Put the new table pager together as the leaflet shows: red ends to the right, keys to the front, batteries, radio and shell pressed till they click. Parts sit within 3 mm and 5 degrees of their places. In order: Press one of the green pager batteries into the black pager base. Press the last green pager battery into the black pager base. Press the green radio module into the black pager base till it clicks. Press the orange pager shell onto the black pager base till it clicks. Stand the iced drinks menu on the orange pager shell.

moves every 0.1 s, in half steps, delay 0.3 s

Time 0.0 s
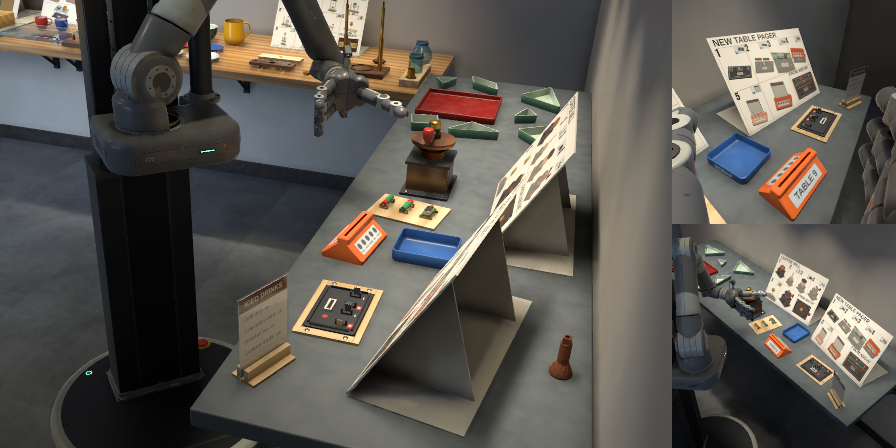C527 R517634641524510403403503476152t500408676i530590678m500590678r470590678e453544684

hold
Ri500503499r500503499
Ri500513494r500513494
Ri500520490r500520490
Ri500528482r500528482
Ri500522485r500522485
Ri500515489r500515489
Ri500508494r500508494
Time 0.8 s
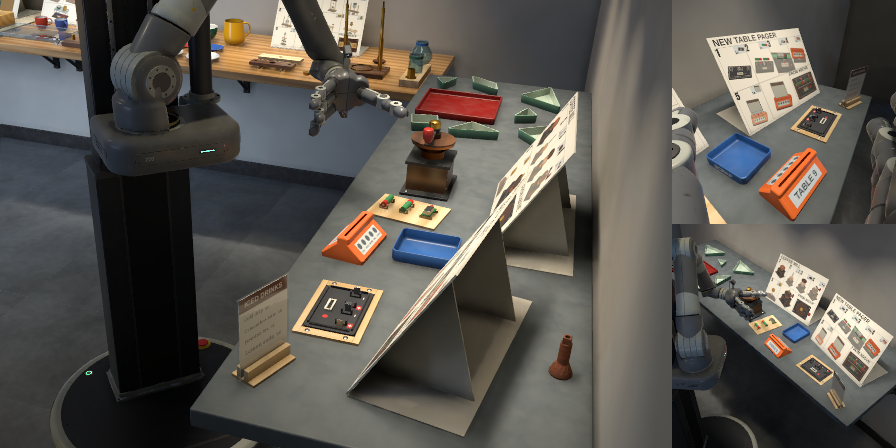C527 R517634641524510403403503476152t500408676i530605672m500590678r470605672e453544684

hold
Rt500501500m500499500
R502500501502500497500t500509500m500491500
R502498504506500490500t500512500m500488500e502492485
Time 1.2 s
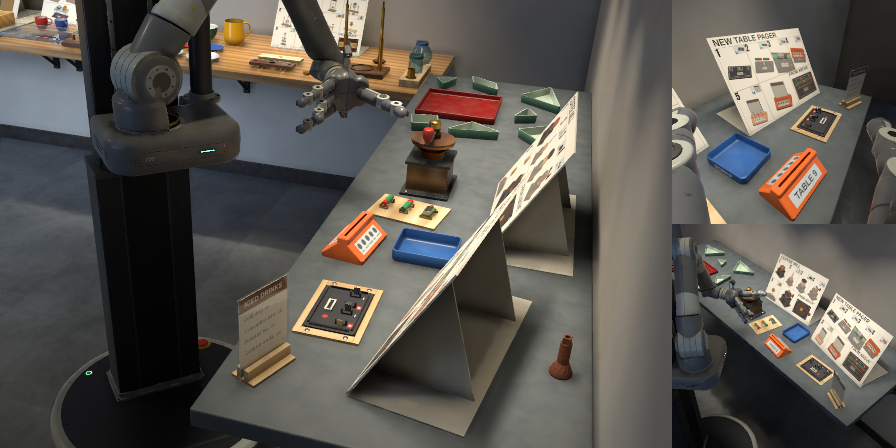C527 R517634641524510403403503476152t500407676i530624657m500590678r470624657e453544684

R505496508515500479500t500511500m500489500e504484463
R511494509527502465500t500509499m500490499e502476444
R513492510535504456500t500508499m500489499e492472445
R513492513539506453500t500507500m500489500
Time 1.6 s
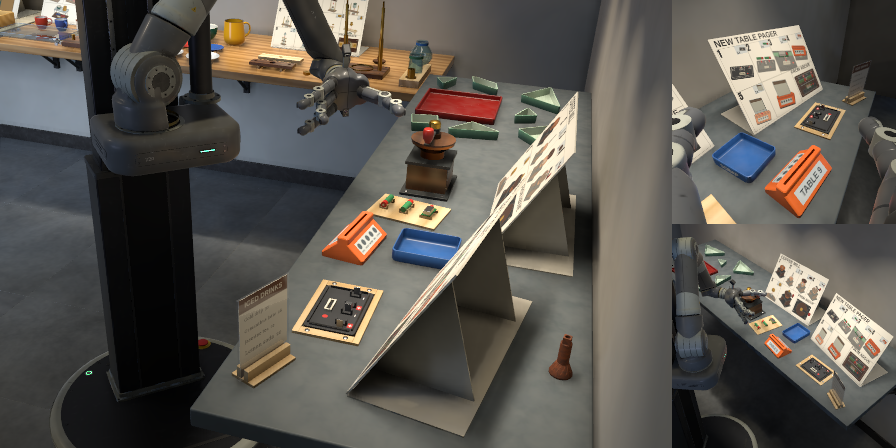C527 R518634642525512404403509476140t500417677i530623658m500580679r470623658e453543683

R512494515540508454500t500507500m500488500
R513494513540512454500t500507500m500488500
R514494511541514457500t500508500m500488500
R514494511543516458500t500508500m500488500
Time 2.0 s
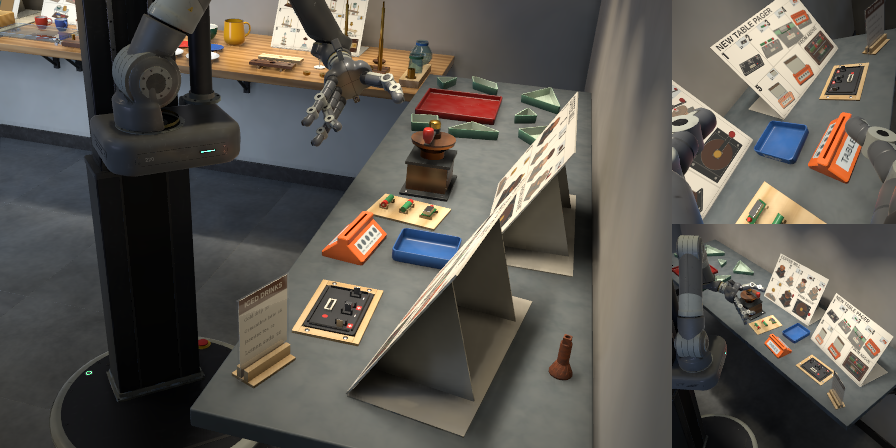C527 R521633644528528408412547487118t500425676i530623658m500567678r470623658e451538672

R513496510543520458500t500508500m500488500
R514496508542522460500t500509500m500488500e472482478
R515498510542524463500t500509500m500488500
R514498508542526463500t500510500m500488500
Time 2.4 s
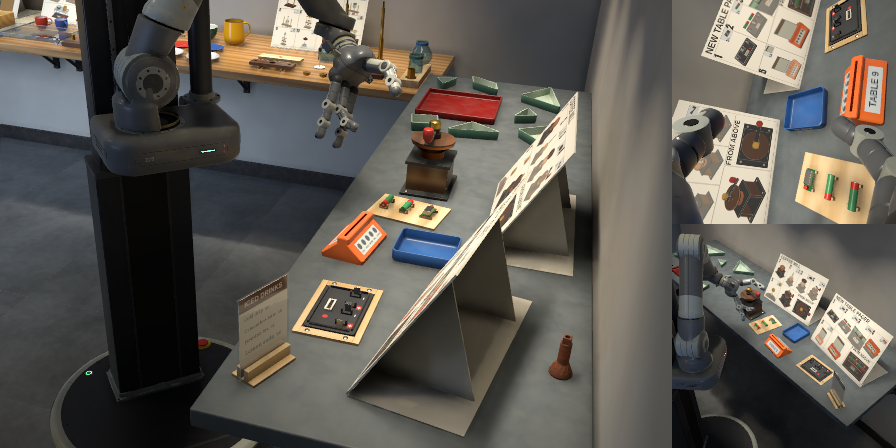C527 R524632647530546416434574516096t500433676i530623658m500553678r470623658e446533664

R515500507541528464500t500510500m500488500
R515502507542530467500t500510500m500488500
R515502507543532468500t500511500m500488500
R514504504544534471500t500511500m500489500
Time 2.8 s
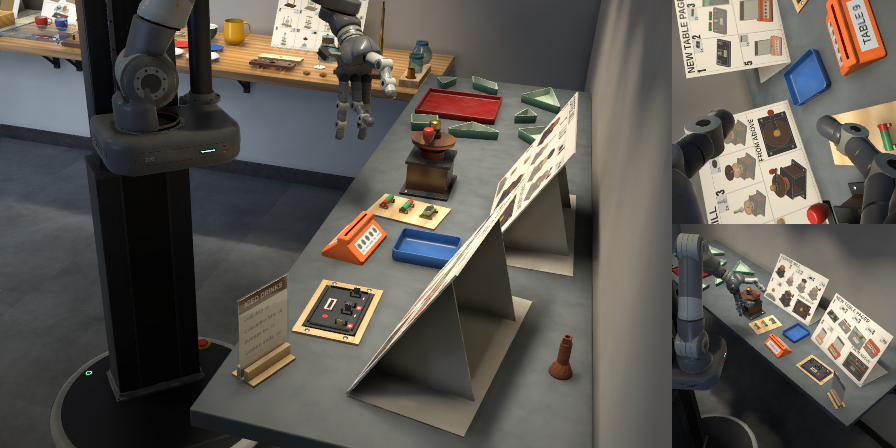C527 R527632649531561427465579551072t500443676i530623658m500539678r470623658e441529659

R515504502543536473500t500512500m500495500
R517508503541538476500t500512500m500496500
R517510503540540478500t500513500m500498500
R515510502542540479500t500513499
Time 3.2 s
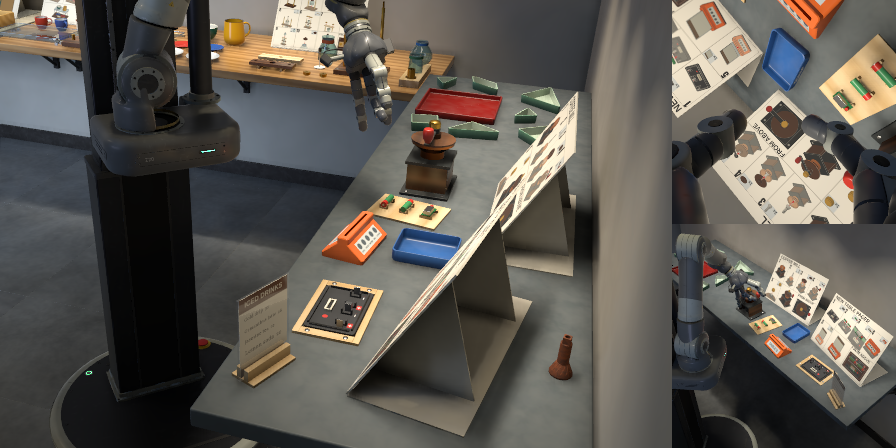C527 R531634651531575441501561579047t500455676i530623658m500526678r470623658e437527655

R514512500542542482500t500506500
R514512497541544483500t500507497i500499500m500488496r500499500
R515516498539544487500t500504500i500501499m500499500r500501499
R515518498540546489500t500507498i500501499m500491497r500501499
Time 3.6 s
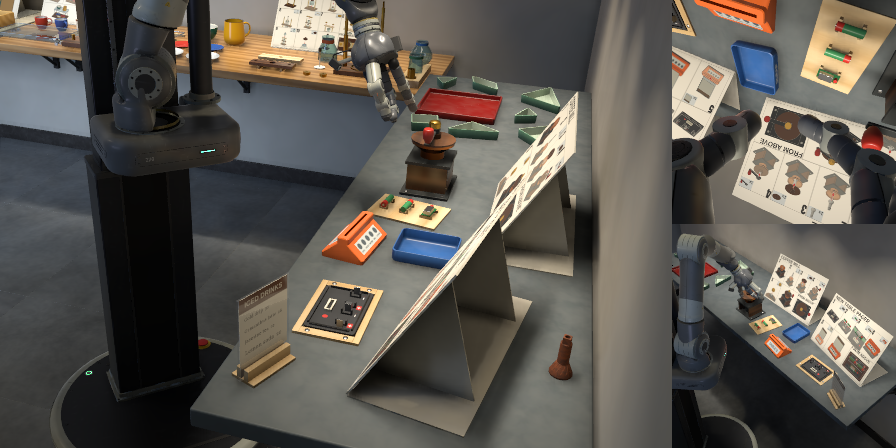C527 R535636652529586457537531587031t500468676i530623658m500523678r470623658e436526651

R514520497540546492500t500515496i500499500m500483493r500499500
R512520496539546494500t500501500i500504497m500501500r500504497
R514520497538548496500t500499501i500505496m500510503r500505496
R515524495539550498500i500503497
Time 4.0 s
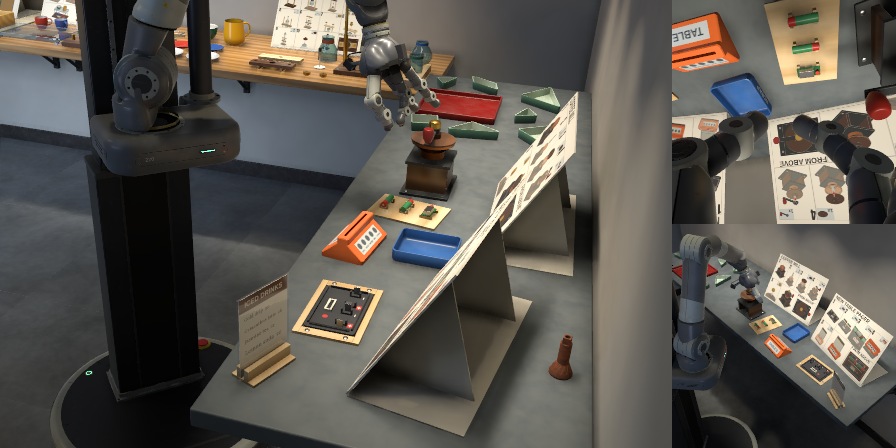C527 R538640652526593474569501573019t500474675i530621660m500516676r470621660e437527648

R515528495538550500500t500497502i500504496r500504496
R513530494537550502500
R513534494536550506500
R515538495537550509500
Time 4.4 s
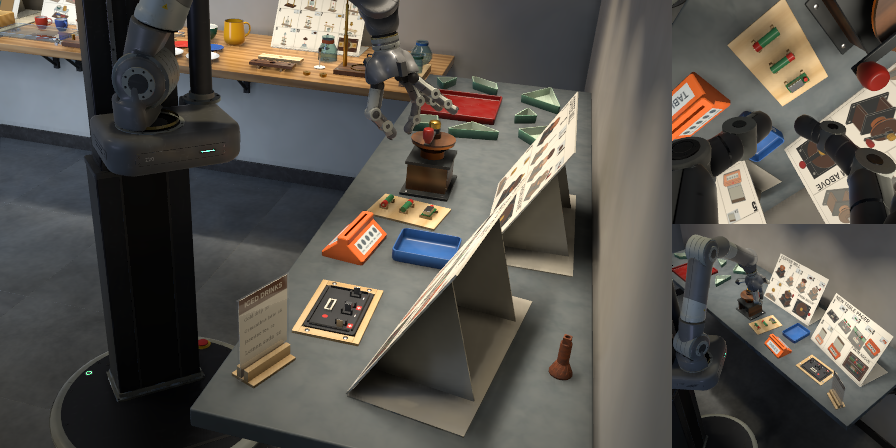C527 R541645652522597493591482538021t500476675i530622659m500521677r470624658e441528644

R516548493536548511500
R514556492535548512500
R513572494532546513500e554534470
R513590494529542514500e562544468
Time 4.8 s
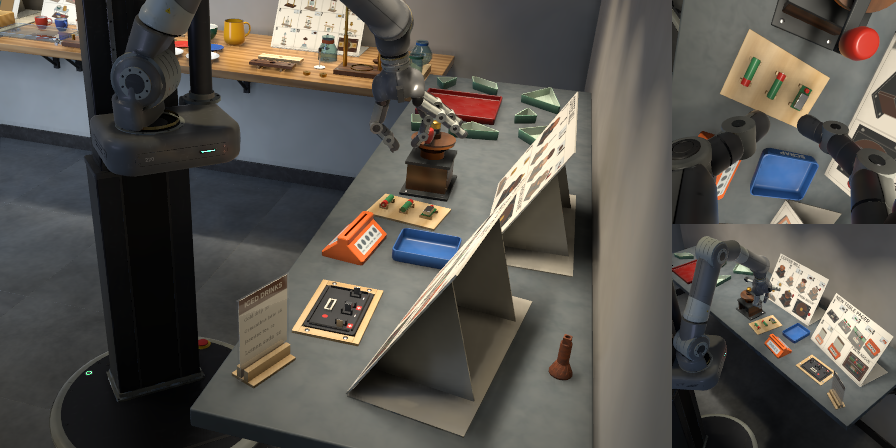C527 R545654651519598512598482495024t500475676i530625657m500523678r470625657e448531639

R509582496521530511500
R502560497511516505500
R498532499504506500500
hold
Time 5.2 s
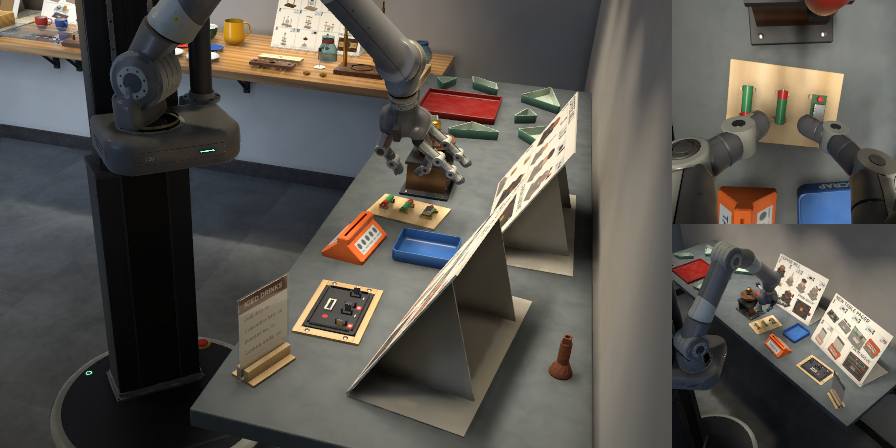C527 R548671650515595529591498459024t500475676i530625657m500523678r470625657e460539632

hold
R497500501
hold
R499512502
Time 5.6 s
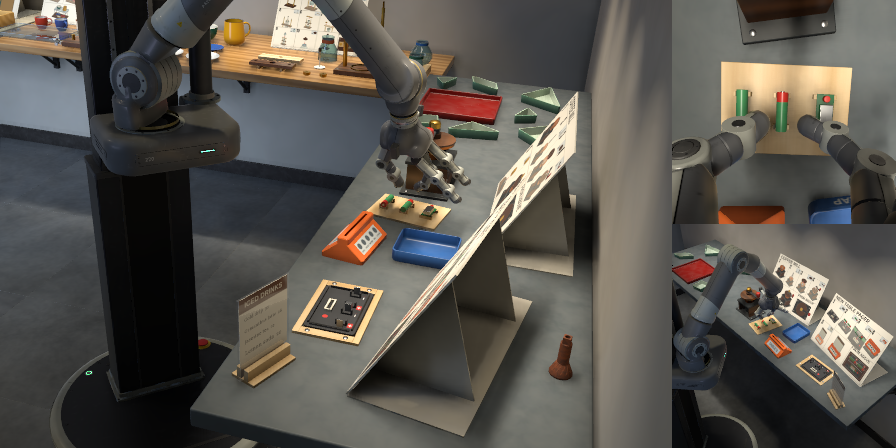C527 R548677650516594531589500455024t500475676i530625657m500523678r470625657e465544628

R501534503
R502544504
R504542505
R502534504
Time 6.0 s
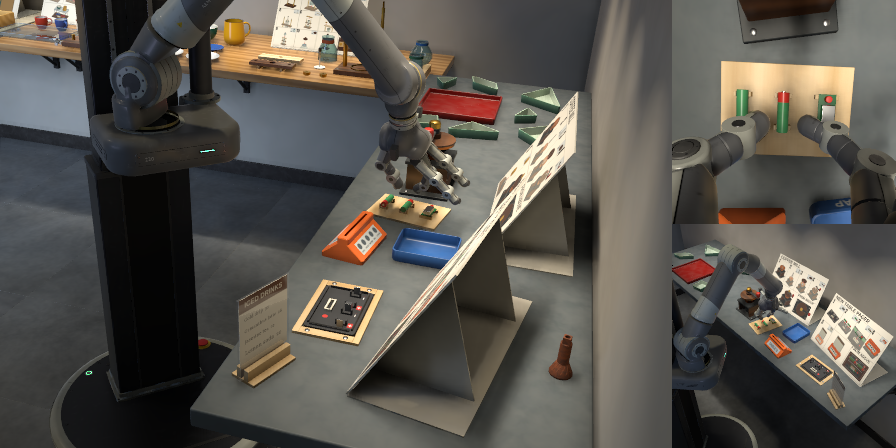C527 R548679650516594531589500455024t500475676i530625657m500523678r470625657e466544628

R500526504
R501518503
hold
hold
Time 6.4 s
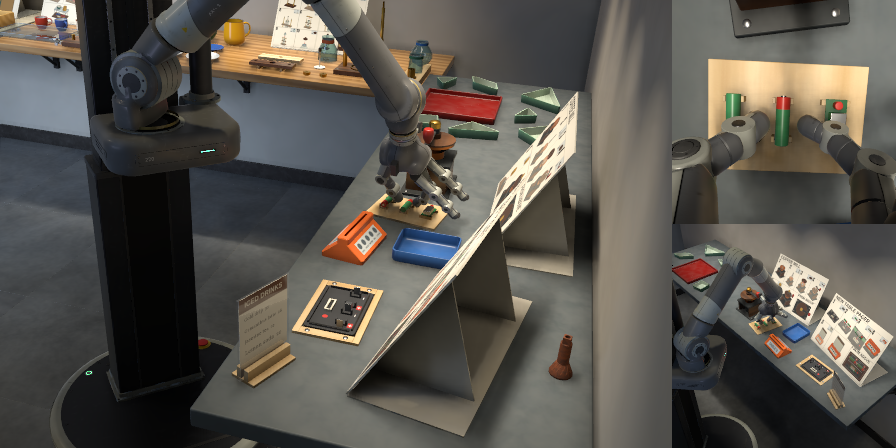C527 R548688651515594531589500455024t500475676i530625657m500523678r470625657e471549627

hold
Rt500501500
Rt500506500m500496501
R500502500
Rt500506500m500495500
R500502500t500506500m500494500
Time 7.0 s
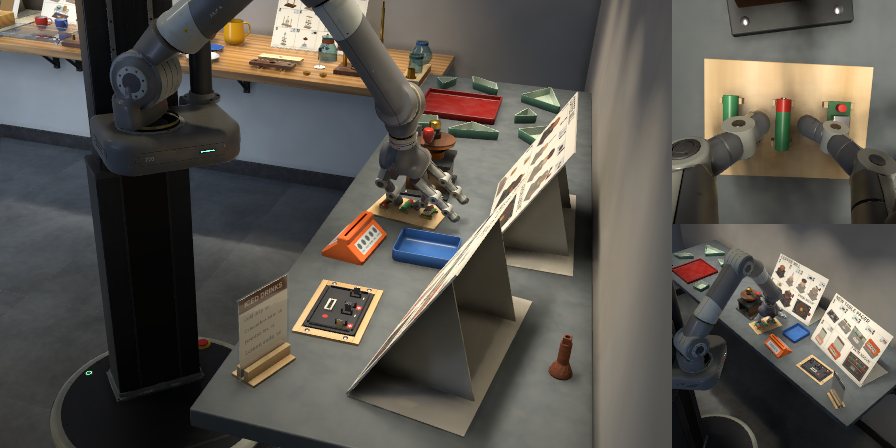C527 R548689651516594531589500455024t500475676i530625657m500523678r470625657e472550627

Rt500506500m500494500
Rt500500499m500494500
Rt500502499m500497499
Rt500509496i500497503m500487494r500497503
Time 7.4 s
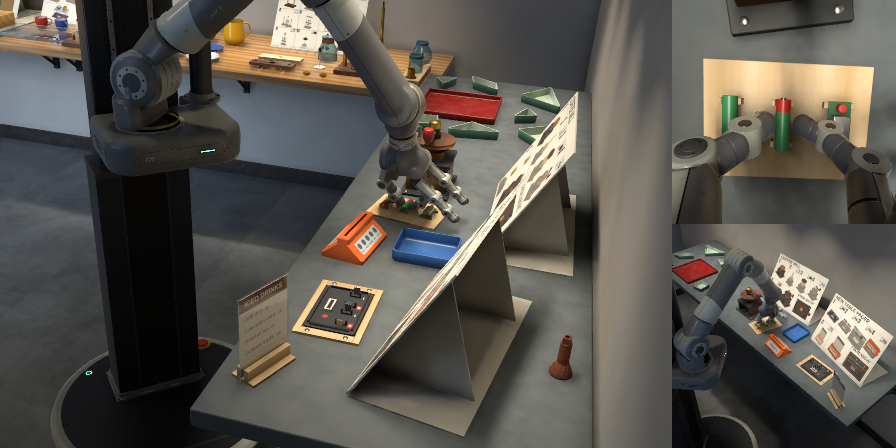C527 R549689651516594531589500455013t500481676i530625657m500518678r470625657e472551627

R498496499t500518493i500493506m500476488r500493506
R498488499t500522490i500493506m500469484r500493506
R500476500i500492506m500470484r500492506
R500468500i500492506m500469484r500492506
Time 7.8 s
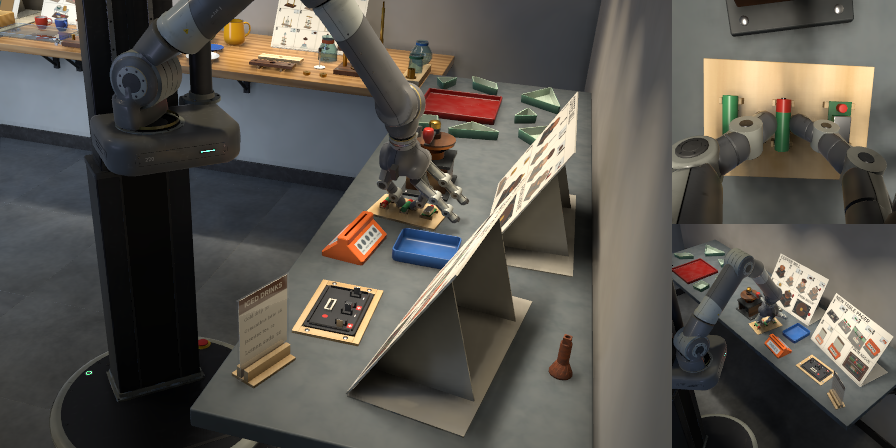C527 R549690651516594531589500455009t500482676i530624657m500515678r470624657e472551627

R499464502t500520491i500492506r500492506
R500464500i500492505r500492505
R500470500i500492505r500492505
R500480500i500492505r500492505
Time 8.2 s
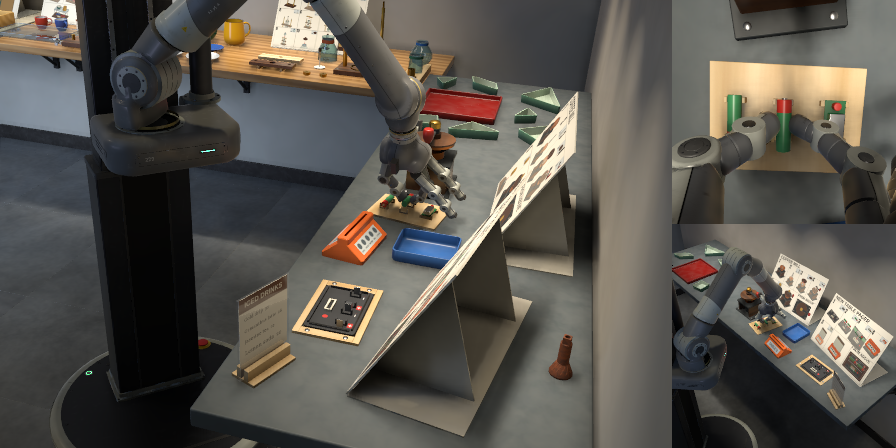C527 R548685651516594531589500455006t500484675i530615664m500514678r470615664e470548627

Ri500492505r500492505
Ri500492505r500492505
hold
hold
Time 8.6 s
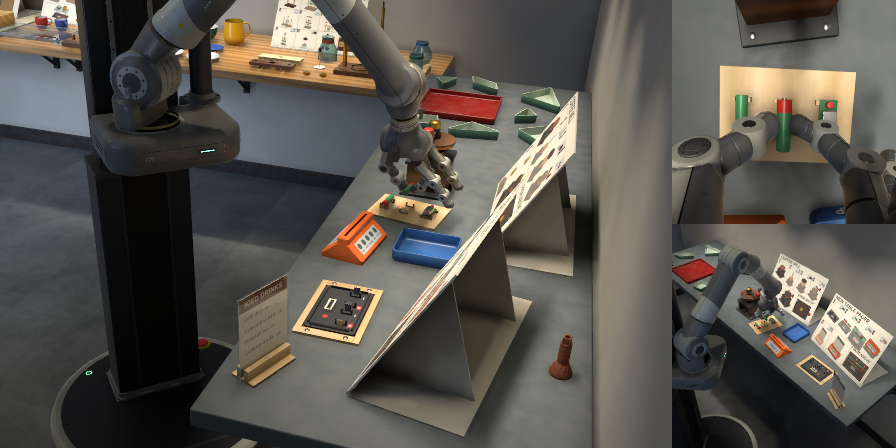C527 R548679651516594531589500455006t500484675i530606671m500514678r470606671e466545629

Ri500508495m500469483r500508495
Ri500512493r500512493
Ri500512493r500512493
Ri500512492r500512492
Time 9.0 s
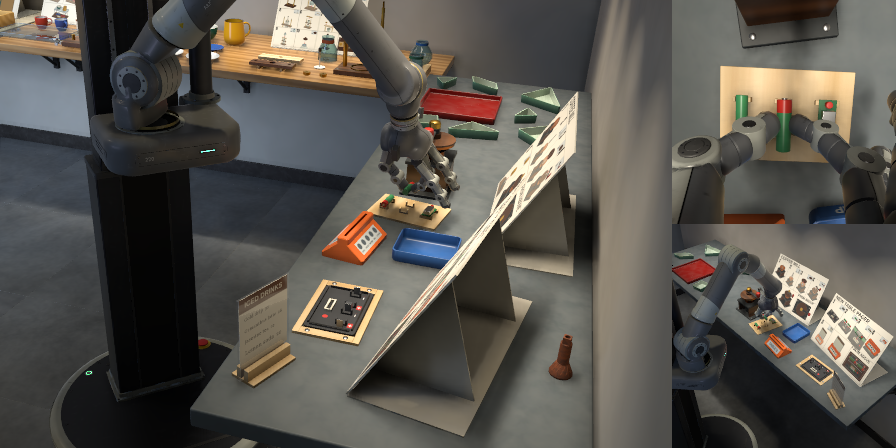C527 R548678651516594531589500455006t500484675i530598675m500514678r470598675e466545629

Ri500511492r500511492
Ri500509493r500509493
Ri500509493r500509493
Ri500507493r500507493
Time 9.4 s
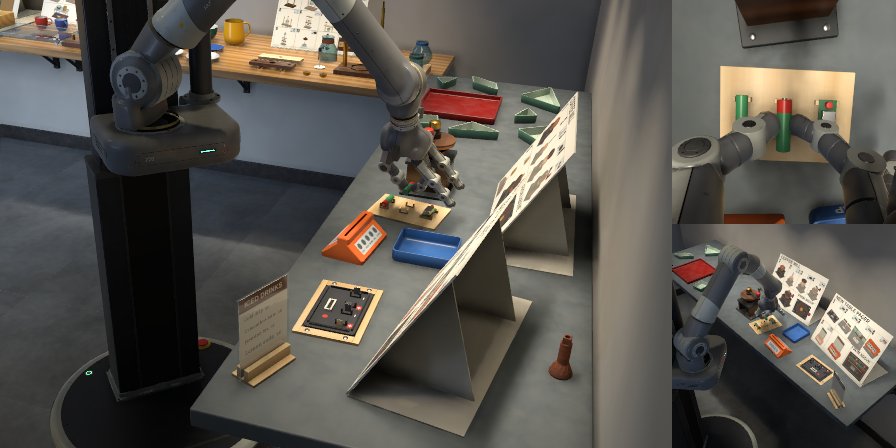C527 R548678651516594531589500455006t500484675i530611668m500514678r470611668e466545629

hold
hold
R493490484499508502500
R486482463496518502500
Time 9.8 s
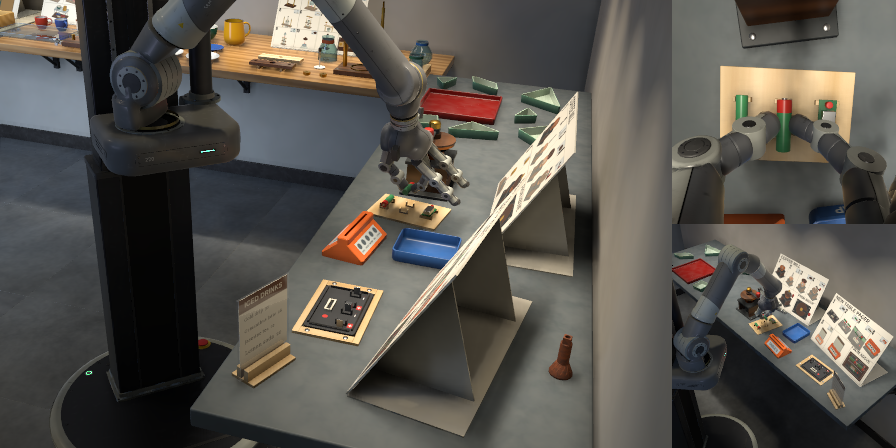C527 R548678651516594531589500455006t500484675i530622659m500514678r470622659e466545629

R475474437492534502500
R469470417488550504500
R467472413488558504500
R469478414487560501500
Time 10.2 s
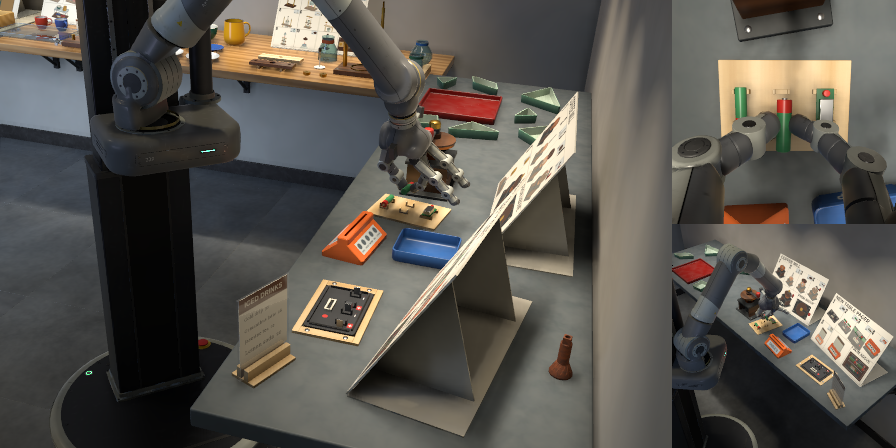C527 R547677647517594529586500449006t500484675i530625656m500514678r470625656e464543629

R469482417488560500500
R470482420491562499500
R473484422495562497500
R475488423498562496500
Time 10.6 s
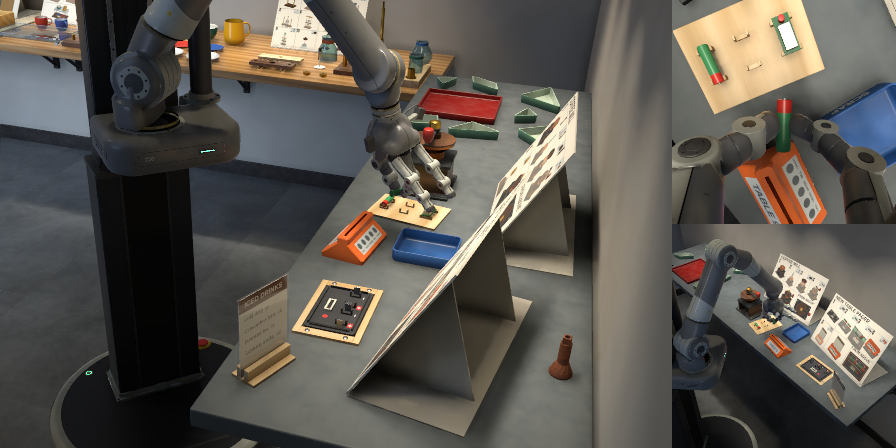C527 R540671628524596512558496418006t500484675i530625656m500514678r470625656e454535635

R475490423500562496500
R476488426506560494500
R476488426509560494500
R475490423510562495500
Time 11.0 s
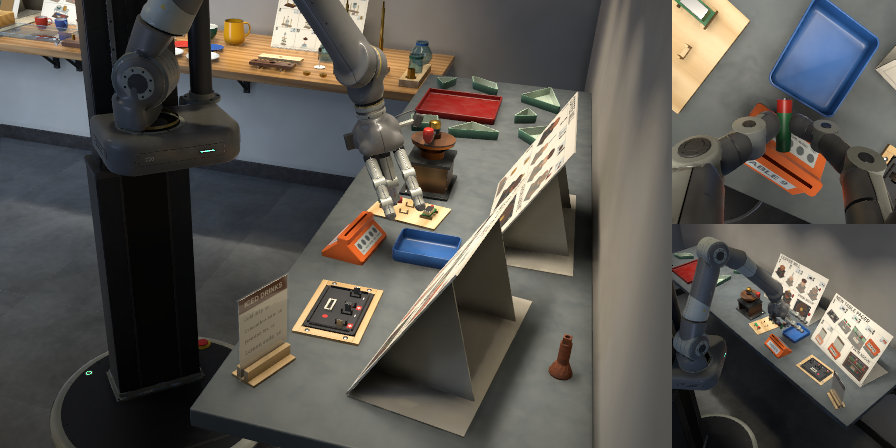C527 R534667610528596496513493401006t500484675i530625656m500514678r470625656e449532639

R477492424510560495500
R478492425509560496500
R477492424510560499500
R477494424509560501500
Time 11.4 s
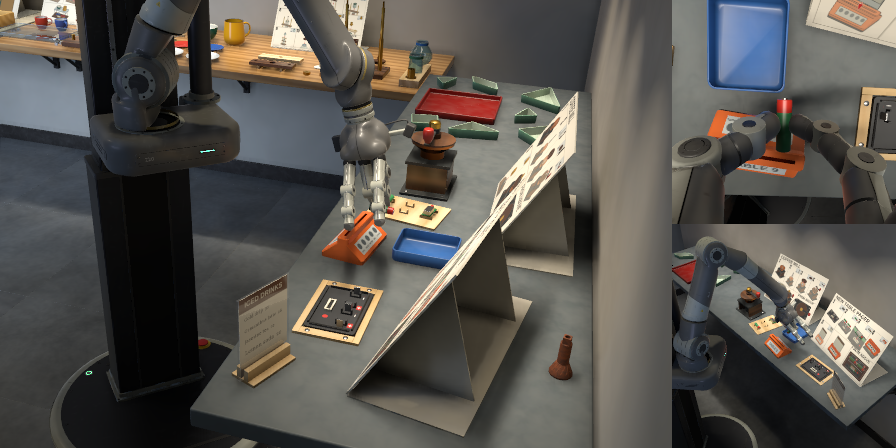C527 R528665593528595489465500406006t500484675i530625656m500514678r470625656e447531639

R478500422506560501500e539520510
R479502421503562502500
R479506421500562504500
R478512418497560508500
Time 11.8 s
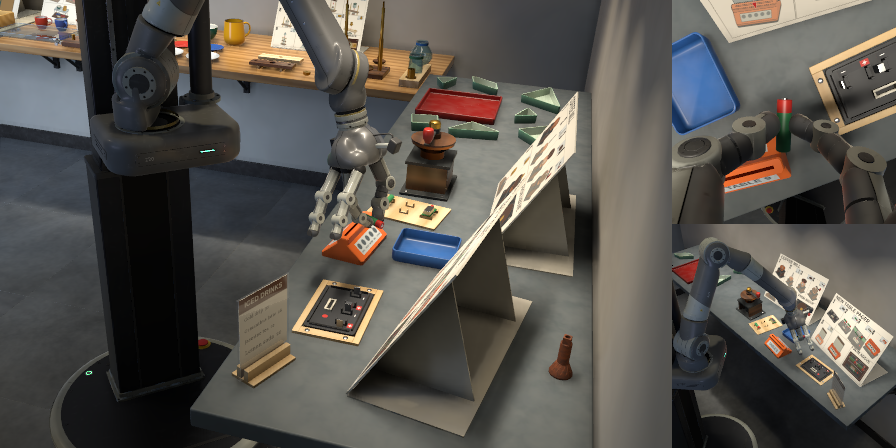C527 R522663576524596485426507433006t500484675i530625656m500514678r470625656e451533638

R478520418494560510500
R477530415489560510500
R480546419487558506500
R481558425487552506500
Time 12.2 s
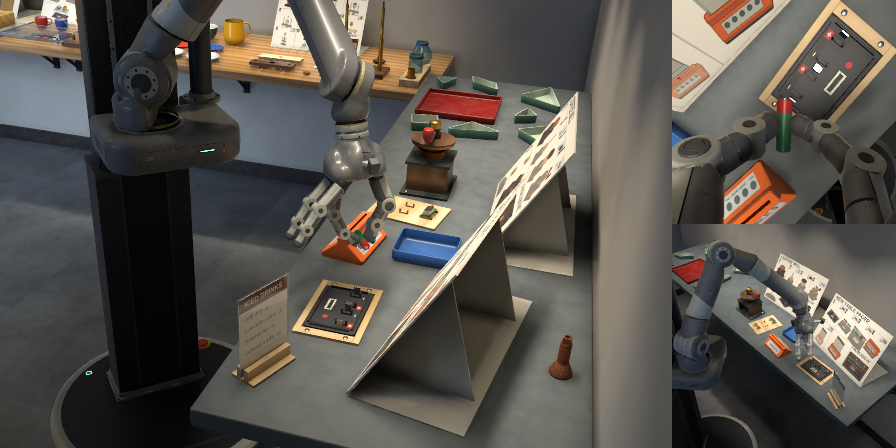C527 R517665558511597478403505475006t500484675i530625656m500514678r470625656e463541640

R487556449488538504500
R494546475491524499500
R497524493496512500500
hold
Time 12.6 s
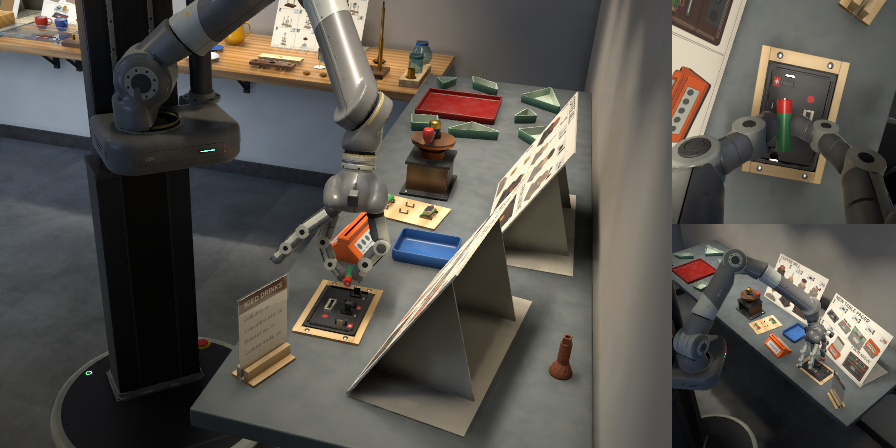C527 R512674540493595469402499519006t500484675i530625656m500514678r470625656e481559639

R500500500498498499500
hold
hold
R500512500
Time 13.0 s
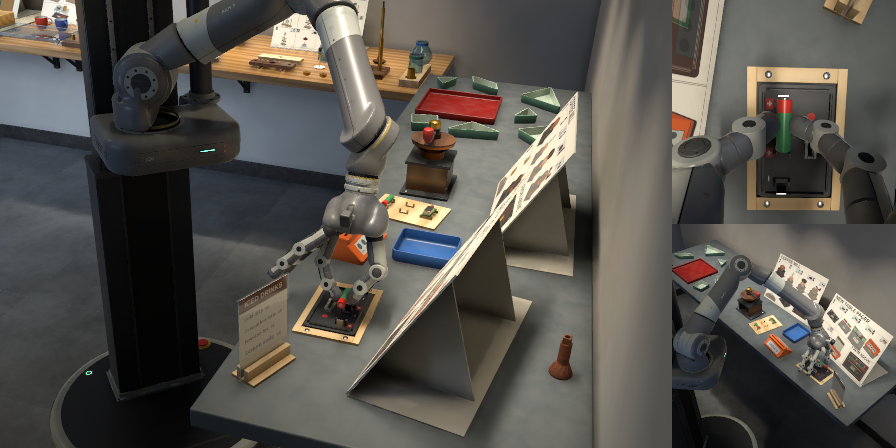C527 R511681536489594467405499531006t500484675i530625656m500514678r470625656e487566639

R500526500503500499500
R500530500
R500526500
R500518500
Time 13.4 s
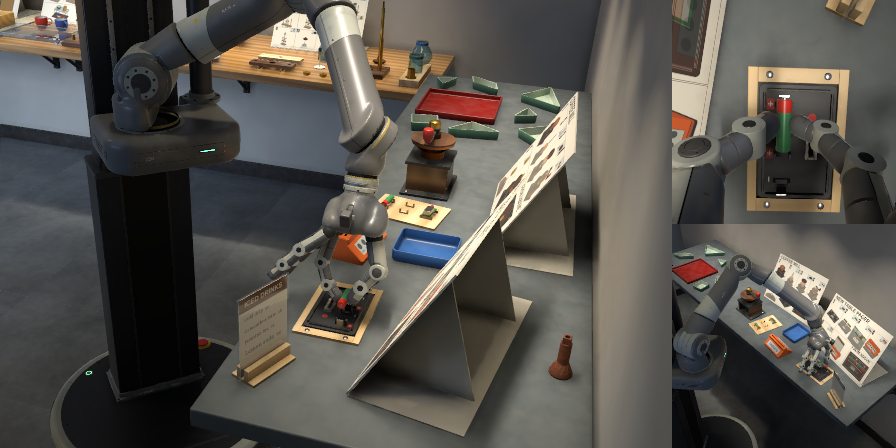C527 R511682536489593466405500530006t500484675i530625656m500514678r470625656e487567639

R500512500
R498510499
R498512499
R498514499
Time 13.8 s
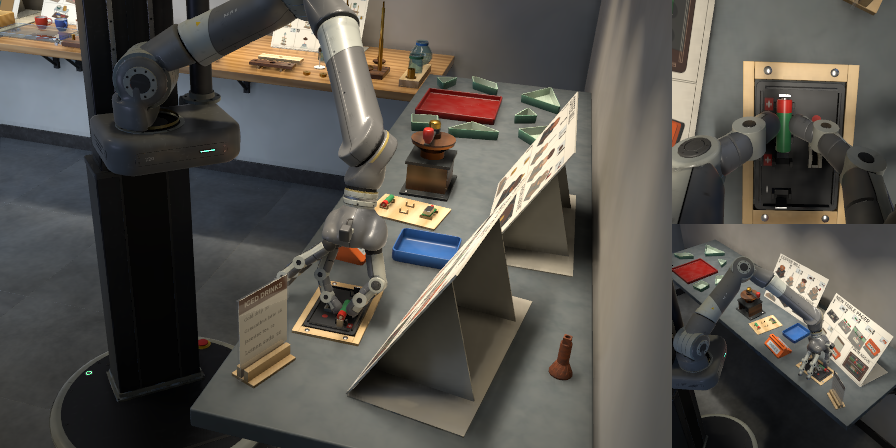C527 R511687536489594467405500530006t500484675i530625656m500514678r470625656e488569637

R498514499
R499514497
R499516497
R499516497i500499502r500499502
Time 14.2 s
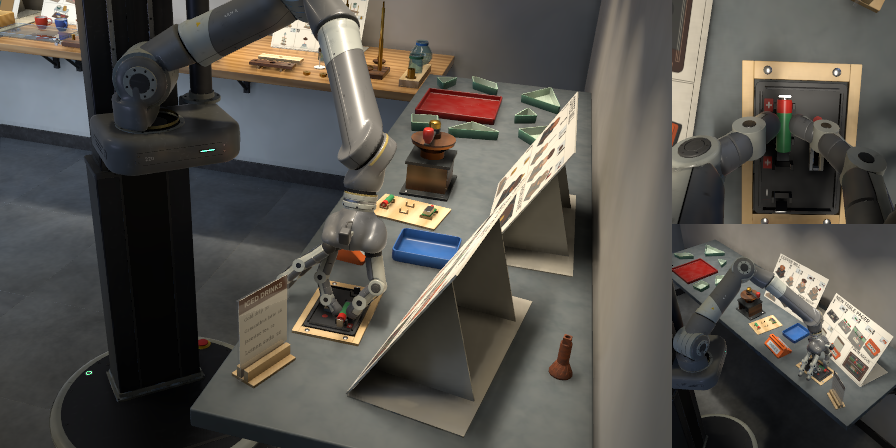C527 R511689536490594467405500530006t500484675i530625656m500514678r470625656e489570637

hold
R498516499i500501500m500472486r500501500
R498514499
R498510499i500502498r500502498
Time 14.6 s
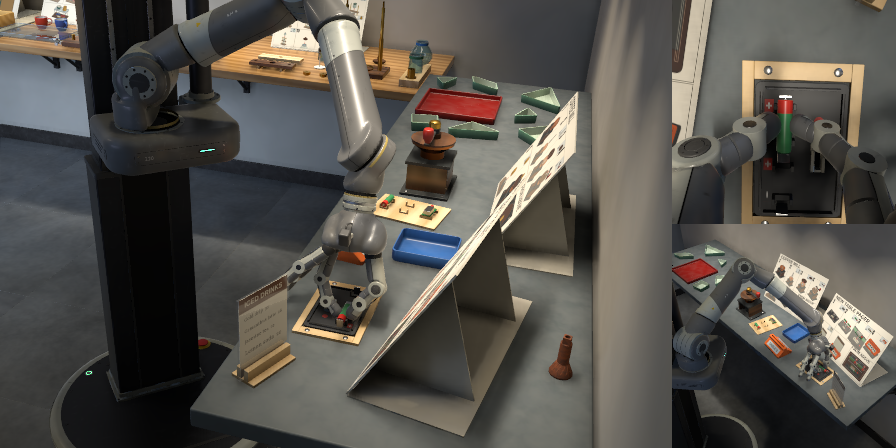C527 R511689536490594467405501530006t500485675i530625656m500515678r470625656e489570636

R498506499t500512495i500503497r500503497
R497500501
R499496502
R500496500
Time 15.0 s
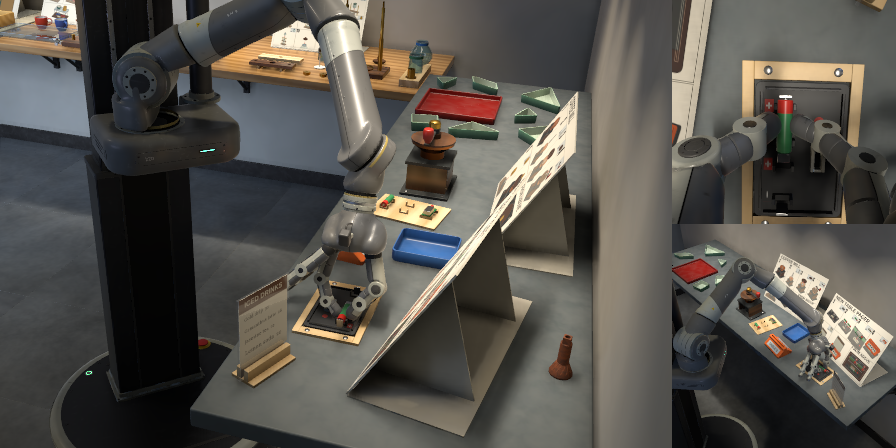C527 R511689536490594467405501530006t500485675i530625656m500515678r470625656e489570636

R500494500
hold
hold
hold
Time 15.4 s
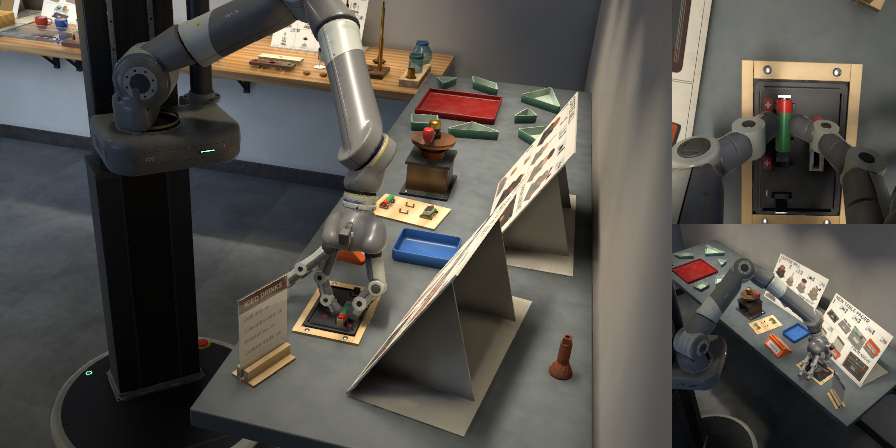C527 R511689536490594467405500530007t500484675i530626655m500514678r470627655e488570637

R500502500t500507497i500501499m500486494r500501499
R500504500t500501500i500501500m500499500r500501500
Rt500498500m500501500
Rt500497500m500503500
Rt500496500m500503499
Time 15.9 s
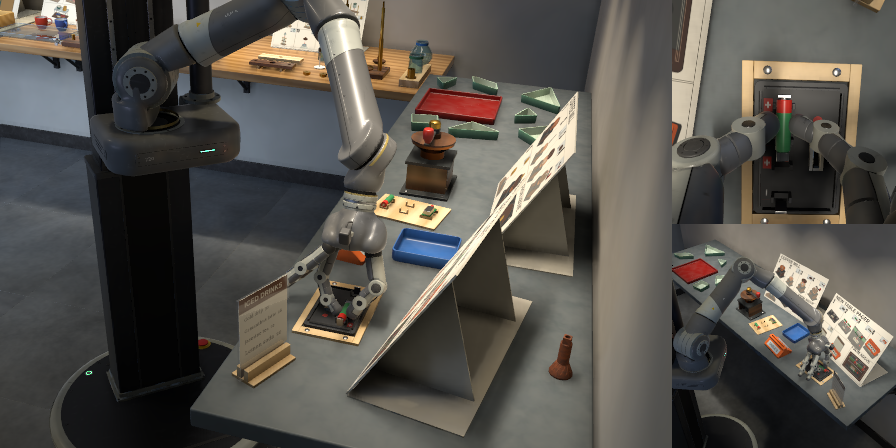C527 R511689536490594467405500530007t500484675i530626655m500514678r470626655e488570637

R500498500t500493500i500504496m500506499r500504496
R500484500t500491501i500504496m500505500r500504496
R501468503t500490501i500505496r500505496
R500444514503500495500t500495501
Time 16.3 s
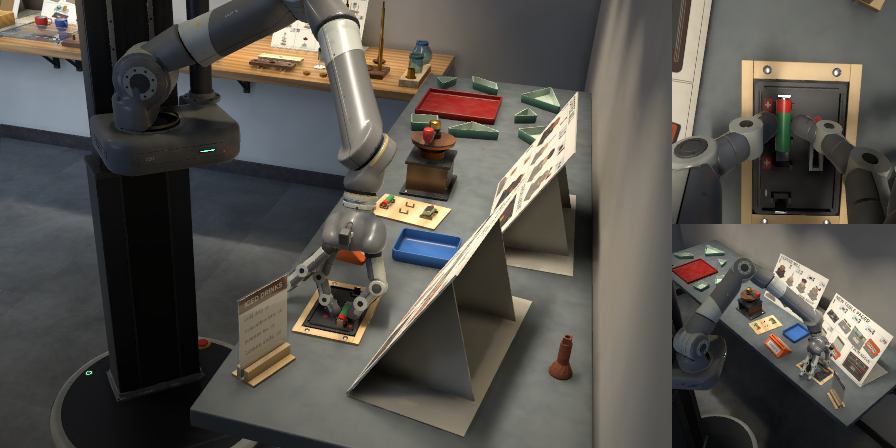C527 R511689536490594467405500530012t500482675i530621660m500518678r470621660e489570637

R505426534506500490500t500499500i500504496m500501500r500504496
R510424563509500482500i500501499r500501499
R514434591513500475500t500502500
R518450608514500473500
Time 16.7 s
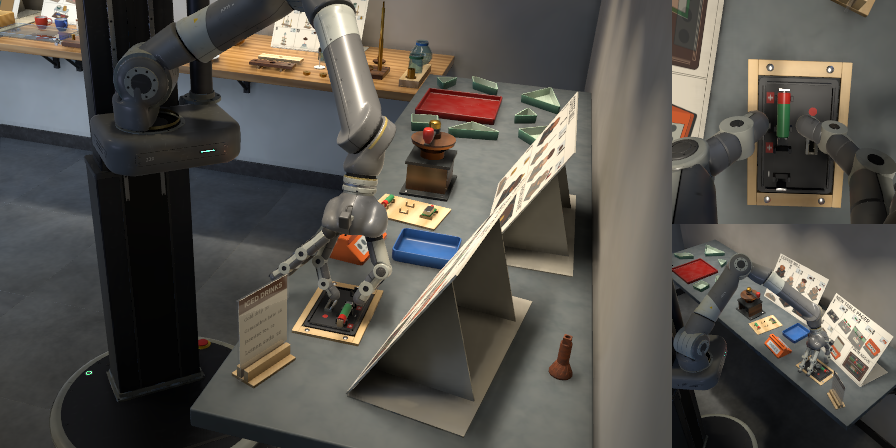C527 R511679539492595468405503530025t500473676i530625657m500522678r470625657e486565639

R520462612514500473500
R522470615516500475500
R521476617517500477500
R521482617513502482500
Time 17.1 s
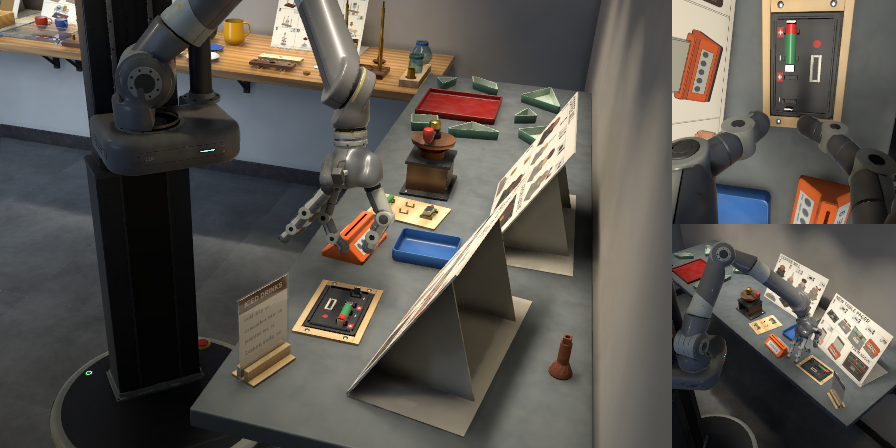C527 R516666560511597477407518531024t500475676i530625656m500522678r470625656e470546647

R523486618512502489500
R524490621510502495500
R523494618511504497500
R525500619515502502500
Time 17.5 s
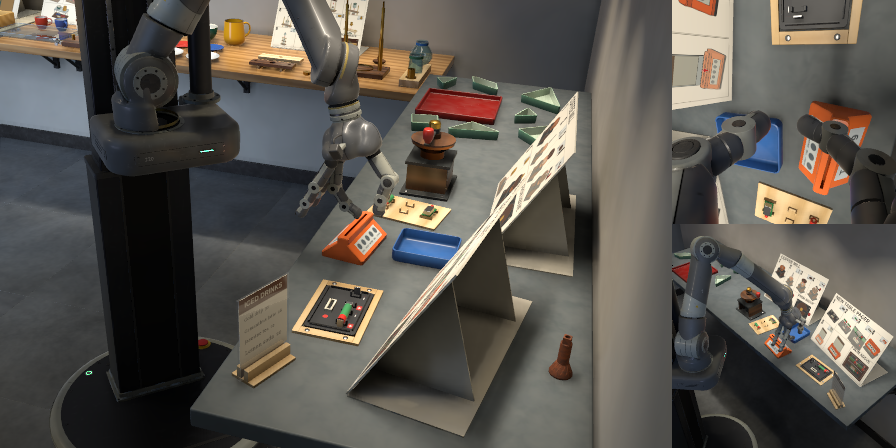C527 R521661586526595486411530534023t500475676i530625657m500522678r470625657e453534653

R526504617518502504500
R526510617522502507500
R524516616525500509500
R524526612527500510500
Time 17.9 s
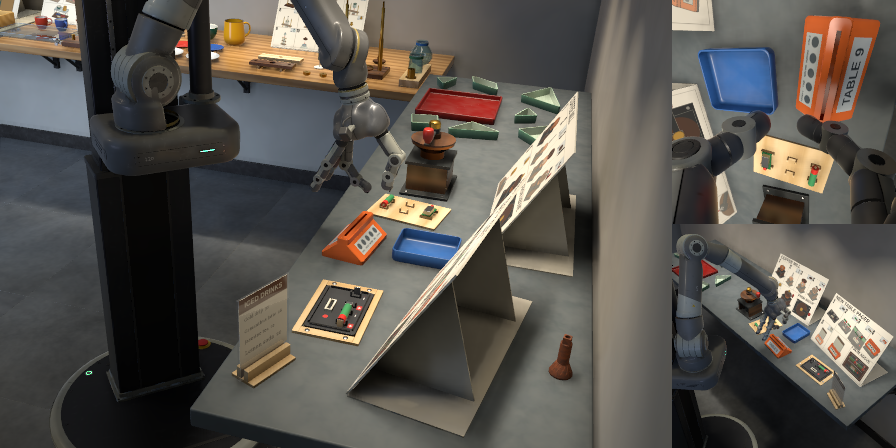C527 R527660613527596494412527539023t500475676i530625657m500522678r470625657e446532663

R524538609529500511500
R523552599528498512500
R521562584524498510500
R514558553517500506500
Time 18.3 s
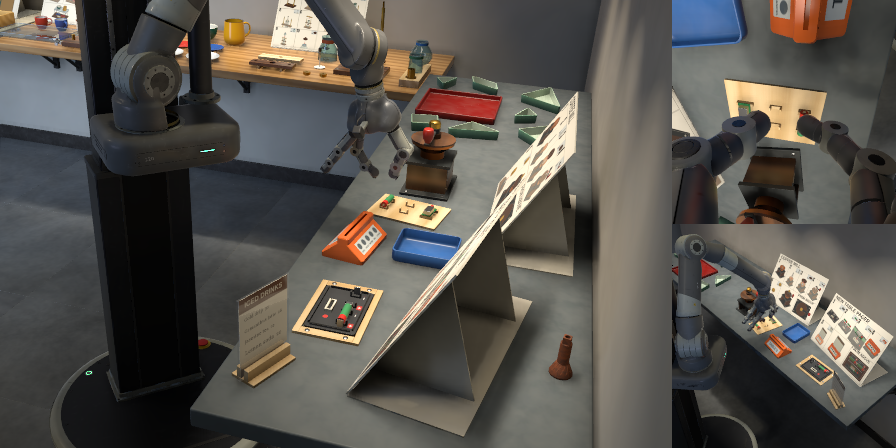C527 R533665639521597512411513544023t500475676i530625657m500522678r470625657e449535669

R504546524511500502500
R501526506
R499508497
hold
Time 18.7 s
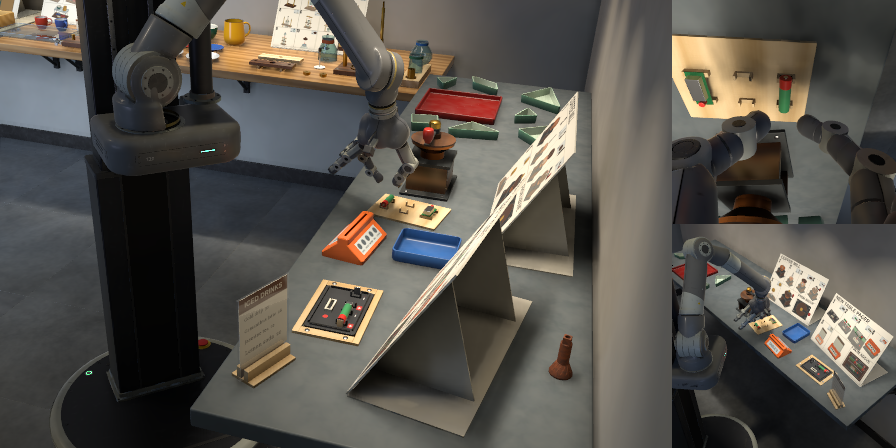C527 R536677655514596526411501545023t500475676i530625657m500522678r470625657e461544671

hold
R502516501
R504532505
R504536505
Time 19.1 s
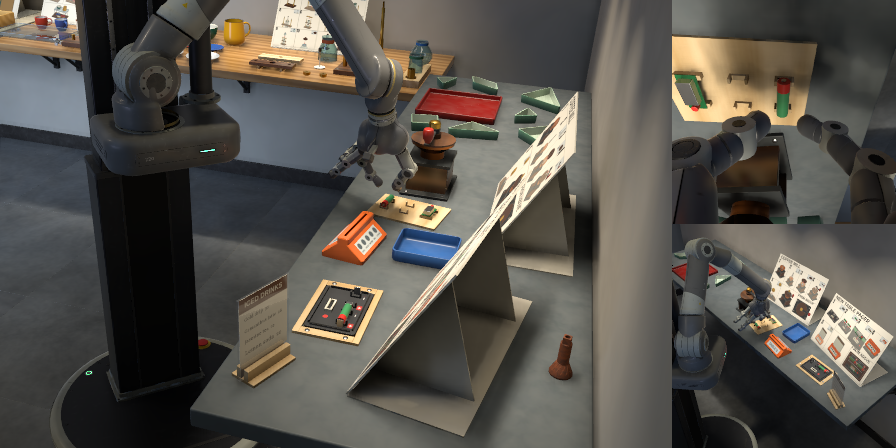C527 R536679656514595527411500545023t500475676i530625657m500522678r470625657e463545671

R501530503
R501524503
R501520503
hold
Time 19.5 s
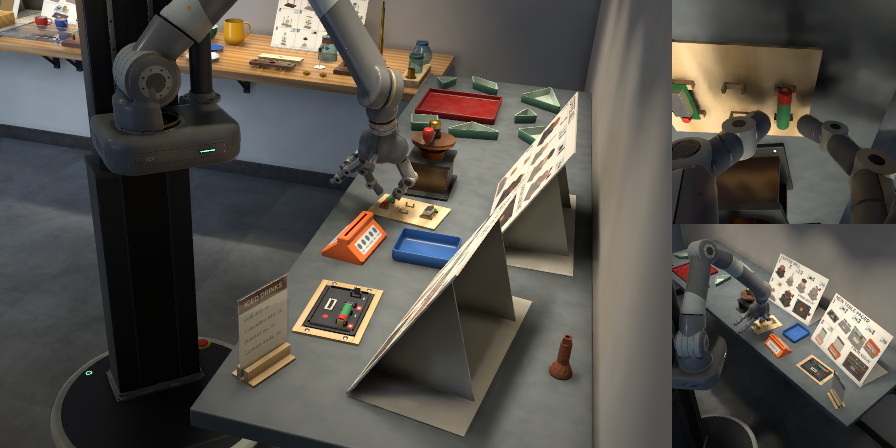C527 R537686657514595527411500545023t500475676i530625657m500522678r470625657e466548671

hold
hold
hold
R500502500t500504500m500497500
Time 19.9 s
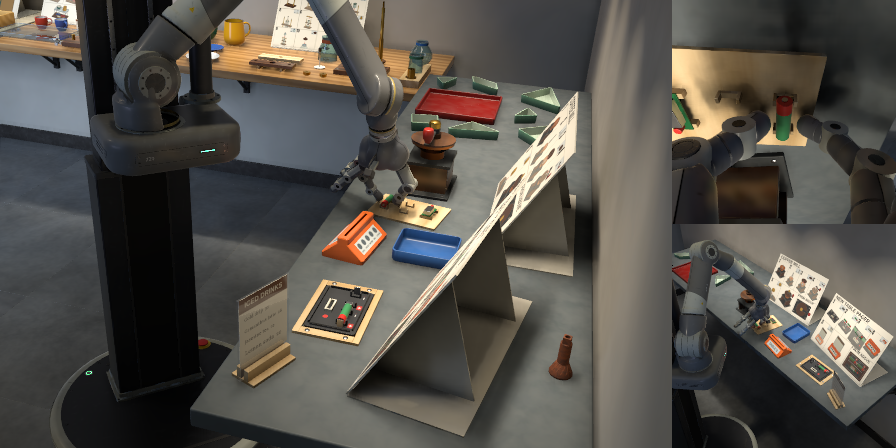C527 R537689657514595527411500545023t500475676i530625657m500522678r470625657e469551672

Rt500505500m500496500
R500502500m500496500
R500502500t500505500m500496500
Rt500505500m500496500
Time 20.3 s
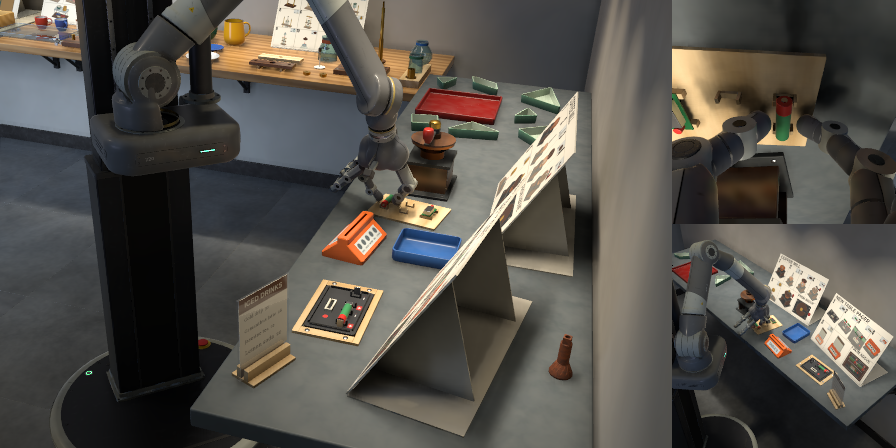C527 R537689657514595527411500545021t500477676i530625657m500521678r470625657e469551672

Rt500505500m500496500
Rt500505500m500496500
Rt500503499i500499501m500494498r500499501
R498496499t500511495i500495504m500483492r500495504
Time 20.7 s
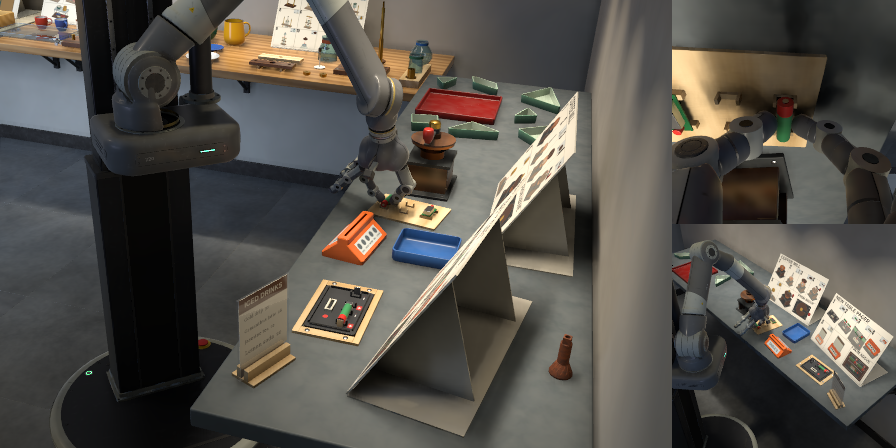C527 R537689657514595527411500545011t500482676i530625657m500517678r470625657e469551672

R498490499t500518491i500493506m500472486r500493506
R500478500t500519490i500493506m500470484r500493506
R500466500t500520491i500492506m500470485r500492506
R500462500t500519491i500492506r500492506
R499464502i500492506r500492506
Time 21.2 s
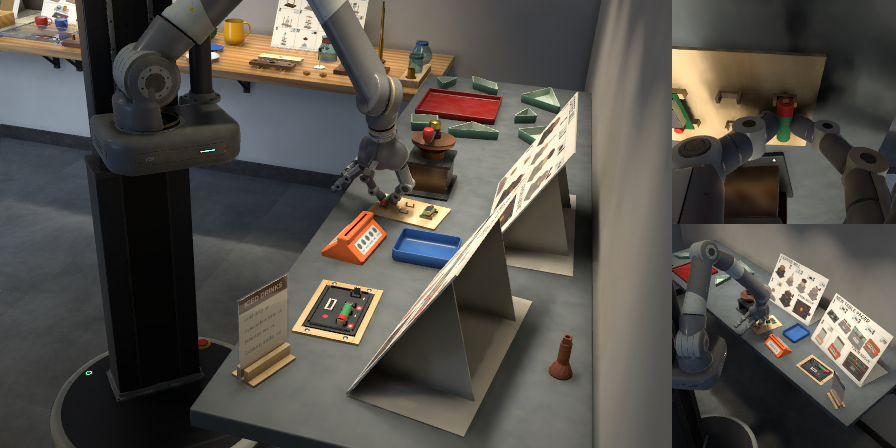C527 R537688657514595527411500545007t500484675i530621660m500515677r470621660e468550671

R500472500i500492505r500492505
R500482500i500492505r500492505
R500490500i500492505r500492505
Ri500492504r500492504
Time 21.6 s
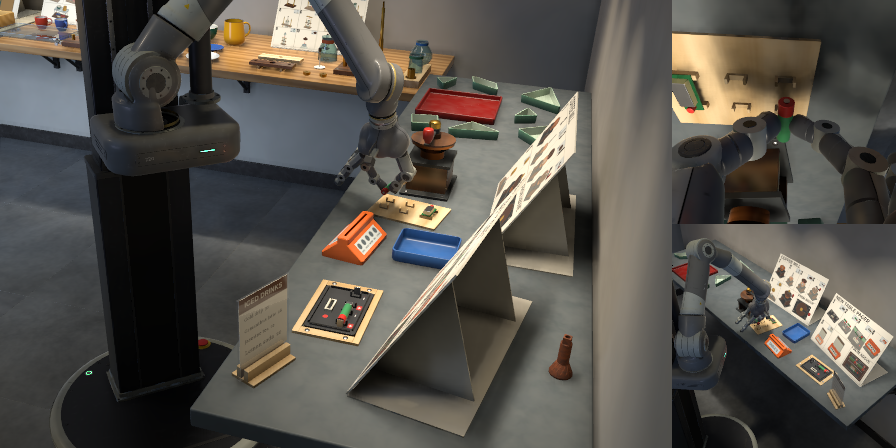C527 R537681657514595527411501545006t500485675i530612667m500515677r470612667e464546671

hold
hold
Ri500512493r500512493
Ri500512493r500512493
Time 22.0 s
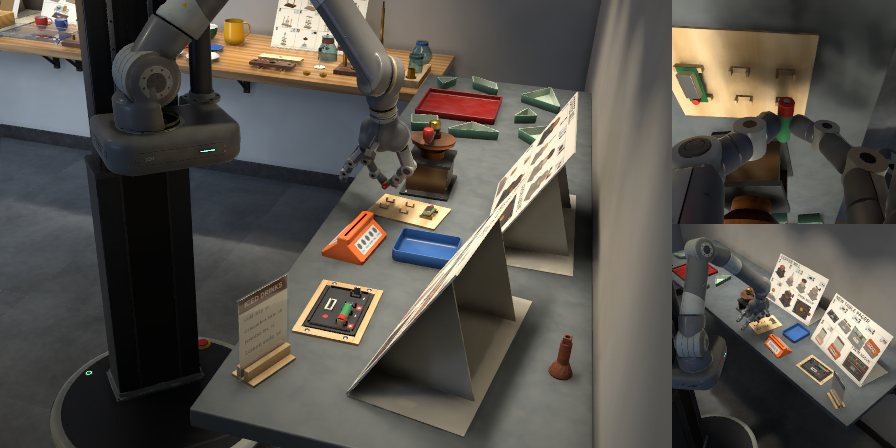C527 R537678657514595527411500545006t500485675i530603673m500515677r470603673e462545671

Ri500512493r500512493
Ri500512492r500512492
Ri500511491r500511491
Ri500510492r500510492
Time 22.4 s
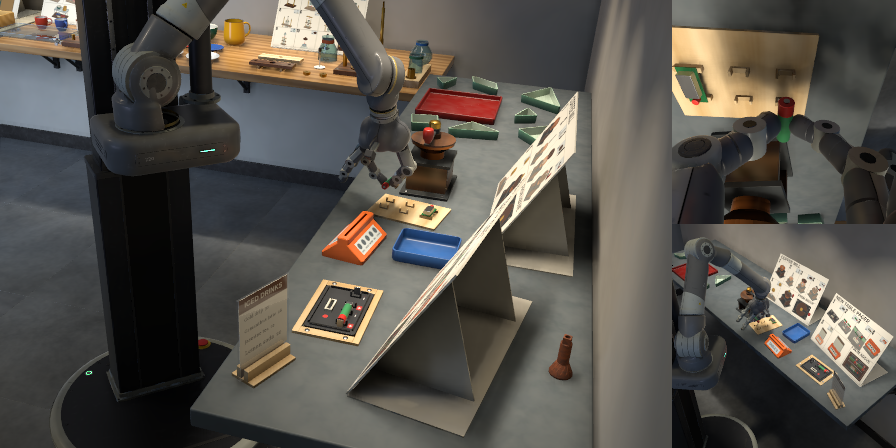C527 R537678657514595527411500545006t500485675i530608670m500515677r470608670e462545671

Ri500504496r500504496
hold
hold
R496494481
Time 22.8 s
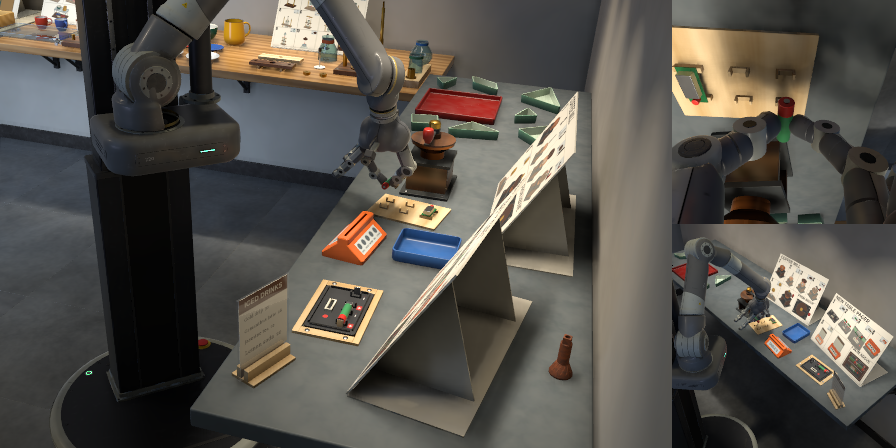C527 R537678657514595527411500545006t500485675i530619662m500515677r470619662e463545671

R490486459497500498500
R485476429492498495500
R478468406485498493500
R475466393479498492500
R476468388474498489500
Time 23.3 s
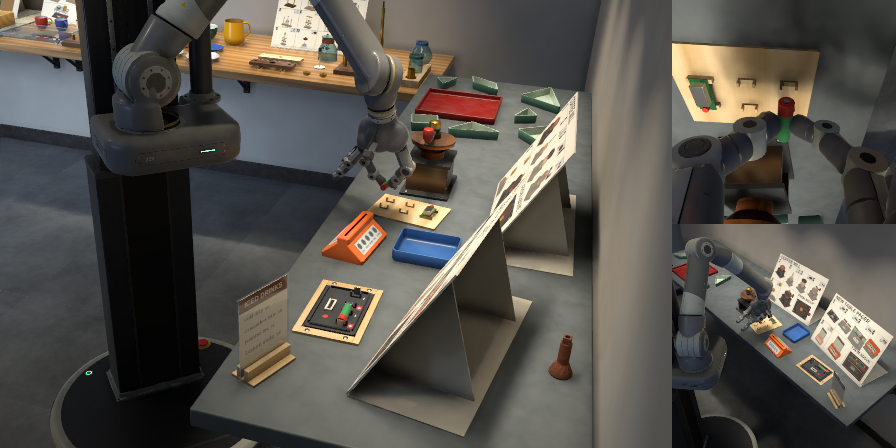C527 R535676651515596525410502544006t500485675i530618663m500515677r470618663e462544669

R474472387471498486500
R472476386468498487500
R473480384470498491500
R476484384476498497500
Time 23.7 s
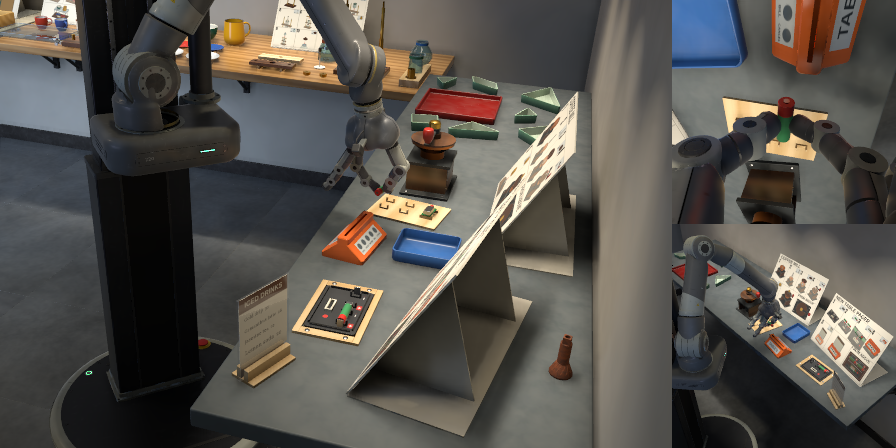C527 R530669626523597510410517541006t500485675i530618663m500515677r470618663e455537663

R478488380487496501500
R479494379499494506500e540518454
R480502377510494514500e572542456
R481508382521494515500e598566448
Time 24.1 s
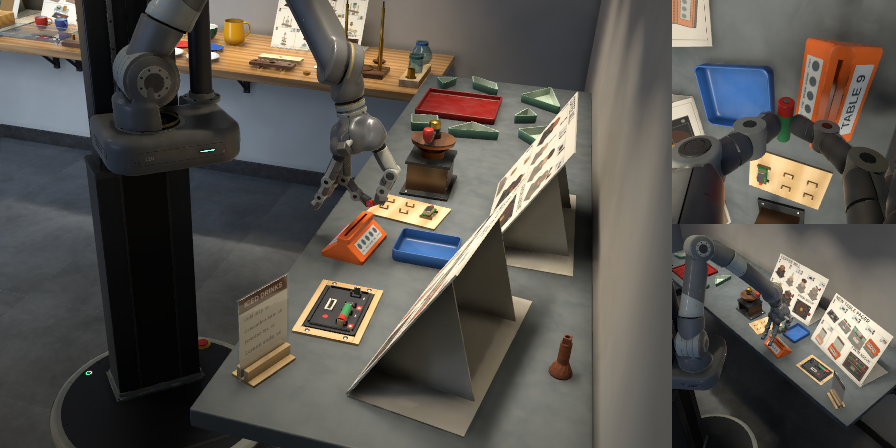C527 R524665600528596492411529535006t500485675i530618663m500515677r470618663e451534658

R486516387527492514500e606586429
R485524392529490514500e600600407
R484538401529492511500e577598388
R487554412526494507500e547588376
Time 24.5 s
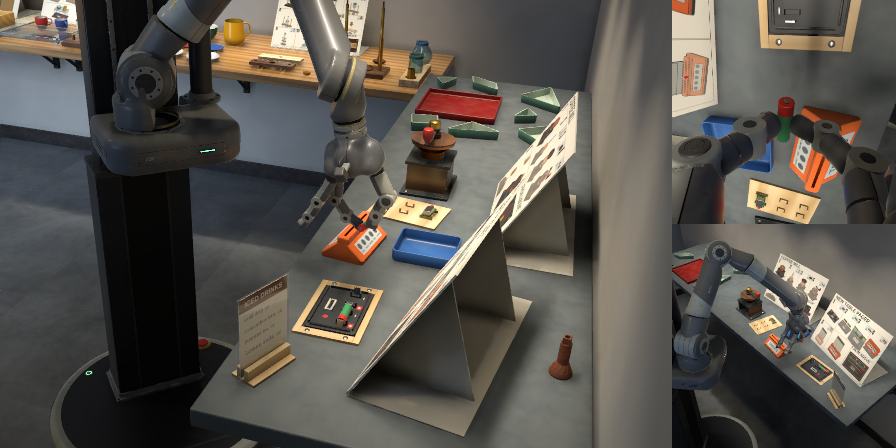C527 R519666574518598504407516532006t500485675i530618663m500515677r470618663e465542647

R490560430521496504500e521568388
R492552460511498502500e506542426
R498536485504498500500
hold
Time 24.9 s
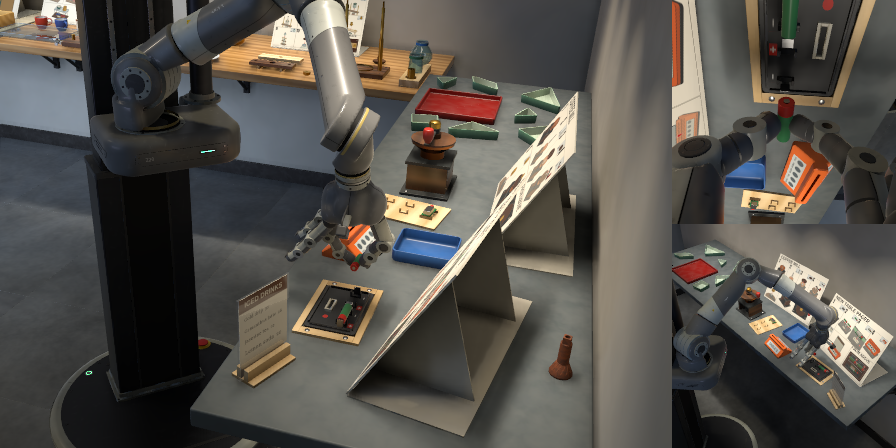C527 R516675553509596526404501528006t500485675i530618663m500515677r470618663e482564623

R500502500
hold
hold
R500510500
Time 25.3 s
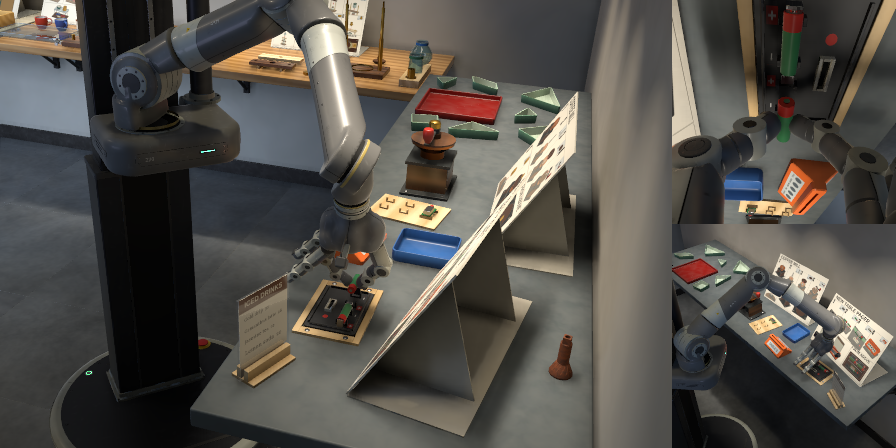C527 R515682550508595530404499527006t500485675i530618663m500515677r470618663e483571612

R500520500500502500500
R498524499
R498520499
R499514502
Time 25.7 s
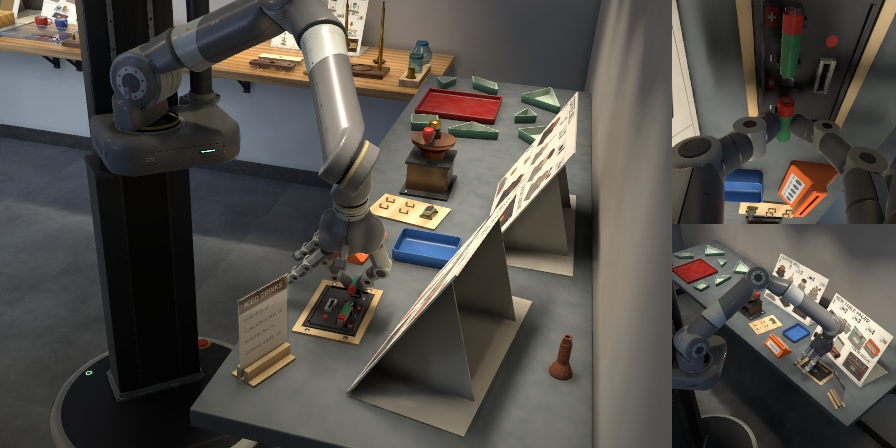C527 R515683550508595530404500527006t500485675i530618663m500515677r470618663e483571612

R499512502
R500510500
R500512500
R500514500
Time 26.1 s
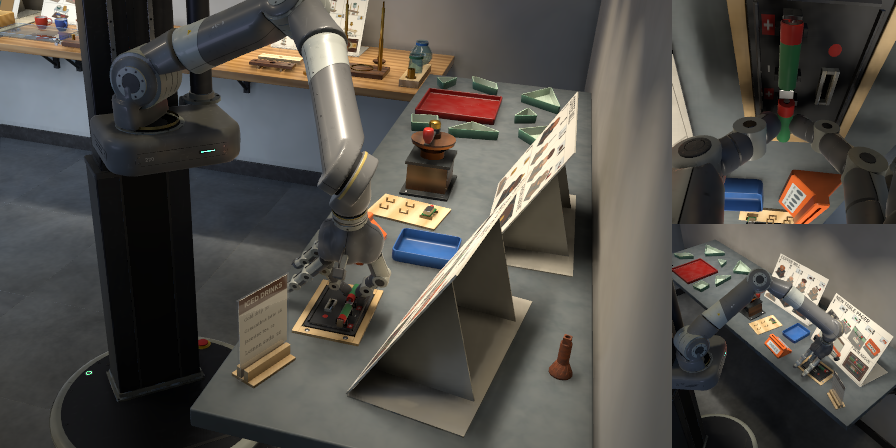C527 R515687550508595530404500528006t500485675i530618663m500515677r470618663e484573611

R499514502
R499514502
R499514502
R499516502500500500500i500505496r500505496
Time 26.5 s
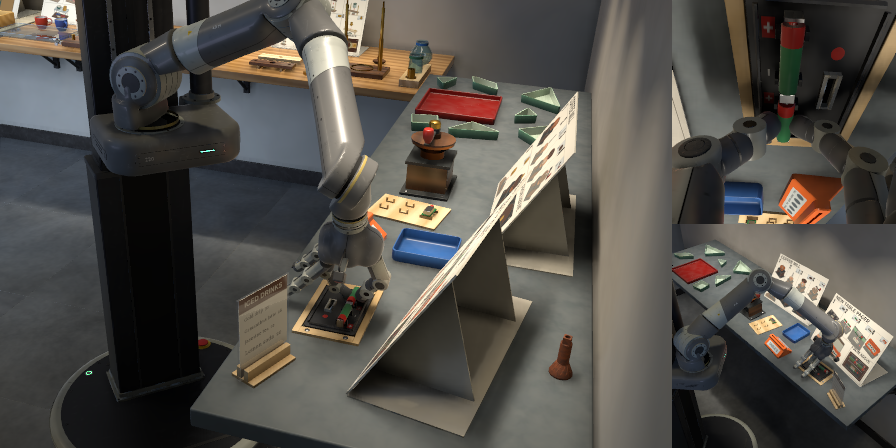C527 R515689550508595530404500528006t500485675i530618663m500515677r470618663e485574611

Rt500515493
hold
R499514502i500504496m500474488r500504496
R499510502i500504496r500504496
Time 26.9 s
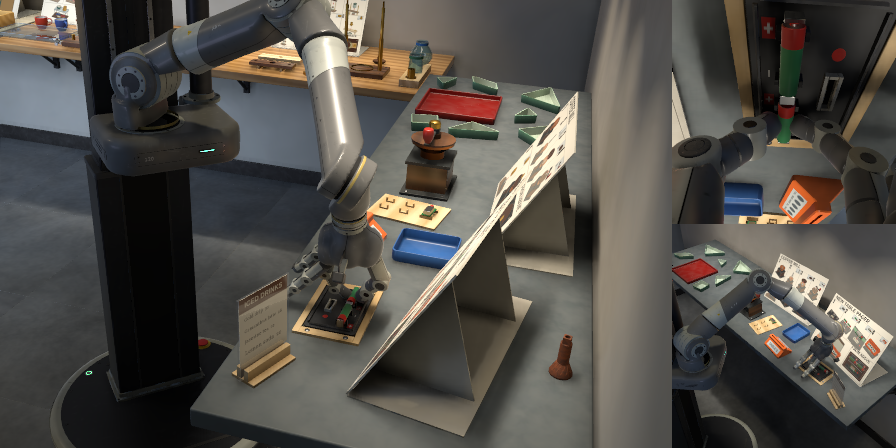C527 R515689550509595529404501528006t500485675i530619662m500515677r470619662e485574611

R500504500i500504496r500504496
R500500500
R500496500
R500494500
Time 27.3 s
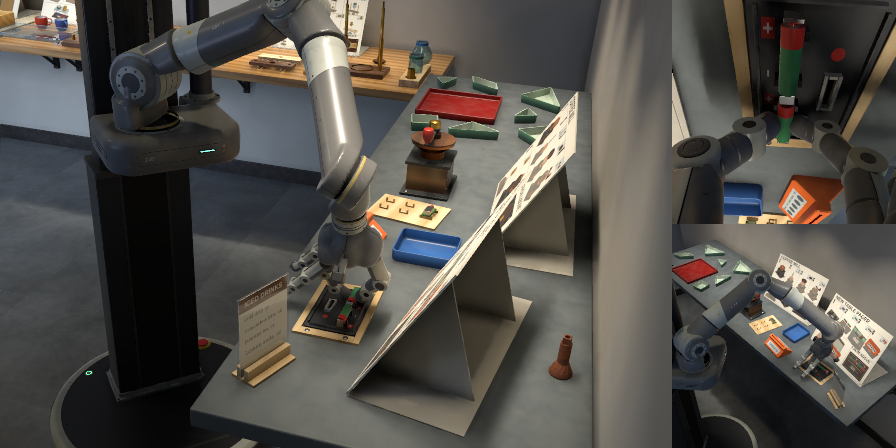C527 R515689550509595529404500528006t500485675i530621660m500515677r470622660e485574611

R500494500
hold
hold
hold
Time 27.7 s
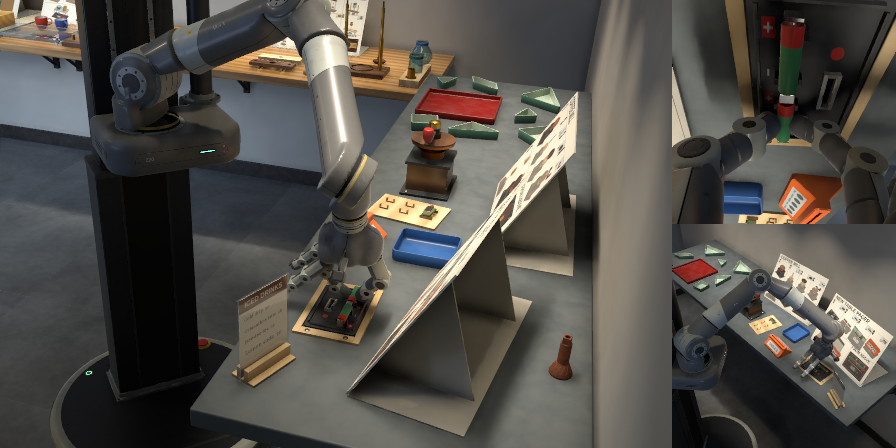C527 R515688550509595530404500528006t500485675i530622659m500515677r470623659e484574611

R498502499t500508497i500502498m500487495r500502498
R498504499t500499500i500501500m500499500r500501500
Rt500498500m500501500
Rt500497500i500501499m500503500r500501499
Rt500497500i500500501m500503500r500500501
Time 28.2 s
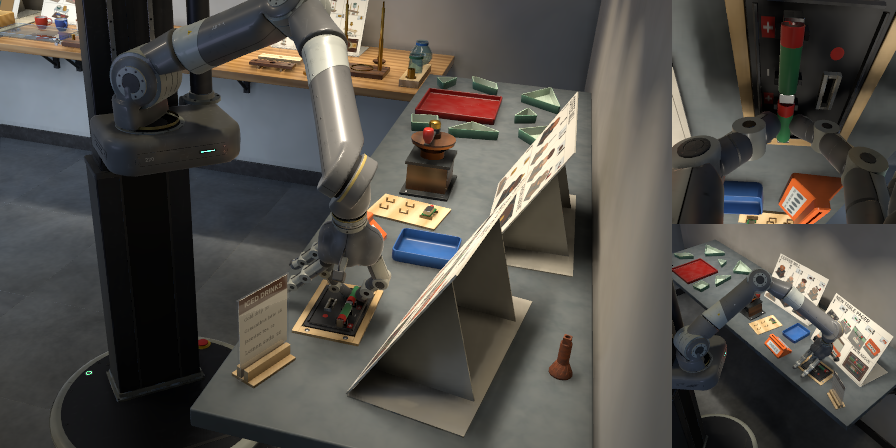C527 R515689549509595530404500528007t500485675i530622659m500515678r470622659e484574611

R500498500t500491500i500501500m500508500r500501500
R500486500t500479501i500501499m500516500r500501499
R501470503500498500500t500471500m500519500
R505448515494492499500t500478500i500502498
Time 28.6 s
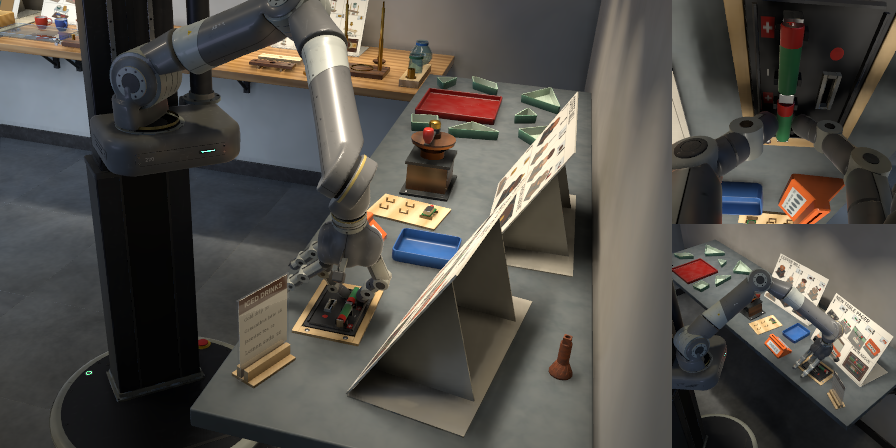C527 R515689549509595530404500528012t500482675i530623659m500518678r470623658e484574611

R510430532489486495500t500491500r500501499
R521428560479480492500
R531438578470474491500t500502501
R537450589467472489500m500501500
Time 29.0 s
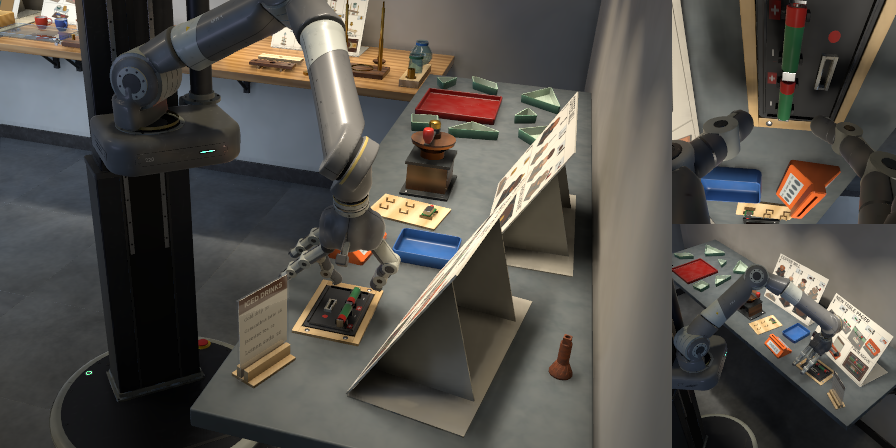C527 R516680551509596527403502524055t500458675i530624657m500536678r470624658e483569614

R537462589468470487500e442430601
R539468593469468485500t500501500e423426570
R546472600468462483500e423436563
R552476606472458485500e440458559
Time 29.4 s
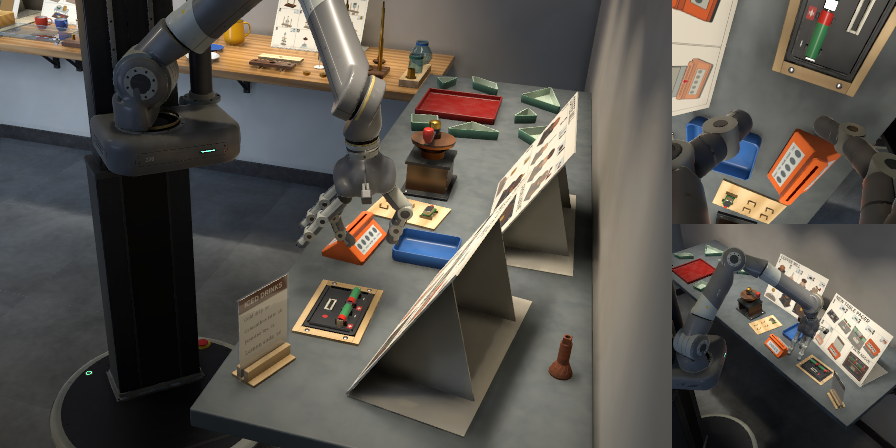C527 R523667569514599507401514502056t500459676i530624657m500538678r470624657e476552637

R554484607479456492500
R556492603488456497500
R556498603495454504500
R556504603496454510500
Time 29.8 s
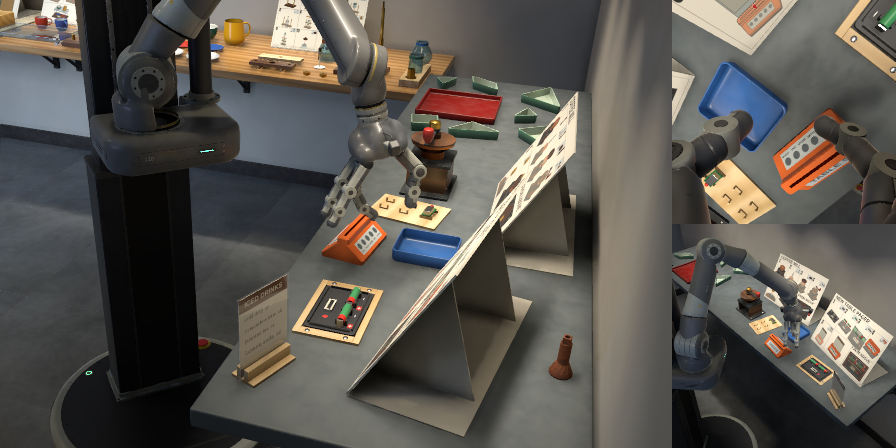C527 R534661591526596492408522469056t500459676i530624657m500538678r470624657e460539652

R558512604496456514500
R556520603495458516500
R551530603493460515500
R546542597491462511500
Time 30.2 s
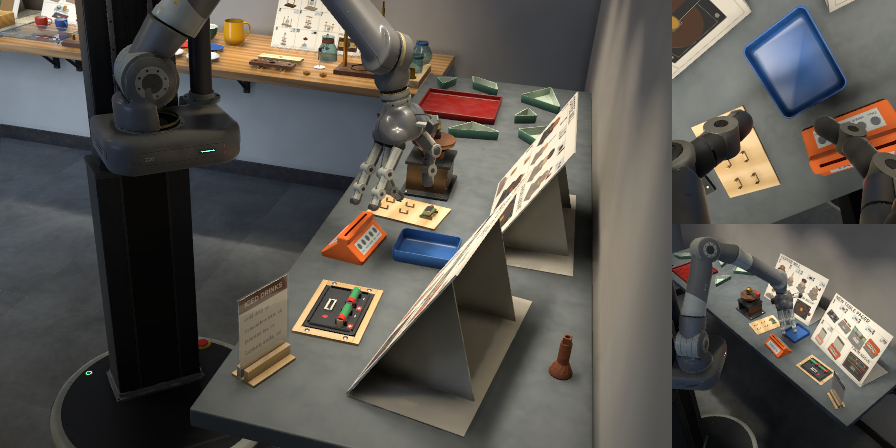C527 R547661614524597495424516437056t500459676i530624657m500538678r470624657e459539659

R538554590491468506500
R527556571492476502500
R514548542496482500500
R505532515497490498500
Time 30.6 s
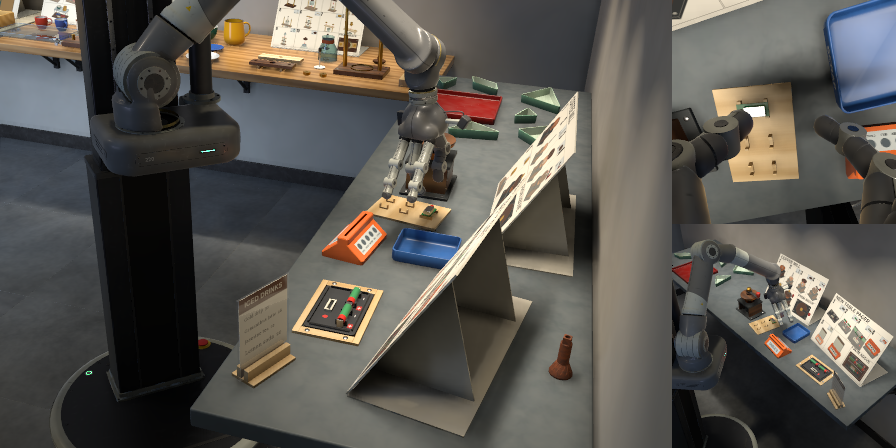C527 R558669636514599495445504416056t500459676i530624657m500538678r470624657e468549668

R501514503
hold
hold
R499500497
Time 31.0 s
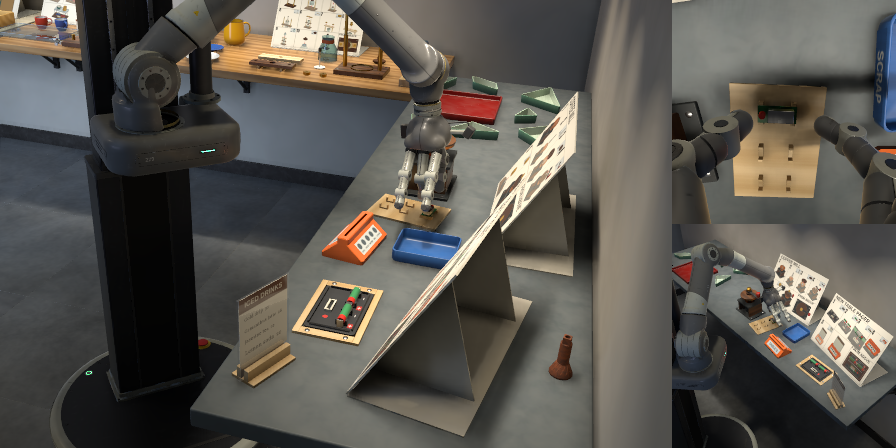C527 R561679644514599492455499411056t500459676i530624657m500538678r470624657e472556674

hold
hold
R496514507
R493530512
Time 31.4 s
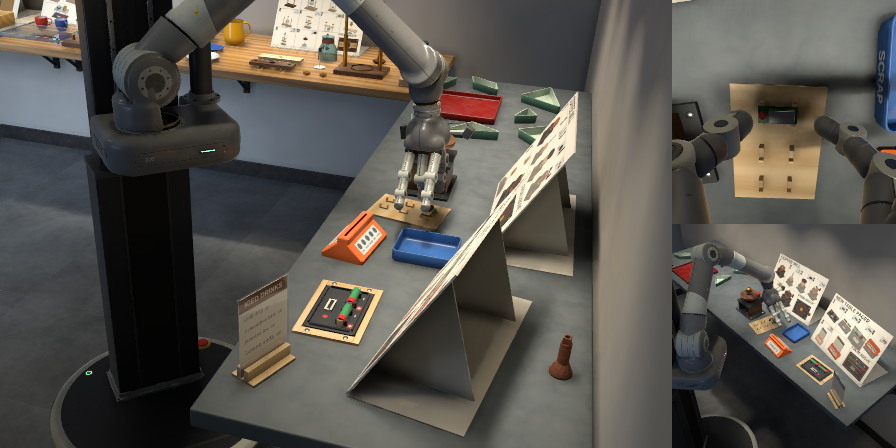C527 R561679644515599492455500411056t500459676i530624657m500538678r470624657e472556674

R495536511
R499534506
R500528500
R501522498
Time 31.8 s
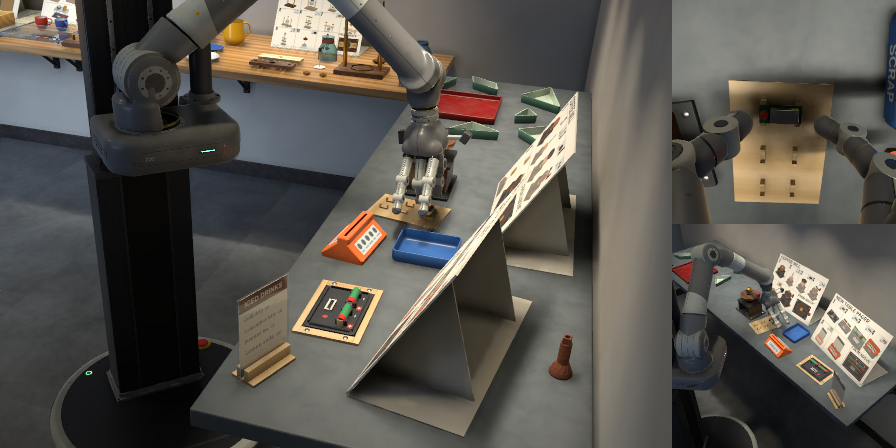C527 R560683646515599492455500411056t500459676i530624657m500538678r470624657e473557675

R500512500
R500504500
hold
hold
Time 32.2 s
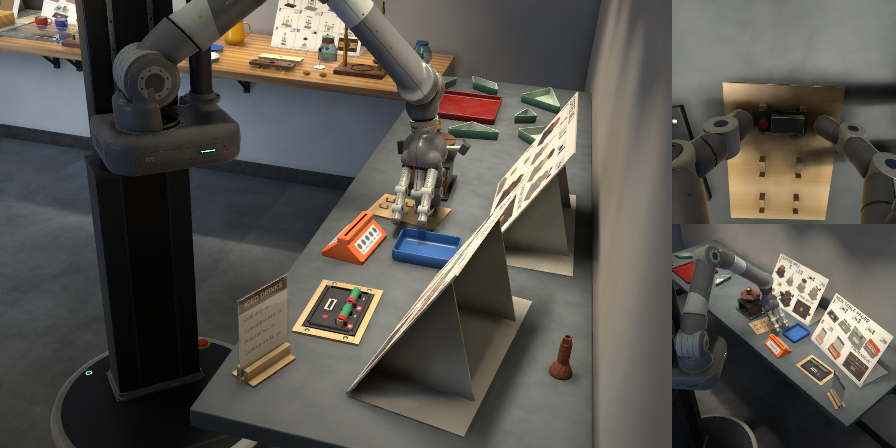C527 R561689646515599492455500411056t500459676i530624657m500538678r470624657e476560675

Rt500503500m500497500
Rt500505500m500495500
Rt500505500
Rt500505500m500495500
Rt500505500m500495500
Rt500505500m500495500
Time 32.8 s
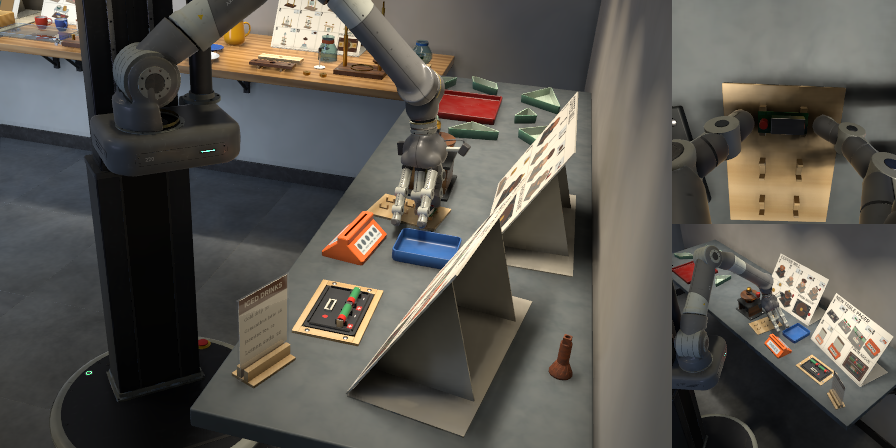C527 R561689646515599492455500411052t500461676i530624657m500537678r470624657e476560675

Rt500505500m500495500
Rt500504499i500499501m500494499
Rt500514496i500494505m500478493r500494505
Rt500524491i500493506m500464485r500493506
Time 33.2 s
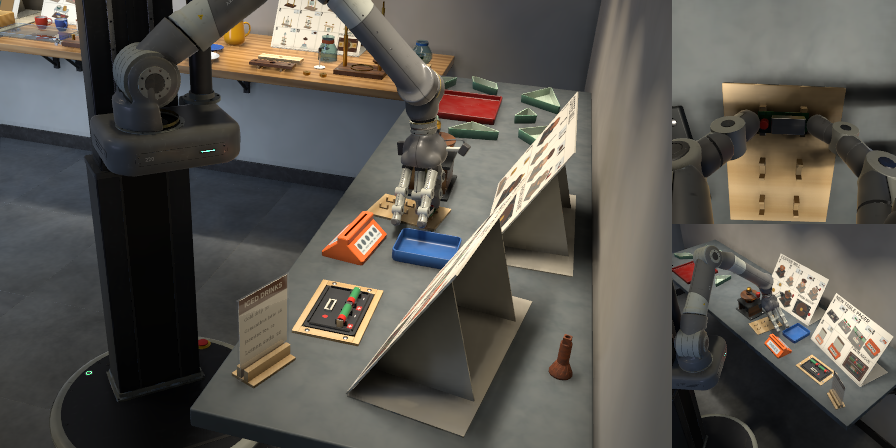C527 R561689646515599492455500411042t500466676i530624657m500531678r470624657e476560675

Rt500527490i500492506m500461482r500493506
R500498500t500528490i500492506m500461483r500492506
R498492499t500528490i500492506m500465485r500492506
R500480500i500492505r500492506
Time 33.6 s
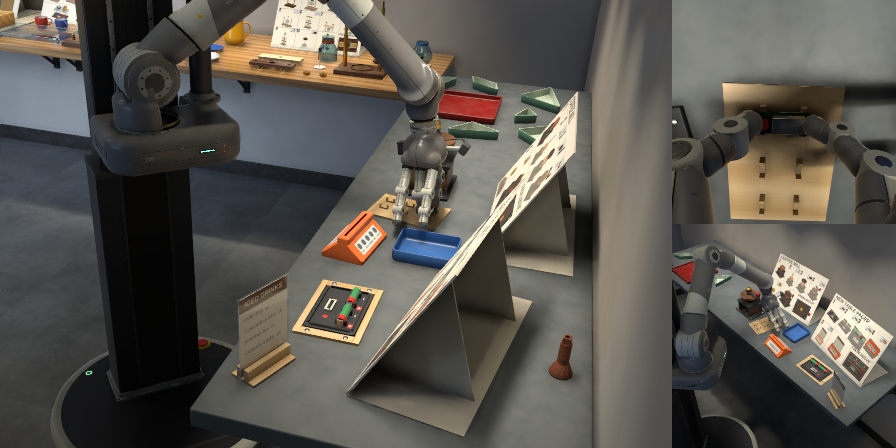C527 R561689646515599492455500411035t500468675i530619661m500527677r470619661e476560675

R500470500t500527490i500492505m500463484r500492505
R498464499t500526490i500492505m500462483r500492505e487488506
R498462499i500492505r500492505
R499470502i500492505r500492504
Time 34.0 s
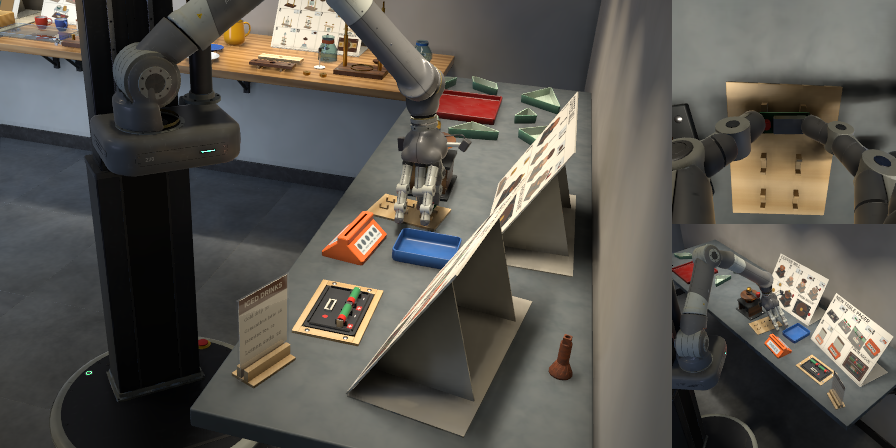C527 R561686646515599492455500411033t500470675i530610668m500526677r470611668e475559675

R500480500i500492504
hold
R500496500r500496502
Ri500497501r500496502
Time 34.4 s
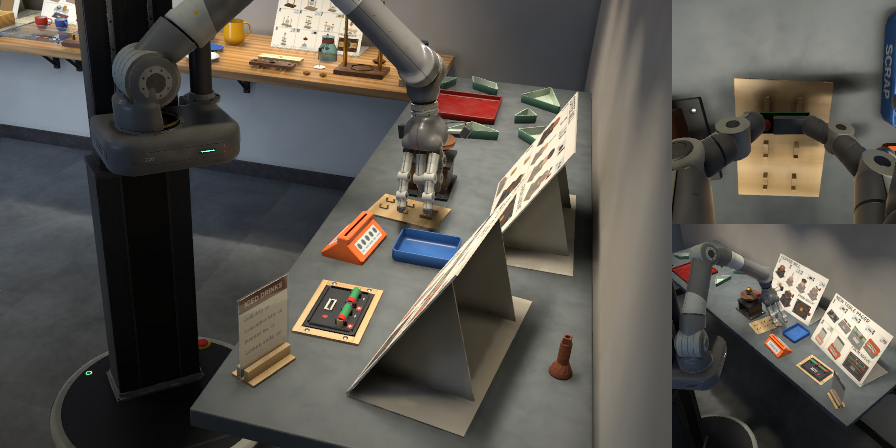C527 R560679646515599492455500411033t500470675i530600674m500526677r470601674e472556676

hold
Ri500507496r500507496
Ri500516491r500516491
Ri500516491
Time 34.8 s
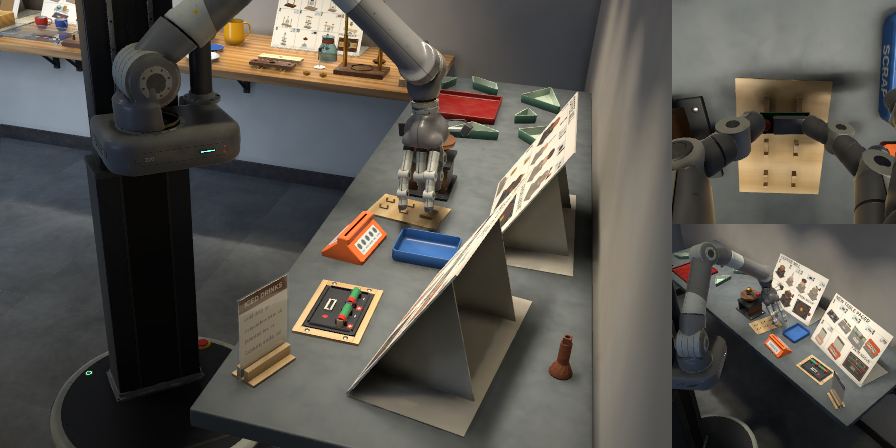C527 R560678646515599492455500411033t500470675i530595676m500526677r470596676e471555676

R500500500i500515490r500515490
Ri500515490r500515489
Ri500512491r500514489
Ri500509493
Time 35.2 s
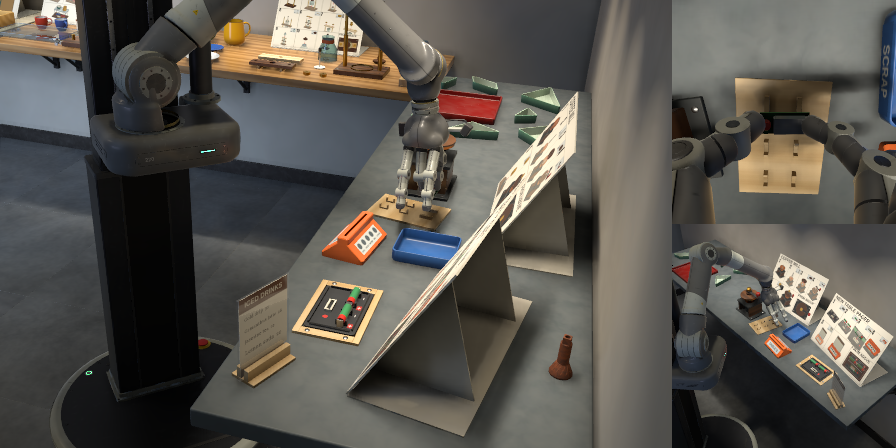C527 R560678646515599492455500411033t500470675i530609668m500527677r470610668e471555676

Ri500505495r500505495
hold
hold
R492492483499490502500
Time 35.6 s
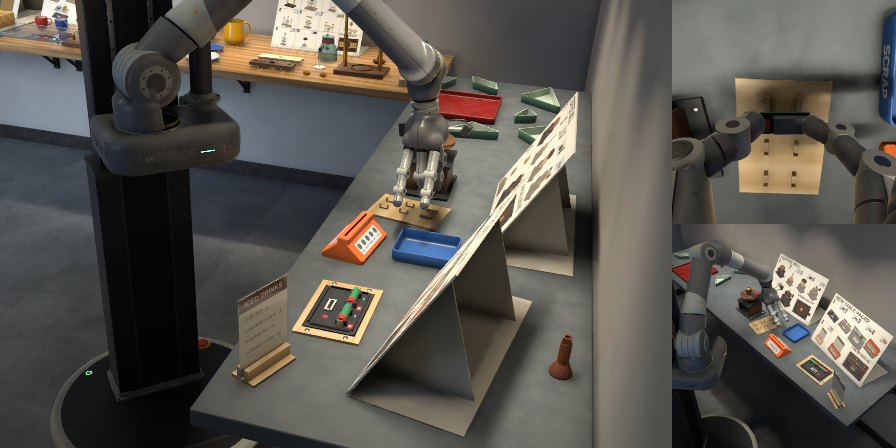C527 R561678646515599492455500411033t500470675i530620661m500527677r470624657e471555676

R482486461498480503500
R469478436495464504500
R460472421493448503500
R457470414493440500500
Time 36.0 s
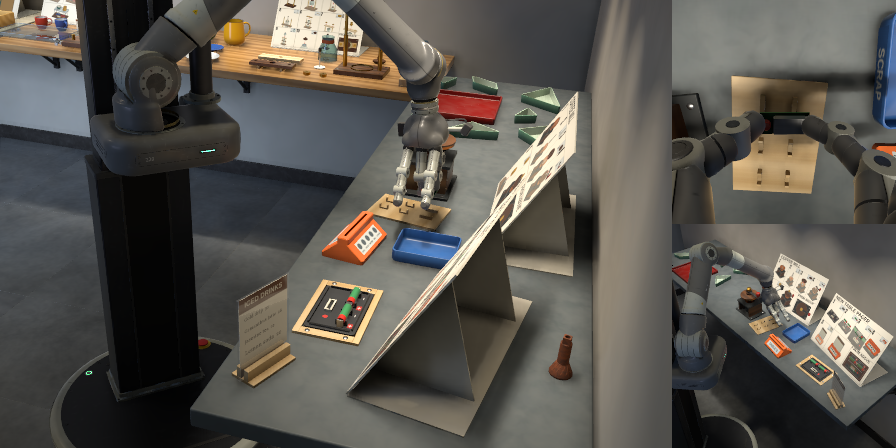C527 R559677643515599492460499408033t500470675i530622659m500527677r470626655e471554675

R456476416491438499500
R458480424489438498500
R459482430488440497500
R461486431486440496500
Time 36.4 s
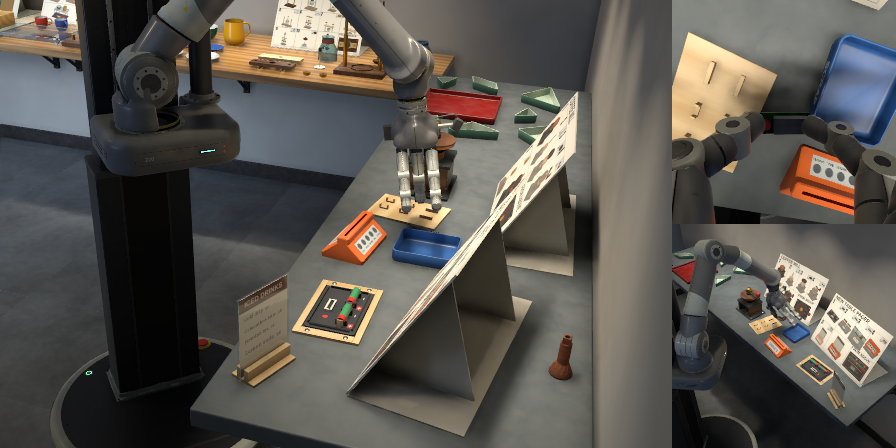C527 R551671626517598493499493400033t500470675i530622659m500526677r470626655e466545661

R461488433486440496500
R462488436483442497500
R464490437480442497500
R464492440478440501500
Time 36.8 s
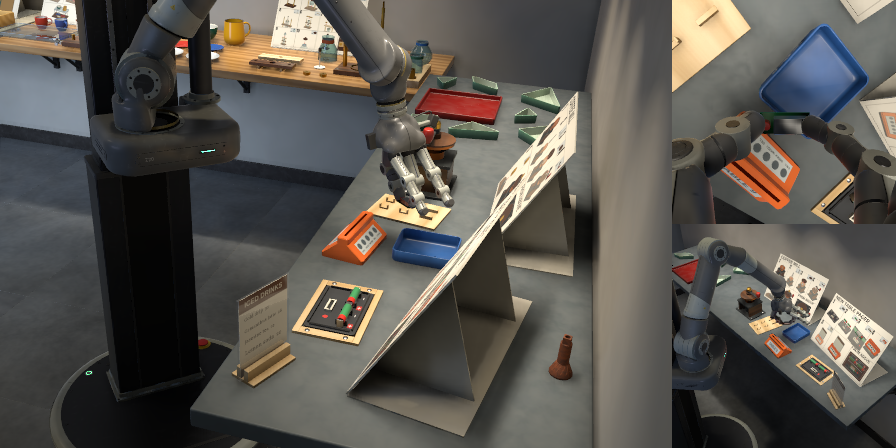C527 R542668610523597493545483413033t500470675i530622659m500526677r470626655e458537647

R464494440477442502500
R465494438478442505500
R464496440479442511500
R467496439482442514500
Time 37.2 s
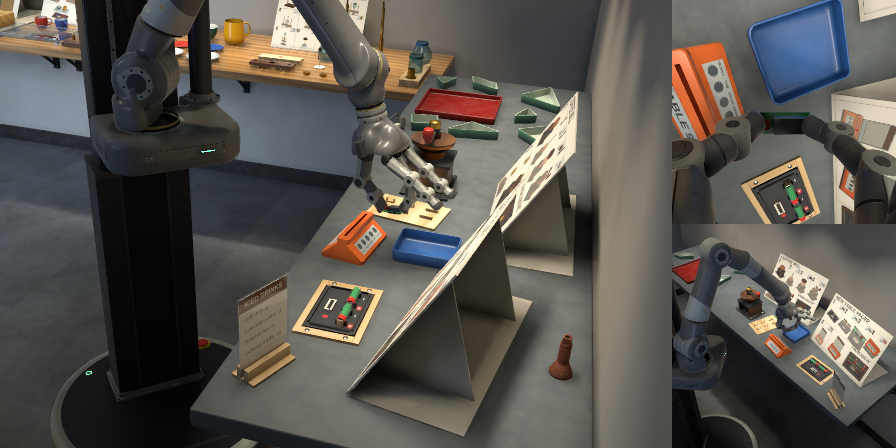C527 R534666596528595490579471446033t500470675i530622659m500526677r470626655e450533636

R469498440483442515500
R469500440487442520500
R469502440491444522500
R470504439494444525500
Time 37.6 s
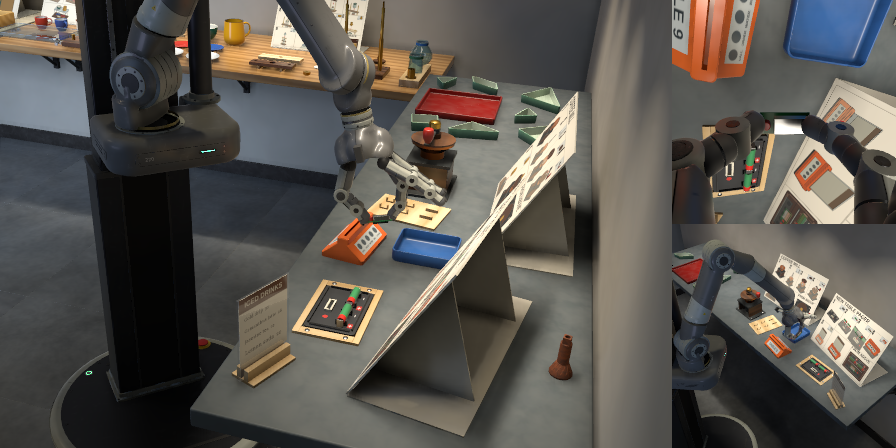C527 R526665583525596487596473492033t500470675i530622659m500526677r470626655e445531628

R468508438499442525500e517520458
R469512436503442525500
R469516436507444526500
R468522435512444522500
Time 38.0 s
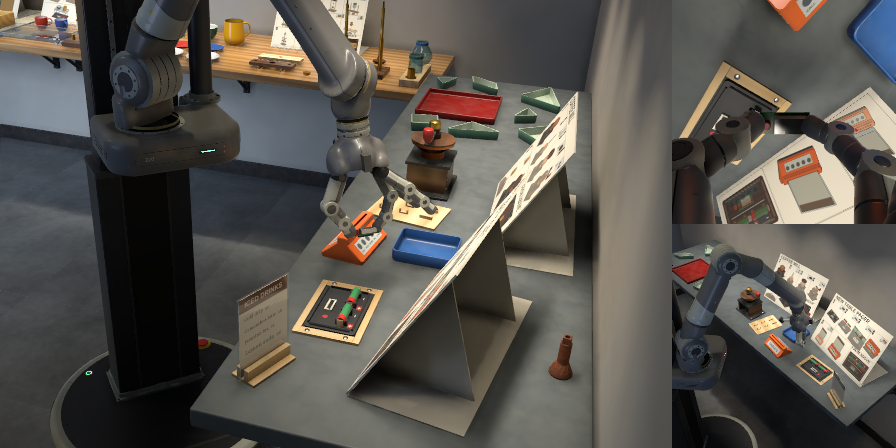C527 R518665570513599490593491536033t500470675i530622659m500526677r470626655e445533619

R469528433516442519500
R468542435518442516500
R471554442519446512500
R479556461515458507500
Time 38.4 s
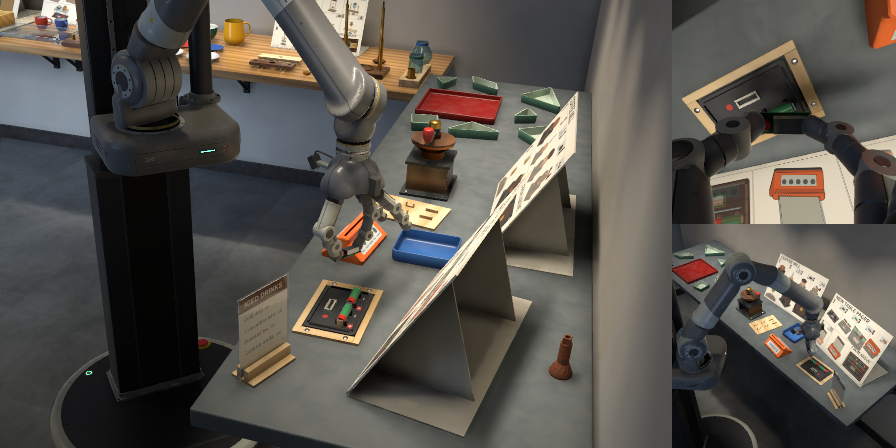C527 R510670556498600501568501573033t500470675i530622659m500526677r470626655e449540607

R490546482508472503500
R498524496
R500506500500498500500
hold
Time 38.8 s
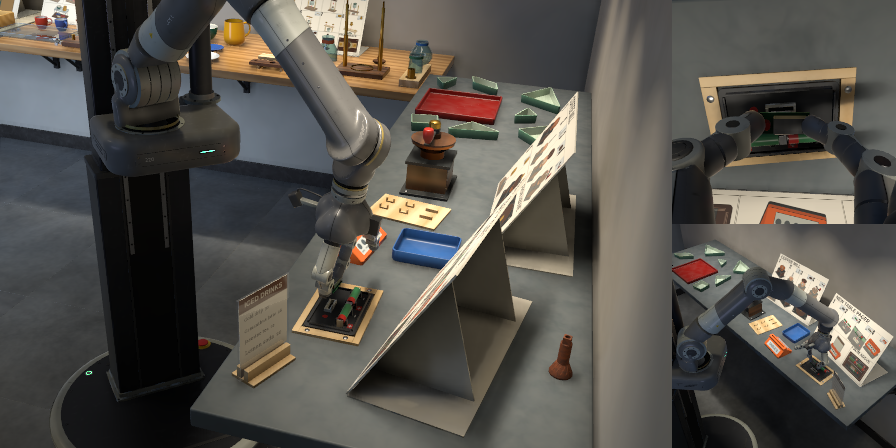C527 R505681545488599511537494593033t500470675i530622659m500527677r470626655e453553591

R498500499498500499500
hold
R500498500
hold
R500500500500498500500
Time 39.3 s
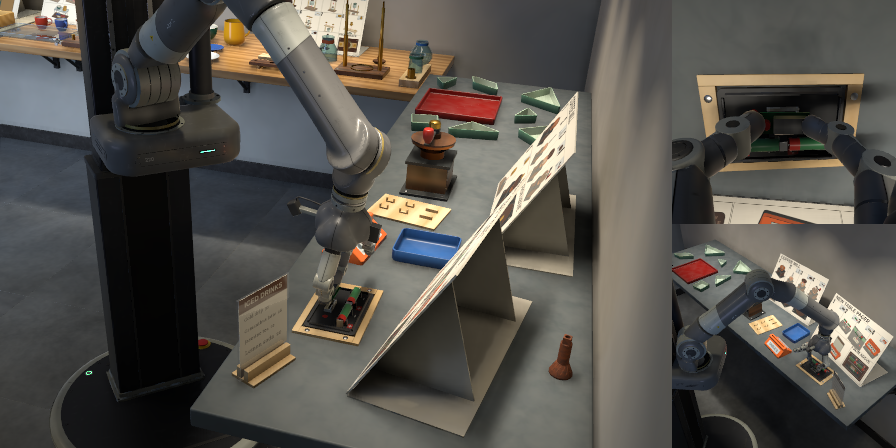C527 R504683545487599511534494594033t500470675i530622659m500527677r470626655e454555589

R500508500
R500524500
R500530500
R500522500
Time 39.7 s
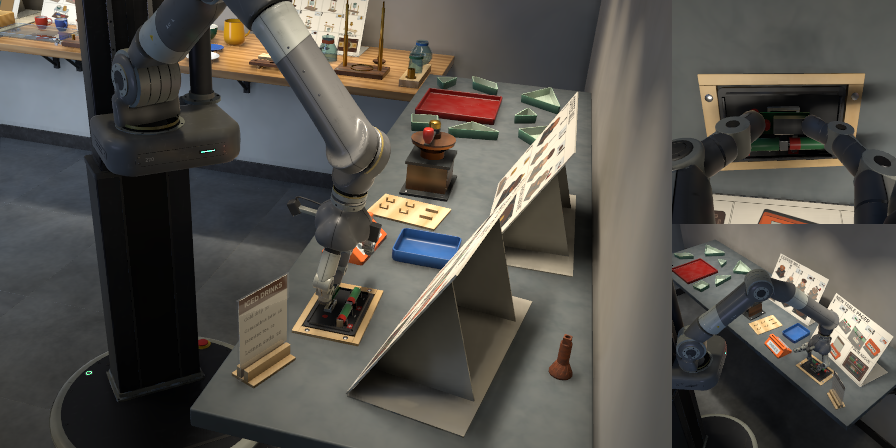C527 R505683545488599510533494594033t500470675i530622659m500527677r470626655e453555589

R500512500
R500512500
R500516500
R499520502
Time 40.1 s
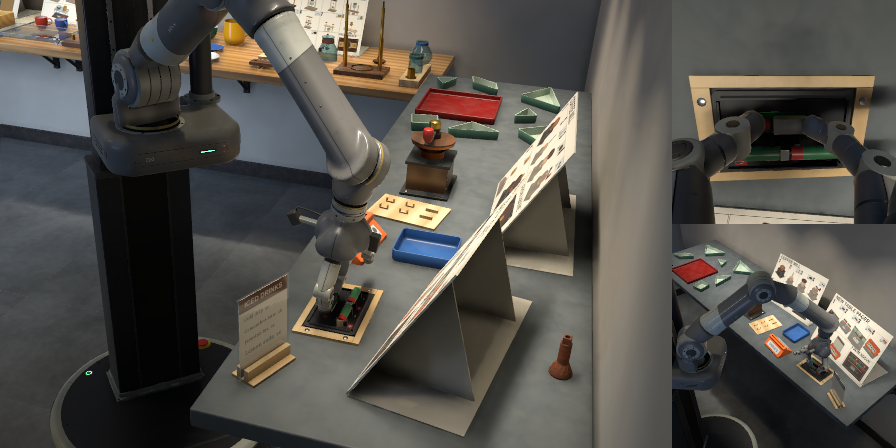C527 R505688545487599510533494594033t500470675i530622659m500527677r470626655e455557587

R499524502
R499528502i500505495
R499532502
R498536503
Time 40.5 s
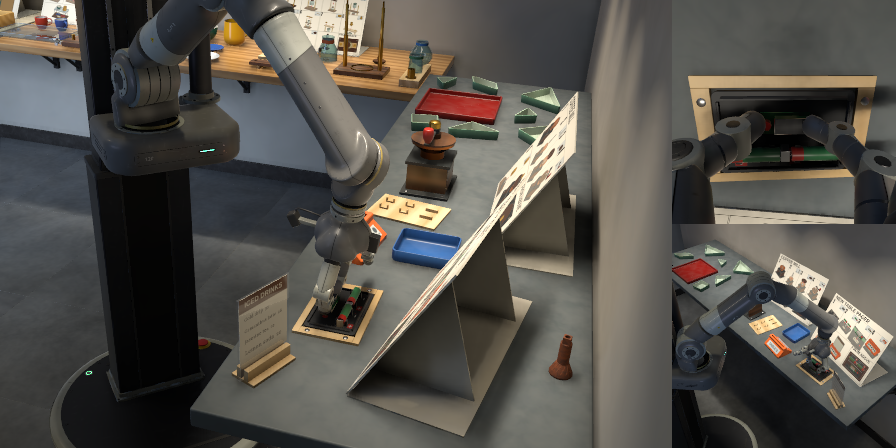C527 R505688545488599510533495594033t500471675i530622659m500527677r470626655e455557587

R498538503i500505495
R498534503
Ri500505495
hold
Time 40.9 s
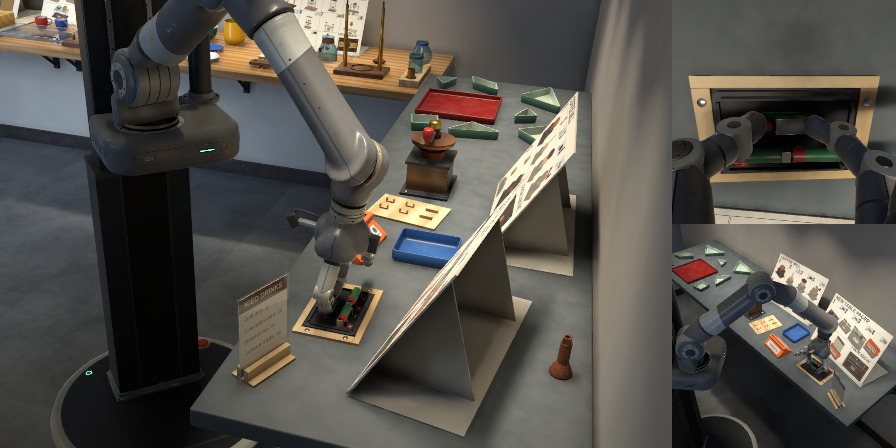C527 R504689545488599509533495594033t500472674i530623659m500528676r470626655e455558587

hold
R499524502
R499514502
R499506502
R499500502
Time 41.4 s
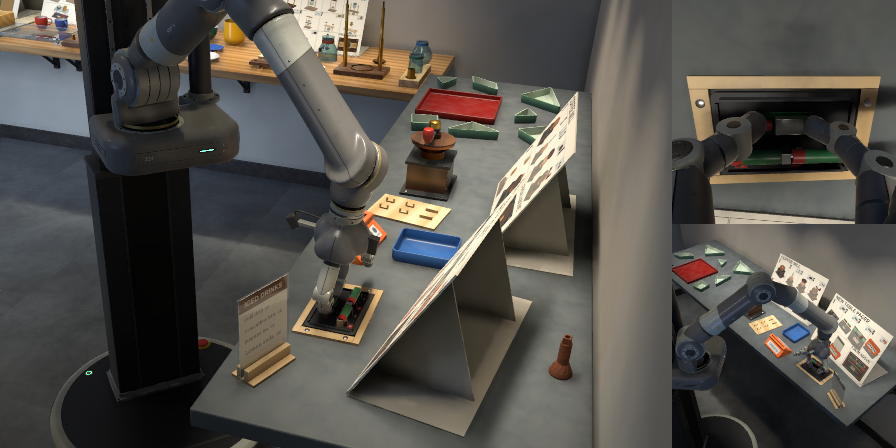C527 R504689545488599509533495594033t500472674i530624657m500528676r470626655e455558587

R500496500
R500494500
hold
hold
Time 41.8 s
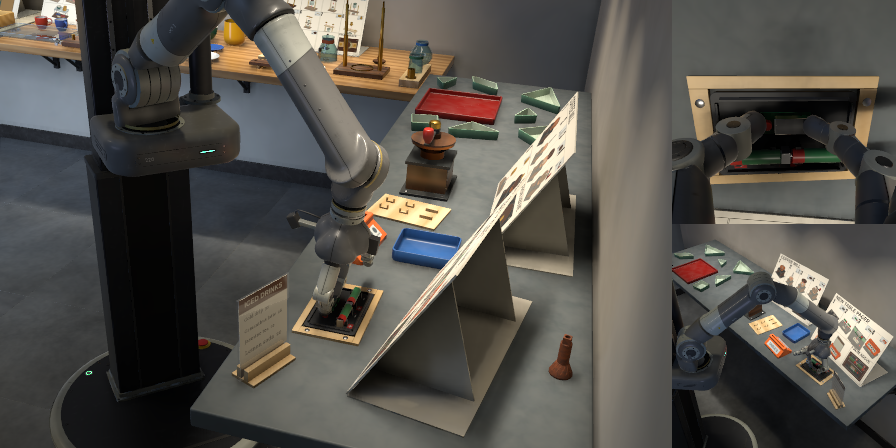C527 R505689545488599510533495594033t500471674i530624657m500528677r470626655e455558587

hold
R500504500
R500510500
R500512500
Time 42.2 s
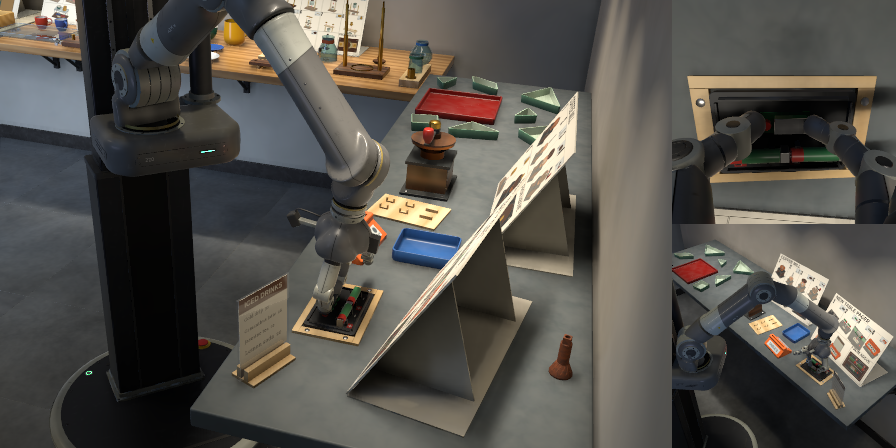C527 R505688545487599510533494594034t500471675i530624657m500529677r470626655e455557587

R499514502
R499518502
R499522502
R499528502
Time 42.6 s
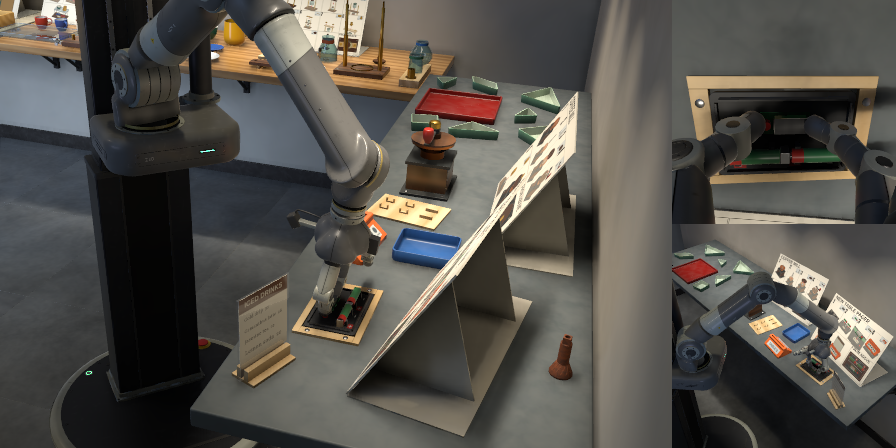C527 R505689545488599510533495594035t500471675i530624657m500529677r470626655e455558587

R497532501e510516495
R497536501e511518493
R498540503e510520487
R498542503504498500500e510520487
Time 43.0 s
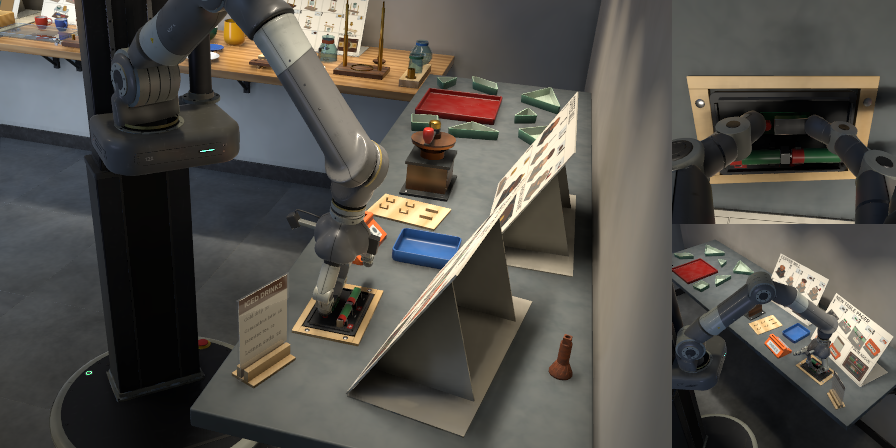C527 R505689545488599509533495594035t500471674i530624657m500529677r470626655e455558587

Re509520489
hold
hold
hold
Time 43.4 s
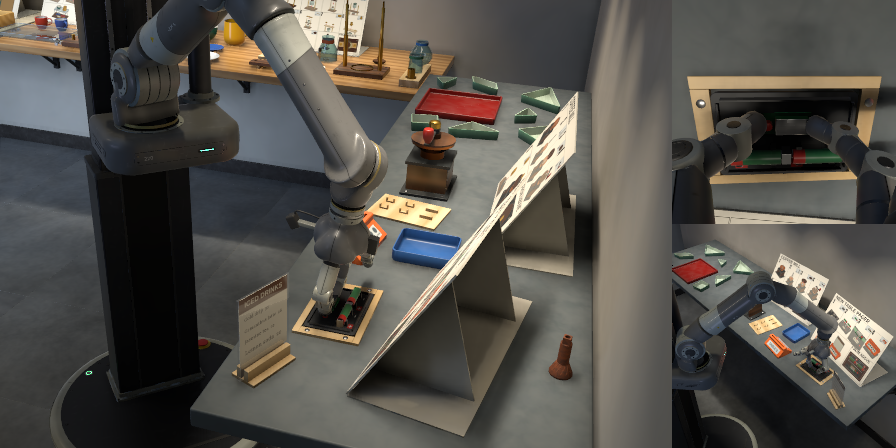C527 R504689544489599509533495594035t500472674i530624657m500530677r470626655e456558587

R500530504
R501518503
R501508503
R501500503
R500496500
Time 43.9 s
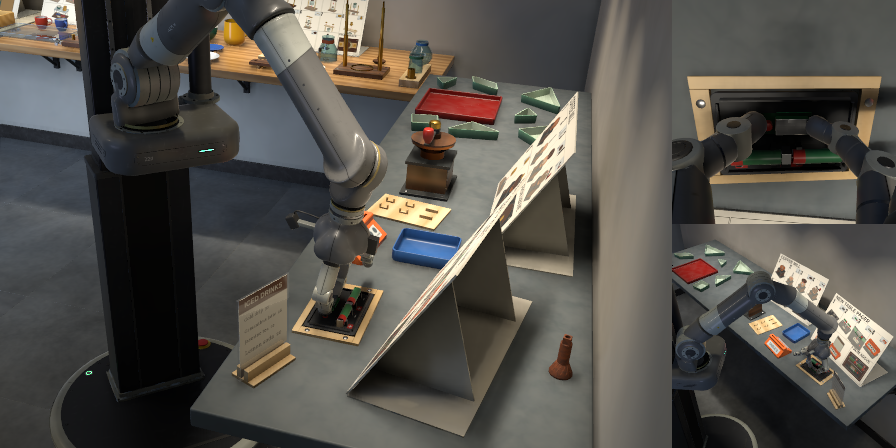C527 R504689544488599509533495594035t500472674i530624657m500530677r470626655e456558587

R500496500
hold
hold
hold
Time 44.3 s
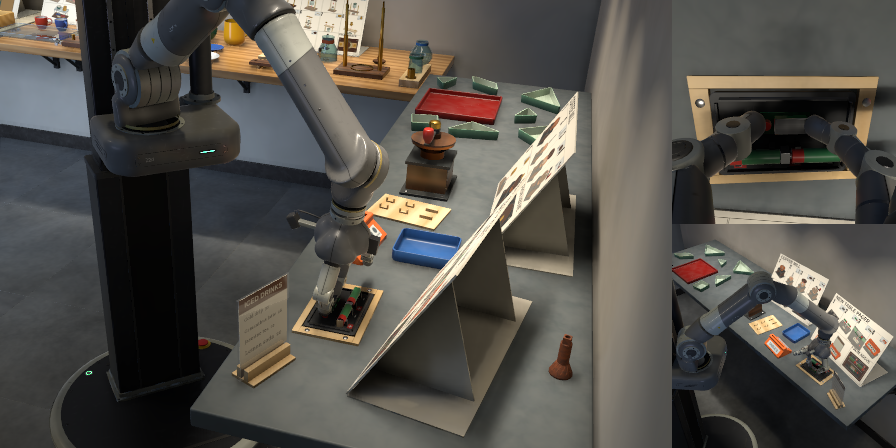C527 R504689545488599511532494594035t500471674i530625657m500529677r470626655e455558587

R500502500t500513496i500502498m500478493
R500504500t500501500i500501500m500499500
Rt500498500m500501500
Rt500497500m500502500
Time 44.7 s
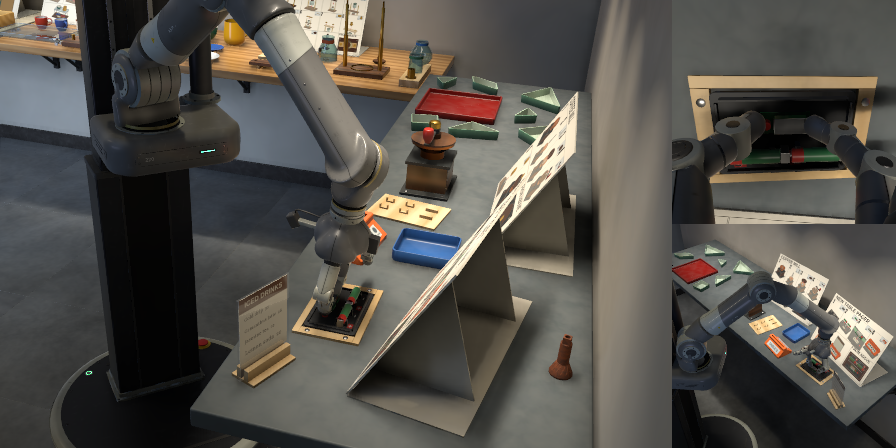C527 R504689545488599511532494594035t500471675i530625657m500529677r470626655e455557587

Rt500496500i500499501m500503500
R500498500t500492500m500506500
R500488500t500490501i500501500m500507500r500499501
R499474502500502500500t500492501m500505500
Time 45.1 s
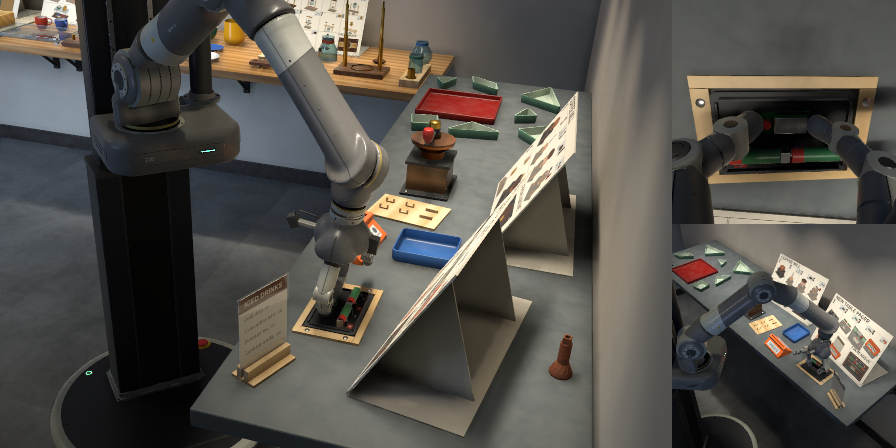C527 R504689545488599511532494594040t500468675i530624657m500532678r470626655e455558587

R500450507497510498500t500496501
R501432517494522494500
R502428539491536487500r500500501
R503434559486548482500
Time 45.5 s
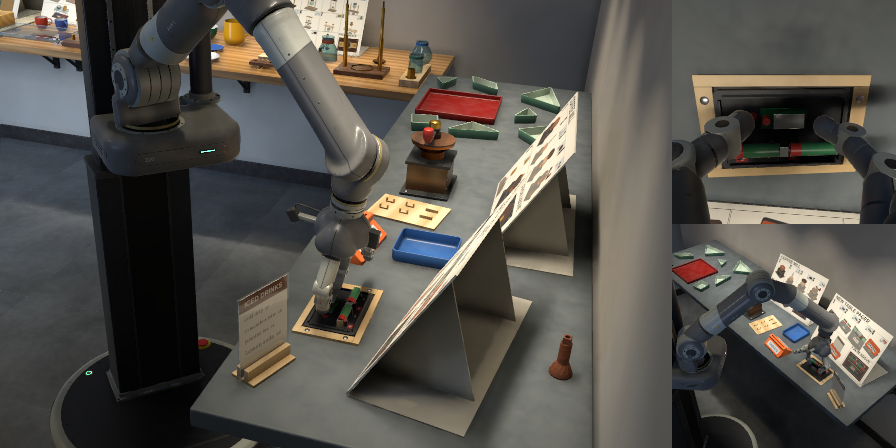C527 R504685545488599510534494594055t500460676i530625657m500538678r470625656e454556588

R504444569487554480500i500501499
R505456571489554479500
R508466571496556481500
R510470575502558482500
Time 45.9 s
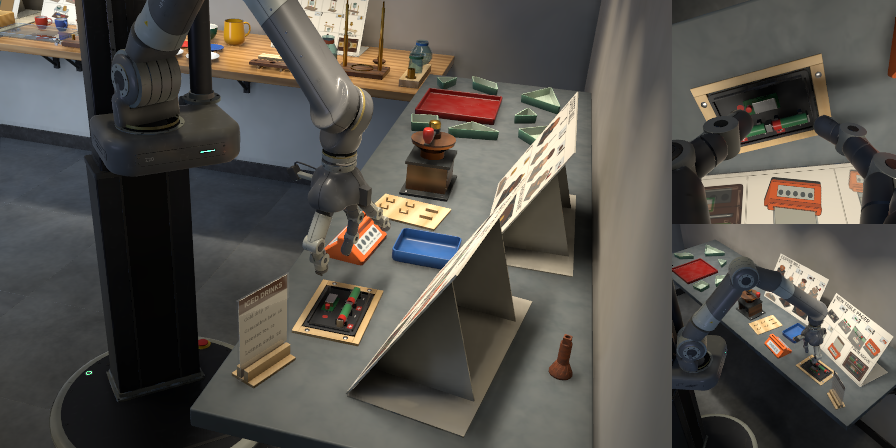C527 R506669555502600503561497580056t500459676i530624658m500538678r470626656e446542600

R512476576507556488500
R513480577514556492500
R516488576521556497500
R517494574528554501500
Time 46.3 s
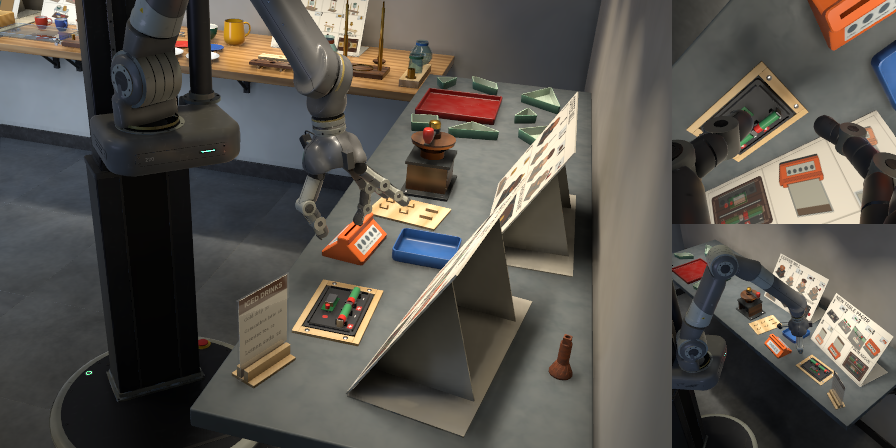C527 R508662571516599496588488546056t500459676i530623658m500538678r470625657e437530617

R516504576531550503500
R516514576532550506500
R515532578533548507500
R515548571531544507500
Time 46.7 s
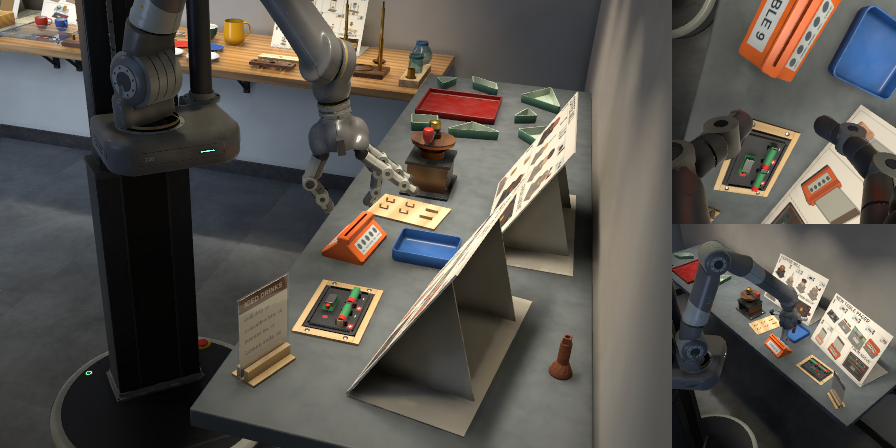C527 R512659588517598505598482502056t500459676i530623658m500538678r470625657e435528624

R509550546523532505500
R505542522513520501500e528514489
R500524507
hold
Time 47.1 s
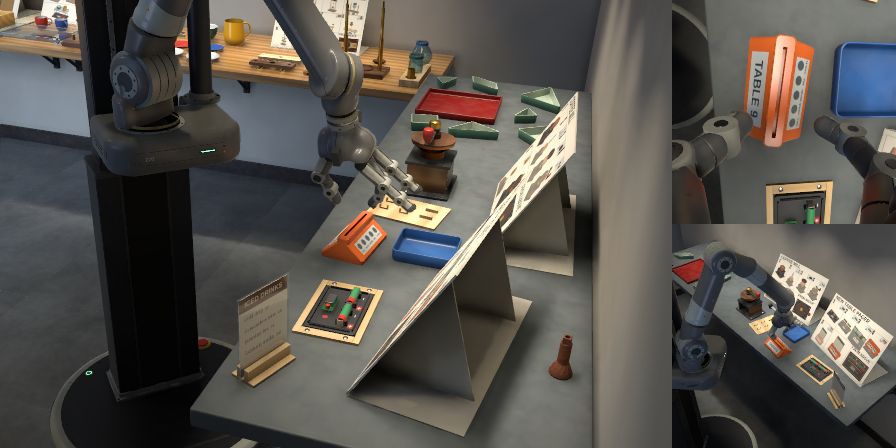C527 R515667605517596521593492464056t500459676i530623658m500538678r470625657e441530623

R498500499
R498500499500500500500
hold
R500502500t500504500m500496500
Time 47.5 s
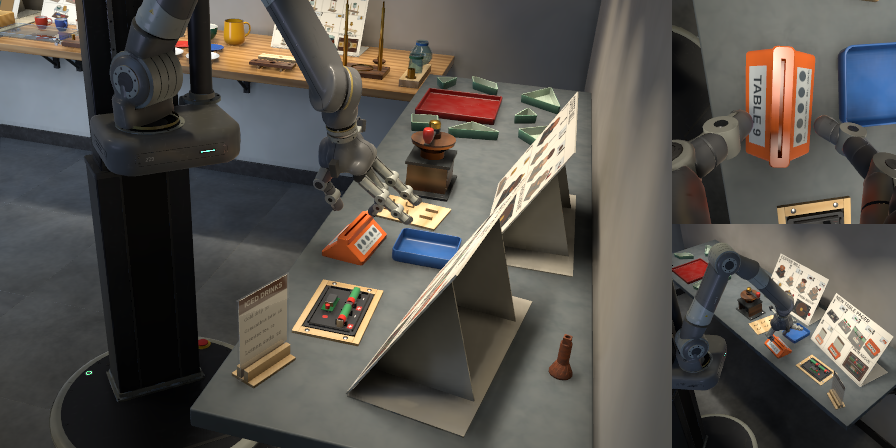C527 R516672606518595524591493458056t500459676i530623658m500538678r470625657e445532621

R501518503t500505500m500495500
R502536504t500505500
R504540505t500504499i500501499m500495499r500499500
R504534505t500512497i500498501m500483496r500497503
R502528504t500505499i500501499m500494499r500499501
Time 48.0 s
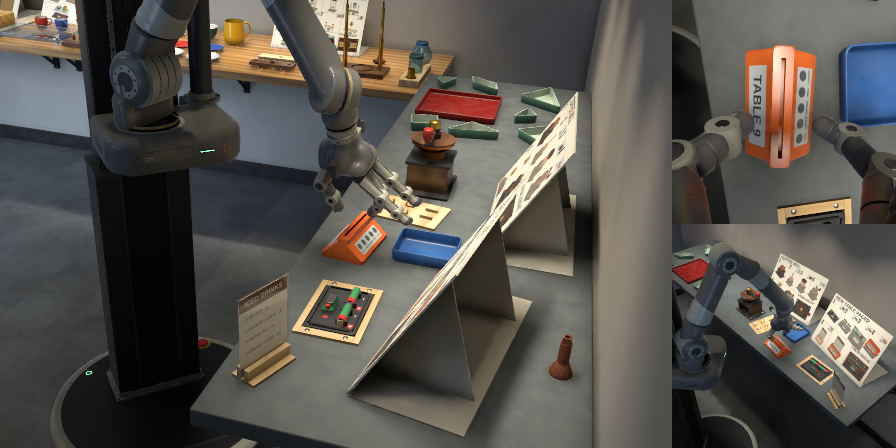C527 R516673607518595524591493458051t500461676i530623658m500536678r470625657e446533620

R501524503t500499501i500504497m500503501r500501499
Ri500505496
R499502502
Rr500504496
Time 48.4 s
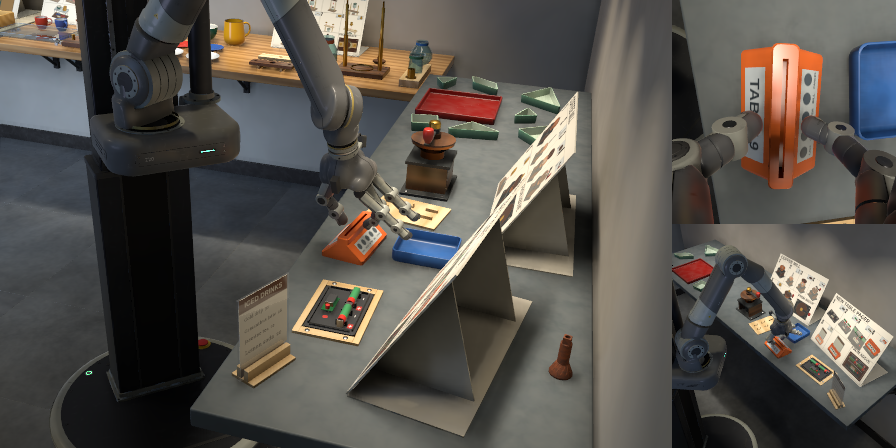C527 R517681608518595524591494458031t500469674i530620662m500524676r470624658e451537617

Rt500499500
Rt500505500m500496500r500504496
hold
Rt500505500m500496500r500503497
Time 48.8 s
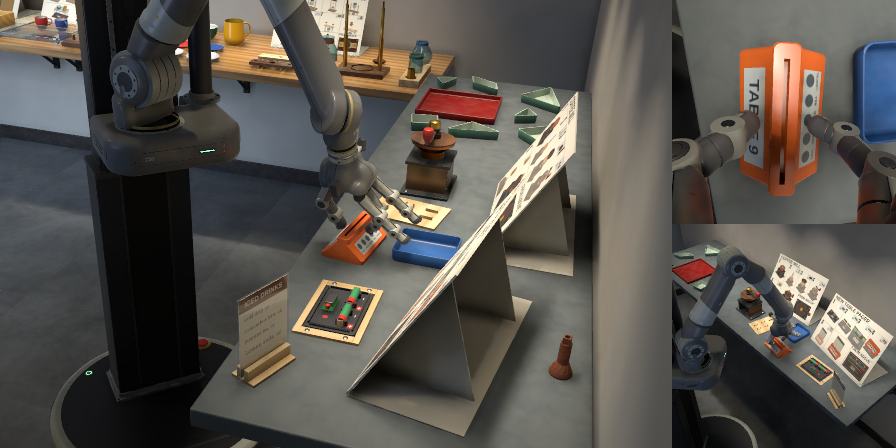C527 R517683608518595524591493458044t500465676i530624657m500532678r470621660e451537617

Rt500505500m500496500
Rt500505500m500496500
Rt500505500m500496500
Rt500505500m500496500
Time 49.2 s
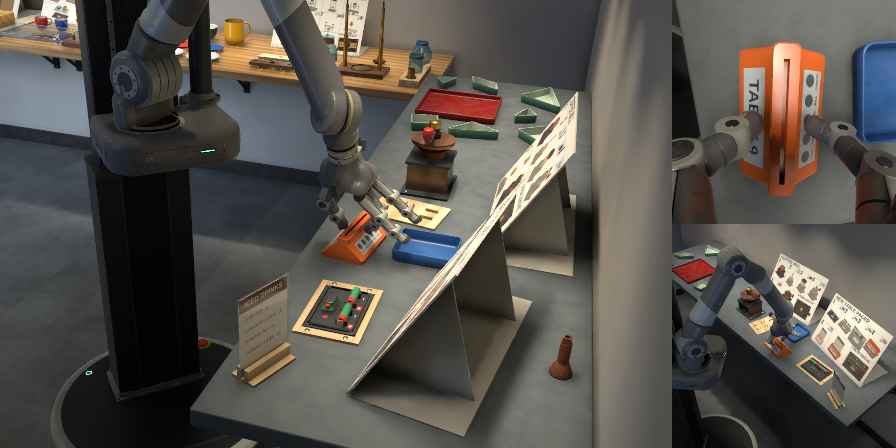C527 R517683608518595524591493458036t500470676i530624657m500529678r470621661e451537617

Rt500505500m500496500
Rt500505500m500496500
Rt500501500m500496500
Rt500505498i500499501m500492498
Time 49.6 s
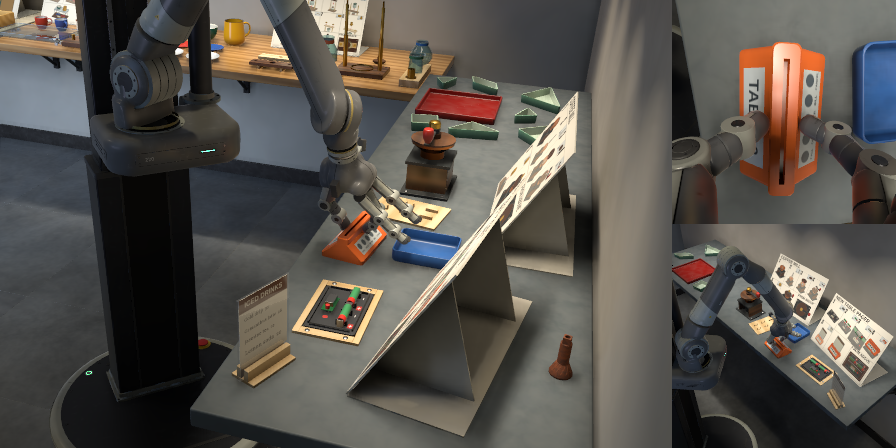C527 R517683608518595524591493458026t500475676i530624657m500524678r470621661e451537617

Rt500515494i500496503m500477491r500500499
Rt500525489i500493506m500464482r500497503
Rt500527488i500493506m500462480r500494505
Rt500527488i500492506m500461480r500494505
R500494500i500492506r500493505
R500488500i500492506r500494504
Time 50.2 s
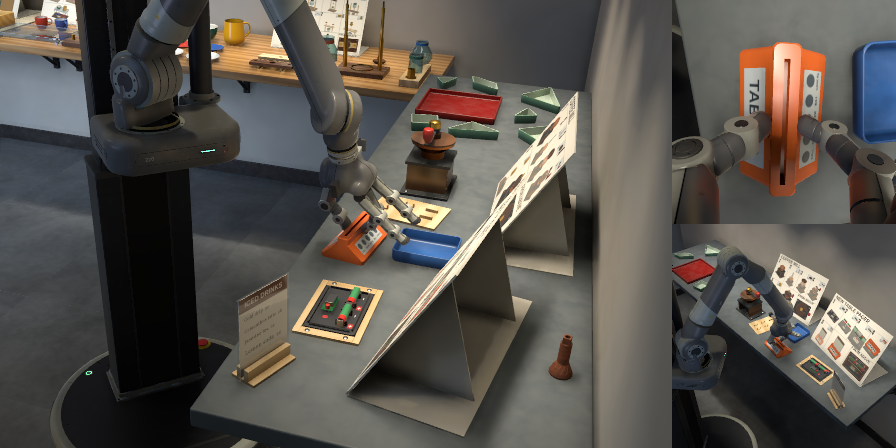C527 R517683608518595524591493458020t500478676i530621660m500521677r470618663e451537617

R500478500i500492505r500496503
R500470500i500492505r500495503
R500468500i500496503
R500470500i500495503r500498501
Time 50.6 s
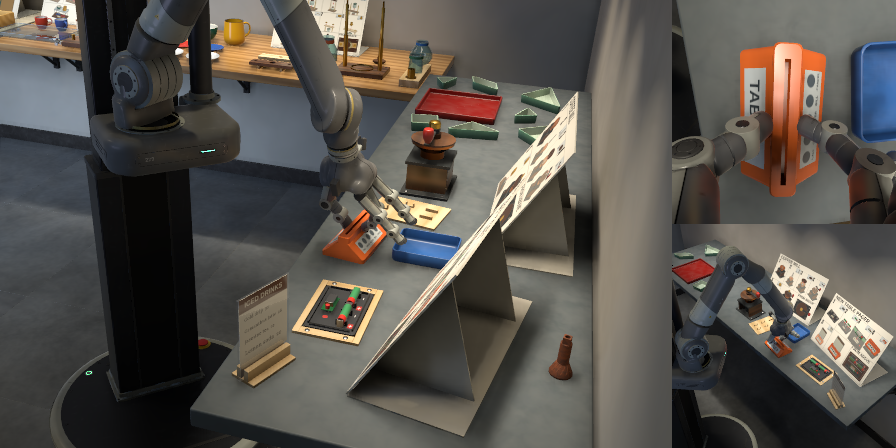C527 R517682608518595524591493458019t500479675i530612667m500521677r470610669e451537617

R500476500i500496502r500497501
R498482499i500501499r500497502
Rr500496502
Rr500495502
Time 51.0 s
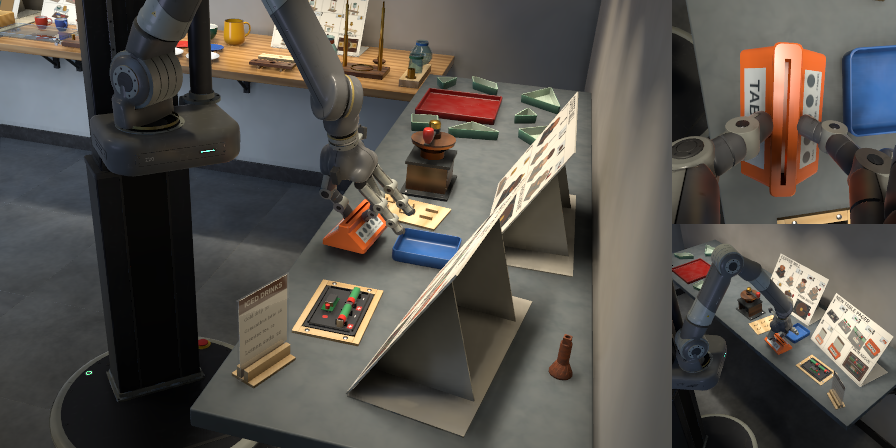C527 R517675608518595524591493458019t500479675i530606671m500521677r470605672e447534620

R500500500r500498501
Rr500497501
R498498499500502500500r500496502
R490490489500510500500r500497501
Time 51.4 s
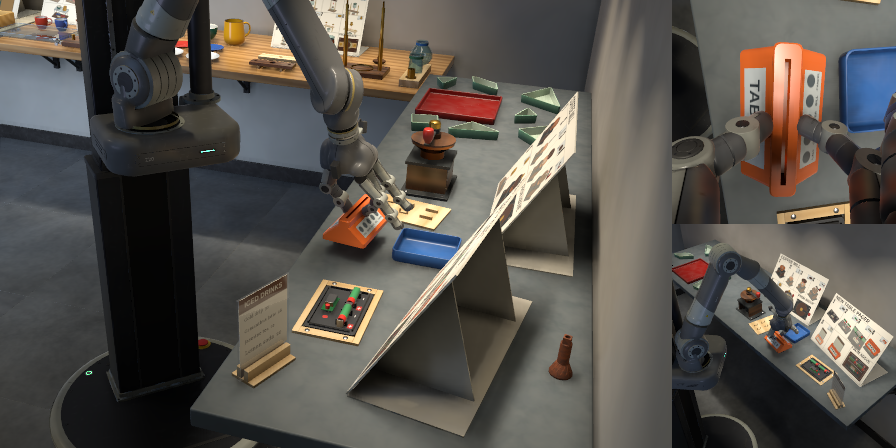C527 R517673608518595524591493458019t500479675i530602674m500521677r470601674e446533621

R480482478500522500500r500497501
R471474460501538498500
R468468449500552500500
R470472446500558500500
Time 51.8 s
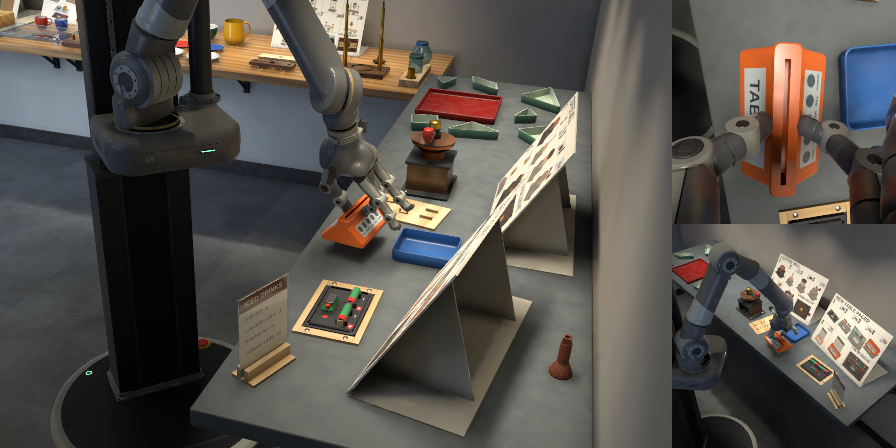C527 R516672607519595523589493455019t500479675i530602674m500521677r470597675e444532621

R478478448500560500500
R484482450500560500500
R487484452500560500500
R491488454499560502500
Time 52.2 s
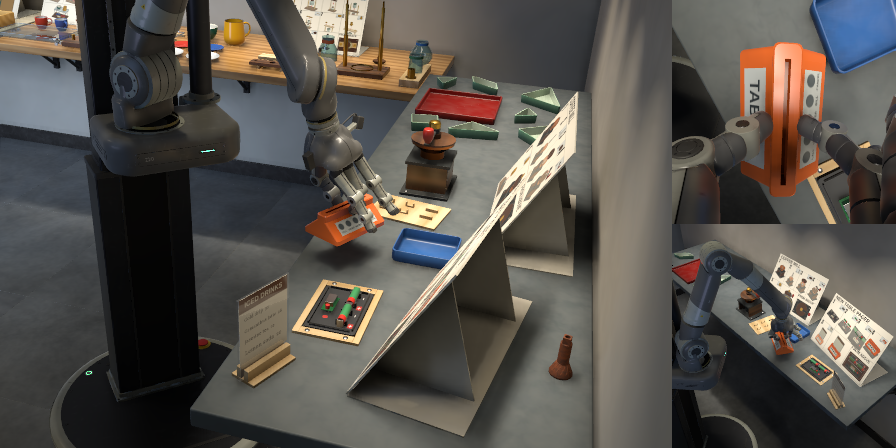C527 R510666596527595515567493426019t500479675i530602674m500521677r470595676e436528625

R493490455499560502500
R497492456500560500500
R499494457500560500500
R498496458497560501500
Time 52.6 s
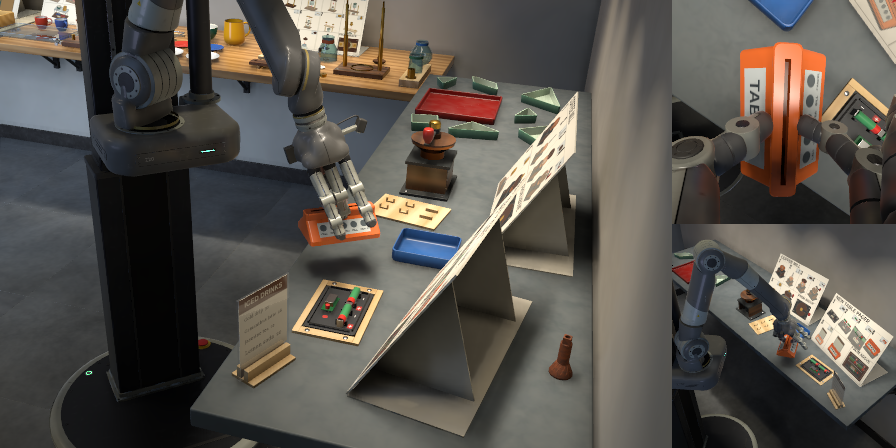C527 R506663585530595502526493404019t500479675i530602674m500521677r470595676e432526628

R499498460497560501500
R504498460499560502500e540510527
R505498458499560502500e548514532
R505500461497560501500
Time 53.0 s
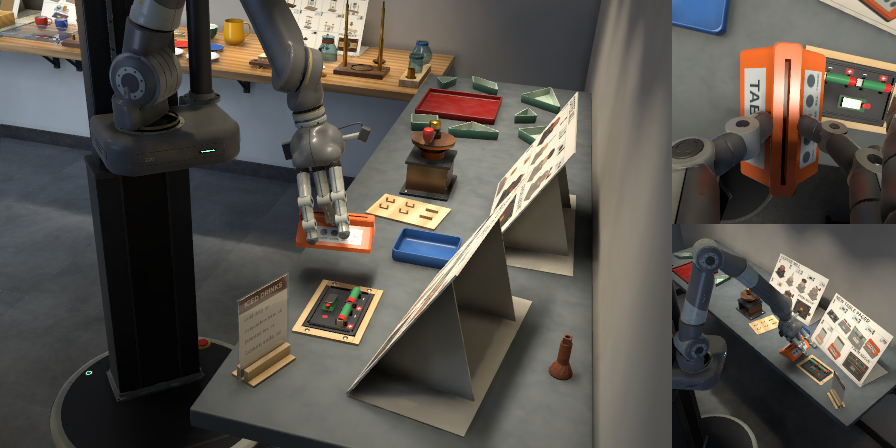C527 R506661575528595488479494403019t500479675i530603674m500521677r470595676e434526631

R505502461498560499500
R507502459500560500500
R507504459499560502500
R509508459499560502500
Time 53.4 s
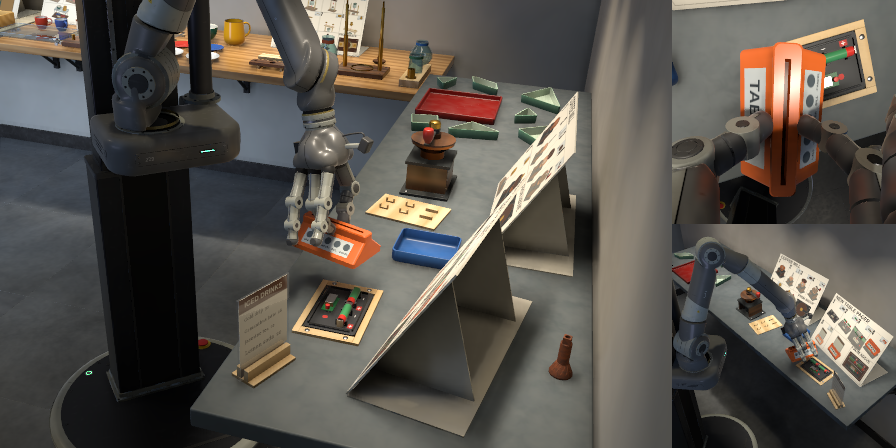C527 R506661566519595477437493423019t500479675i530603674m500521677r470595676e444529637

R509510459497560501500
R508514458497560501500
R509520459500560500500
R509530463500558500500
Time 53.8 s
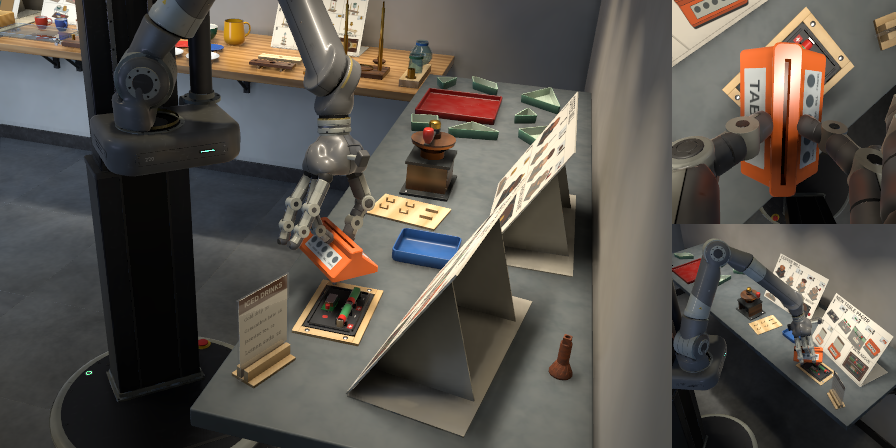C527 R507662556506596471409493460019t500479675i530603674m500521677r470595676e458537642

R507538467497554501500
R506534480498542499500
R503526492500526500500
R499514497500512500500
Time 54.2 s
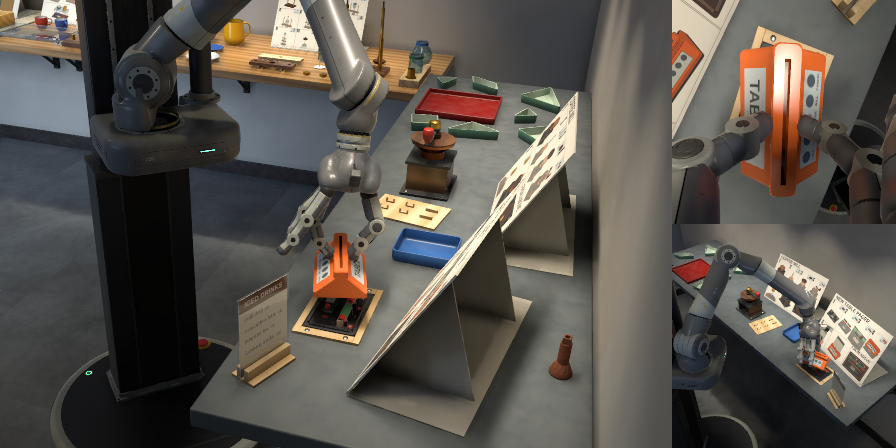C527 R509667547491595471400493506019t500479675i530603674m500521677r470595676e475551643

hold
hold
R500498500500500500500
hold
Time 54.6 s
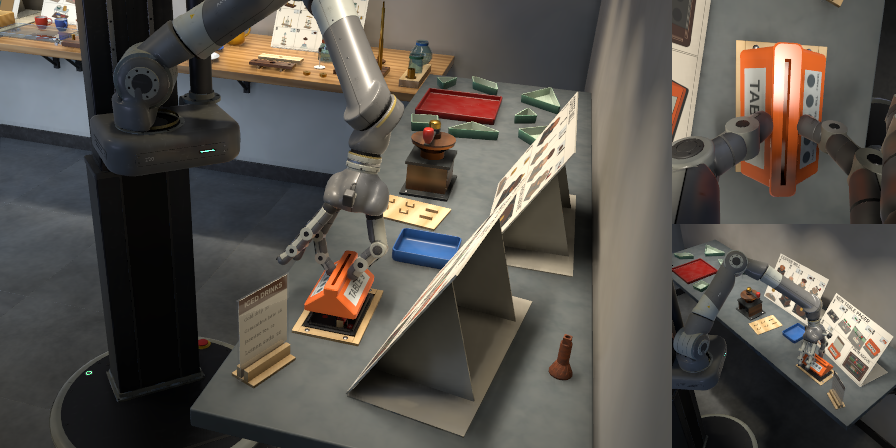C527 R509673544484595474405492529019t500479675i530603674m500521677r470595676e483561642

hold
R497512501
R497524501500502500500
R499526502
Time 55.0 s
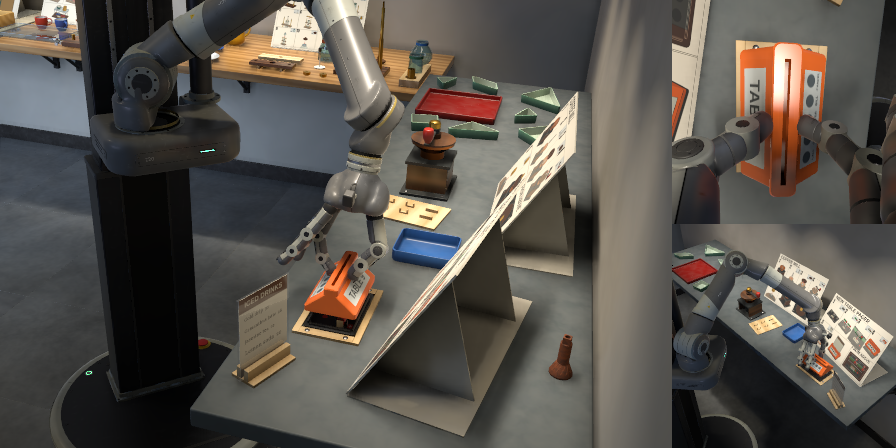C527 R510673544484595474405492529019t500479675i530603674m500521677r470595676e483561642

R501522503
R499516502
R498512499
R498512499
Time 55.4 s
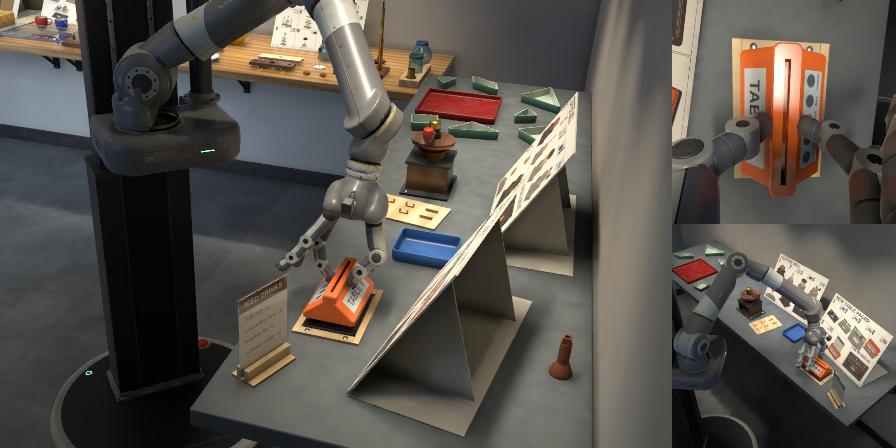C527 R509677545484595474405492530019t500479675i530603674m500521677r470595676e484563641

R500510500
R498510499
R498514499
R498518499
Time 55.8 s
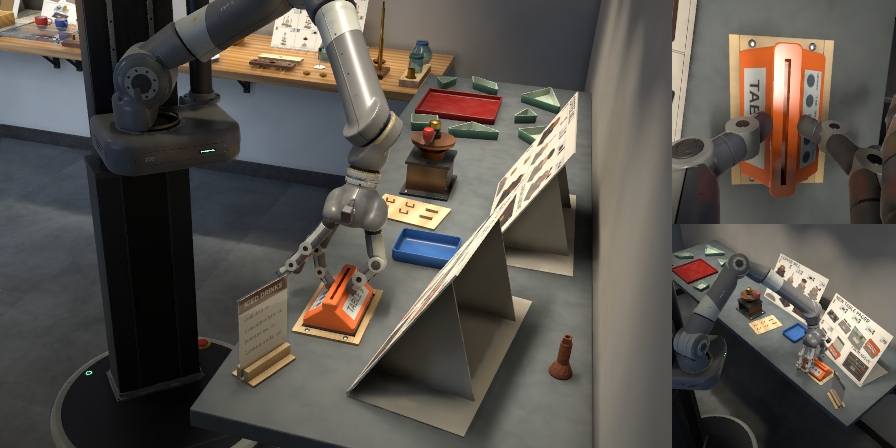C527 R509681545484595474405492530019t500479675i530603674m500521677r470595676e485564640

R498522499
R497526498
R497528498
R497530498
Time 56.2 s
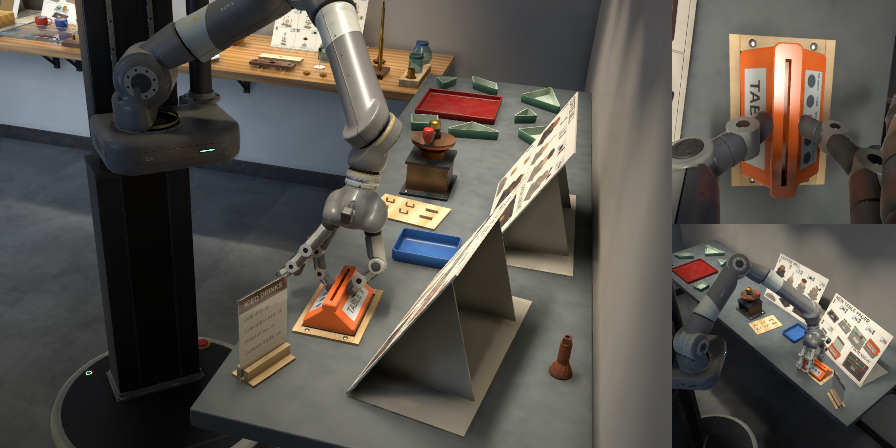C527 R509681544484595473405493530019t500479675i530603674m500521677r470595676e486565640

hold
hold
R496520500
R497510501
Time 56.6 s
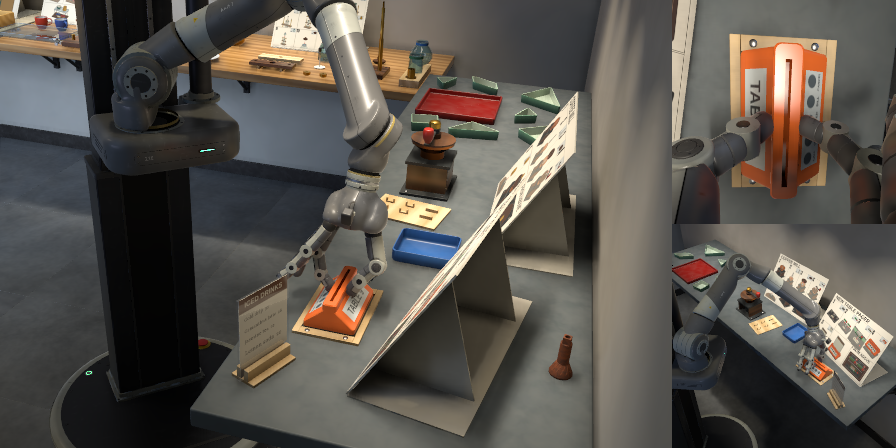C527 R509682544484595473405493530019t500480675i530603674m500522677r470595676e486565640

R497502501
R496496502
R499494502
R500492500
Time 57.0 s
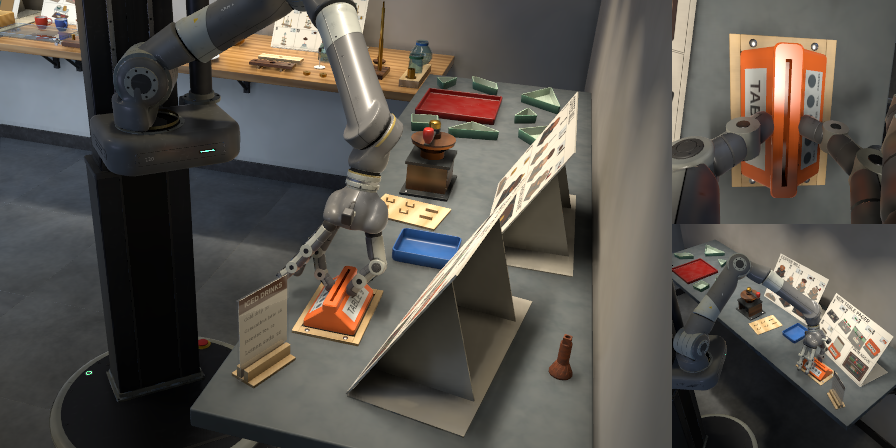C527 R509681544484595474405493530019t500480675i530603674m500522677r470595676e486565640

R500498500
R500504500
hold
R500500500
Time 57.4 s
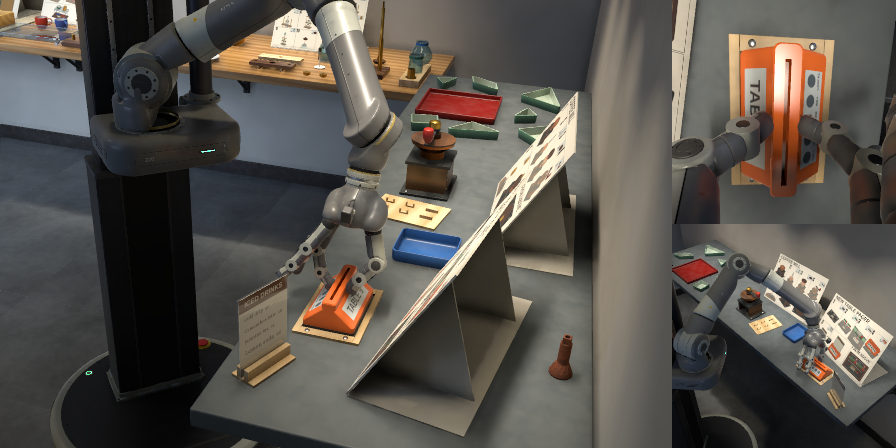C527 R509680544484595474405492530019t500479675i530603674m500522677r470595676e485564640

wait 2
Rt500513495i500503498m500479492
R500498500t500501500i500501500m500499500
Rt500498500m500501500
Rt500497500m500502500
Rt500497500m500503500
R500496500t500493500i500506496m500505500r500508496
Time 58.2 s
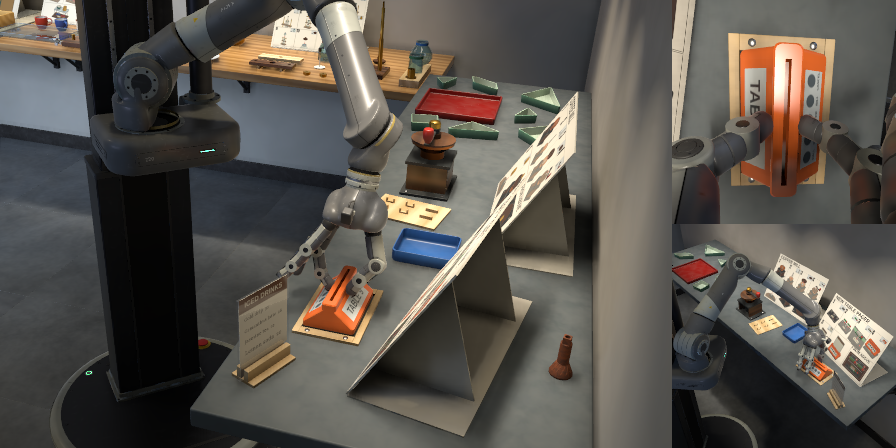C527 R509681545484595474405492530020t500479675i530602674m500522678r470595676e486565640

R500484500t500493500i500514491m500505500r500518490
R497472501500498500500i500516488m500503500r500520488
R497454498502486501500i500515489r500518488
R494440494505470503500i500510492r500513490
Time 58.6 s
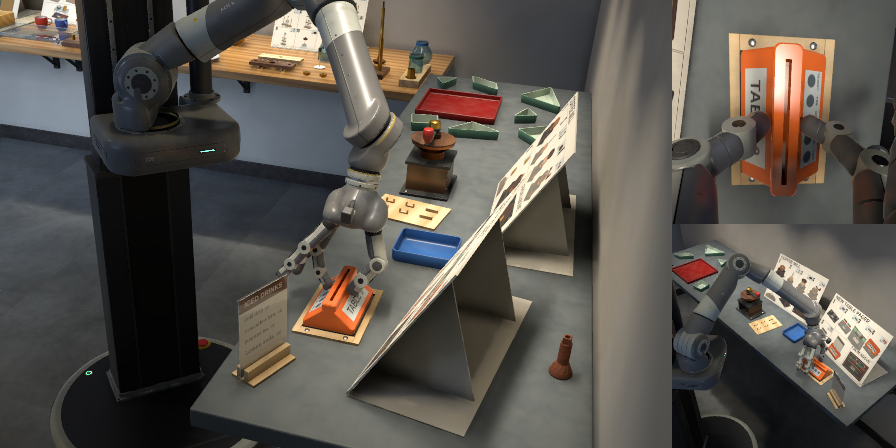C527 R509681545484595474405492530028t500475676i530604673m500526678r470596675e485564640

R488438485507456504500i500506495r500509493
R482442479507446504500i500503497r500506495
R480446476505442503500i500502498
R480452476505442503500
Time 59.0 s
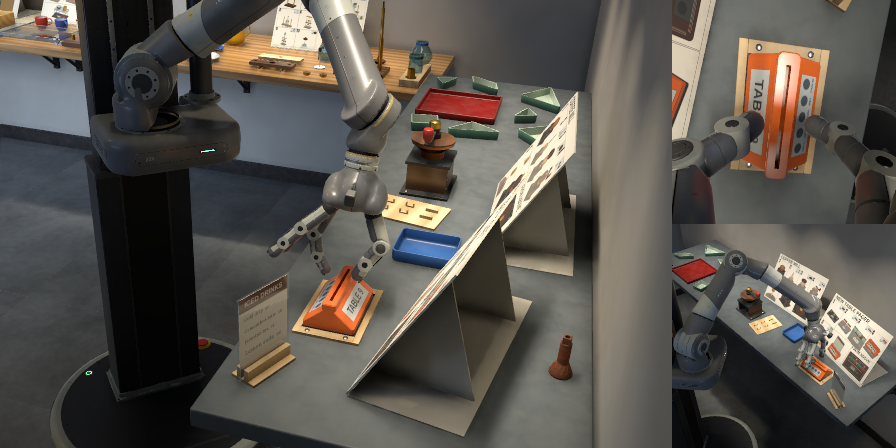C527 R509671544486595474402491518036t500469676i530621660m500529678r470619662e480557640

R479458473504442505500
R478462472501442506500
R478464472501442506500
R478466475500442507500
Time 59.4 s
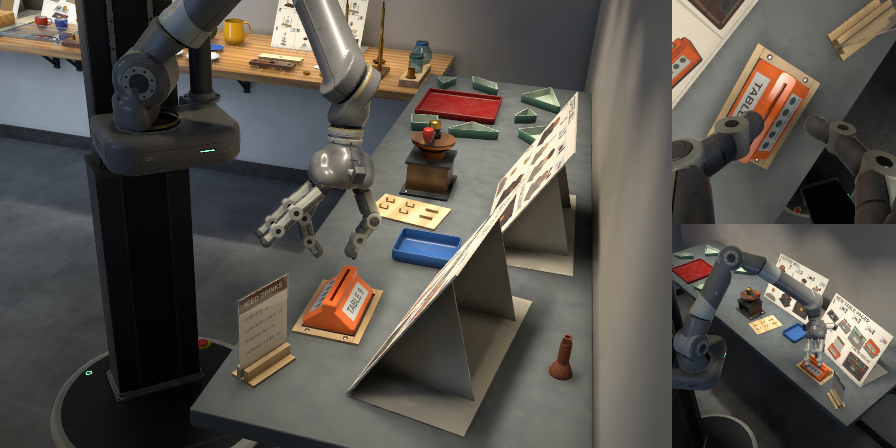C527 R505659539495596474404488474037t500469676i530624657m500529678r470624657e467544634

R478468472496442510500
R478470472497442512500
R479472470498442515500
R480472468497444517500
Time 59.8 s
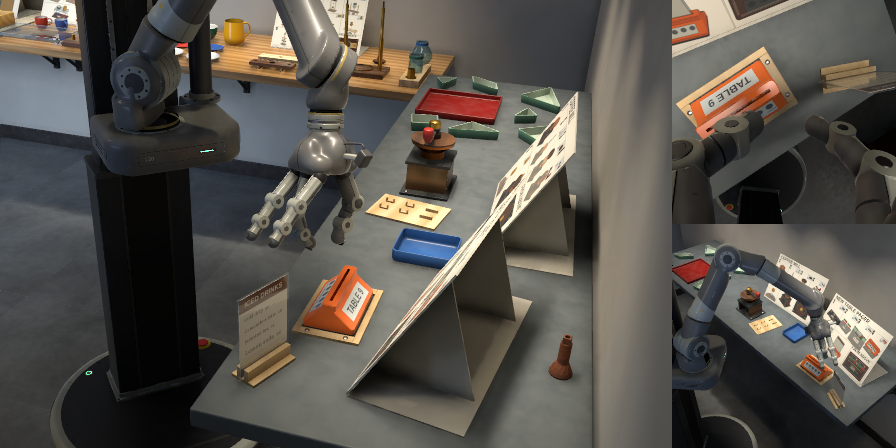C527 R500651533502596474426484434037t500469676i530624657m500529678r470624657e455537627

R479474470496446518500
R479476470496446518500
R477480469496446521500
R475482465497446524500
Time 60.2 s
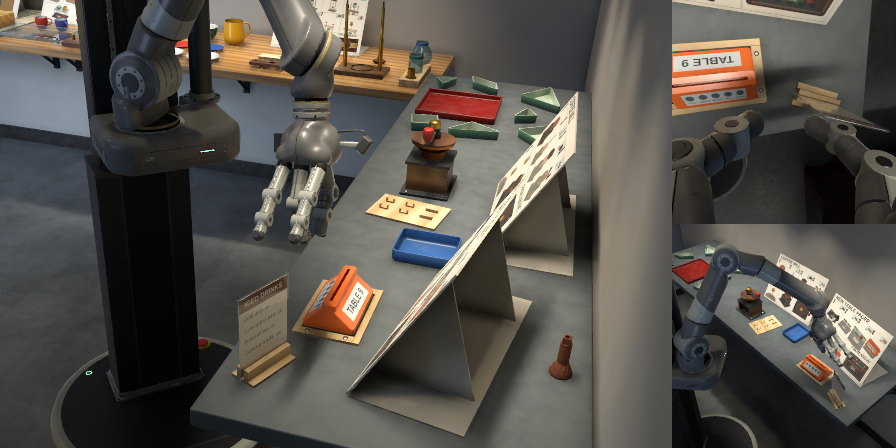C527 R495644526504596473465476409037t500469676i530624657m500529678r470624657e448534622

R474486462497446527500
R474490462497448527500
R473498460500448526500
R470506458500448526500
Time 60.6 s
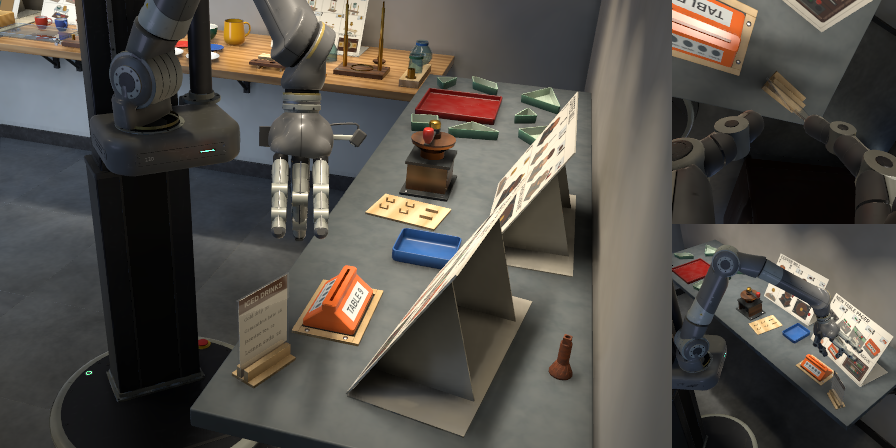C527 R490639519500596471510471405037t500469676i530624657m500529678r470624657e445533618

R470520458500448526500
R474530462501452524500
R483534475501462517500
R491530487501474510500
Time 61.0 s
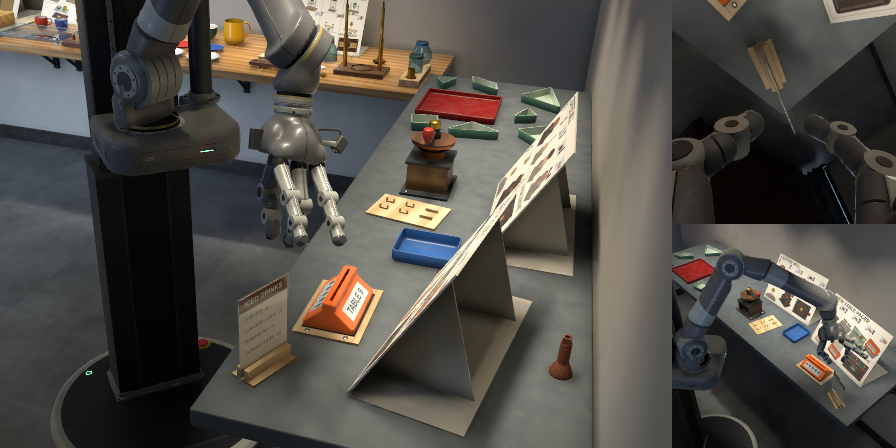C527 R483639510492595469553478418037t500469676i530624657m500529678r470624657e445535612

R495516497500488504500
hold
R502500501
R502500501500500500500
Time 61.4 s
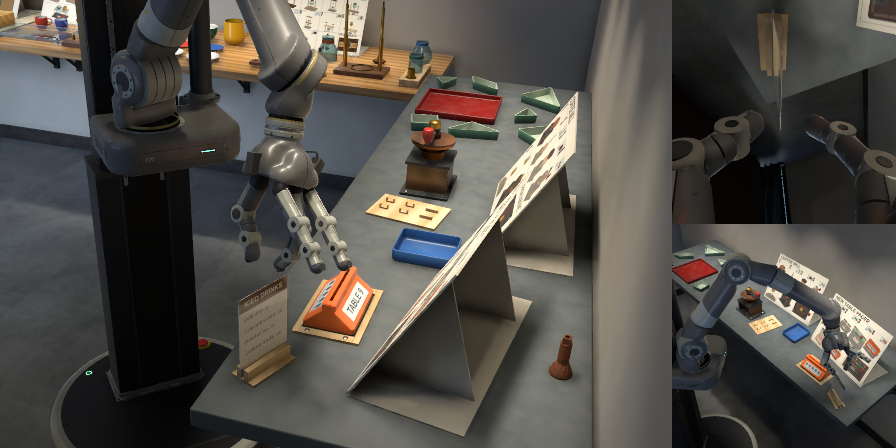C527 R479646504489594468578488438037t500469676i530624657m500529678r470624657e446538606

R500504500
R499518497
R498532496
R499536494
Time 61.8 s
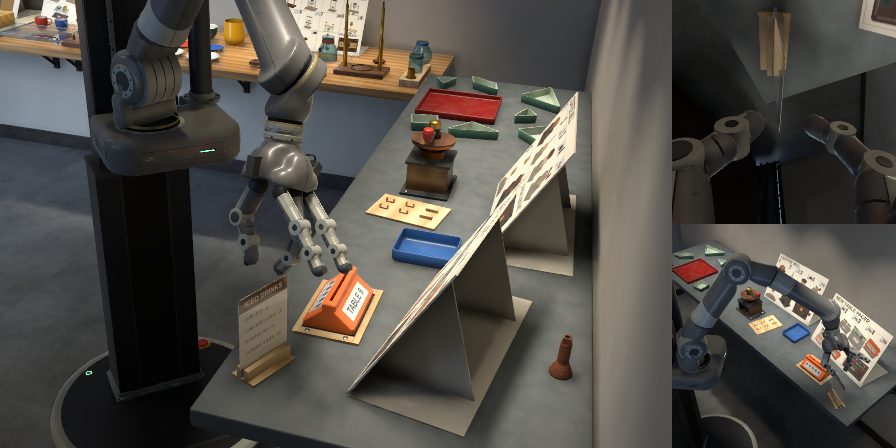C527 R479646504489594467578488439037t500469676i530624657m500529678r470624657e446539606

R499534494
R499532494
R499528494
R498522496
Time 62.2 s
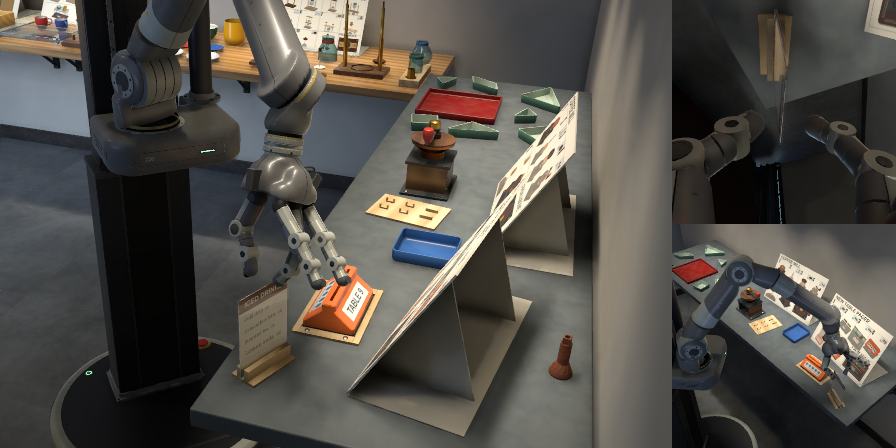C527 R479652503489594468578489439037t500469676i530624657m500529678r470624657e448541604

R497518498
R498510499
hold
hold
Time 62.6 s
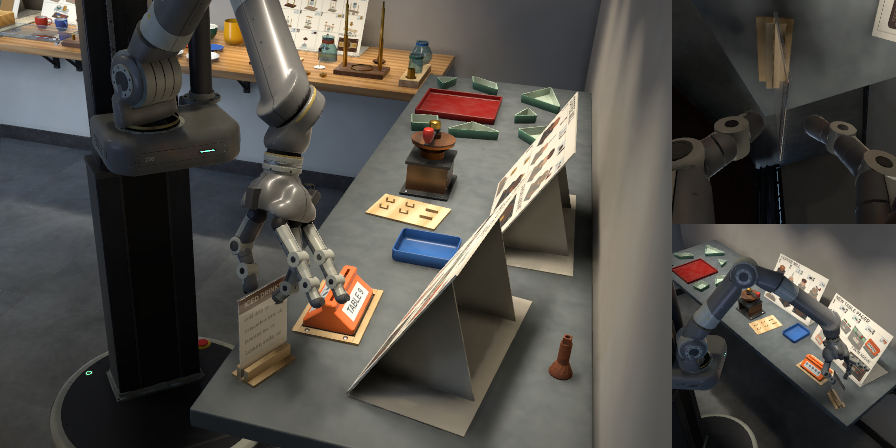C527 R478659502488594468578489439037t500469676i530624657m500529678r470624657e450543602

Rt500503500m500496500
Rt500504500m500495500
Rt500504500
Rt500504500m500495500
Rt500504500m500495500
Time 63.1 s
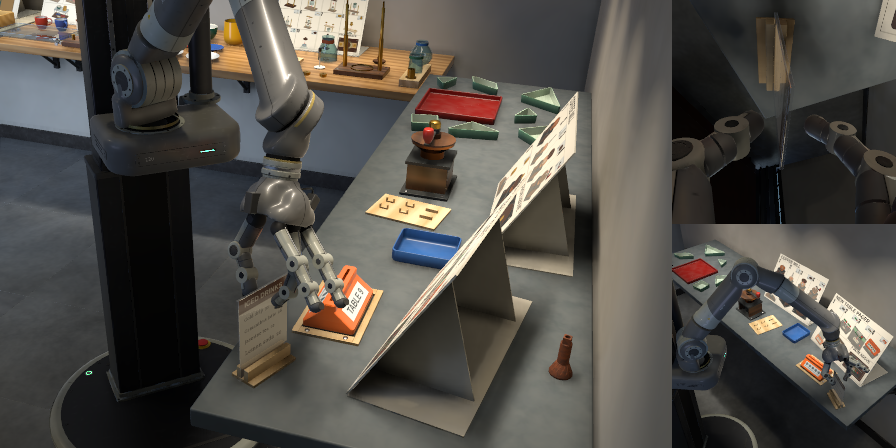C527 R478660502489594467578488439036t500469676i530624657m500529678r470624657e450543601

Rt500504500
Rt500504500m500495500
Rt500504500m500495500
Rt500504500
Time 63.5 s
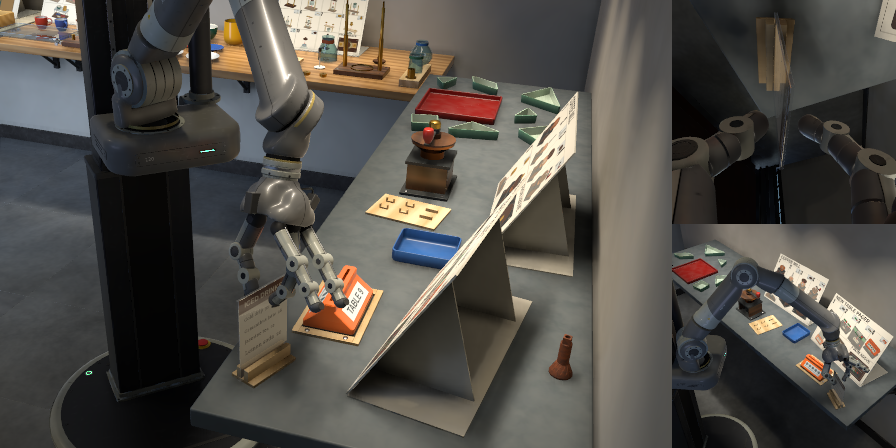C527 R478660502489594467578488439025t500474675i530624657m500523678r470624657e450543601

Rt500504500m500495500
Rt500504500m500495500
Rt500504500m500495500
Rt500504500m500495500
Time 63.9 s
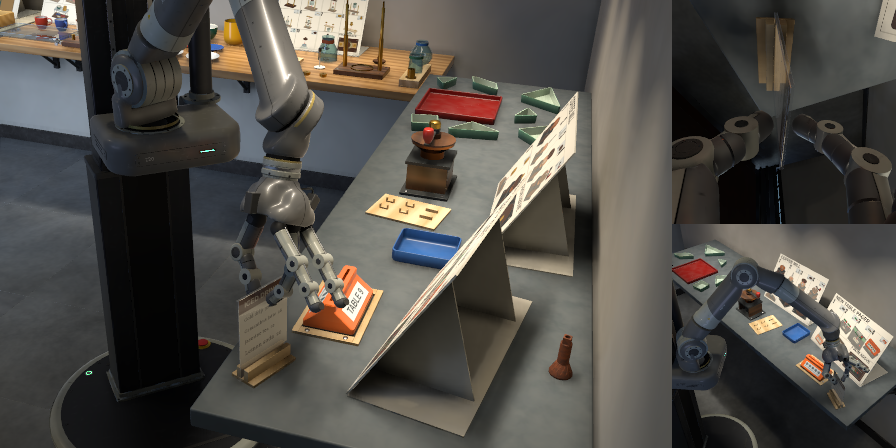C527 R478660502489594467578488439015t500478675i530624657m500517678r470624657e450543601

Rt500504500m500495500
Rt500504500m500495500
Rt500504500
Rt500504499i500499501m500492497r500499501
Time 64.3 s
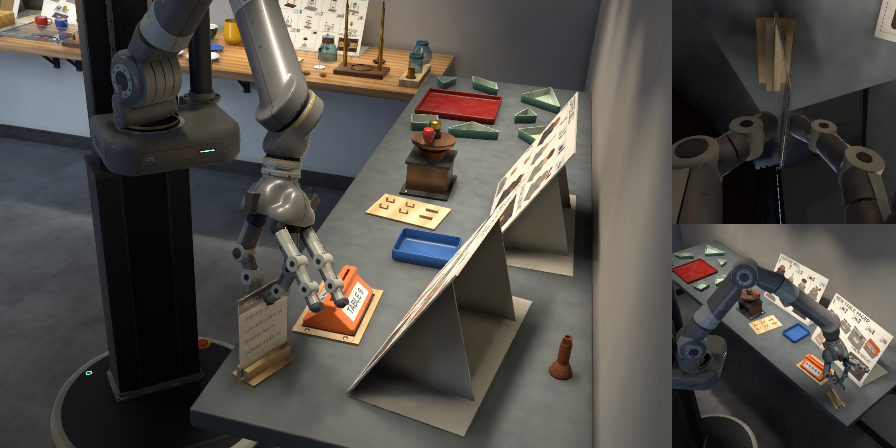C527 R478660502489594467578488439006t500483675i530624657m500512678r470624657e450543601

Rt500513494i500494505m500478488r500494505
Rt500522488i500493506m500465477r500493506
Rt500525486i500492506m500463475r500492506
R500498500t500525487i500492506m500462476r500492506
R500494500i500492506r500492506
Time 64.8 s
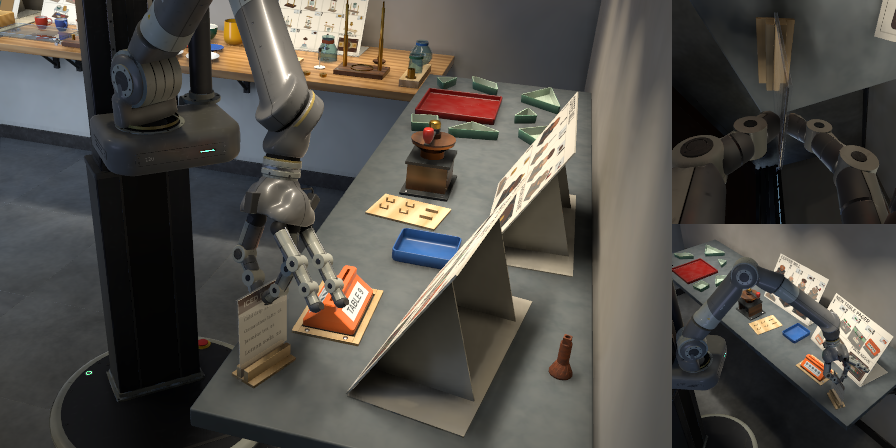C527 R478660502489594467578488439000t500486676i530623658m500508678r470623658e450543601

R500488500i500492505r500492505
R500480500i500492505r500492505
R500470500i500492505r500492505
R500458500i500492505r500492505
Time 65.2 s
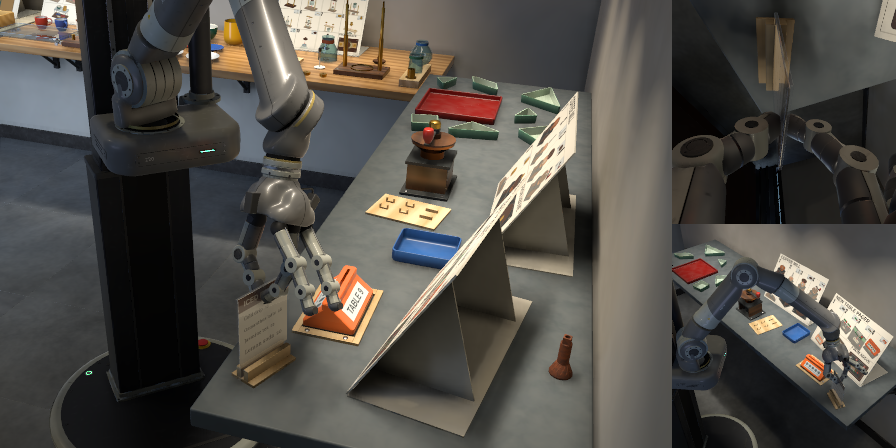C527 R478660502489594467578488439000t500487675i530613666m500507677r470613666e450543601

R500450500i500492505r500492505
R500446500i500493504r500493504
R500450500
R498462499e497492512
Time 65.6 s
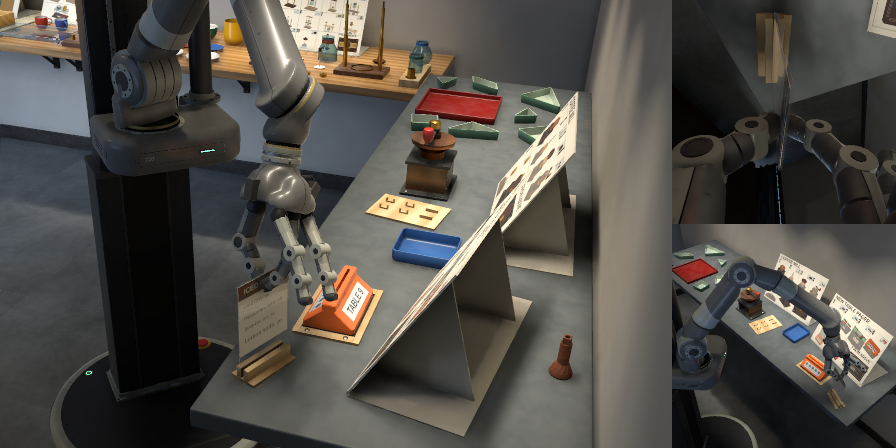C527 R478653502489594467578488439000t500487675i530604672m500507677r470604672e448541603

R498476499
R502488501
hold
hold
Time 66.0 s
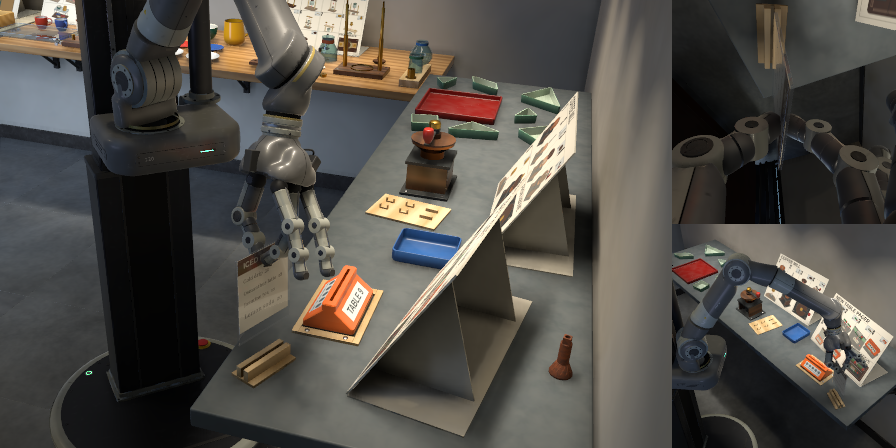C527 R478642502489594467579488439000t500487675i530598676m500507677r470598675e446538606

hold
R510492514500498500500
R523484531500494500500
R538474557500488500500
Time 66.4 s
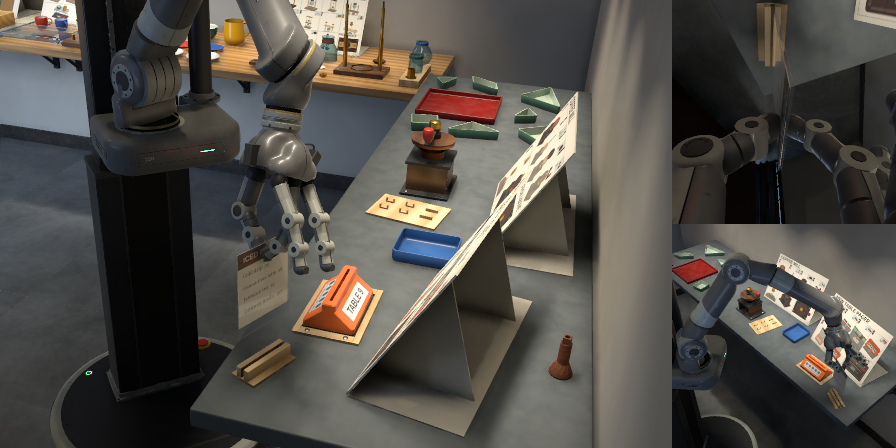C527 R478641502489594467578488439000t500487675i530597676m500507677r470597676e446538607

R550470574500482500500
R559472584500478500500
R563480589502478501500
R562490590502476501500
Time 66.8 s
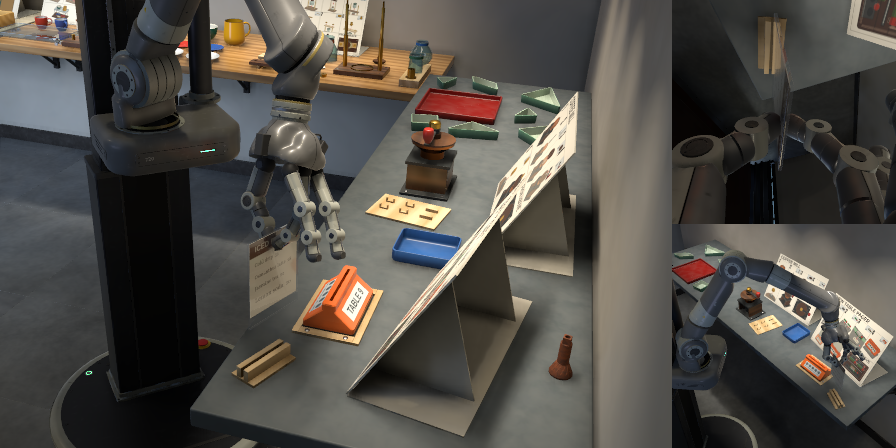C527 R483638509491594467581488443000t500487675i530597676m500507677r470597676e444535611

R560500589500476500500
R556516584500478500500
R550534574502480501500
R534544547502486501500
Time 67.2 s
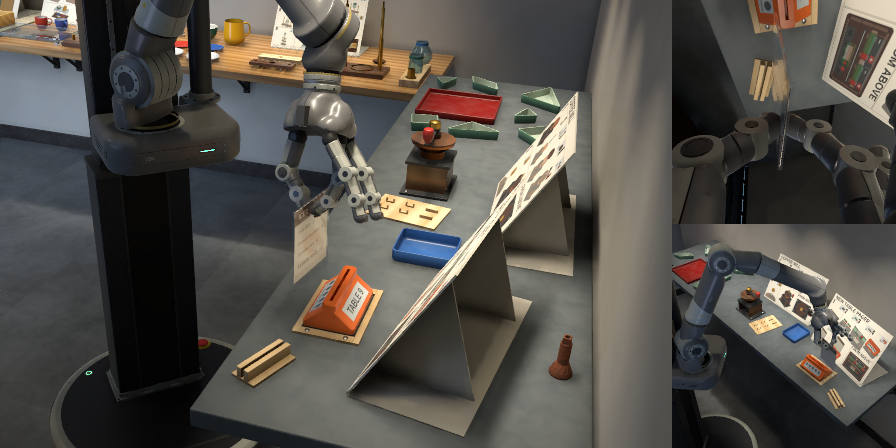C527 R497633528497594466590488459000t500487675i530597676m500507677r470597676e440530621

R515542521501492498500
R503524507501496498500
hold
R500498500
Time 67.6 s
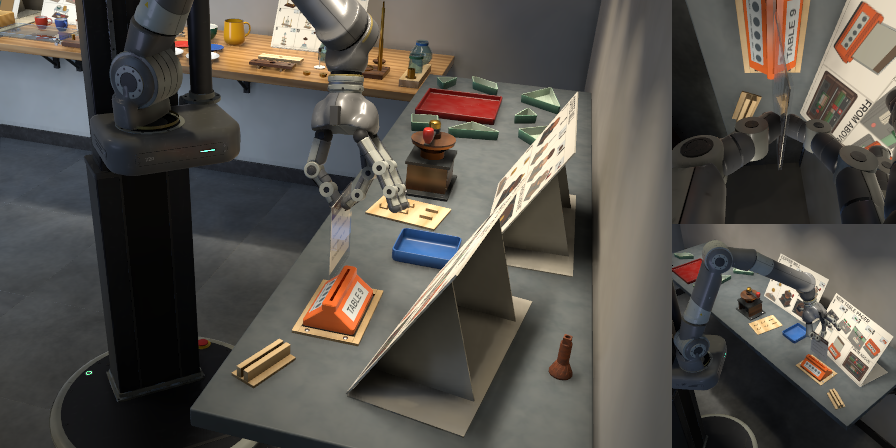C527 R508640544501594465595489472000t500487675i530597676m500507677r470597676e441530626

hold
R500500500
R501506503496500502500
R501512506492500502500
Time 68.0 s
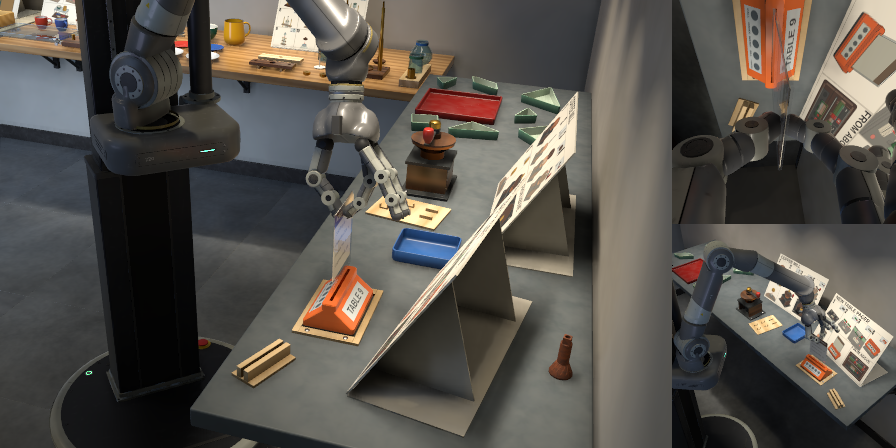C527 R509643545502594466596488474000t500487675i530597676m500507677r470597676e442530625

R503512507
R501508503497500501500
R498506499
R498506499
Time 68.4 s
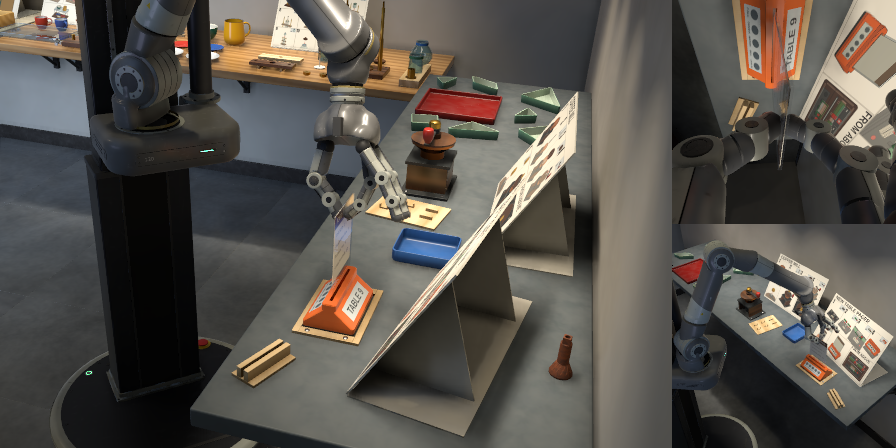C527 R509645545501593463596488474000t500487675i530597676m500507677r470597676e443530626

R499504502
hold
R501502503
R501504503
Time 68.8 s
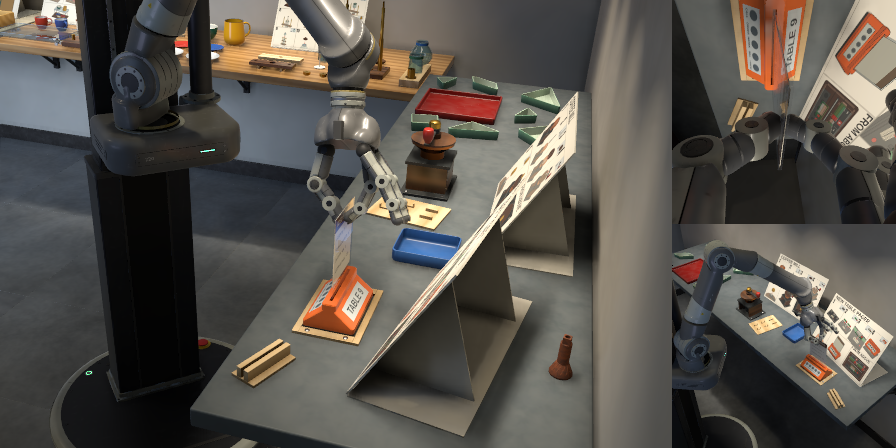C527 R509646546501592462596488475000t500487675i530597676m500507677r470597676e444531626

R500504500503500499500
R498504496506500499500
R497504493506500499500
R499504494506500499500
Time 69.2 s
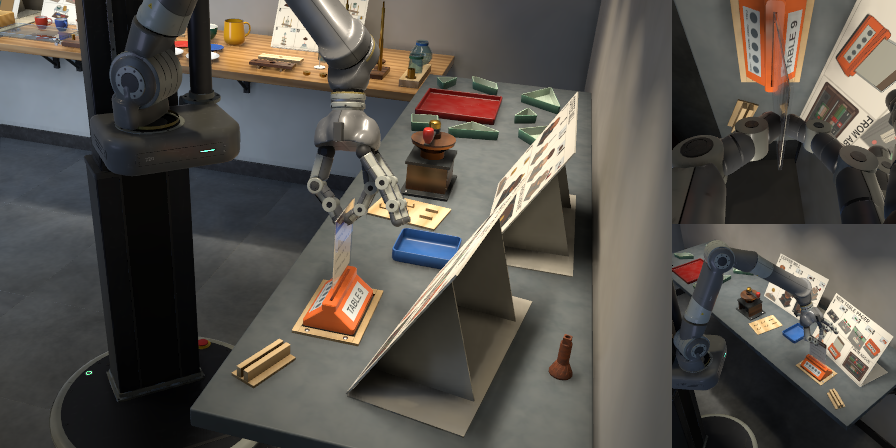C527 R509647546501592462596488475000t500487675i530597676m500507677r470597676e444531627

R500504496
R499506497
hold
hold
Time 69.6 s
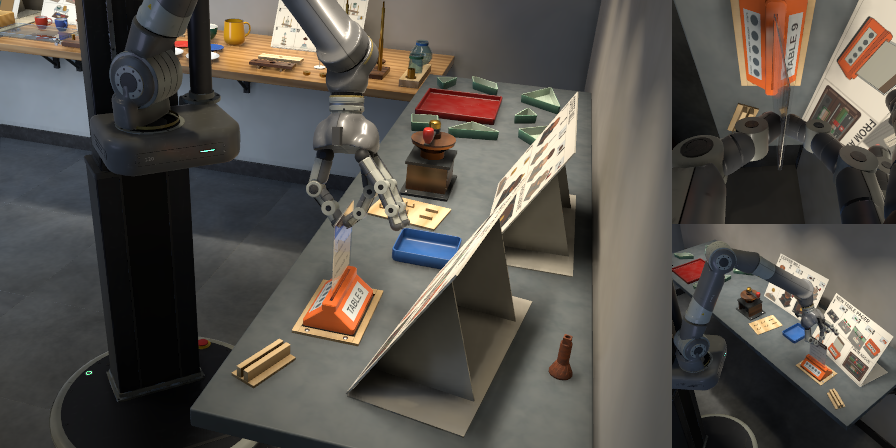C527 R509648545502594466596489474000t500487675i530597676m500507677r470597676e444531624

hold
R498504499t500520490i500499500m500469482r500499500
R498508499t500516493m500475487
R500510500t500513494i500499500m500479489r500499500
R500510500t500511495i500498501m500482491r500498501
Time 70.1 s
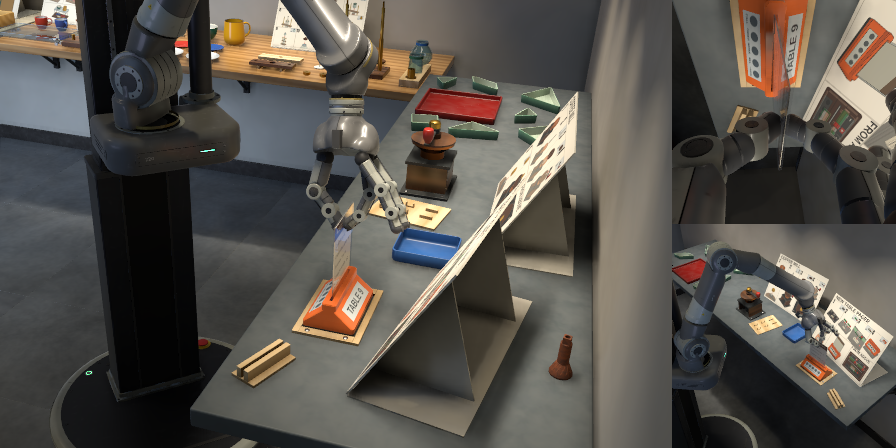C527 R509649545502594466596489474000t500487675i530597676m500507677r470597676e445532624

R500510500t500510496m500484492
R500506500t500509496m500485493
R499504502t500508497i500499500m500486494r500499500
Rm500487494
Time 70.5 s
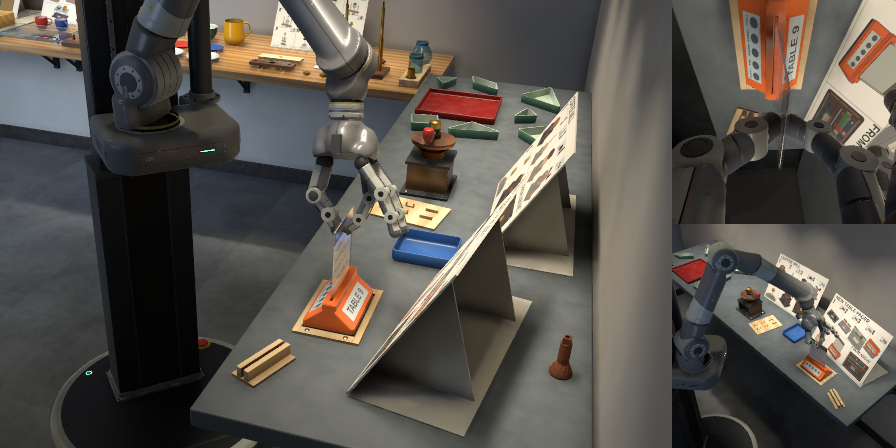C527 R509651545502594466596489474000t500486675i530596676m500508677r470596676e446532623

Rt500507498m500487495
Rt500507497m500488495
Rt500505498m500491496
Rt500502499m500497499
R497502501t500499500m500501500
Rt500498500m500502500
Rt500497500m500503500
hold
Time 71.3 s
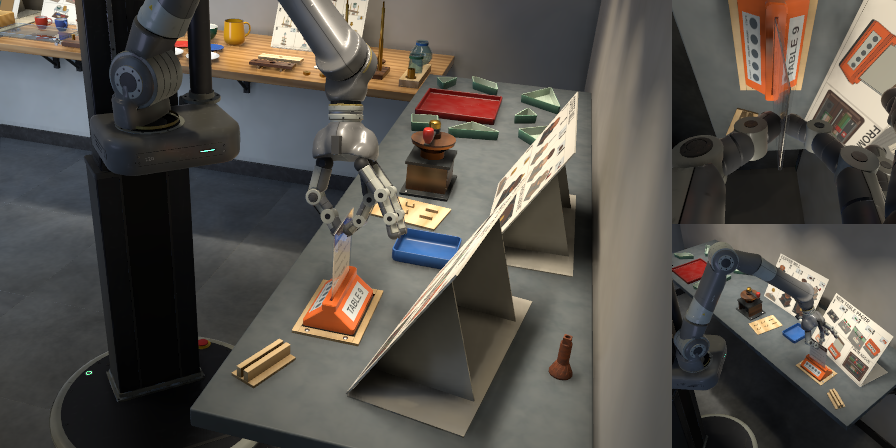C527 R509652545502594466596488474000t500486675i530594677m500509678r470594676e446532623

Rt500498500
Rt500499500i500513494m500503500r500513494
Ri500520489m500503500r500517491
Ri500523486r500517490
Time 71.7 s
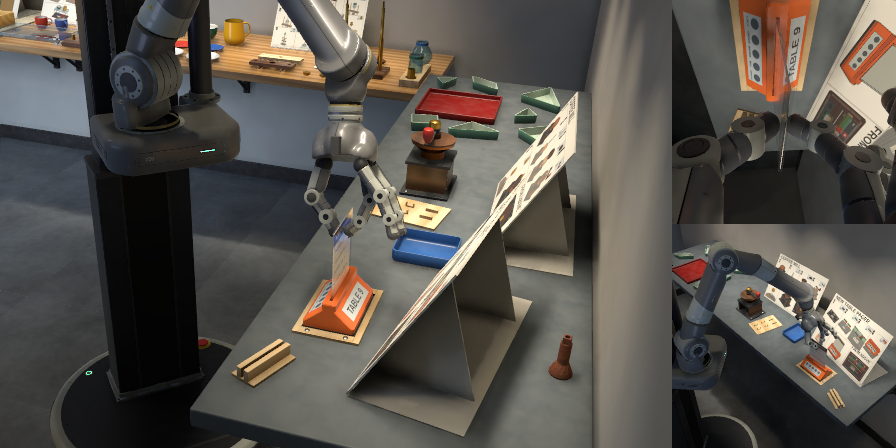C527 R509652545502594466596489474005t500483675i530594677m500512678r470594676e446532623

Rt500500501r500516489
Ri500512491r500515489
Ri500508494
R500496500r500506495
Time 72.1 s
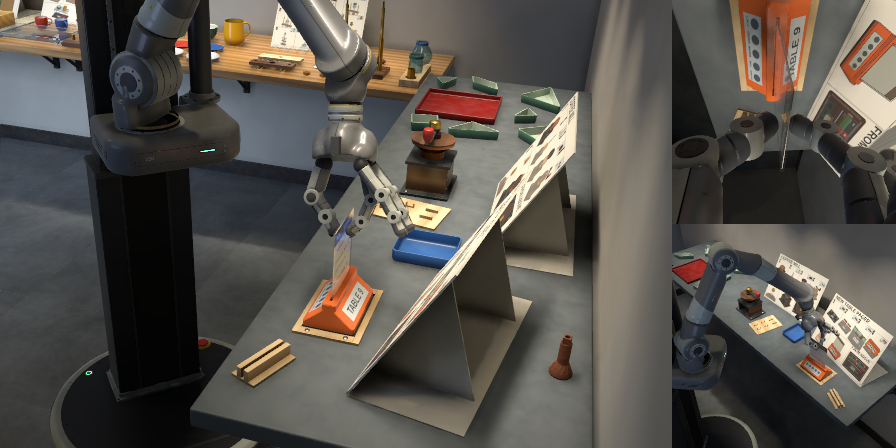C527 R509652545502594466596489474008t500483675i530611668m500514678r470609669e446532623

R500492500i500502498
R500488500i500502498r500502498
R500484500
R500472500i500503497
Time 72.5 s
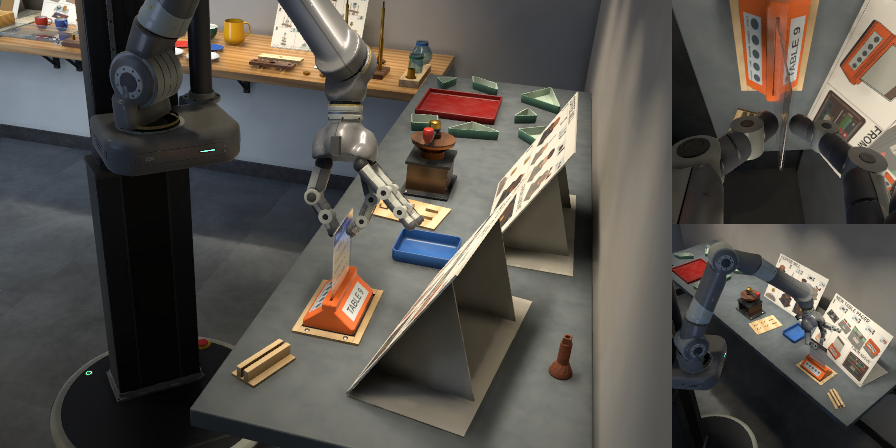C527 R509652545502594466596489474009t500482676i530623659m500515678r470623659e446532623

R498464499
R498460499
R500464500i500504496
R502478501i500504496
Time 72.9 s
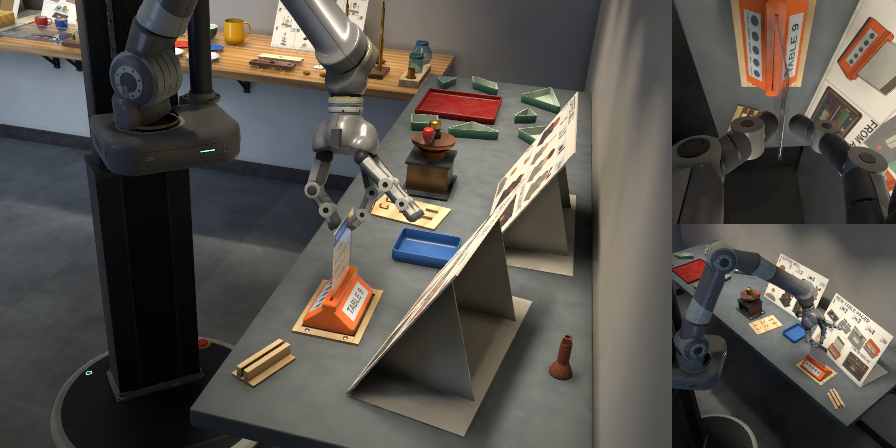C527 R509648545502594466596489474009t500483676i530622659m500515678r470625657e444531624

R500492500
hold
hold
R499484502t500496500m500504500
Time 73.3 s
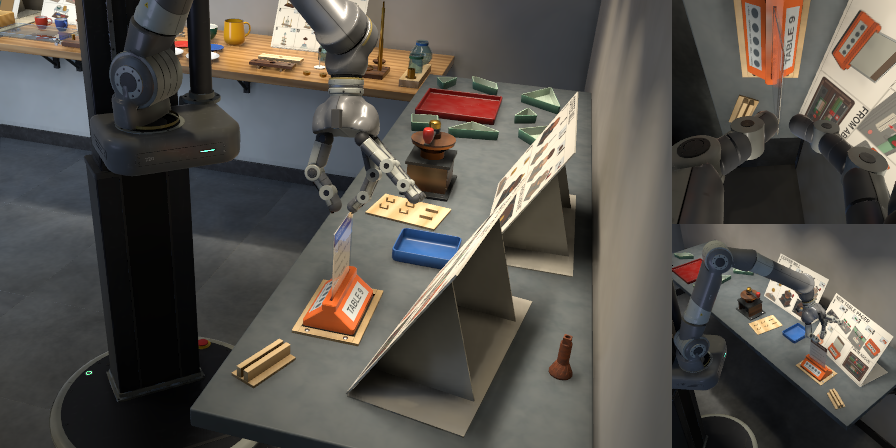C527 R509640545502594466596488474009t500483676i530622659m500515678r470625657e441529626

R498466503t500488500m500512500
R492456505501500498500t500481500m500519500
R486454510503498495500
R479458518503498492500
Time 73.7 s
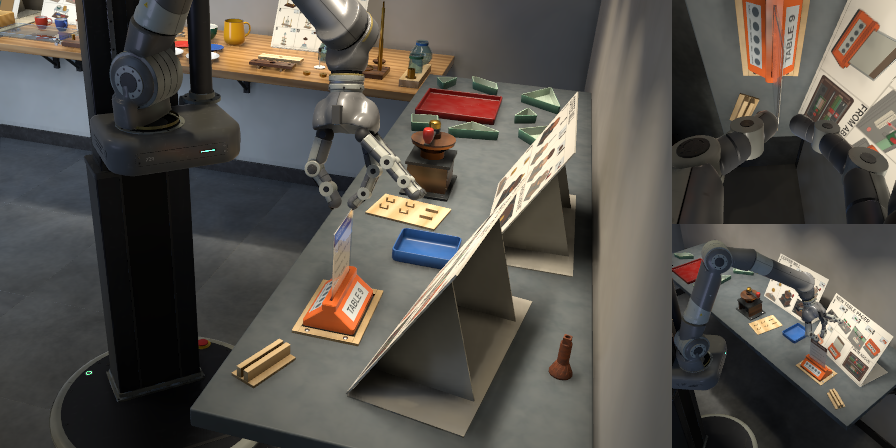C527 R509638545502594466596489474012t500481676i530622660m500517678r470625657e440529626

R471464524503498492500
R469466528505498492500
R471468527505500492500
R475476522504500493500
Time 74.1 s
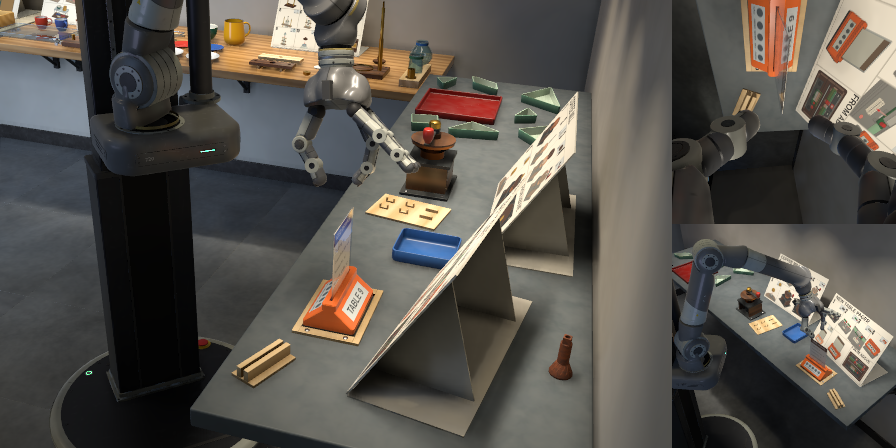C527 R505628548507594467596485475046t500464676i530622660m500534678r470625657e432526629

R482484514505500496500
R491492506504500498500
hold
R500500500
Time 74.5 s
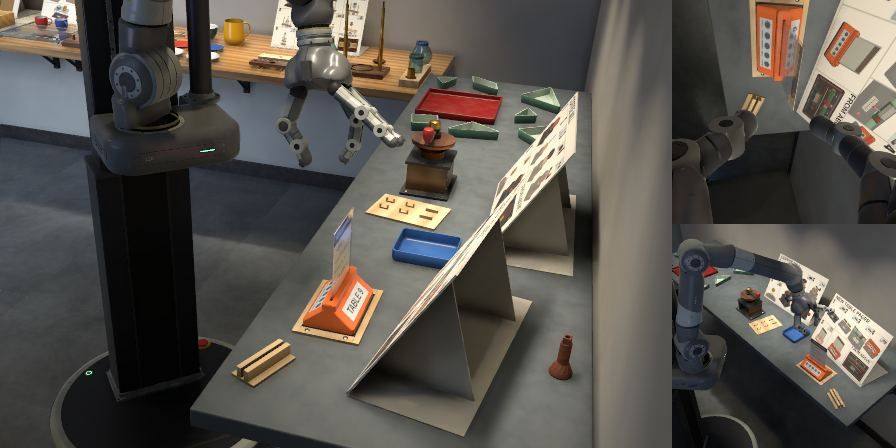C527 R499622554513595470595479475048t500463676i530622660m500534678r470625657e420522634

hold
hold
hold
hold
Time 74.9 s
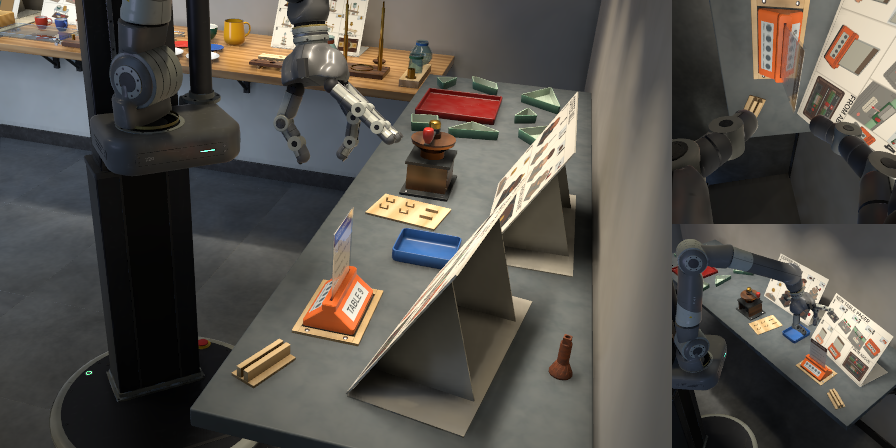C527 R499621554514595471595479475048t500463676i530622660m500534678r470625657e418522634

hold
hold
hold
hold
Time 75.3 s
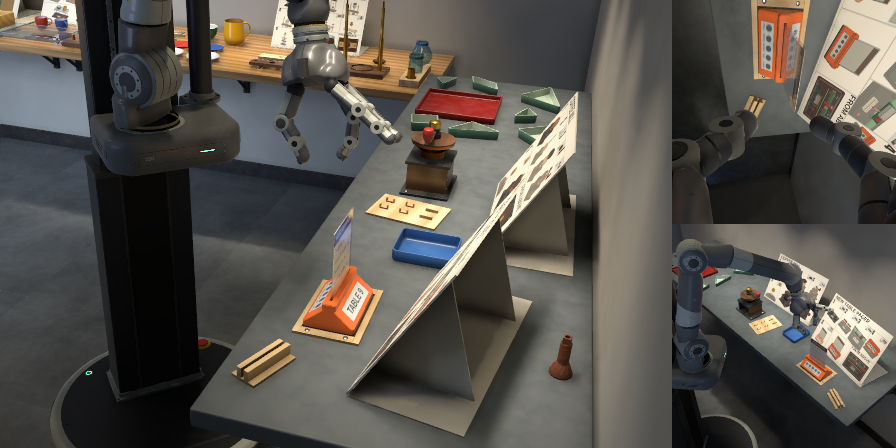C527 R499621554513595471595479475048t500463676i530622660m500534678r470625657e418522634

hold
hold
hold
hold
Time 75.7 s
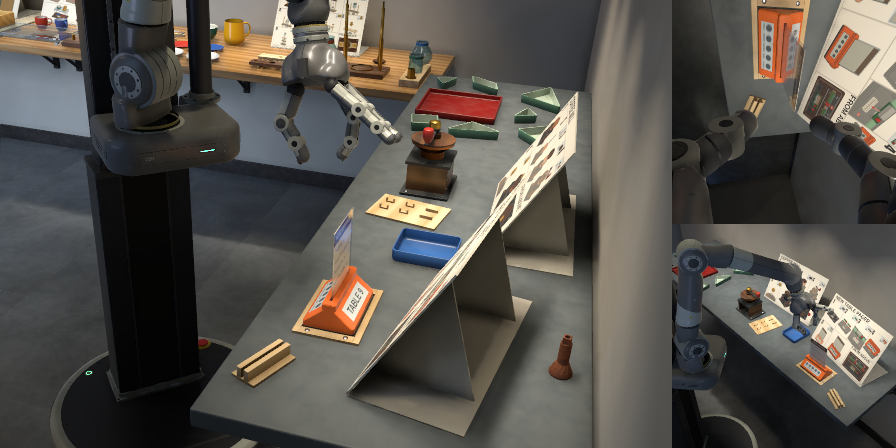C527 R499621554513595471595479475048t500463676i530622660m500534678r470625657e418522634

done
